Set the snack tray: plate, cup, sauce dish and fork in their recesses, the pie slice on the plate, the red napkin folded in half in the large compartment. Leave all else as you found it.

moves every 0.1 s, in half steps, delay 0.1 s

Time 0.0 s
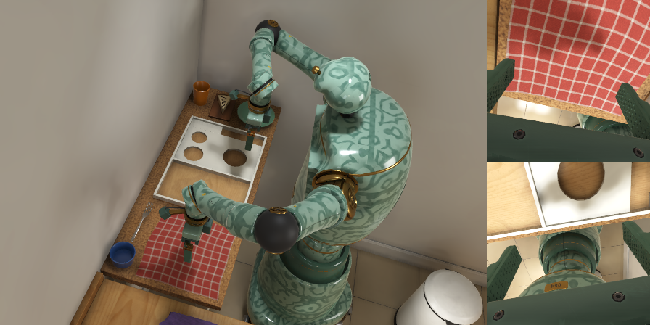C549 R549784524501600500519499598110e555732596 L508800430499600500519500598110e549707384

hold
B500503499
B499510495
R501498498 L501500498 B499519490
B499528485
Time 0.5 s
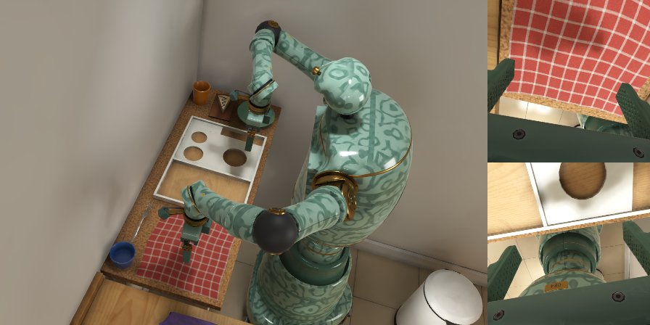C549 R549784522501600500520500598110e556732594 L507800429499600500520500598110e548707383

B498536482
B498543478
B498548475
B498551474
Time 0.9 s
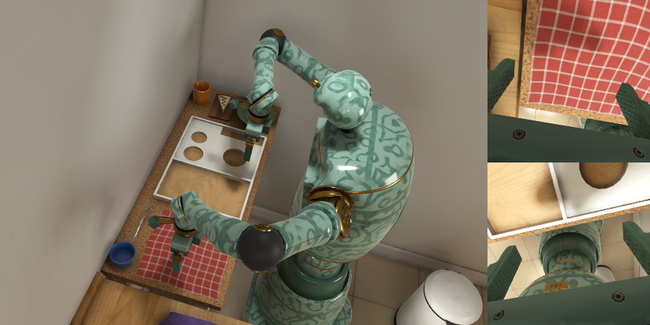C549 R549784511501600500526500597110e559732583 L501800419499600500526500597110e540707372

B498552473
B498551473
B498549475
B499545477
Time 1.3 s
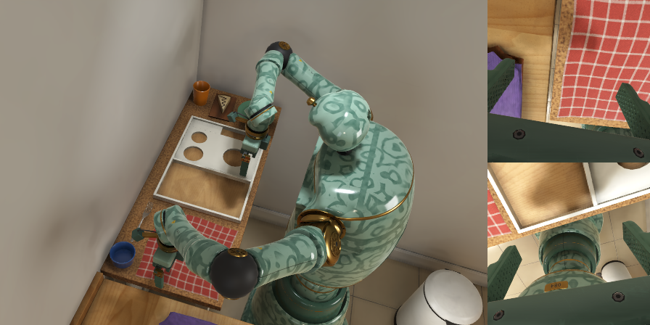C549 R547784494501600500534499594110e564732566 L492801407499600500534500594110e527707358

B499540480
B498532483
B498523488
R503500503 B499515492
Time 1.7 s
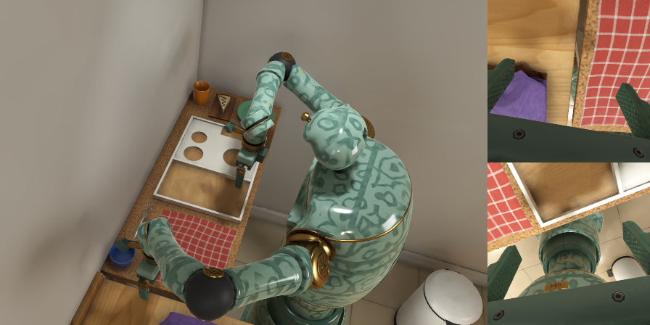C549 R544784483501600500539499592110e565732553 L485801399500600500539500592110e516707347

hold
hold
hold
hold
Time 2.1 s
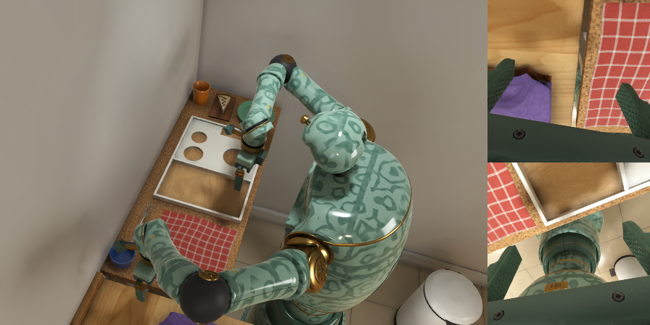C549 R544784482501600500540499592110e566732550 L484801399499600500540500592110e514707345

hold
hold
hold
hold
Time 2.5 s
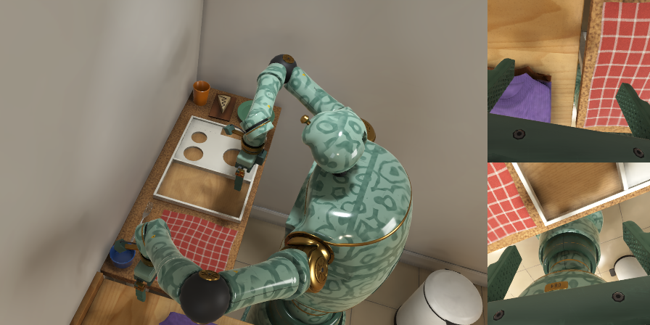C549 R544784482501600500540499592110e566732550 L484801399499600500540500592110e514707345

R500506500 L500506500e498496510
R500520500e497498501 L500522500e497496523
R499536502e495502502 L500536500e496506526
R499544502e490514503 L500544500e493516523
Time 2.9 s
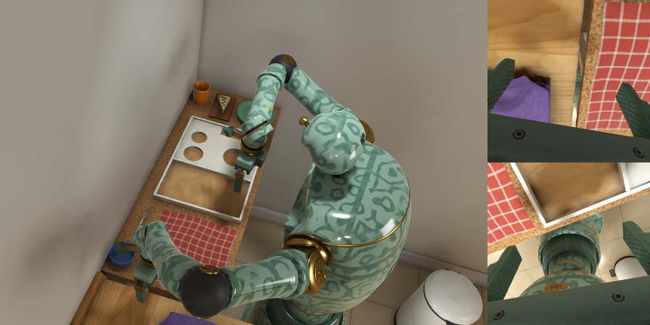C549 R544788482501600500540499592110e566732550 L484804399500600500540500592110e513706347

R501542498e490520503 L500542500500500500500e493520519
R503534497e490516503 L502532501e497518514
Re493508501 L503516499e506512507
Le506502500
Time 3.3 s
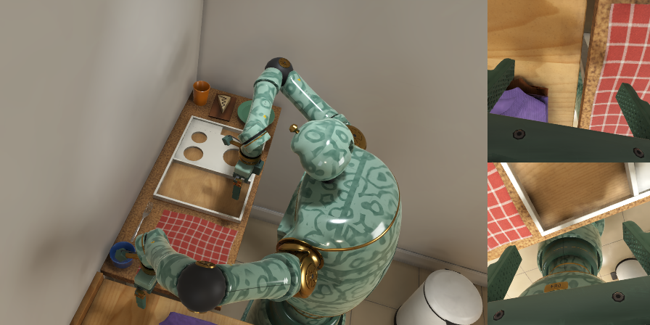C549 R544796482501600500540499592110e564735551 L484813399500600500540500592110e512710351

R503498499 L503496499
hold
hold
R497500507498502499460 L500498500502500501488
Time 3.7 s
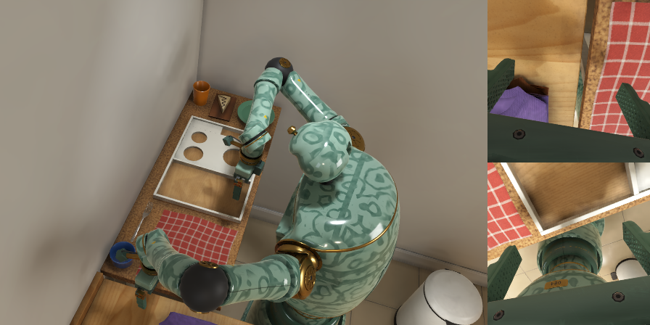C549 R544796482501600500540499592110e563735551 L484812398500600500540500592110e513710351

R490492535491510505460 L506482490506500500500e520510461
R482486566487518512460 L513466477512498498500e537524424
R480482587483524515460 L519452469516498498500
R482482594481528514460 L521446463518500499500
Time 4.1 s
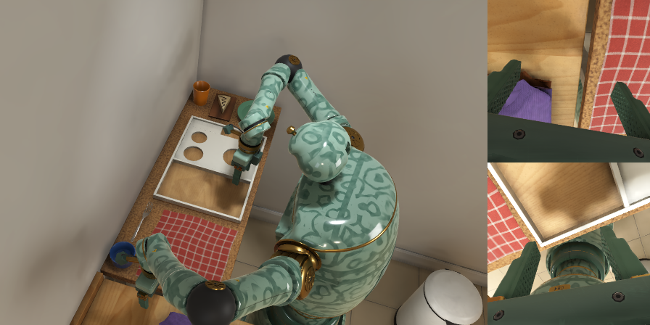C549 R541794492495600493548508587051e572737559 L485807395500600506539494592098e517713343

R489486597481530516484 L519444463519502501500
R497488600482530519500 L517444464521504502500
R505492599484530519500 L512448466520506504500
R513494598484528519500 L506456470519510506500
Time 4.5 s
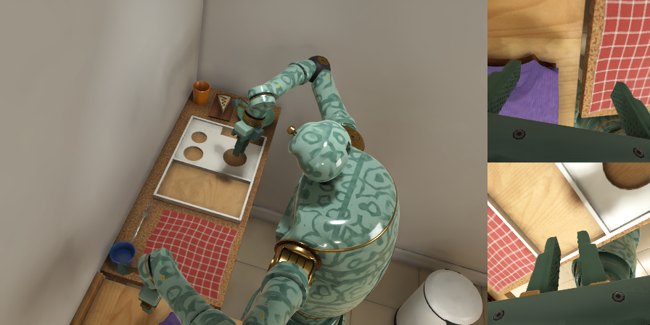C549 R539791513480596481564528572020e599744572 L489795387499598522541480589098e534719325

R521498597485528520500 L499466476518514509500
R532502597487530521500 L492474482515516510500
R542508594487530521500 L487482488513518512500
R548514590489530522500 L485490494512518513500
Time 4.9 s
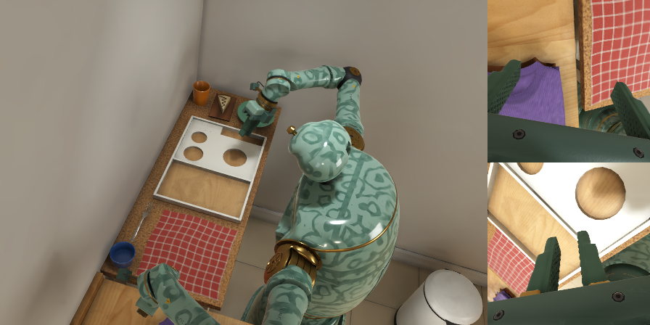C549 R545791534461589477572545553020e629752573 L488788382495594535552472581098e544725317

R551518587491530522500 L482498497509518514500
R553522584491530522500e614528440 L480502501507518516500
R555528582491530522500e605530432 L478506506505520515500
R556532581493532523500e587530429 L477510508505520515500
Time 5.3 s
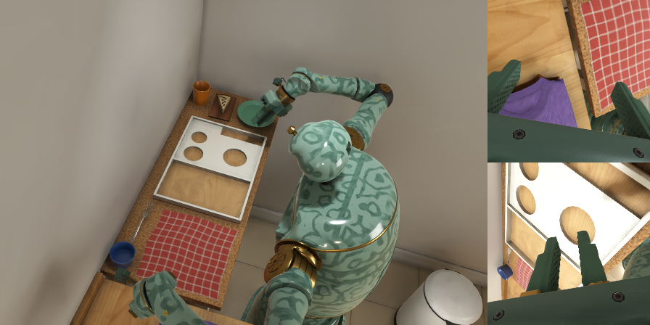C549 R556796552442579481572561532020e657758562 L484788382490590542566474571098e546730314

R557534579494532521500e576530429 L477514510504518517500
R558536577496532522500 L474514511504518517500
R560540576496532522500 L473516513504520517500
R561542574496532522500e540538438 L473518513504520517500
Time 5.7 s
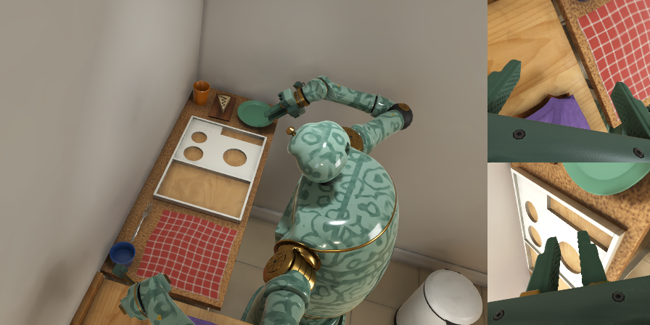C549 R568804569426567493566574512020e674765547 L478791385487587547578480559098e542737313

R562544572496532522500e530550441 L475518514502518516500
R560544569496530520500e520554445 L478516513502516516500e490514498
R553540560497526518500e512550455 L482514512501514513500e487522501
R542530545497520514500e504540467 L486510507501510509500
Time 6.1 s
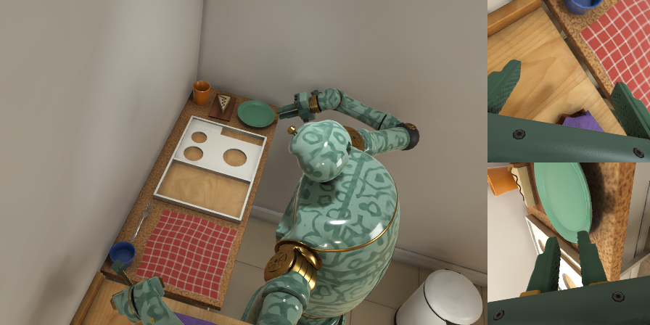C549 R581813585416554509554584496020e681775534 L473795387483584551587489548098e538743313

R523516524498512506500e500524483 L492504503
Re502504494
hold
L500500500
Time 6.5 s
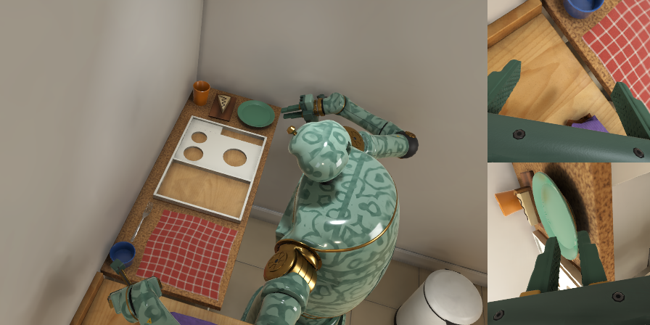C549 R585816589415550515549586491020e682781529 L472795388483584552589491545098e537746314

hold
hold
R486516499
R468532498502500501500
R463534500
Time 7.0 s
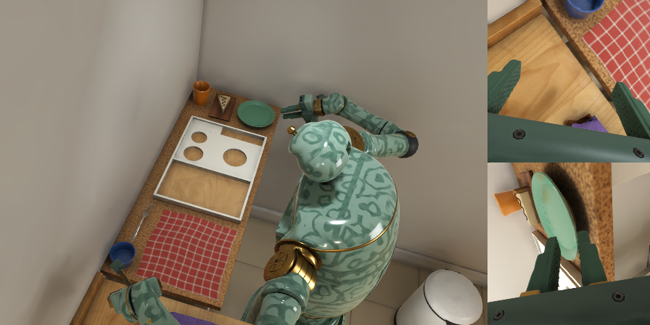C549 R584818589415550515550586491020e681781530 L472796388482584552589491545098e537746314

R470526501
R473514502
R475508503
R477506504
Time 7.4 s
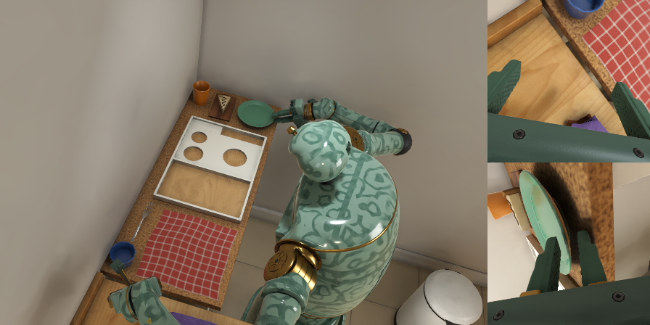C549 R577823589415550515549587492020e678782535 L472796388482584552589491545098e537746314

R477508504
R481508503
R488508504500500500481
R490508503
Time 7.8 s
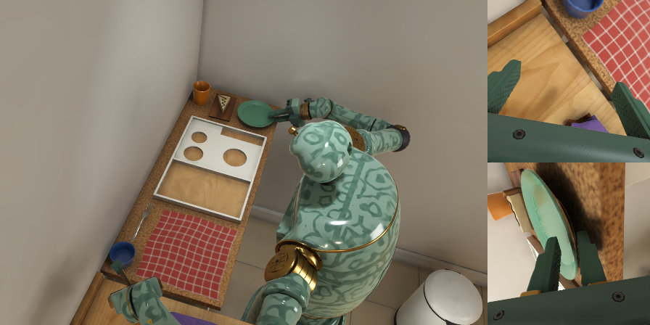C549 R574823589415550515550586492019e676782538 L472795388482584552589491545098e537746314

hold
hold
hold
R502500501500500500500
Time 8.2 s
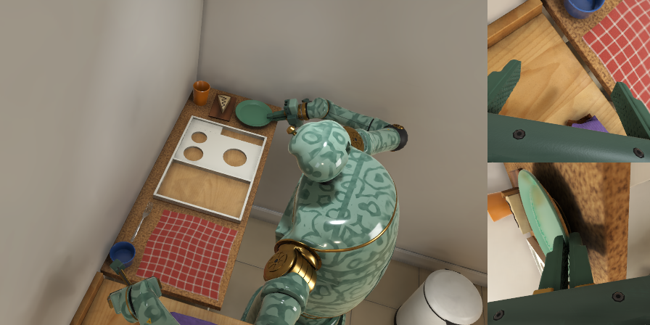C549 R572824590415550515549587492004e675782539 L472796388482584552589491545098e537746314

hold
hold
hold
hold
hold
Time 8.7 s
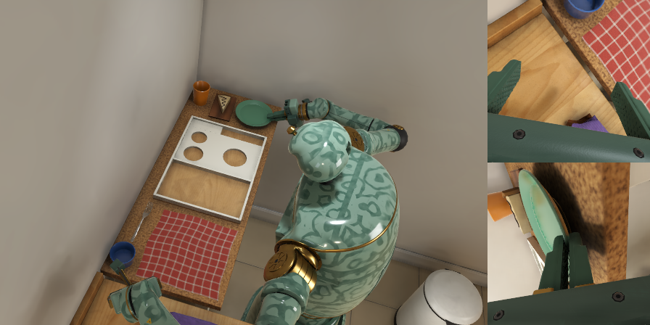C549 R572824590414549515549587492004e675783538 L472796388482584552589491545098e537746314

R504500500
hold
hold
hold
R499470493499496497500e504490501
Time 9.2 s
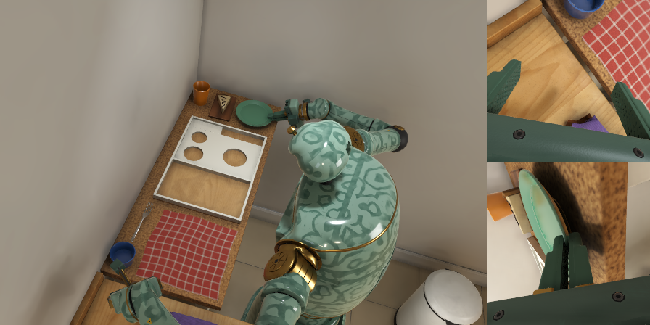C549 R573824590414549515548587492004e676783538 L472796388482584552589491545098e537746314

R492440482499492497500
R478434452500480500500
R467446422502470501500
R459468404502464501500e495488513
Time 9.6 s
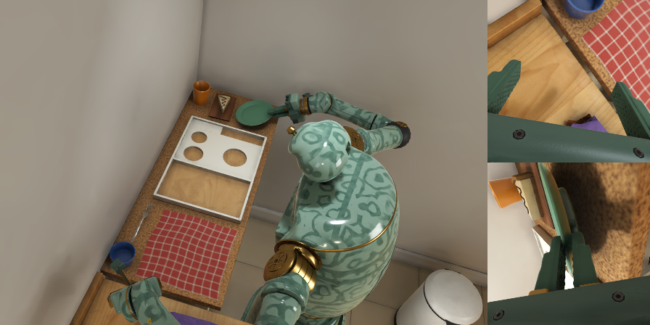C549 R571815585414551508551586495010e677778539 L472796388482584552589491545098e537746314

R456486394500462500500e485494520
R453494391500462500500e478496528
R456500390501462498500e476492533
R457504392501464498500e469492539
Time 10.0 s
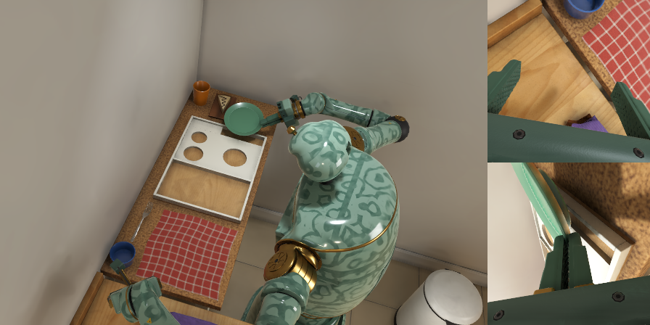C549 R561811563416552485551586509003e674776544 L472796388482584552589491545098e537746314

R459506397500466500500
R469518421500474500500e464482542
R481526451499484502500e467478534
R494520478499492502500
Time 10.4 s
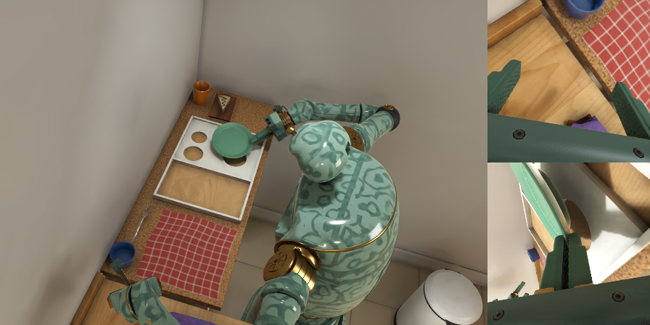C549 R553814542423554466549584522003e667772553 L471796388483584552589491545098e537746314

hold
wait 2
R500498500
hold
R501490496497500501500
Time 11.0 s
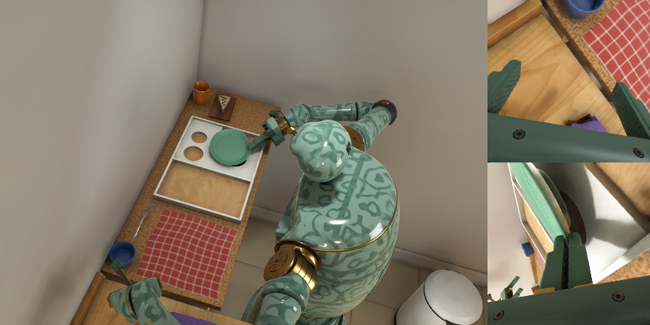C549 R552816539424553463548585523003e664770555 L472796388483584552589491545098e537746314

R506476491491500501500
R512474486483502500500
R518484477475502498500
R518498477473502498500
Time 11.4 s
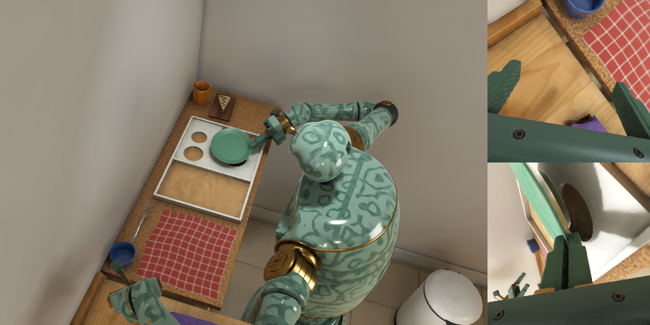C549 R553813537424551460549586517003e666771554 L472796388483584552589491545098e537746314

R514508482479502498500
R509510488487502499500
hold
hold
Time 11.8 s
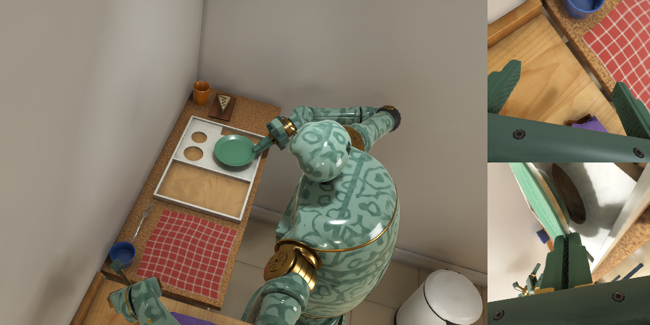C549 R556814533424546454551586503003e668773551 L472796388483584552589491545098e537746314

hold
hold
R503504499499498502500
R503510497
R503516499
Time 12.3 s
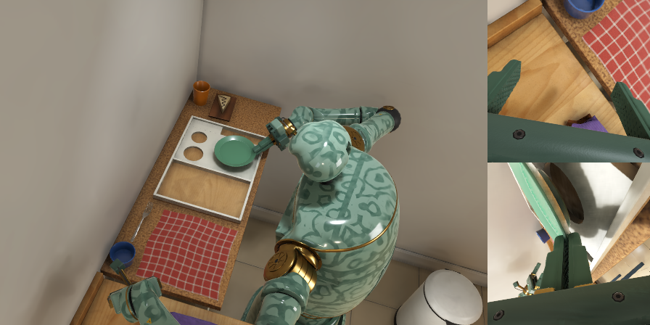C549 R556815533425546453551586503003e668773551 L472796388483584552589491545098e537746314

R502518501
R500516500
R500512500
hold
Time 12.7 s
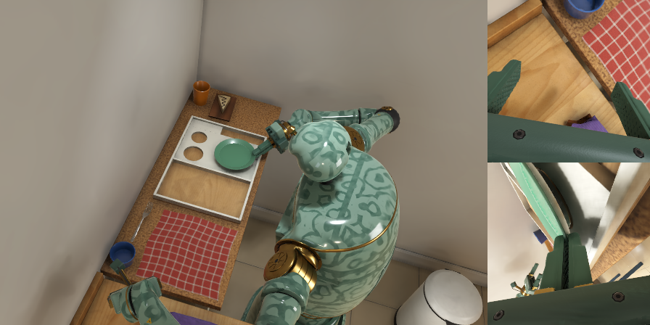C549 R557819533425545453550586503003e667774551 L472796388483584552589491545098e537746314

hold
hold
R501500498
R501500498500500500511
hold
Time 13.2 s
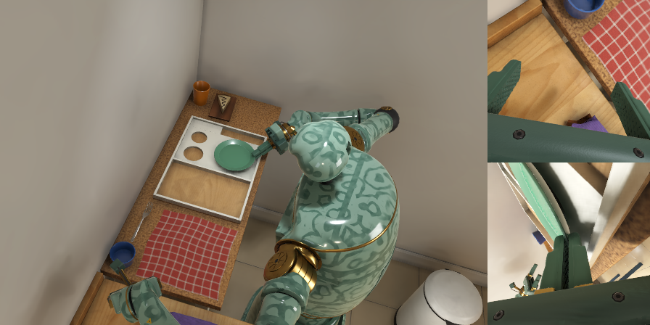C549 R557820533425546453550586503003e667774552 L472796388483584552589491545098e537746314

hold
hold
R504500501
R510498506
R523496513
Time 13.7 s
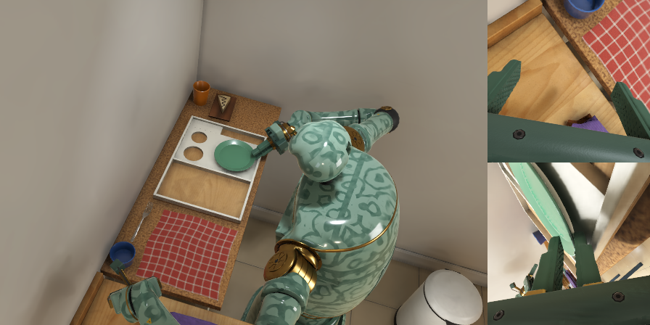C549 R557819533425546453550586503013e667774552 L472796388483584552589491545098e537746314

R535488520
R537484526503500497500e527502470
R514478540513498494500
R484476550523498492500
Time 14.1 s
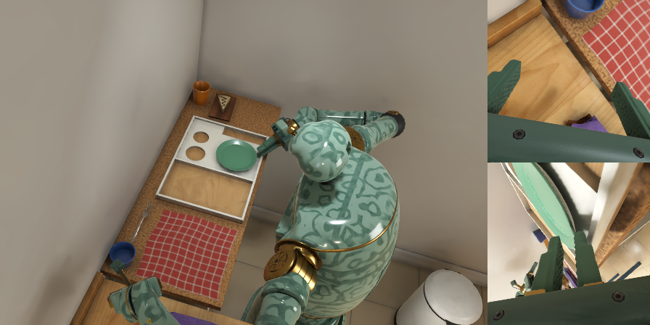C549 R563817537425546453551586503014e672775546 L472796388483584552589491545098e537746314

R463478554530498490500
R452478556535498488500
R447478556535498488500
R445478558535498488500
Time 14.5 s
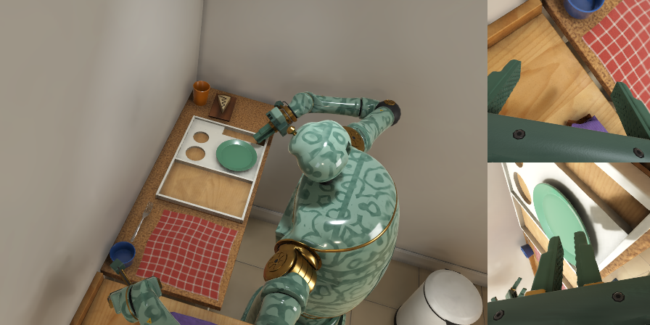C549 R556812549430561463557579522014e665767555 L472796388482584552589491545098e537746314

R445478558535498488500
R447478556535498488500
R449478557535498488500
R449480557535498488500
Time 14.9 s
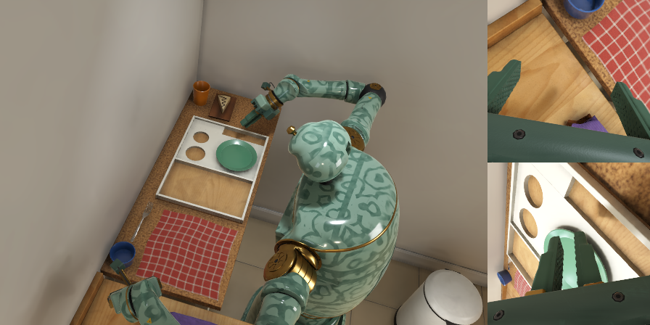C549 R544808562437575479563565542014e651760566 L472796388482584552589491545098e537746314

R449484557535498488500
R449488557536498486500
R452492556536500486500
R452496554537498489500e431472516
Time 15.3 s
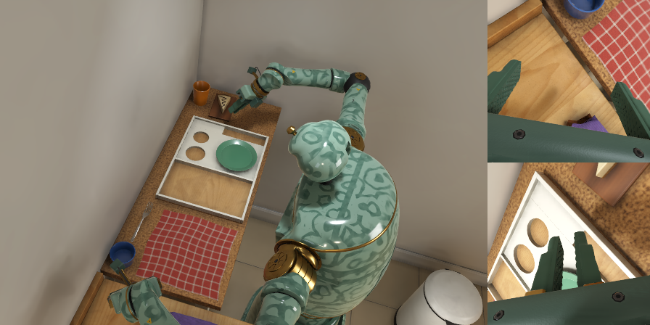C549 R533804574444583498567546558014e636755572 L472796388482584551589491545098e537746314

R455502553537498489500
R457508554537498489500
R458522550536498486500
R462528547535498488540
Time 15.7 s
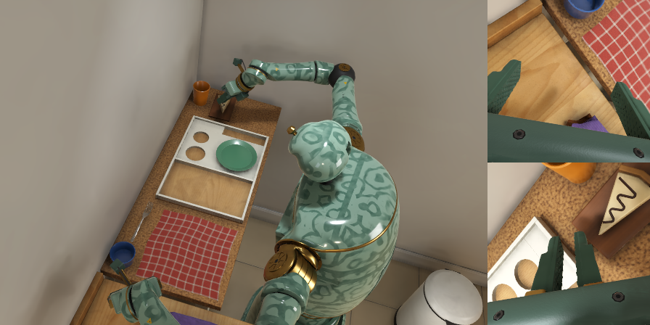C549 R522805586452585520569523569014e621750574 L472796388482584551589491545098e537746314

R472532538530498490540
R480532529523500492540
R491520516513500494540
R499506504505500498534
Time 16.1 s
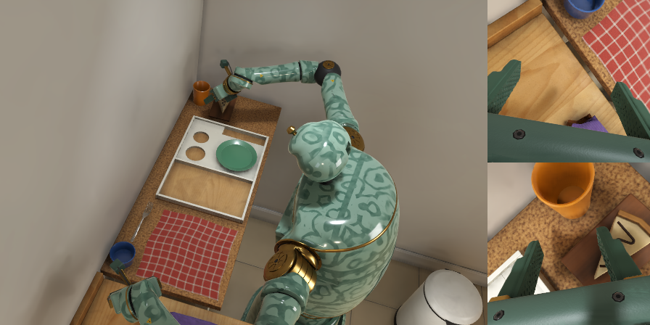C549 R515811594458583538569502572058e609749574 L472796388482584551589491545098e537746314

R503500499
hold
hold
hold
hold
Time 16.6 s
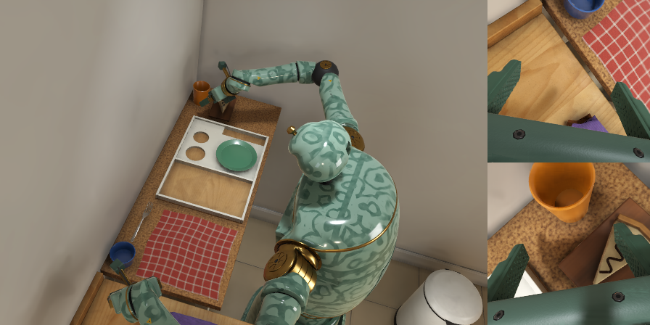C549 R515812595459582540569500572092e608750574 L472796388483584552589491545098e537746314

R481512525499500502492
R461524549
R452528554
R455524549
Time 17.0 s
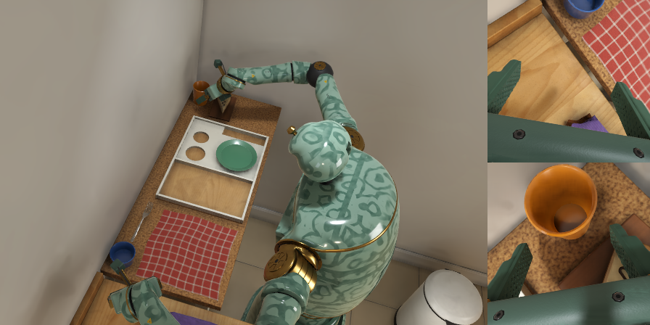C549 R509816602459582539569500572084e603751573 L472796388482584552589491545098e537746314

R463520539
R471516529
R484508517
R495500507500500500476
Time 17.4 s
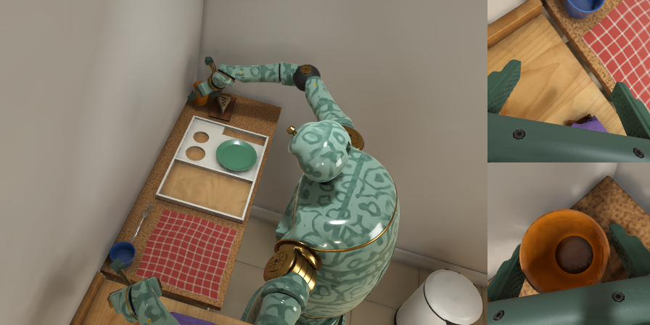C549 R502820610459582539569500572084e593754571 L472796388482584551589491545098e537746314

R500498500
hold
R500500500
hold
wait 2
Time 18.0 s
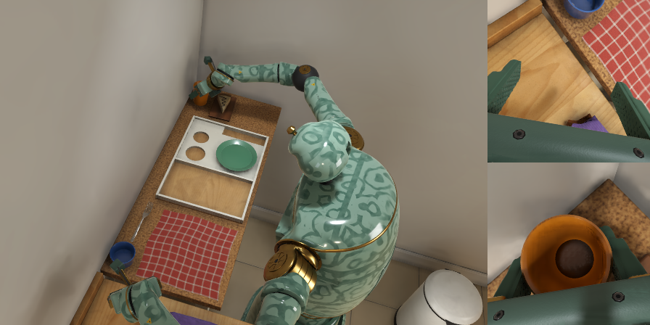C549 R502820610459582539569500572064e592754571 L472796388483584552589491545098e537746314

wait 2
R503472488500502500500
R504446474500508500500
R508444443499518502500
R511458414500526500500
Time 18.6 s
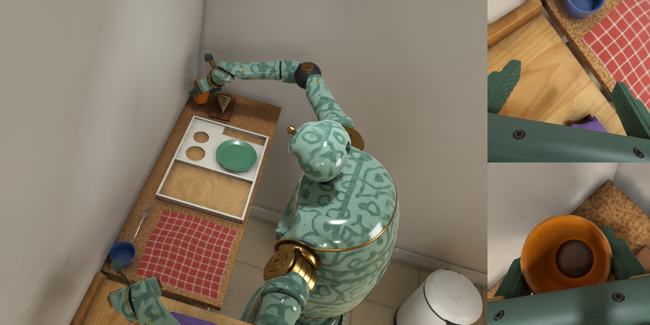C549 R502813606460582541572500569064e593751571 L472796388483584552589491545098e537746314

R510468399500530500500
R511478397500530500500
R512490395498530499500e460470482
R513498393498532499500
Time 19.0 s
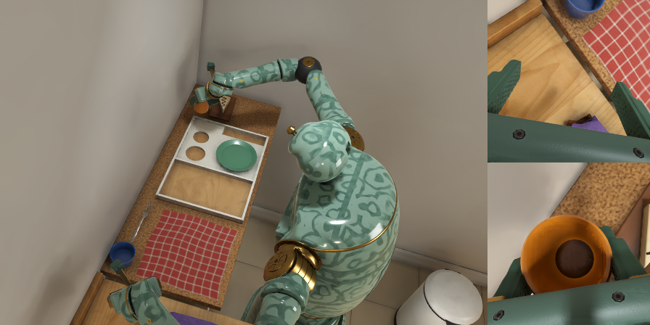C549 R504807584470582549586501552064e591745570 L472796388483584552589491545098e537746314

R513506391500532500500
R513516398501530498500
R509528424498522499500
R506534453498514499500
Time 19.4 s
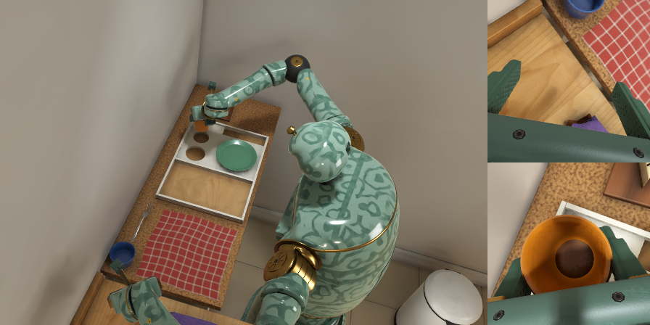C549 R507810563481582555595500532064e580740564 L472796388483584552589491545098e537746314

R504524478
hold
hold
hold
hold
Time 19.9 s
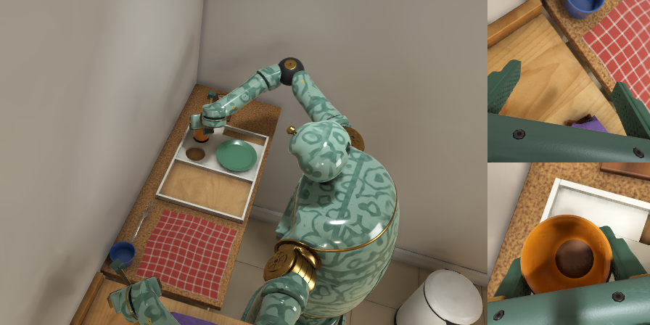C549 R507814559484582555596500528064e575742562 L472796388483584552589491545098e537746314

hold
R500498500
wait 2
R501498498
hold
R501500498
R504504501
R506510502
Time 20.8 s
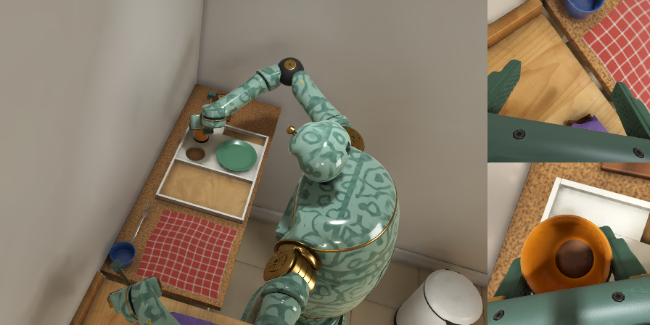C549 R507814558484582555596500528064e575742562 L472796388483584552589491545098e537746314

R506512502
R502512501
R500510500
R501508498
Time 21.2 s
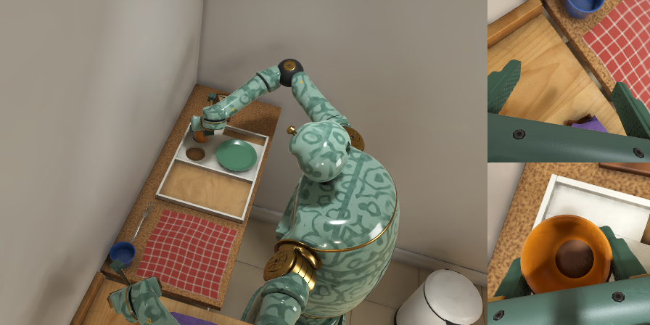C549 R508817559484582555596500528064e575744562 L472796388483584552589491545098e537746314

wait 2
R500498500
hold
R500500500500500500520
hold
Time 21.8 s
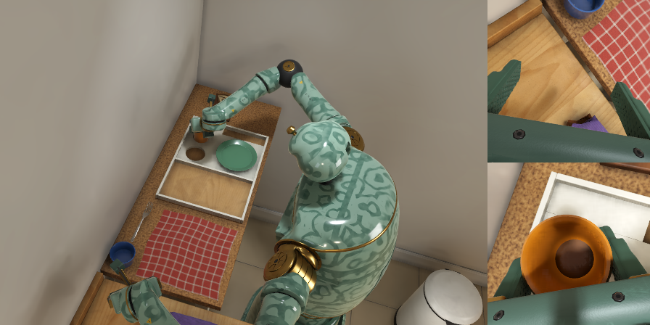C549 R508818559484582555596500528064e574744562 L472796388483584552589491545098e537746314

R503498499
hold
R502496494
R509482471
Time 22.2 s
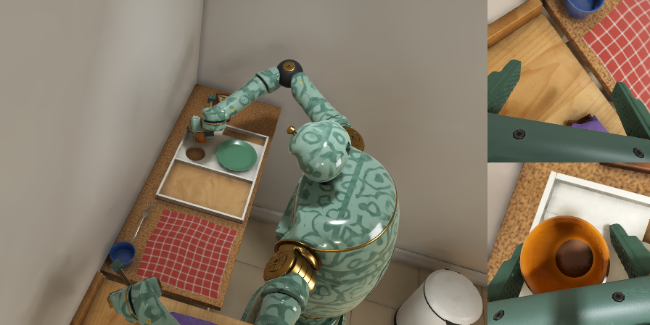C549 R508818559484582555596500528084e575744562 L472796388483584552589491545098e537746314

R518462445
R525442439496508500500
R529430449488516502500 L499500502
R529428475481522503500 L487502523499490502500
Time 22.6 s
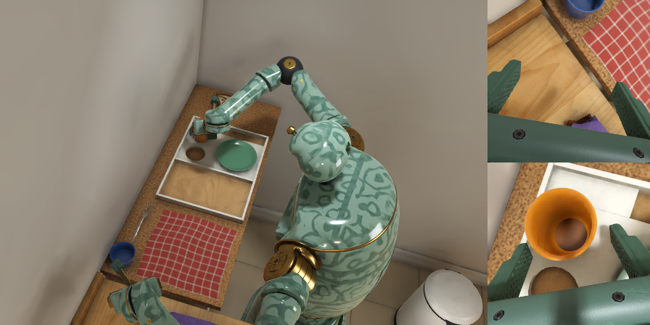C549 R511810549485583554597501526084e574739560 L472796388483584552589491545098e537746314

R532434502476526506500 L474508543497480503500
R539450520474530505500 L472518560496474505500
R549466528474530505460 L480526567496470505500
R556476531476530506500 L487530570494468504500
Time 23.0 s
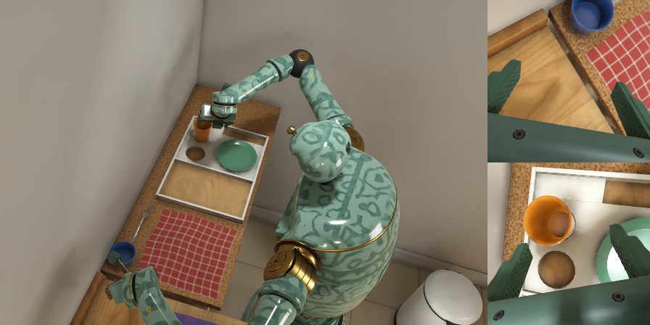C549 R518797548490590543599507507084e583734564 L467798396475584548583493556098e529756317

R562482533476528506500 L495530571494468504500
R565490537476528506500 L501534572496468505500
R565494537477528504500 L505534569496470505500
R556496531480526503500 L507530557497476503500
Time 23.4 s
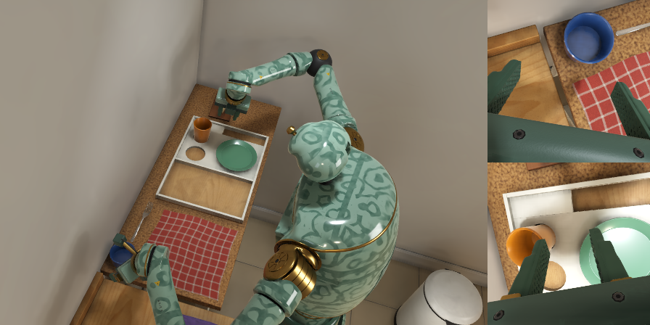C549 R531793555494596527598511484044e600737570 L465805412462585537567498574098e517774328

R544498524484520502500 L507524542499482502500
R525498514493510501500 L504512521499488502500
R509498504
R501498498500500500500 L502500501
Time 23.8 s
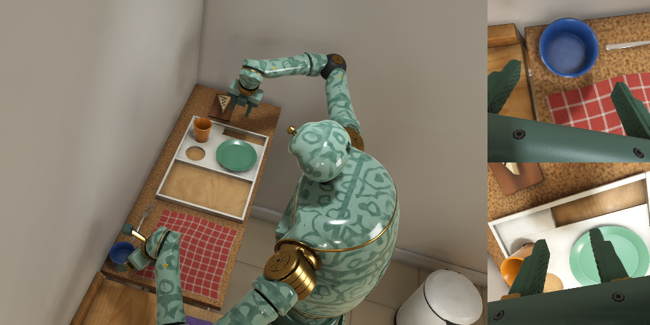C549 R540793561495598517594510468044e612741573 L466810421456585530556500583098e510782338

hold
L499502502500502500492
R502500501 L484516509
L467532517501500498500
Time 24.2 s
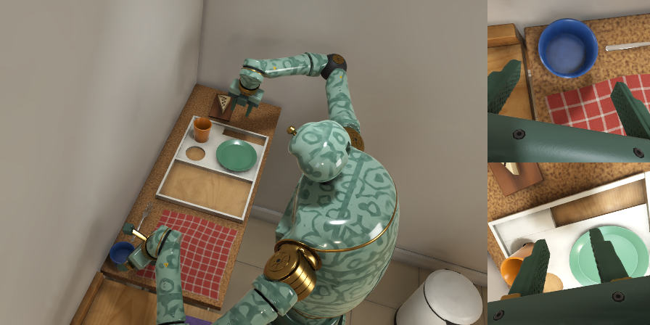C549 R540793561495598517594510468044e612741573 L466811421456585530556500583093e510783338

L461538521
L466534521
L472528517
L477522514
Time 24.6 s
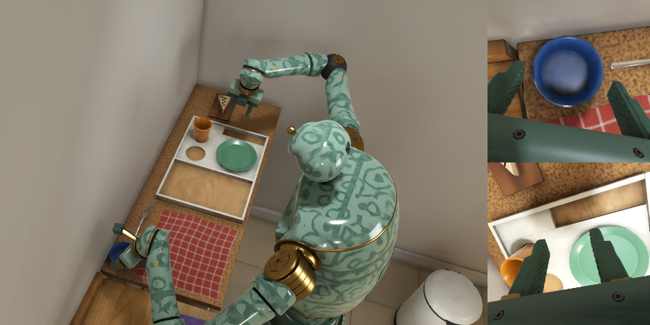C549 R540793561495598517594510468044e612741573 L459818425457585530556500583090e508788344

L488512508
L497504503502502501478
L500500500502500501500
L501498498
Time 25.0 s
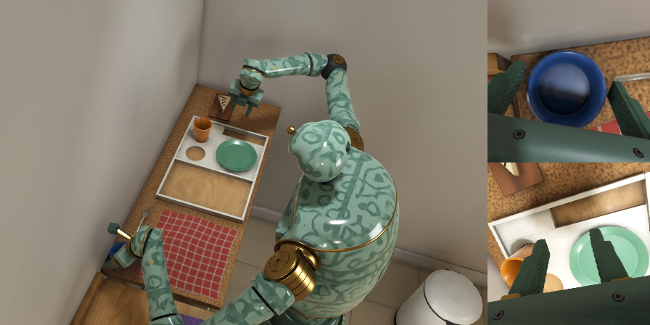C549 R540793561495598517594510468044e612741573 L455821427457585530557499582082e508790346

hold
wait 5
L503498499
L503496499
hold
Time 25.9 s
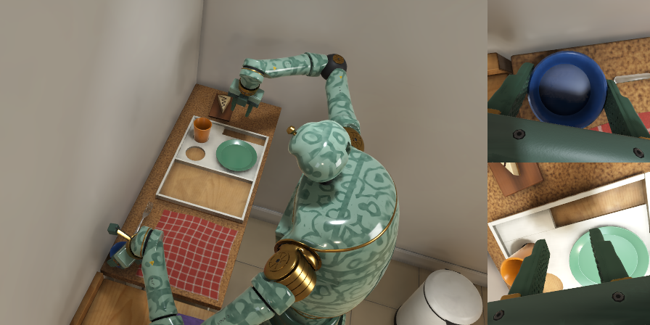C549 R540793561495598517594510468044e612741573 L455821427457585530556499583073e508790346

hold
hold
R500498500497514501500 L503472514500504500500
R501498498497528501500 L506450535500508500500
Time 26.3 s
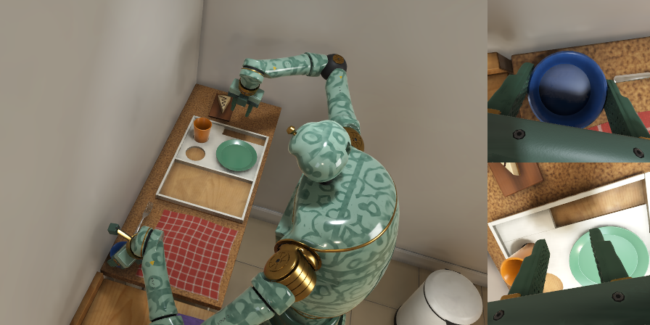C549 R540793561495598517594510467044e612741573 L455821427457585530556499583073e508790346

R503500499496534500500 L511456569500514500500
R502502501495534502500 L517474597500520500500
R502500501495532502500 L525484609499524502500
R503498499495532502500 L533488610499524502500
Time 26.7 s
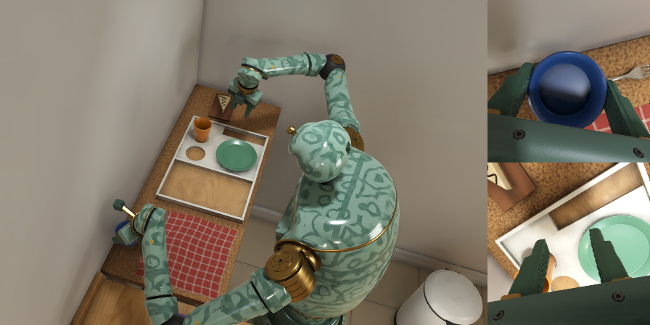C549 R541793561498599514583510444044e611742573 L458813444461585535566499575072e502789357

R501498496497534503500 L541492607502524501500
R501500498497534503500 L546494605502524501500
R503500499496532500500 L549494604500524500500
R503498499496532500500 L552494603500524500500
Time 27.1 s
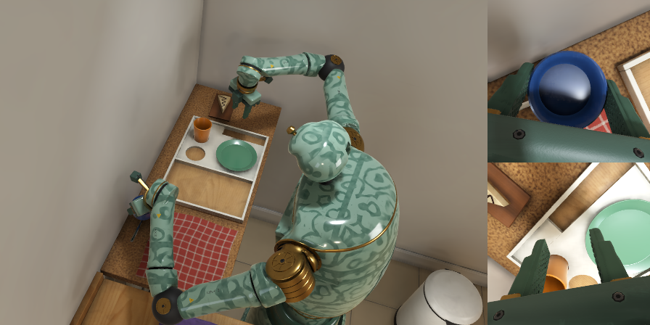C549 R541793560500599512566509425044e611742573 L467812468467585542578500562072e497791376

R501498498495534502500 L552496601502524501500
R501500498497534503500 L553496599502524501500
R503500499497532503500 L555496600502524501500
R501498498495532502500 L555496600502524501500e519500587
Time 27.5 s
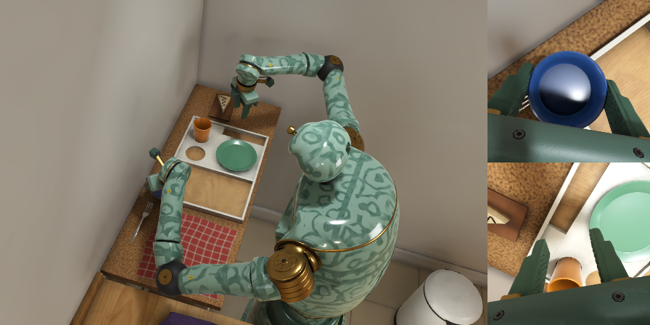C549 R541793560501600509545507411044e610743573 L478811490476585547588500547072e497790395

R501498498495532502500 L556498598500524500500
R501500498495532502500 L556498598500524500500
R503500497495534502500 L557496598502524501500
R503498499497534503500 L557496598503524499500
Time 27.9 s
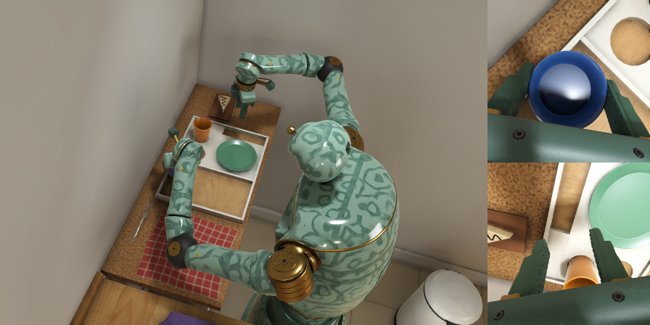C549 R541793560501600505521504402044e610744573 L490811512485585550595500530072e502789414

R501498498497534503500 L556498598503524499500
R501500498496532500500 L552500592502522501500
R501500498496532500500 L541512570502516501500
R501498498497530503500 L525524545502510501500
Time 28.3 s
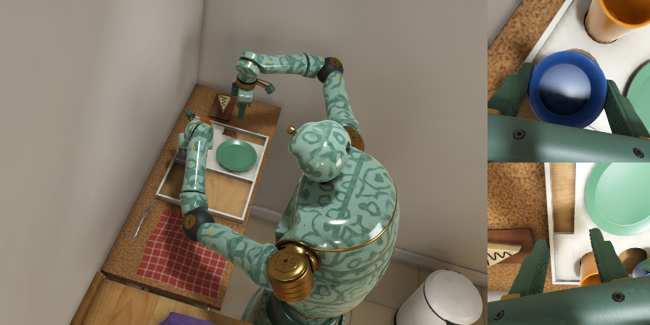C549 R541793560501600502496502400044e611746573 L502812533494585552599500513072e511784433

R501498498497518501500 L510520519
L503506503
R499498497500500500500
hold
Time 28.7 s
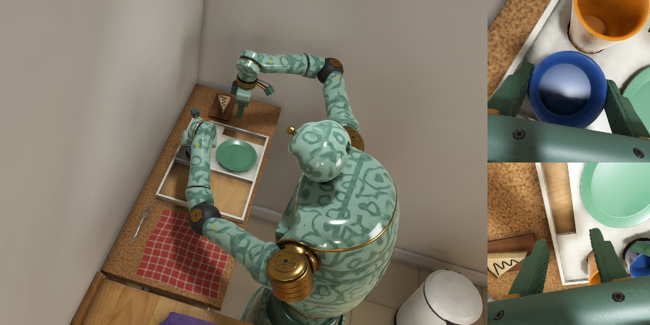C549 R541793560501600500484500401044e611746574 L504815537495585553600500510072e515783437

hold
hold
L498500499
hold
hold
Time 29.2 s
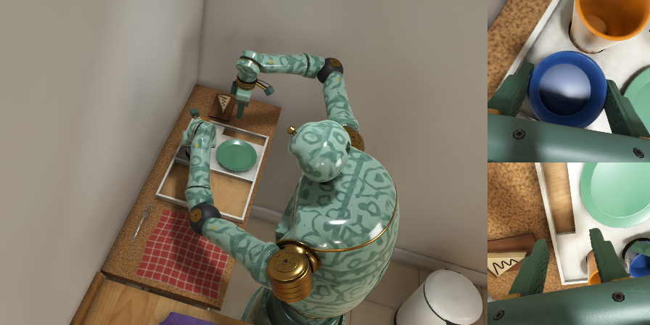C549 R541793559500600500485500401044e611746574 L504815537495585553599500510072e515783437

hold
L500504496
L500510494
L500514496
L501514498
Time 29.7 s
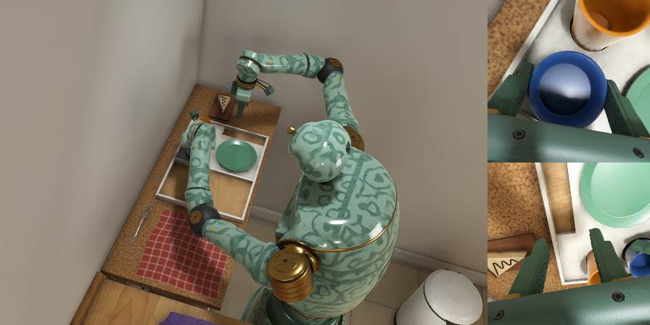C549 R541793559500600500485500401044e611746574 L504817536495585553599500510072e515784437

L501514498
L501510498
L501504498
hold
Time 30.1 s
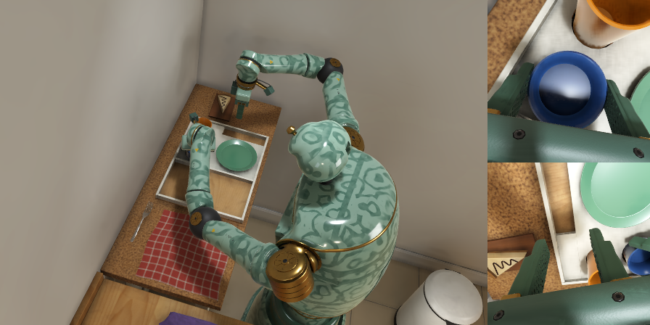C549 R541793559500600500485500401044e611746574 L503820536495585553599499510072e515786436

hold
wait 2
L500498500500500500513
hold
hold
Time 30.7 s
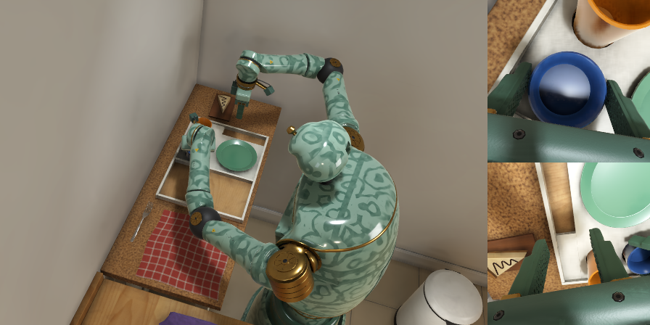C549 R541793559500600500485500401044e611746574 L503820536495585553599499510086e515786436

hold
R493502486497508501500 L503486486
R477506465496518500500 L505462465
R463508446496526500500 L499452439498494499500
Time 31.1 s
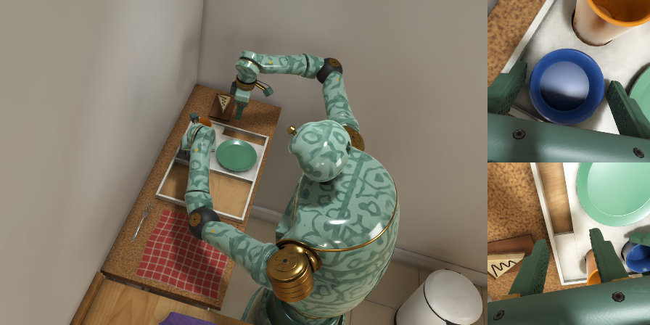C549 R539793558500600499480499402044e610746574 L504817534495585553599500510085e515786435

R456512437494532500500 L488462418495484496500
R453512434491536501500 L480478404492474493500
R453512434491536501500e444506488 L474490397490470492500
R453512434491536501500e445506487 L473498395490468492500
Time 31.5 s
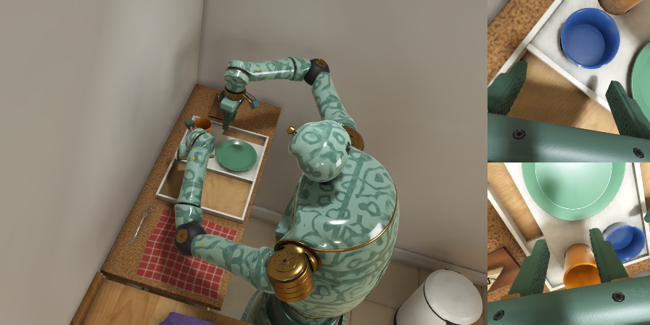C549 R530796544500600494457494410044e599748572 L501810516490587549597497524085e506788423

R453512436491536501500 L474500393490466492500
R451514435491534501500 L472500392488466491460
R453512434493534501500 L472498392488466491460
R453512434493536501500 L472498392490466492460
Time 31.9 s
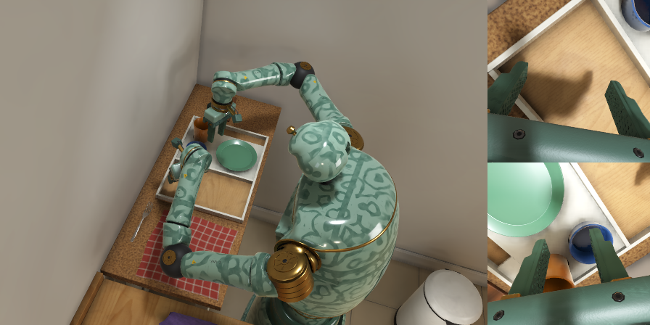C549 R519799530498599489435490425044e587750569 L495810493484590540588494547068e499788407

R453512436491536501500 L472498392490466492481
R453512436491536501500 L474498393488466491500
R453512436493534501500 L474498393488466491500e489474420
R453512434493534501500 L475498391488466491500e494474418
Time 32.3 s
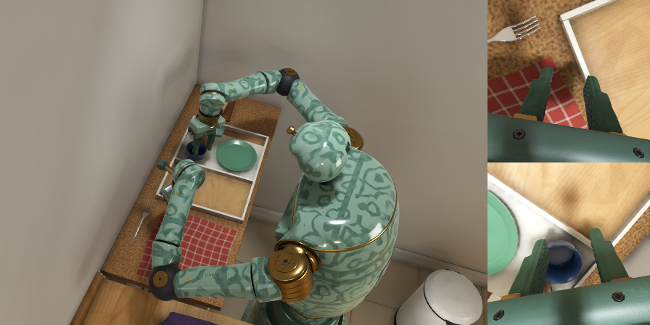C549 R508802516494599484417486445044e575754563 L489810470481594530573494568034e494783388

R453512436491536501500 L475498391488466491500e497470415
R453512436491536501500 L473498390490464492500e504470415
R453512436491534501500 L474496393490464492500e509470418
R453512436493534501500 L477496392490466492500e515472420
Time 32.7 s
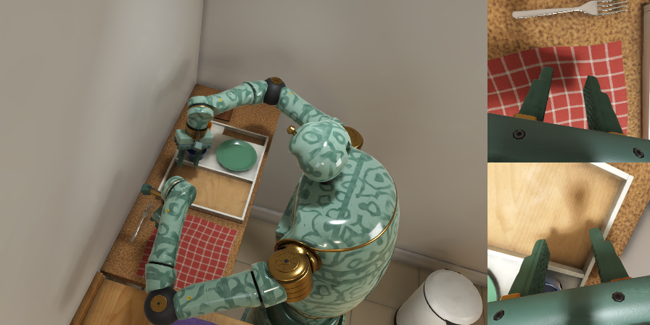C549 R498805502489598481406484470044e564759555 L483809447480596518553495585034e493778370

R453512436493536501500 L477498392488466491500
R453512436491536501500 L477498402490468492500
R452512438491534501500 L481496419491474494500
R452512438493534501500 L489498446495484496500
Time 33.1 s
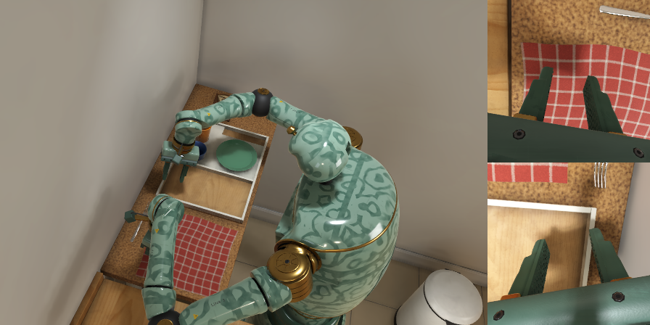C549 R487808488484596479401483497044e554764544 L478809425482598507531498595034e497772353

R452512438493536501500
R456512444493532501500 L500500496498498499500
R464508455495526502500
R477504471497516503500
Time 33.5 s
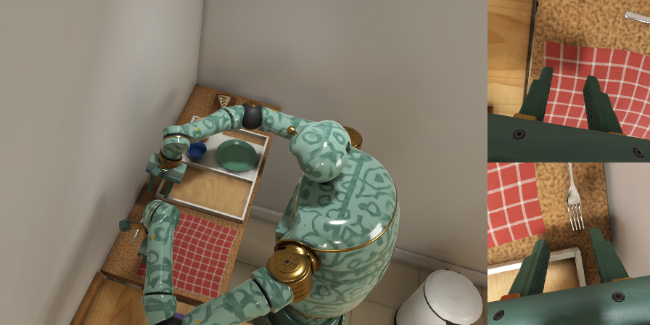C549 R477811475479595479404483522044e546767531 L477809420484599505526500597034e499770348

R493500486497508501500
hold
hold
hold
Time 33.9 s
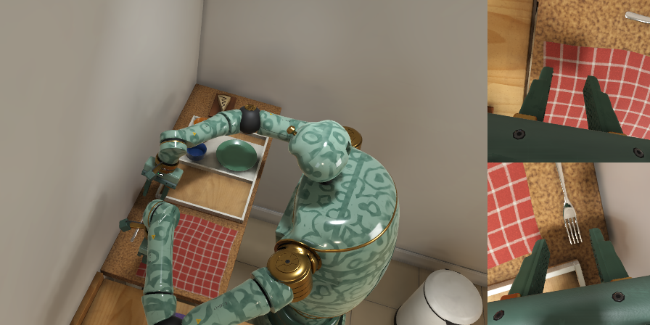C549 R475811472477595479405483528044e544768527 L477809420484599504526500597034e499770349

R500500500
hold
L503498499
hold
hold
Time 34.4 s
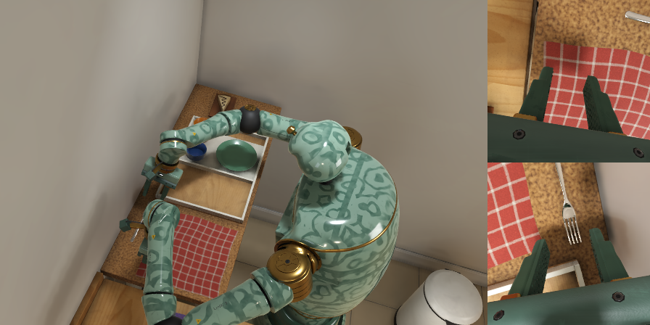C549 R475811473477595479405483528044e544768527 L477809420484599505526500597034e499770349

hold
R487512473500500500474
R475526445
R468534429502498501500
R467536431
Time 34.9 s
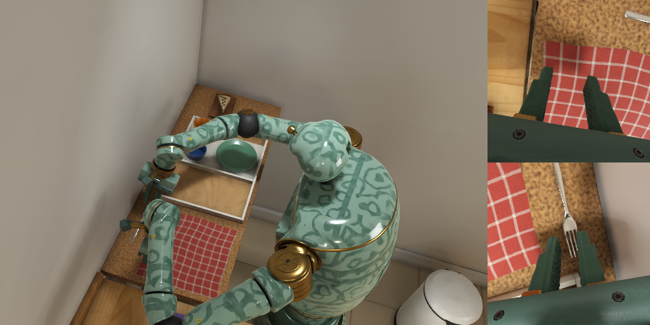C549 R472814467477595479405483528018e542769521 L477809420483599504526500597034e499770348

R474538442
R479536455
R489534474
R496530488
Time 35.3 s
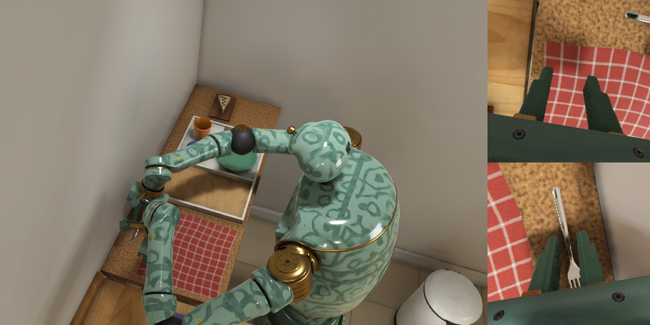C549 R466822454477595479405483527018e539771505 L477809420483599504526500597034e499770348

R499518497
R500504500499500502482
hold
hold
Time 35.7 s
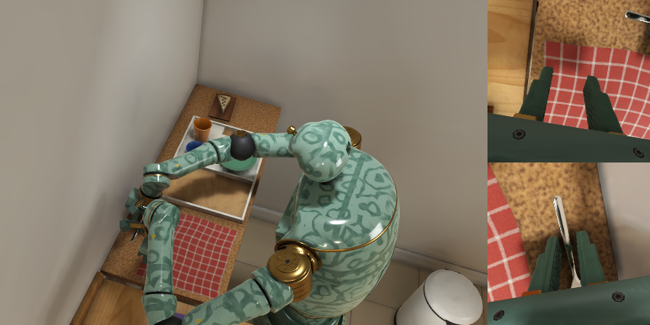C549 R465826453477595479405483527018e539773503 L477809420483599505526500597034e499770348

hold
hold
hold
hold
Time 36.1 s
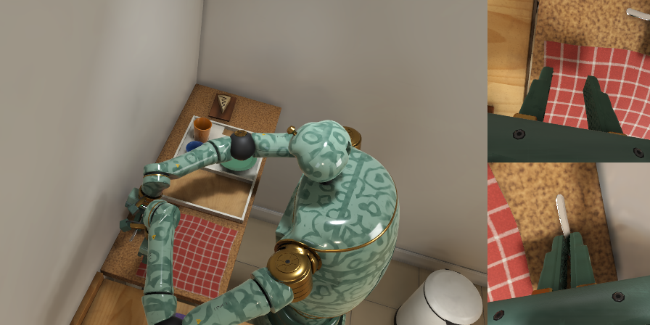C549 R465826453476595479405482527000e539773503 L477809420483599505526500597034e499770348

hold
hold
R503498499504500512500
R505494498507500525500
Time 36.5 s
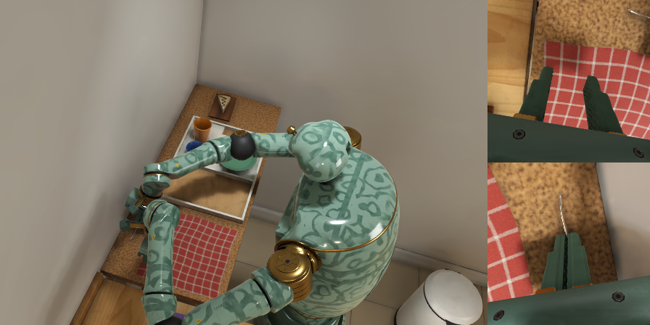C549 R465826453475595479406481527001e539773503 L477809420484599505526500597034e499770348

R506492500508500529500
R504494500509500532500
R505496498508500533500e509504536
R507496499508500533500
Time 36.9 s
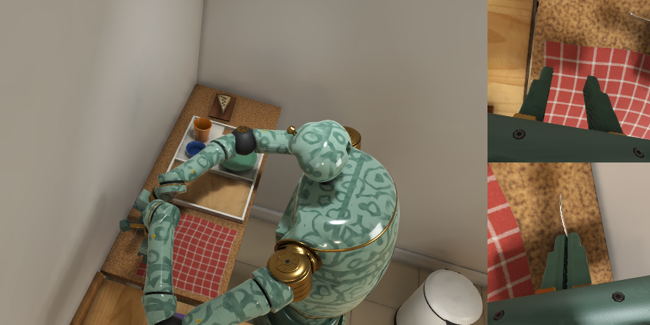C549 R466825453454588485412458525001e541777512 L477809420484599505526500597034e499770348

R506496500507500526500
R505498498503500519500
R501498498503500510500
R501498498501500503512
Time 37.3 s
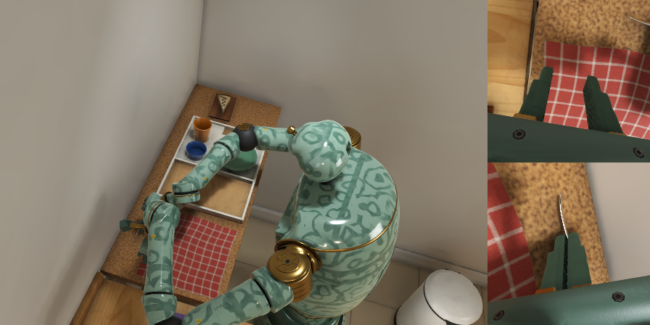C549 R467825453439579488421443523001e543778517 L477809420484599505526500597034e499770348

hold
R502500501
hold
R502500501
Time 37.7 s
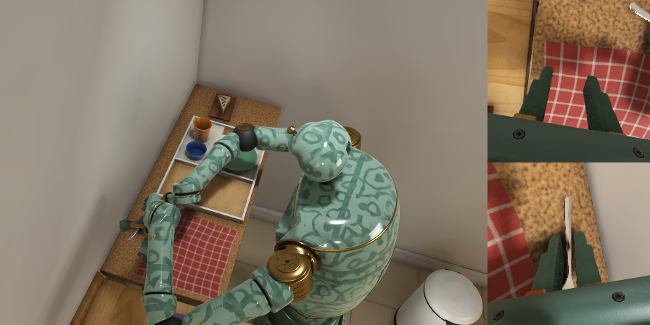C549 R467825452439578489422442523013e543778517 L477809420484599505526500597034e499770348

R512498498
R523492496
R522476500500500496500
R514462508497500490500
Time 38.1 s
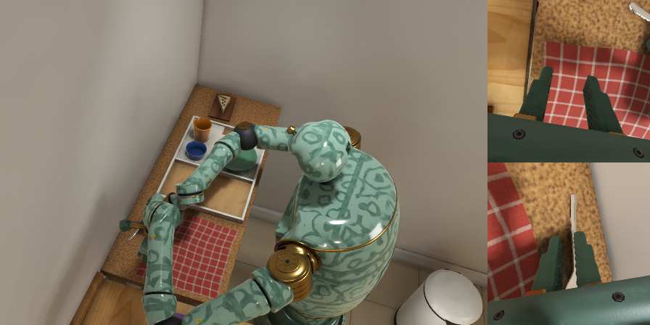C549 R470824452439579489421443523013e543778518 L477809420484599505526500597034e499770348

R509466521495500481500
R508476533494500472531
R506482539493500469500
R508484540491500468500
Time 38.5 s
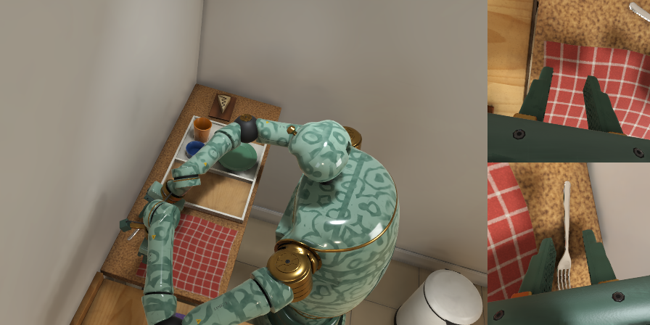C549 R472817457453587486413457525044e543773521 L477809420484599505526500597034e499770348

R508484540492500467500
R508484540492500467500
R508482540491500468500
R507482537493500469500
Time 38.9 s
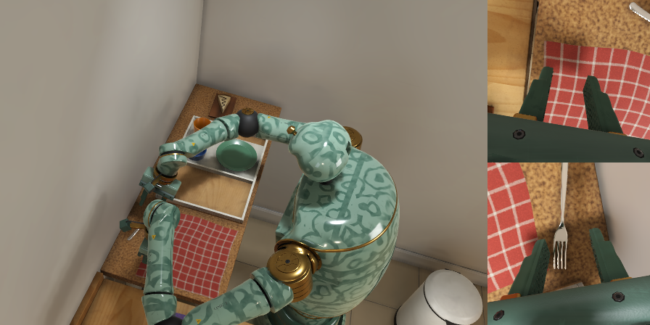C549 R473814466475595479405481527044e543768523 L477809420484599505526500597034e499770348

R507484531495500474500
R506488522495500481500
R504494512
hold
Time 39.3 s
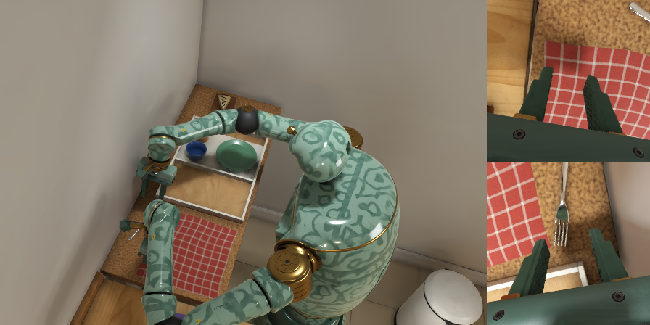C549 R474811472492596475404499527044e542763522 L477809420483599505526500597034e499770348

hold
hold
R487514473500512500474
R475532445502524501500
R470540425501530503500
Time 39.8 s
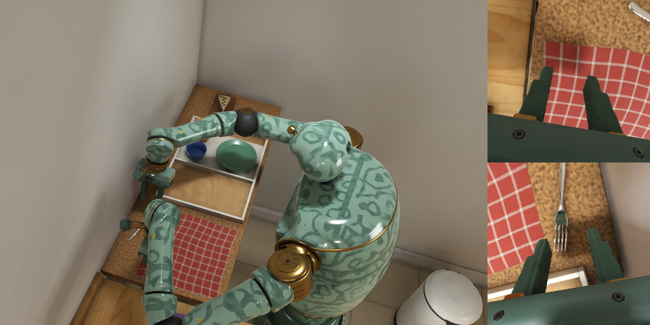C549 R472813469491596475406499533024e541764519 L477808420483599504526500597034e499770348

R469540427500530504500
R474540440500526504500
R484538455501518503500
R489536474499510502500
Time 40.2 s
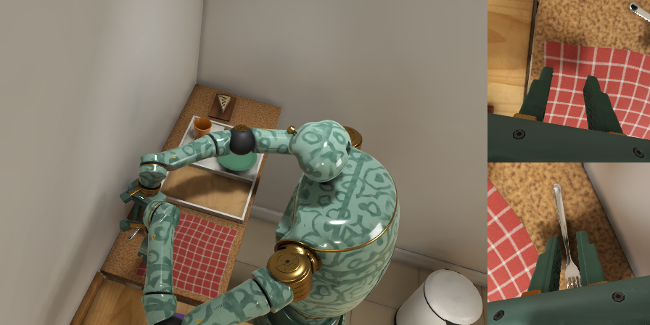C549 R466822455484597479414497551018e538768503 L477809420483599504526500597034e499770348

R496530490
R501518498500502500500
R501504498500502500488
R501504498500500500500
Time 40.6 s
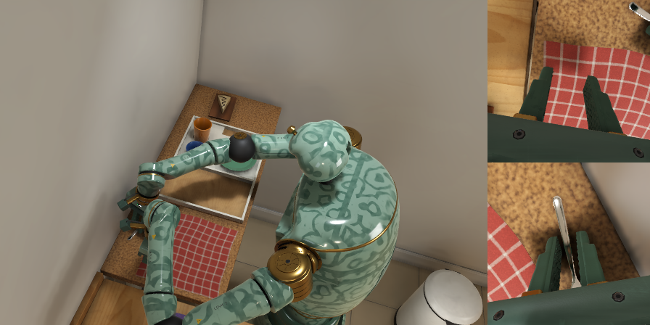C549 R465827453484596479416497554018e538770498 L477808420483599504526500597034e499770348

hold
hold
hold
hold
R508478507502496501500
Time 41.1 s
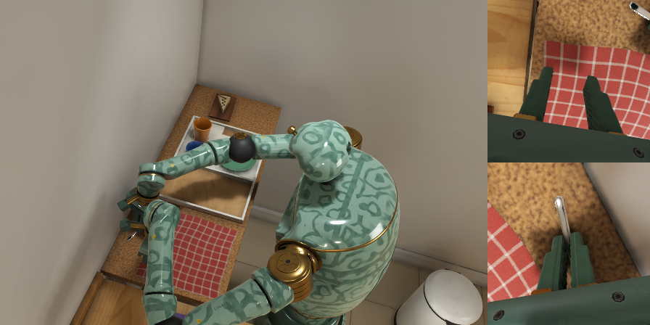C549 R466827452484596479416498553006e538770498 L478809420483599505526500597034e499770348

R520452515502490501500
R545444527499478502500
R572454540500468500500
R582464548500464500500
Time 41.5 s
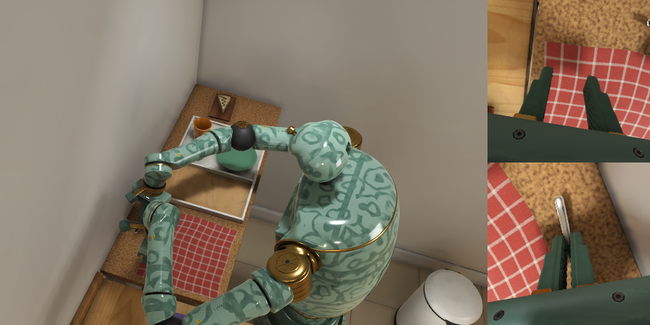C549 R472818457485596477410496543006e539768508 L477809420484599505526500597034e499770348

R582468552501462498500
R581472556501462498500
R578476559501462498500
R576480563499462497500
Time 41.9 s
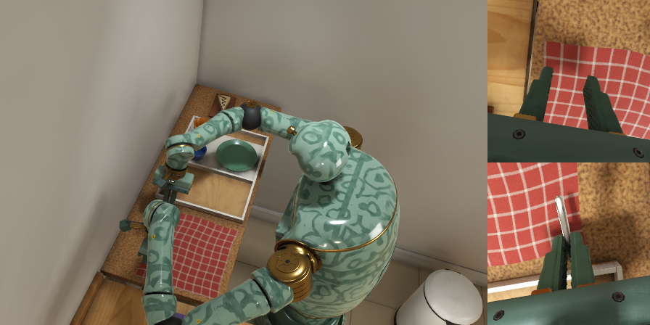C549 R489812468491596475402496517006e545766529 L477809420484599505526500597034e499770348

R573484566499462497500
R571488570501462498500
R571490571501462498500
R570490573501462498500
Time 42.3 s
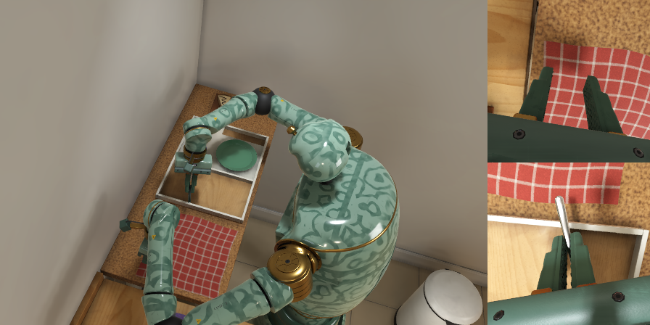C549 R504809483499596473401496490006e555763546 L477809420484599505526500597034e499770348

R569490575501462498500
R569492575501462498500
R568494577501462498500
R566496578503462499500
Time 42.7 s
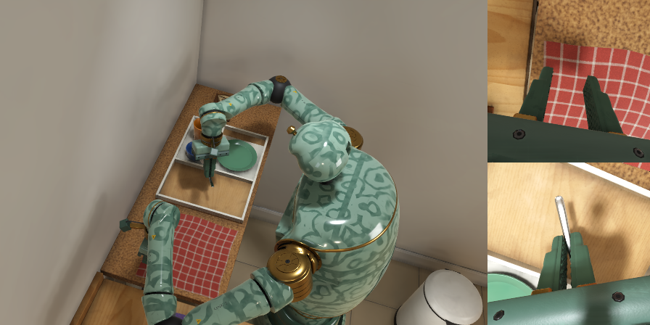C549 R519807499507596474407496463006e568760559 L477809420484599505526500597034e499770348

R566494578503462499500
R565496580501462498500
R562498581500462500500
R560500580500462500500
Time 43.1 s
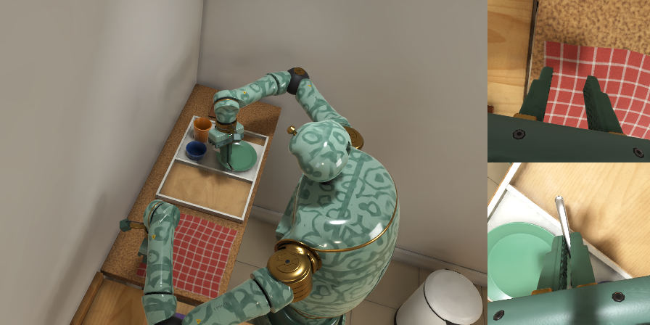C549 R533807516514596477421497439006e583756568 L477809420484599505526500597034e499770348

R558500581501462498500
R555504582503462499500
R553508584503462499500
R547512586501462498500
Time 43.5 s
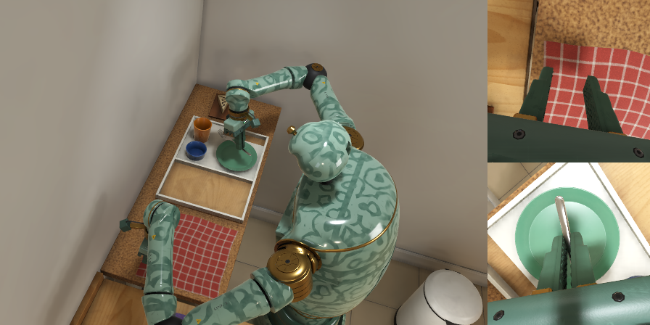C549 R545807533519596482441496419006e599753572 L477809420484599505526500597034e499770348

R539518587501462498500
R529528589503462499500
R523534587502464501500
R514540566502474501500
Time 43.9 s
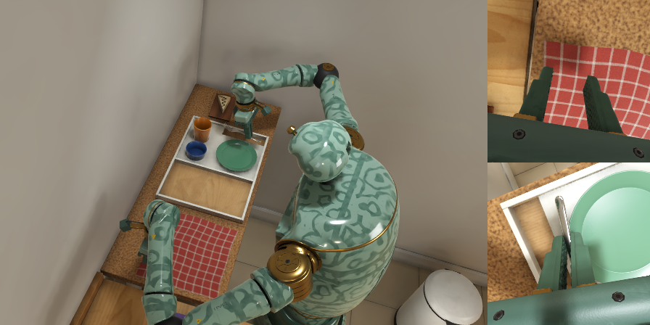C549 R552812552524596488466497406006e609752574 L477809420484599505526500597034e499770348

R510540540503484499500
R505526519
R500508504500498500500
R500500500
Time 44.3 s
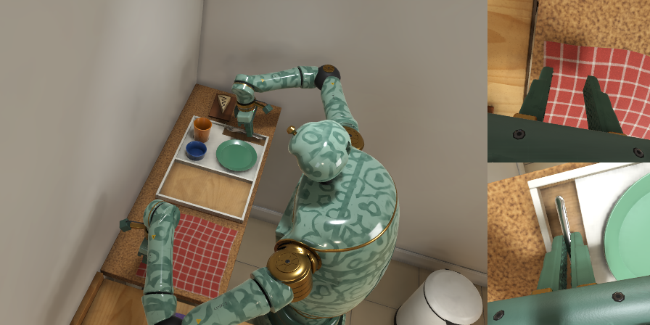C549 R554819559525596491476497403006e611754574 L477809420484599505526500597034e499770348

hold
R502500501
R505504498502502501500
R509510495502504501500
R508518497500504500500
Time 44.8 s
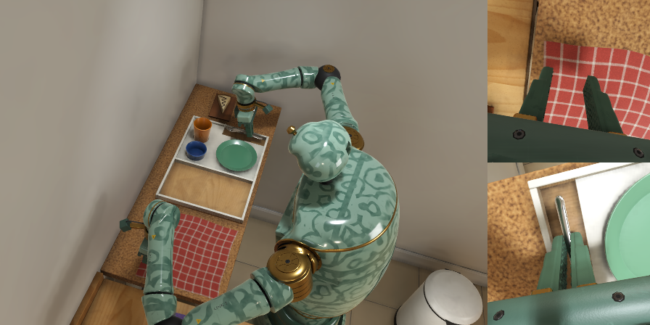C549 R554820559525596491475497403006e611754574 L477809420484599505526500597034e499770348

R505522498
R501518498
R500512500
R500506500
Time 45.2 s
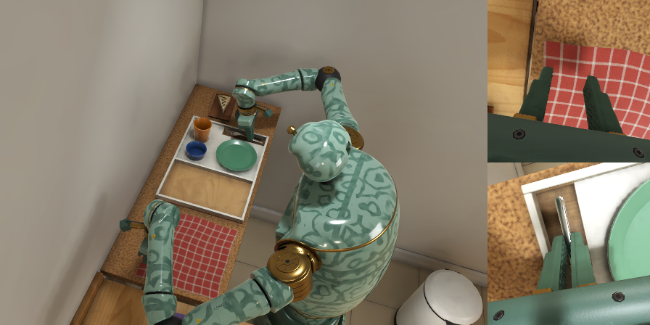C549 R555824559525596490473497404006e612756574 L477809420484599504526500597034e499770348

hold
hold
hold
R500498500500500500507
hold
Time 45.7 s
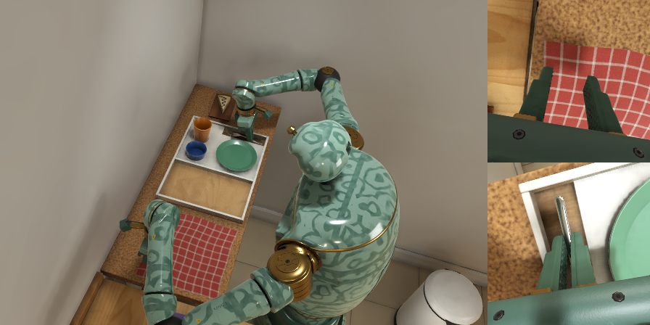C549 R555825559525596490473497404006e611756574 L477809420483599505526500597034e499770348

hold
hold
R503484499
R504454500499496502500
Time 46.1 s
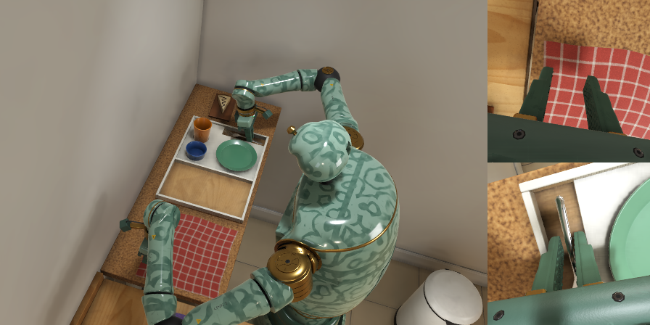C549 R555824559525596490473497404013e611756574 L477809420484599504526500597034e499770348

R509442504499488502500
R516452509499476504500
R516464515496466505500
R511472520496462505500
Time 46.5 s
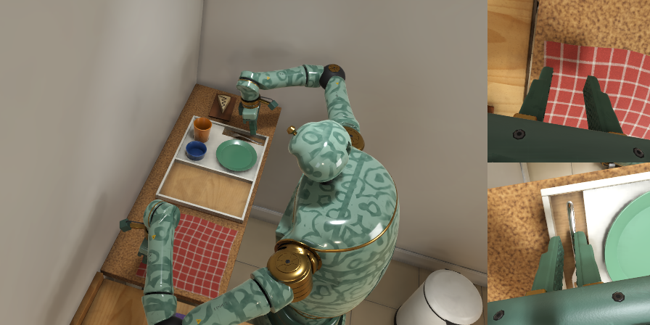C549 R557814560524597492486495401013e615753574 L477809420484599505526500597034e499770348

R503480520498462506540
R495486524498464506540
R487490527499464504540
R483492527498464506510e487484499
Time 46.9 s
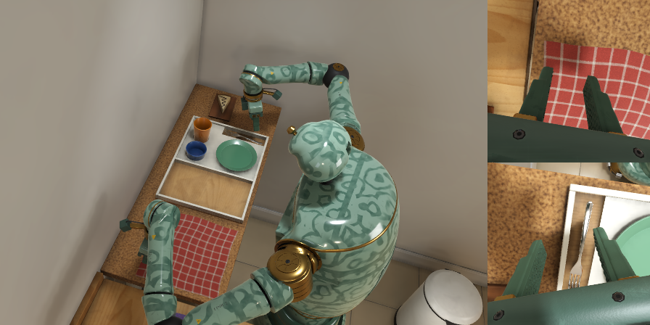C549 R557810565521598496515493401054e618751574 L477809420484599505526500597034e499770348

R478494528498464506500e487486499
R477496530498462506500
R475498529498462506500
R473498530498464506500
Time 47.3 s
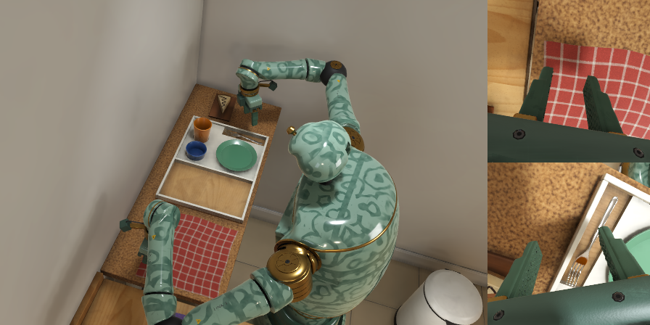C549 R552809572518598499542492410062e615749574 L477809420483599504526500597034e499770348

R473498530498464506500
R473500530498462506500
R471500529497462507500
R470500531497464507500
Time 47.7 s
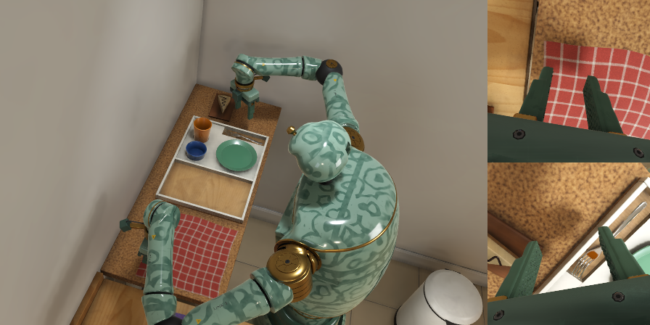C549 R546809578514599501566492425062e611748574 L477809420483599504526500597034e499770348

R470498531498464506500
R470498531498464506500
R471500529498464506500
R471500529497462507500
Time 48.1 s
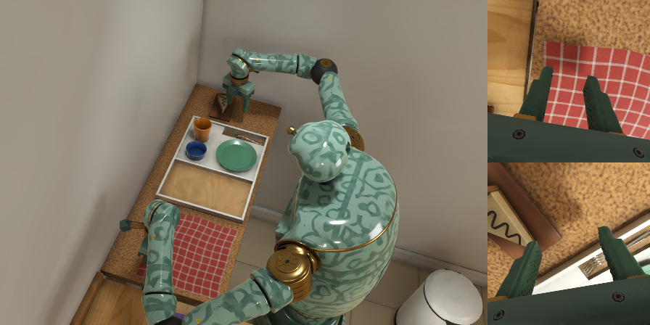C549 R539809585509600502584493446062e606748573 L477809420483599505526500597034e499770348

R473500530499462508500
R471500529500464506500
R470500531498464506500
R471498529498464506500
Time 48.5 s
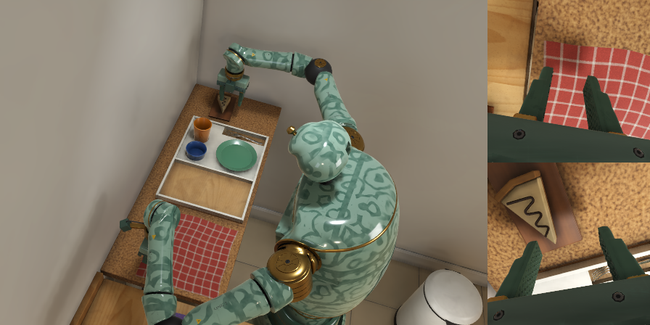C549 R533810592504600501596497472062e601748573 L477809420483599504526500597034e499770348

R474498528498466506500
R478500522498472506500
R486500514499482504500
R495498507501492503500
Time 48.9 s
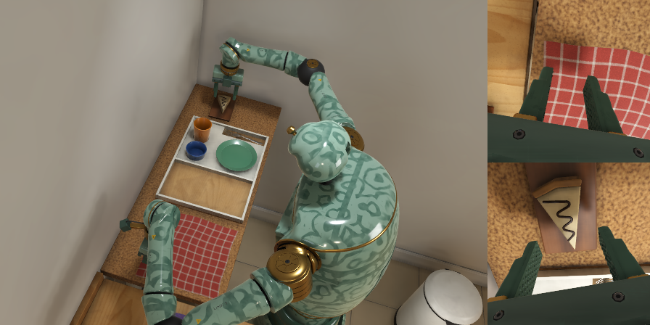C549 R527810597500600499600500494062e595748571 L477809420483599504526500597034e499770348

R500498500502498501500
hold
hold
R504522510500500500492
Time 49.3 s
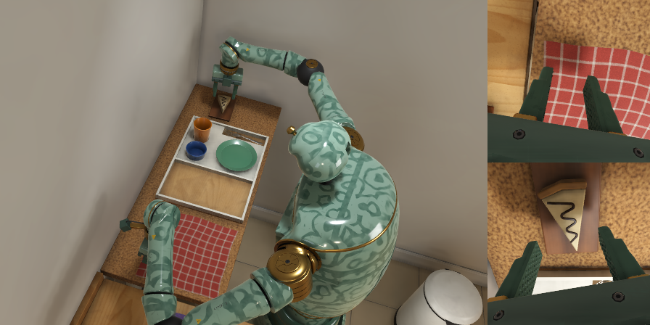C549 R527810598500600500600500496062e594748571 L477809420483599505526500597034e499770348

R508544518
R507548516
R501538507
R501532503
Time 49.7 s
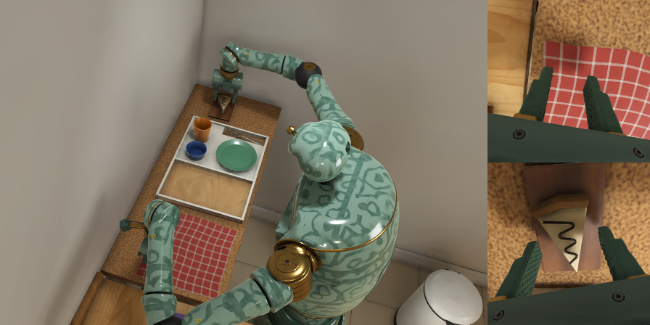C549 R528818601500600499600500496055e594752571 L477809420484599504526500597034e499770348

R500528500501500498491
R500518500
R502508501
hold
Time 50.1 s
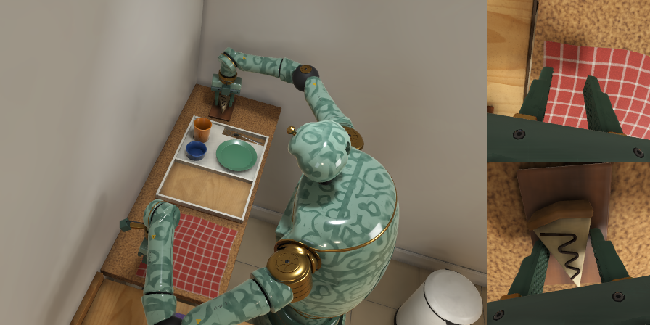C549 R528823601501600500600499496045e592754571 L477809420484599504526500597034e499770348

hold
R501498498
hold
R500498500500500500497
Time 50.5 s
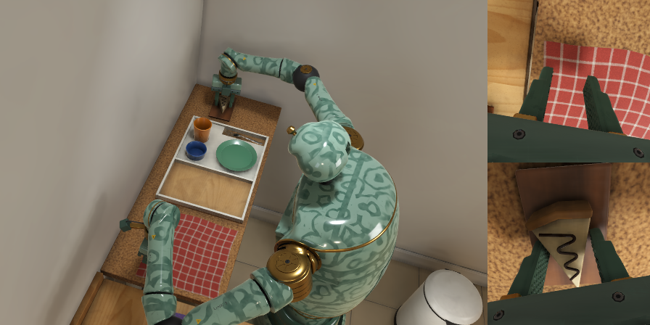C549 R528824601501600500600499496045e592754571 L477809420484599504526500597034e499770348

hold
R501500498500500500497
hold
R502498501502500501497
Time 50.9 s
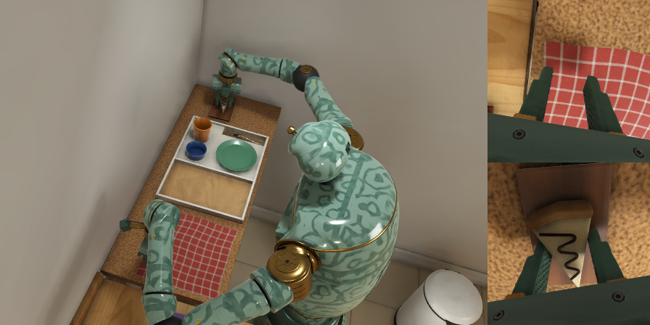C549 R528824601501600500600499496039e592754571 L477809420484599504526500597034e499770348

R502498501
R501494496
R501472486500498500500
R503452467500494500500
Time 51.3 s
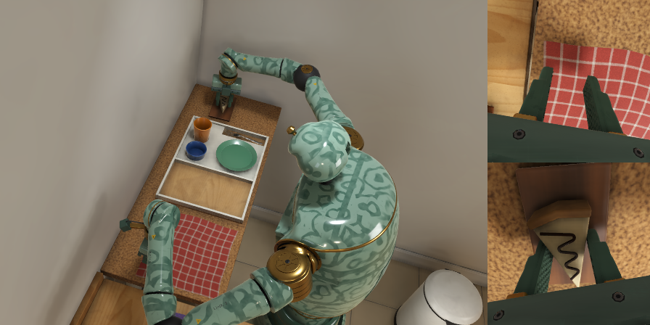C549 R528823600501600500600499497037e593754571 L477809420484599504526500597034e499770348

R505456433499486502497
R506472403500478500496
R507480391498476499509
R509484387498476499497
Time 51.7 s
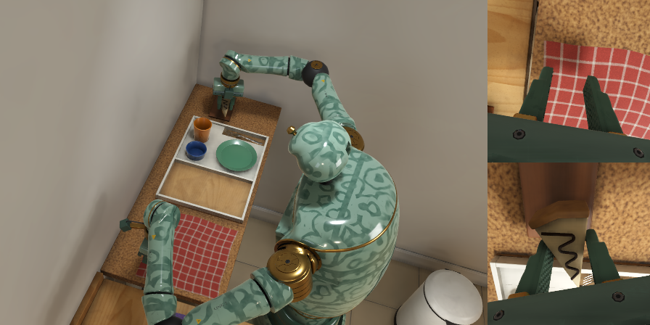C549 R529815584500600501600500509035e599750572 L477809420484599504526500597034e499770348

R510486388498476499500
R515488387498474499497
R519488387498474499500e503486499
R519492409498480499497
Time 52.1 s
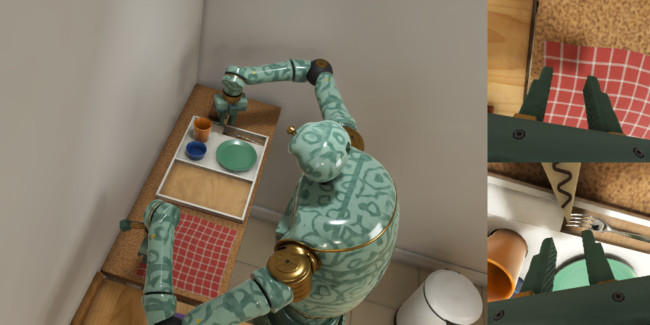C549 R531812560500600501596500527029e602748573 L477809420484599504526500597034e499770348

R512496453
R503500488498498499497
hold
R503498499500500500497
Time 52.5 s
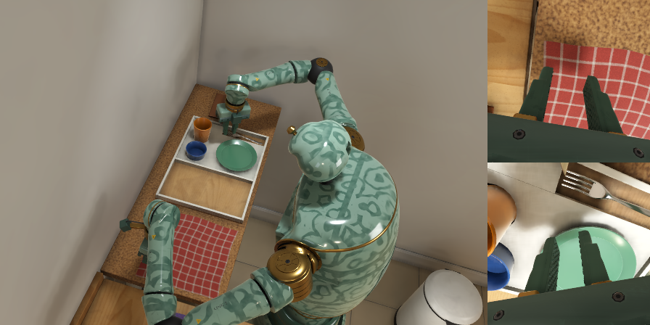C549 R533811552500600500594500533023e602747573 L477809420484599504526500597034e499770348

R503498499
R500498500500500500497
R500500500
R500500500500500500497
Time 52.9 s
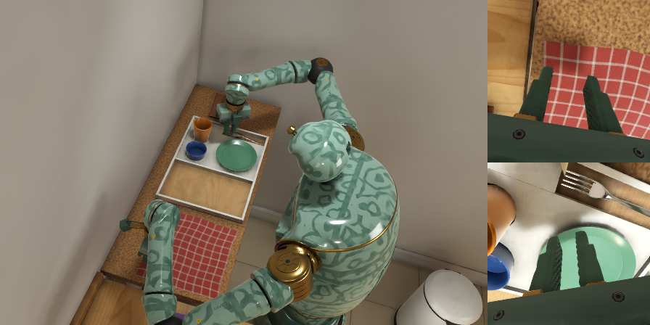C549 R533811552500600500594500533017e602747573 L477809420483599505526500597034e499770348

hold
R503498499500500500497
hold
R500498500500500500497
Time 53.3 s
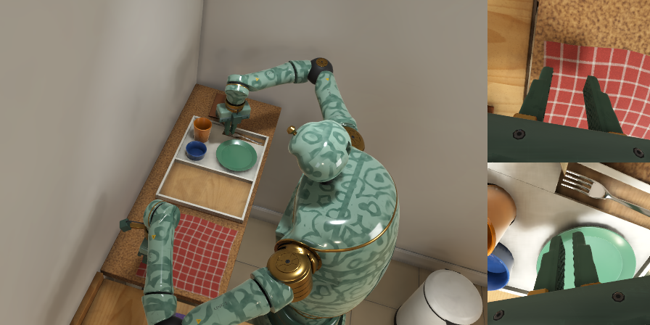C549 R534811552500600500594500533011e602747573 L477809420484599505526500597034e499770348

hold
R501500503500500500540
R498496527496506500540
R493490562487514501539
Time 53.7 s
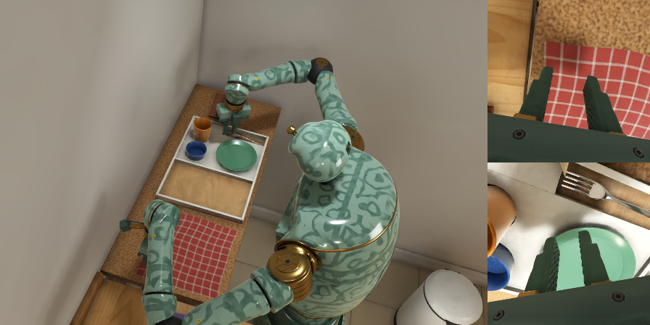C549 R533811552500600500595500533038e602747573 L477809420484599505526500597034e499770348

R491486587480518501500
R491486598478520500500
R489488586483520500500
R492490568487516499500
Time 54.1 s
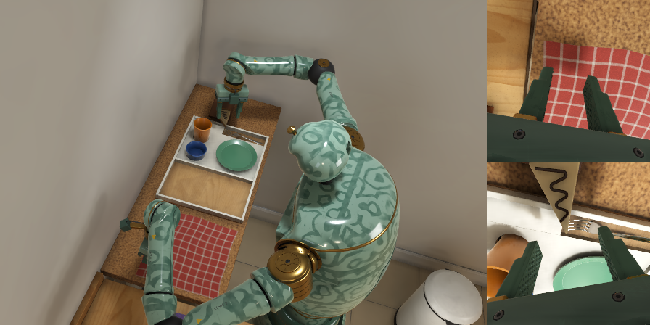C549 R531808571499599485598504519061e604748573 L477809420483599505526500597034e499770348

R494492541492508499500
R499496514
hold
hold
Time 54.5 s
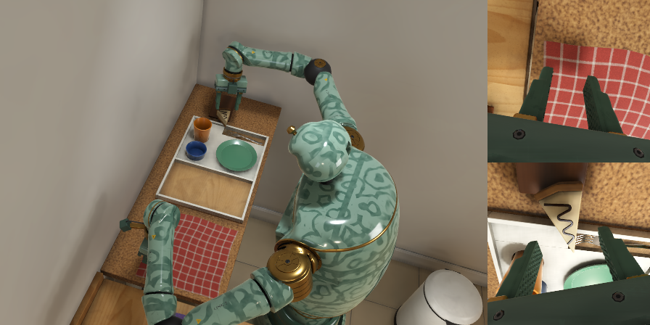C549 R530807578499598480599504513061e601748573 L477809420483599504526500597034e499770348

R499522504502502501492
R495546507503504499500
R497548503
R498538499
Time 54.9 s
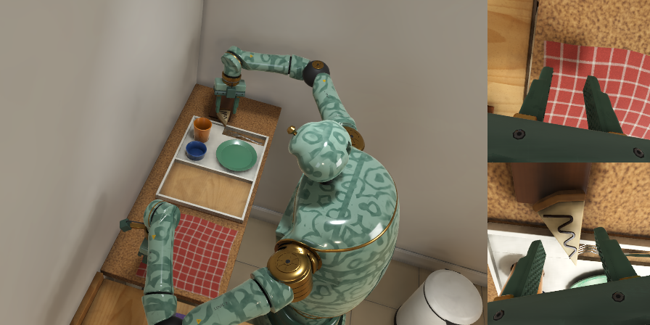C549 R529814579499598481599503512053e600750573 L477809420484599504526500597034e499770348

R500532496
R500528494500500500491
R500516496
R501508498
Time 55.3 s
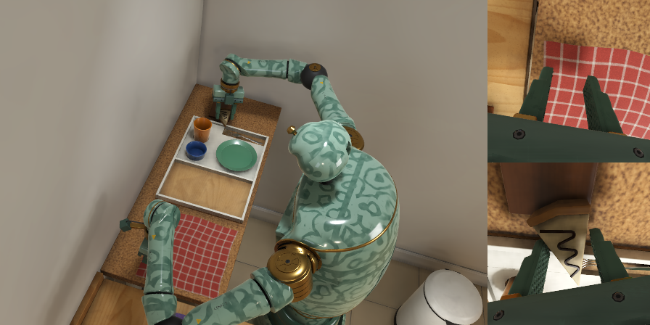C549 R529821579500598481599503512044e599753573 L477809420483599505526500597034e499770348

hold
hold
hold
R501498498502500501497
R501498498502500501496
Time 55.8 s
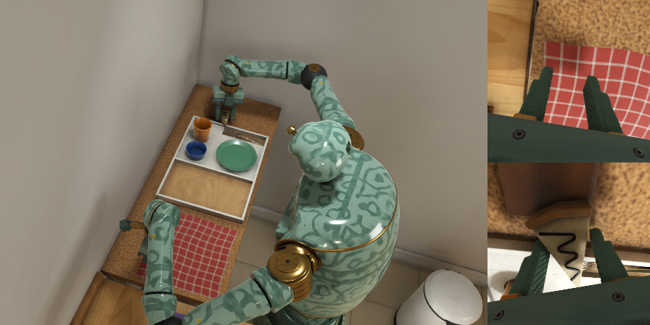C549 R529821578499598482599503512044e599753573 L477809420484599504526500597034e499770348

hold
R502498501500500500497
hold
R500500500500500500497
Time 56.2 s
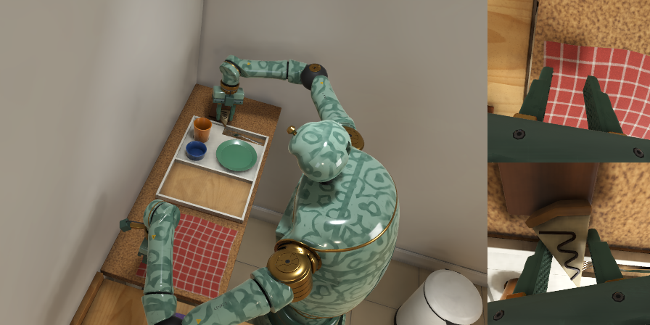C549 R529821578499598482599503512038e599753573 L477809420484599504526500597034e499770348

hold
R501498498
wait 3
R502500501500500500497
R502500501500500500496
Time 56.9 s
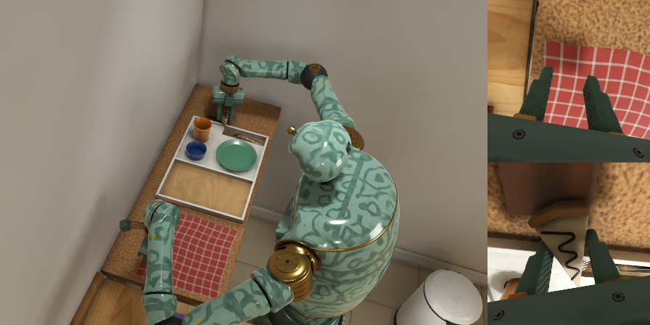C549 R529821578499598482599503512035e599753573 L477809420484599505526500597034e499770348

R501498498500500500509
R501498498500500500497
R500498500500500500496
R500500500500500500509
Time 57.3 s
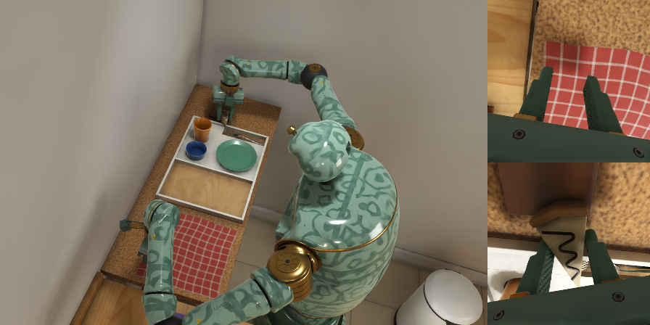C549 R529821578499598482599503512033e599753573 L477809420484599504526500597034e499770348

R501500498500500500497
hold
R502498501
R502498501500500500496
R501494498500500500509
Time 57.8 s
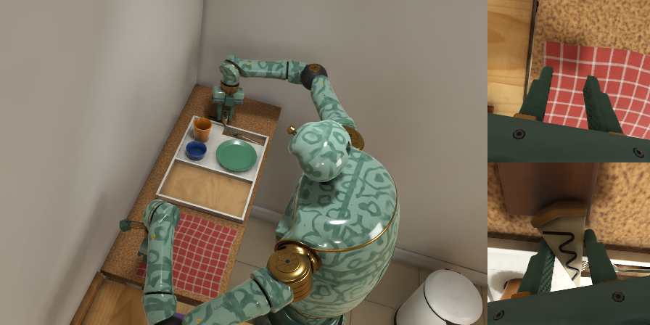C549 R529821578499598482599503512032e599753573 L477809420484599504526500597034e499770348

R503472493500498500500
R507448481502496501500
R514444454506492502500
R522454429508488501500
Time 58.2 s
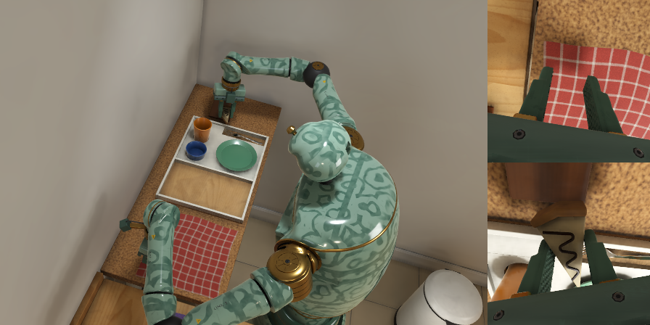C549 R530814575499599483599503514032e601751573 L477809420484599504526500597034e499770348

R526468413511486500500
R527482405511484500500
R528490403511484500500
R528496403511484500500e496490499
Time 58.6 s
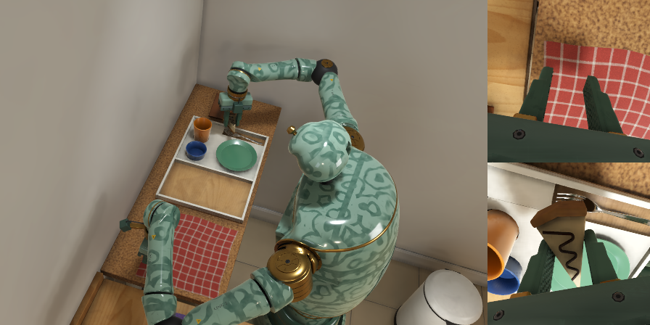C549 R535808557500600492597502525032e606748573 L477809420484599504526500597034e499770348

R527508405510484502500e486492497
R525522411508486501500e480496496
R519534437506490500500e477506497
R512538464502494501500
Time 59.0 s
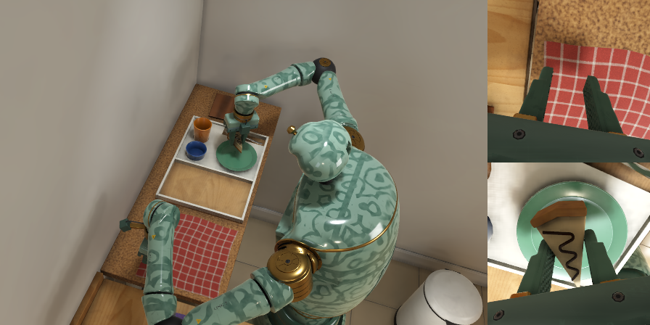C549 R541811538499600500594501535032e604747573 L477808420483599505526500597034e499770348

R504526484500496500500
hold
hold
hold
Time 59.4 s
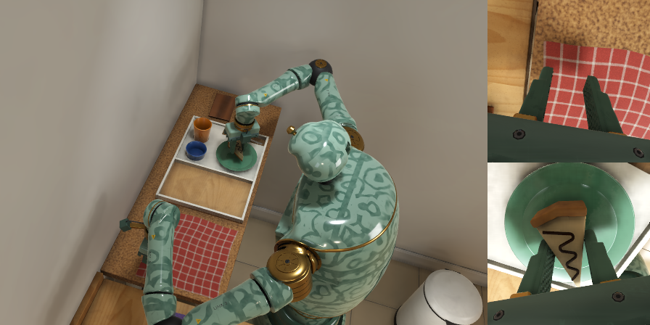C549 R542815534499600500593500538032e602749573 L477808420483599505526500597034e499770348

R501506503
R500512504499500497500
R501516503
R502518501500500500500
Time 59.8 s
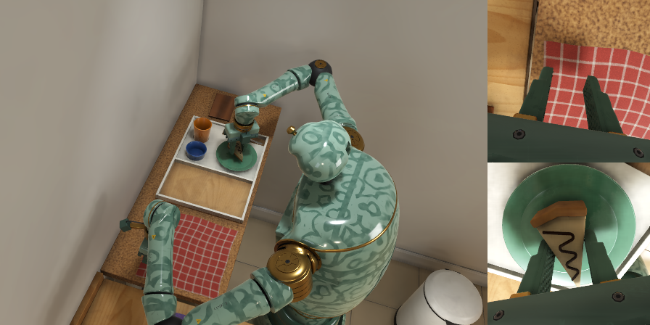C549 R542817535500600500593500538032e602749573 L477809420483599504526500597034e499770348

R503516499
R501510498
R500504500
hold
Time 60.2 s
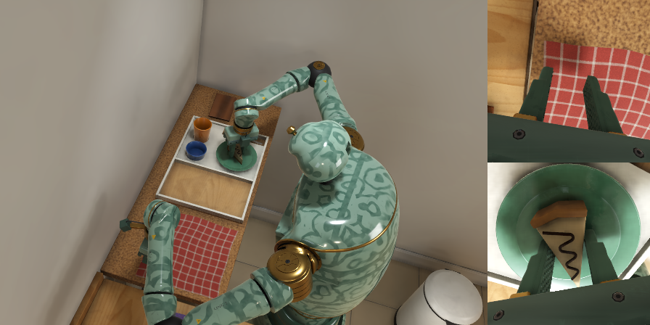C549 R542820535500600500593500538032e601751573 L477809420483599505526500597034e499770348

hold
R500500500500500500522
hold
hold
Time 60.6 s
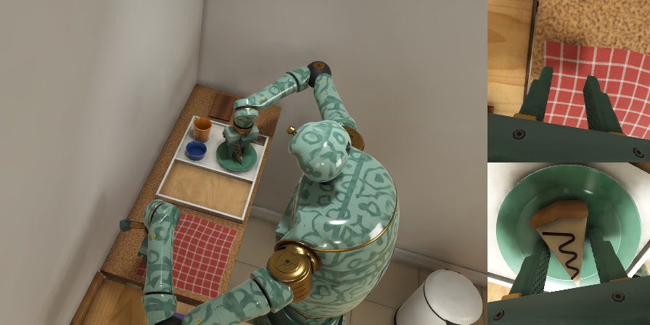C549 R542821535500600500593500538054e601751573 L477809420484599505526500597034e499770348

hold
R501484498
R501454496
R499442476500494500500
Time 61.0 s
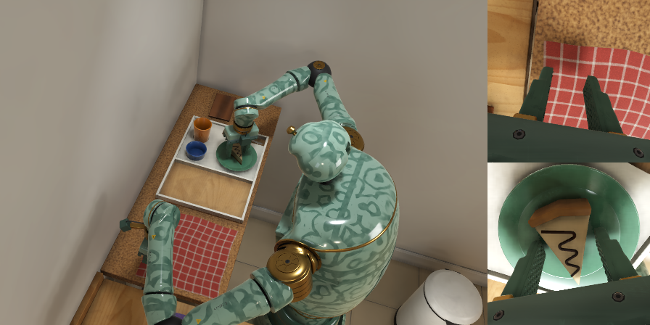C549 R542818535500600500593500537054e601750573 L477809420484599504526500597034e499770348

R494452439500484500500
R488468411500476500500
R487478398500474500500
R487486393500474500500
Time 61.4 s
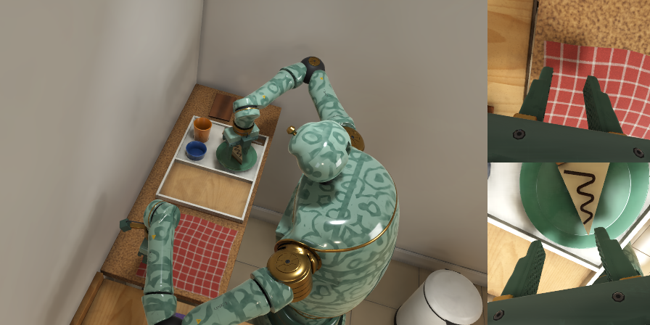C549 R540809521500600500587500549054e594745571 L477809420484599504526500597034e499770348

R488492390499472502500
R488496390499472502497
R486496389499472502500
R486498391500472500497
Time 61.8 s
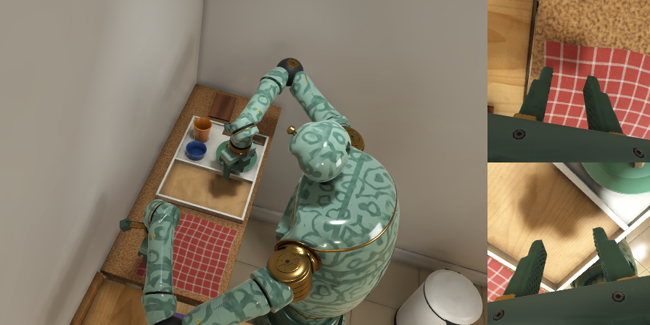C549 R537807498499600501575500566051e574743561 L477809420483599504526500597034e499770348

R486500391500472500500
R486502389499472502497
R486502389499474502500
R486504389499474502497
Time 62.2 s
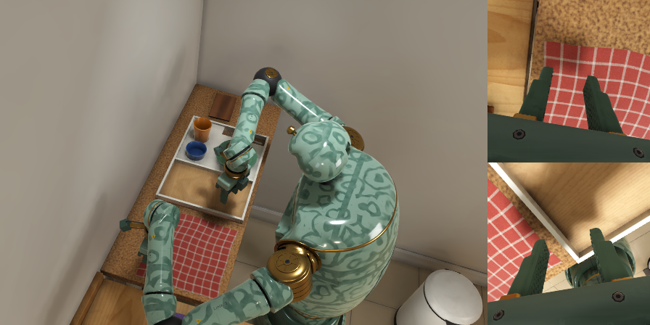C549 R534807474498600502560499580045e555741544 L477809420483599504526500597034e499770348

R486504389499472502500
R486508391497472501497 L505500519501500498500
R486510391497472501500 L514502555500500496500
R486522395499472502497 L520510584497500492500
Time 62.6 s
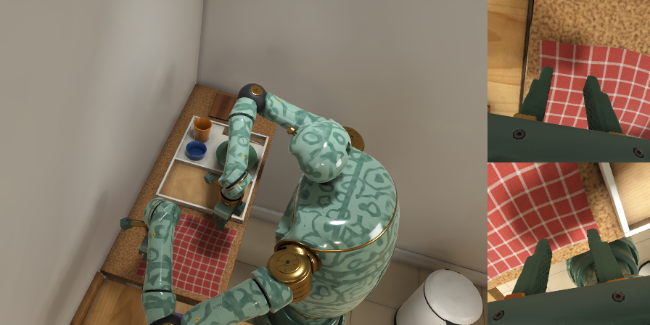C549 R531809450498600502542499591039e543741523 L478809423485599505526500597034e498770350

R486536402499474502500 L526522597497500492500
R487548424499480502497 L523534578498500495500
R493558458 L513550544e499540540
R497548486497496501500 L507546516501500498500
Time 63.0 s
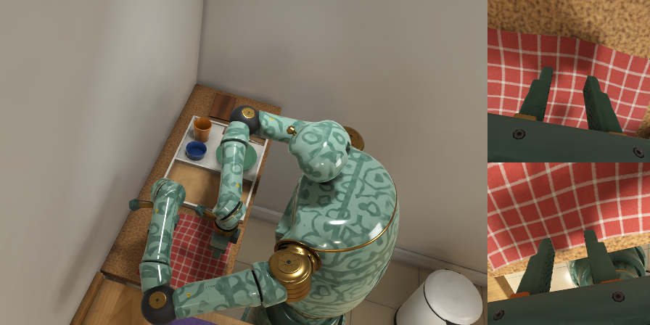C549 R528817432497600502526499596033e538745502 L482815441490599502526501597034e492771368

R500524496 L503524503
R500506500499500502500
L501498498502500501500
hold
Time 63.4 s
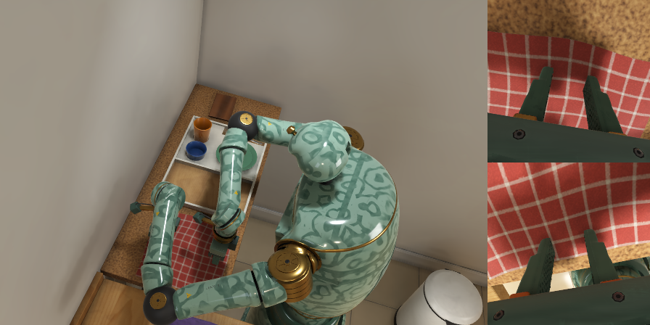C549 R528822431497600501526500597033e537749500 L483820442490600502526500597034e493776370

L500500500
R499504502 L502506501
R501514503500498500500 L502518501
R501522503 L499526502500498500500
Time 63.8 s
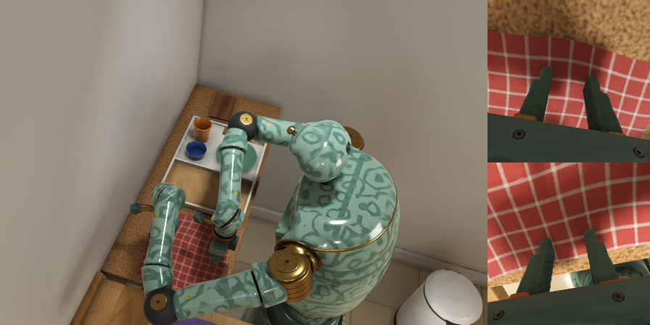C549 R528823431497600501526500597033e537750500 L483821442490599503526500597034e493777369

R501522503 L499524502
R500518500 L500518500
R500512500 L503512499
R500506500 L503508499
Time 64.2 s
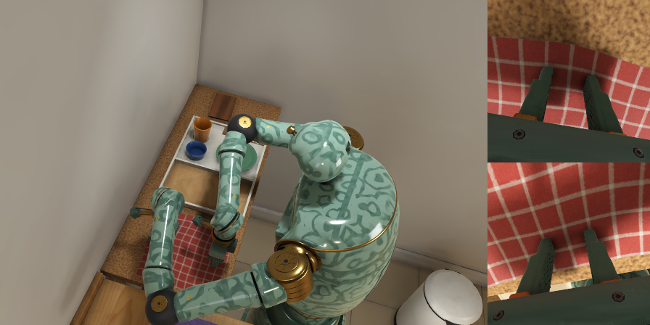C549 R528827432497600501525500597033e537752500 L482826442490599503525500597034e494780370

L500506500
hold
R500504500
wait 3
L500504500499500502500
hold
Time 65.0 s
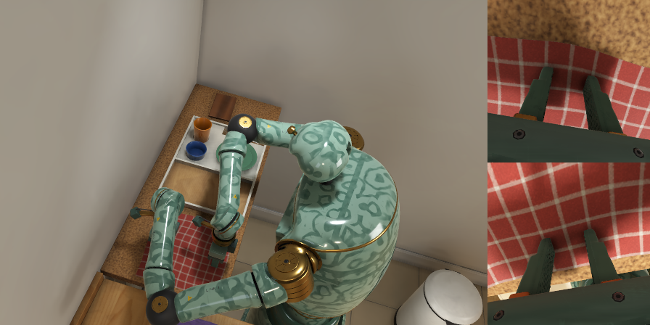C549 R528827432497600501525500597033e537752500 L482826442490599503525500597034e494781369

hold
R500504500500500500495 L501504498500500500495
hold
R500504500500500500495 L500506500498500499495
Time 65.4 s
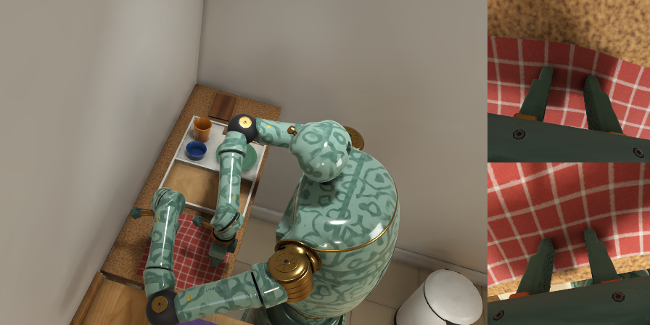C549 R528827432497600501525499597030e537752500 L483826442490599503525500597029e494781369

hold
R500502500500500500495 L501504498500500500495
R500504500
R500504500499500502495 L499504497499500502495
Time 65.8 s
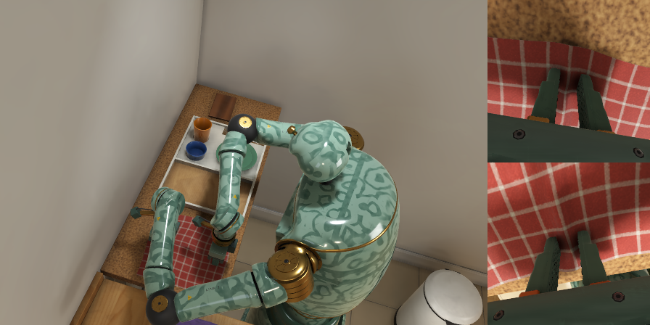C549 R528827432497600501525499597021e537752500 L483826442490599503525500597020e494781369

hold
R500504500500500500495 L500506500498500499495
hold
R500504500500500500496 L501504498500500500497
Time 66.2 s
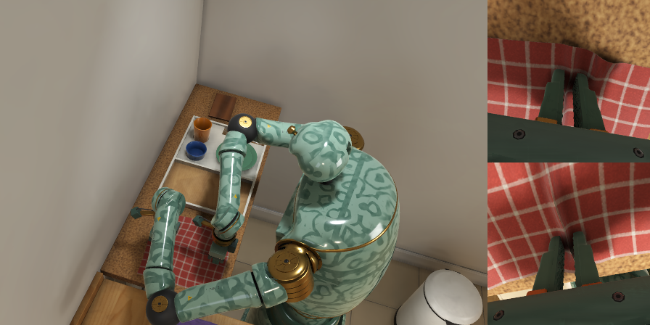C549 R528827432497600501525500597012e537752500 L483826442490599503525500597011e494781370

hold
R500504500500500500497 L500506500500500500497
hold
L500506500500500500497
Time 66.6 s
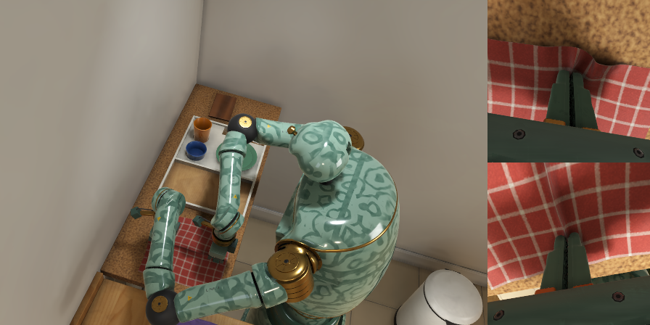C549 R528827432497600501525499597002e537752500 L482826442489599503525500597002e494781369

hold
R500504500500500500497
R500488500 L503488499499500497500
R501462498 L503458499
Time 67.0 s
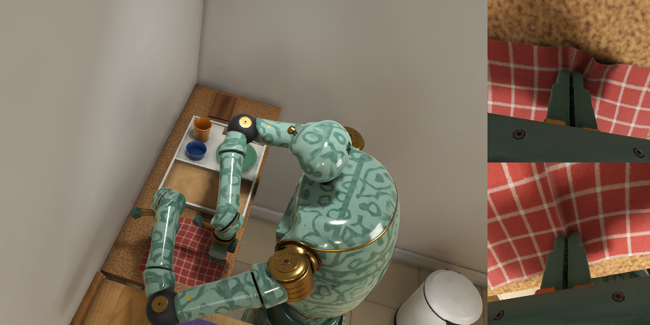C549 R528827432497600501525499597002e537752500 L482826442489599503525500597001e494781369

R501434498499500502500 L503430499
R503418499 L503416499
R500414500 L502414501
R500416500 L502414501
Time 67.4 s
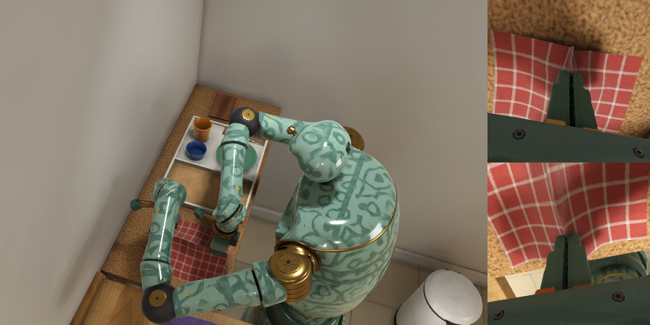C549 R528815431496600501525500597002e538744501 L483813442490599502525500597001e492771370

R503422514 L504422512e491446518
R507436535 L507434535e491456539
R509456558 L509454558e491466559
R510474573 L512474572
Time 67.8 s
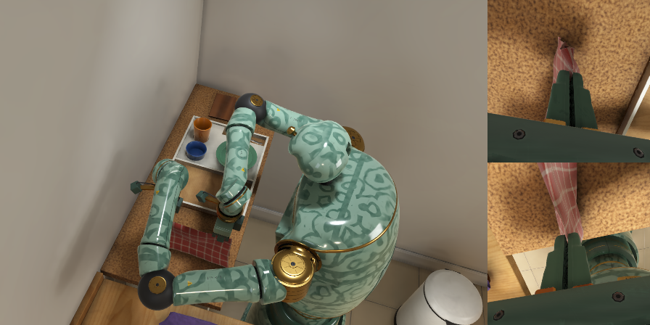C549 R528798435496600501525500597002e541734505 L484796445490599503525500597001e489759374

R512486578 L514486579
R513490581e525496577 L516490579
R515490581e530498577 L516490579
R515490581e534498572 L516490579
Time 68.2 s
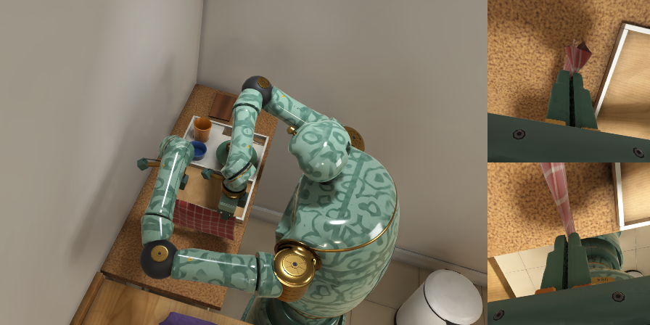C549 R530794451496600501525500597002e546731522 L486792462491600502525501597001e489754391

R511490574 L513490574
R509490564 L511490563
R508494544 L509494542
L503496519502498501500
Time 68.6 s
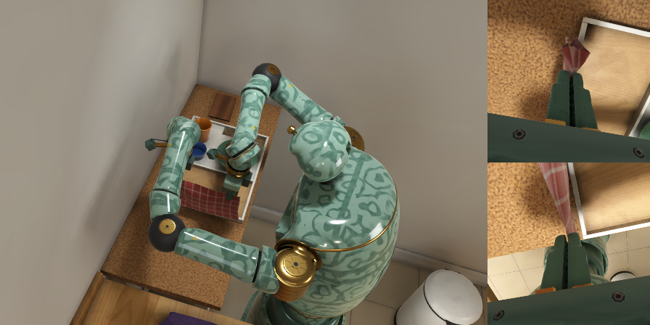C549 R533792467496600501525500597002e553730537 L489790478491600502525501597001e492752406

R501500503
hold
hold
hold
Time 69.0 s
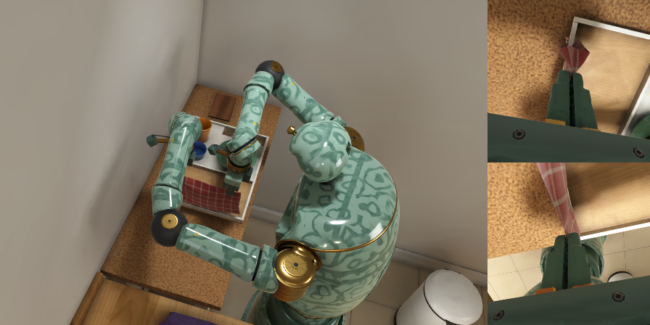C549 R533792470497600501525500597002e555730539 L489790480490600502524500597001e492751408

R501498498
hold
hold
hold
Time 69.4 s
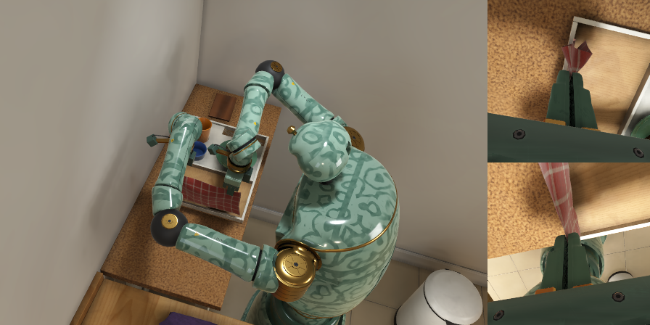C549 R533792470496600501525500597002e555730539 L489790480490600502524500597001e492751409

hold
hold
hold
hold
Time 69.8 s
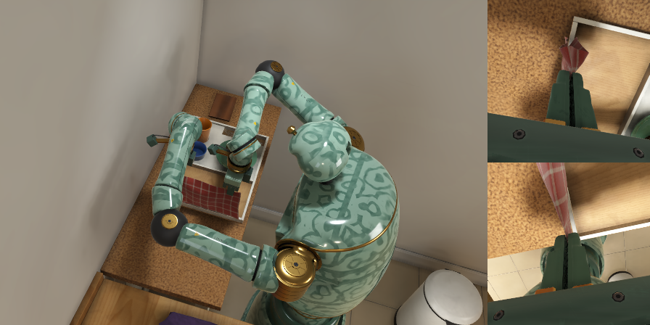C549 R533792470496600501525500597002e555730539 L489790480490600502524500597001e492751408

hold
hold
hold
hold
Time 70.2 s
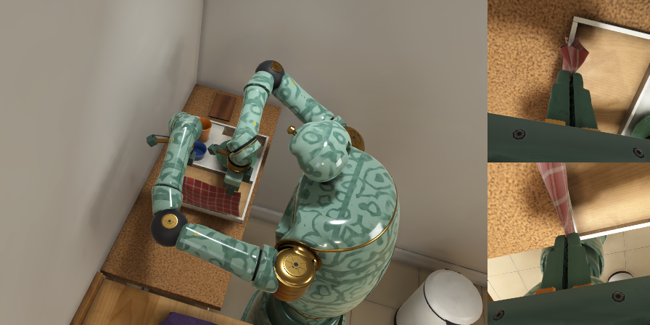C549 R533792470496600501525500597002e555730539 L489790480490600502524500597001e492751408

hold
hold
hold
hold
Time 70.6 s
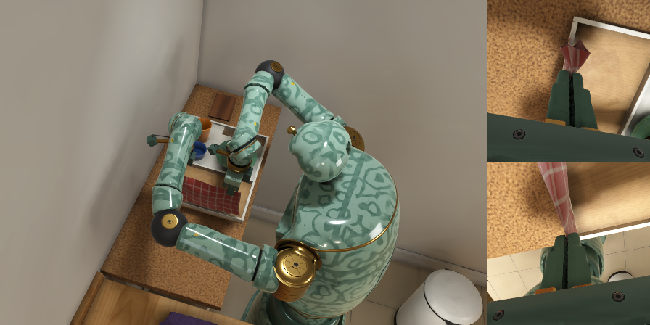C549 R533792470496600501525500597002e555730539 L489790480490600502524500597001e492751408

hold
hold
R503520514500498500500 L505520515e504524517
R505540530 L507542531
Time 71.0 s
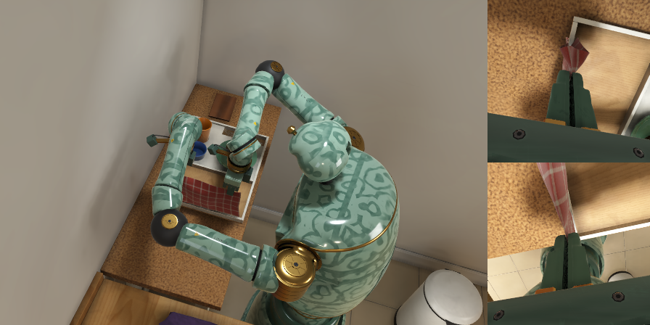C549 R533792470496600501525500597002e555730539 L489790480490600502524500597001e492751408

R505548541 L510550540
R509544542 L511546543
R511542541 L513542544
R513540544 L514540546
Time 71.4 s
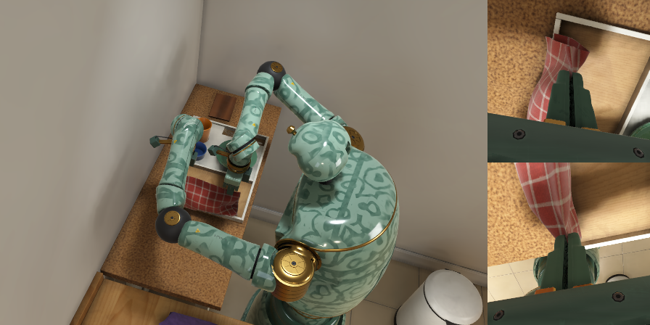C549 R535801478497600501524500597002e558736545 L491800488491600502524500597001e495759416

R512540546 L514540546
R513538548 L514540546
R512538546 L514538546501502503500
R512538546 L514540546
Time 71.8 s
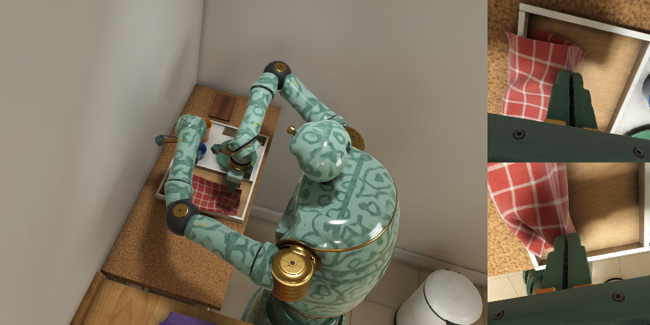C549 R537810488497600501524500597002e564741553 L494809498491600502524501597001e501764426

R512538546 L512540546
R513540544 L512538546
R511536541 L513534544
R509530536 L510530539
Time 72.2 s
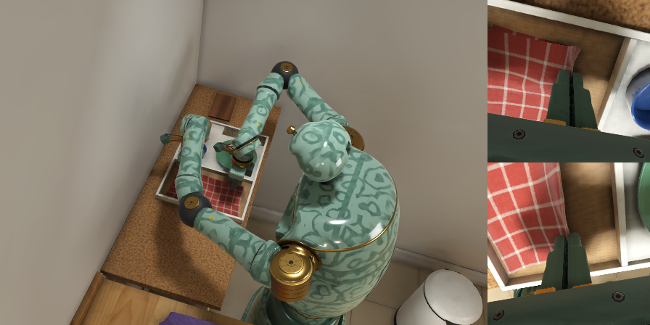C549 R540819498497600501524500597002e572745560 L496818508490600502525501597001e509769436

R506518522 L506518522
hold
hold
hold
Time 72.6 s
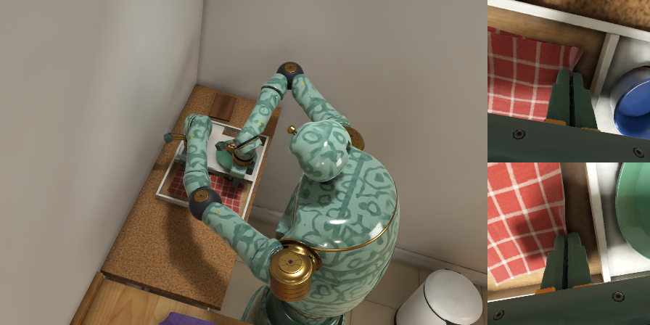C549 R541823503497600501524500597002e576748563 L498822514490599502525501597001e514770441

hold
R500498500500500500510 L500500500500500500510
hold
hold
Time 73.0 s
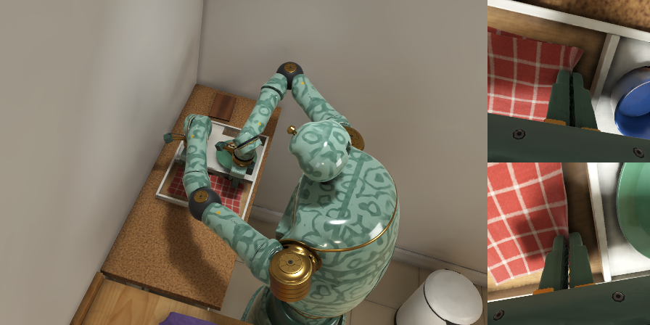C549 R541823503497600501524500597012e576748563 L497822514490599502525500597003e514770441

hold
R502498501 L502496501
R503494508 L503490510
R505486515 L505482519
R507476520 L508468523
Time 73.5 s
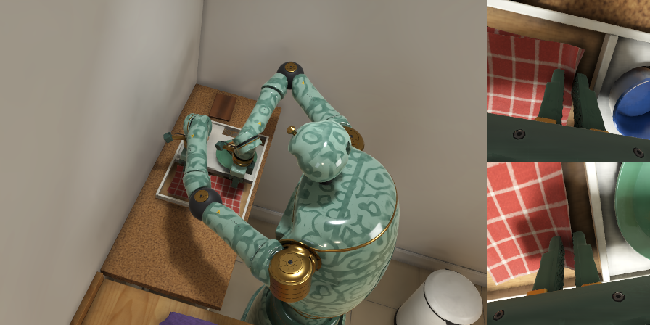C549 R541823503497600501524500597012e577747564 L497822514490599502525500597011e515769442

R507466520 L507454520500502500500
R506452513 L504436512500510500500
R503442510 L504420501500518500500
R504430512 L503416475500522500500
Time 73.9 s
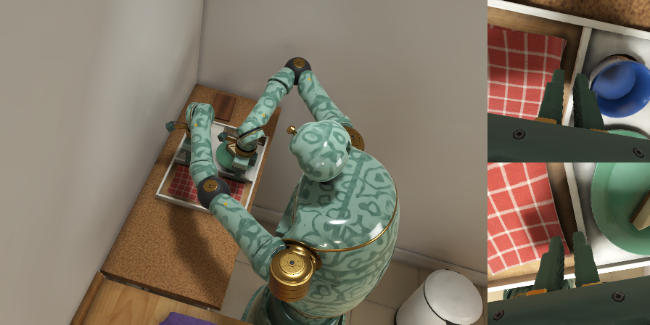C549 R542815507496600501524500597012e582743566 L499812519490600502528501596011e519763447

R507420520 L504422448500524500500
R511424537 L503438423500522500500
R514434555 L505454407500518500500
R516444567 L505462401499516497500
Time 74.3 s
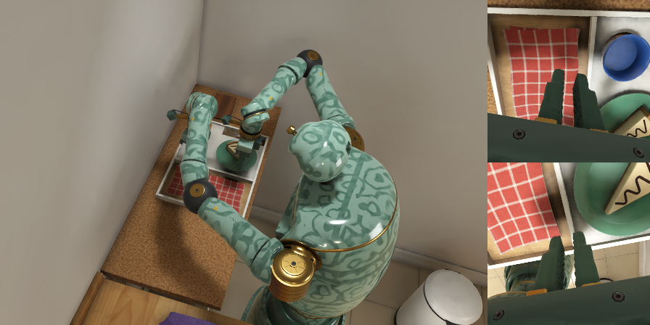C549 R543800513496600501524500597012e591736568 L499795509490599505544500590011e508758436

R517452569500500500540 L505464401497516497540
R516462558502500501540 L505470418496514499540
R513472544503500499540 L504478437498510499540
R507484525501500498533 L502488464498504499533
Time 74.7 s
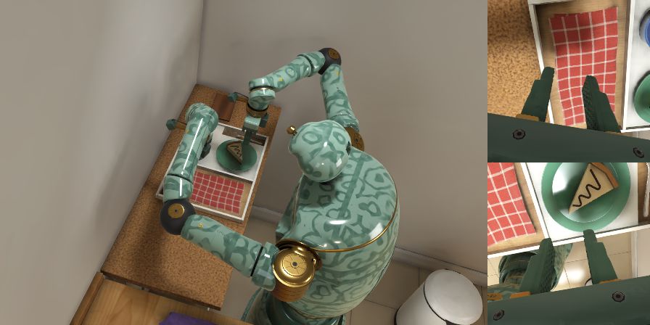C549 R547789526496600500524501597047e606734571 L500787489491599506554500584047e496754418

L501496486
hold
hold
R500500500
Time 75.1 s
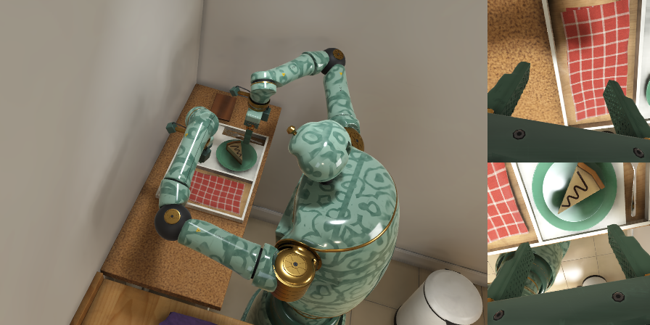C549 R548787529496600500524501597080e609734571 L501786485491599506556500583080e494752414

hold
hold
hold
hold
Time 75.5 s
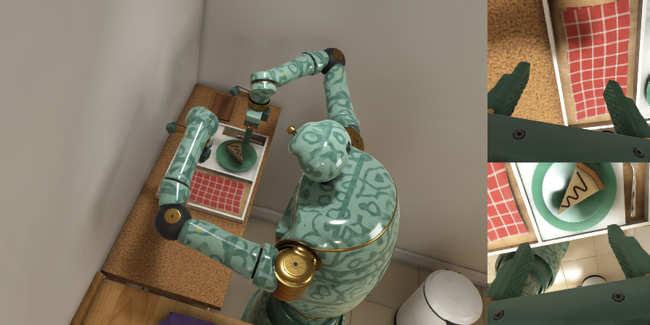C549 R548787529497600500524501597080e609734571 L501786485491599506556500583080e494752414

hold
hold
hold
hold
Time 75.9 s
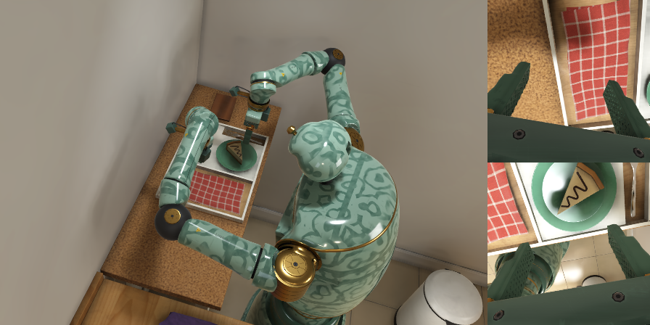C549 R548787529497600500524501597080e608734571 L501786485491599506556500583080e494752414

done
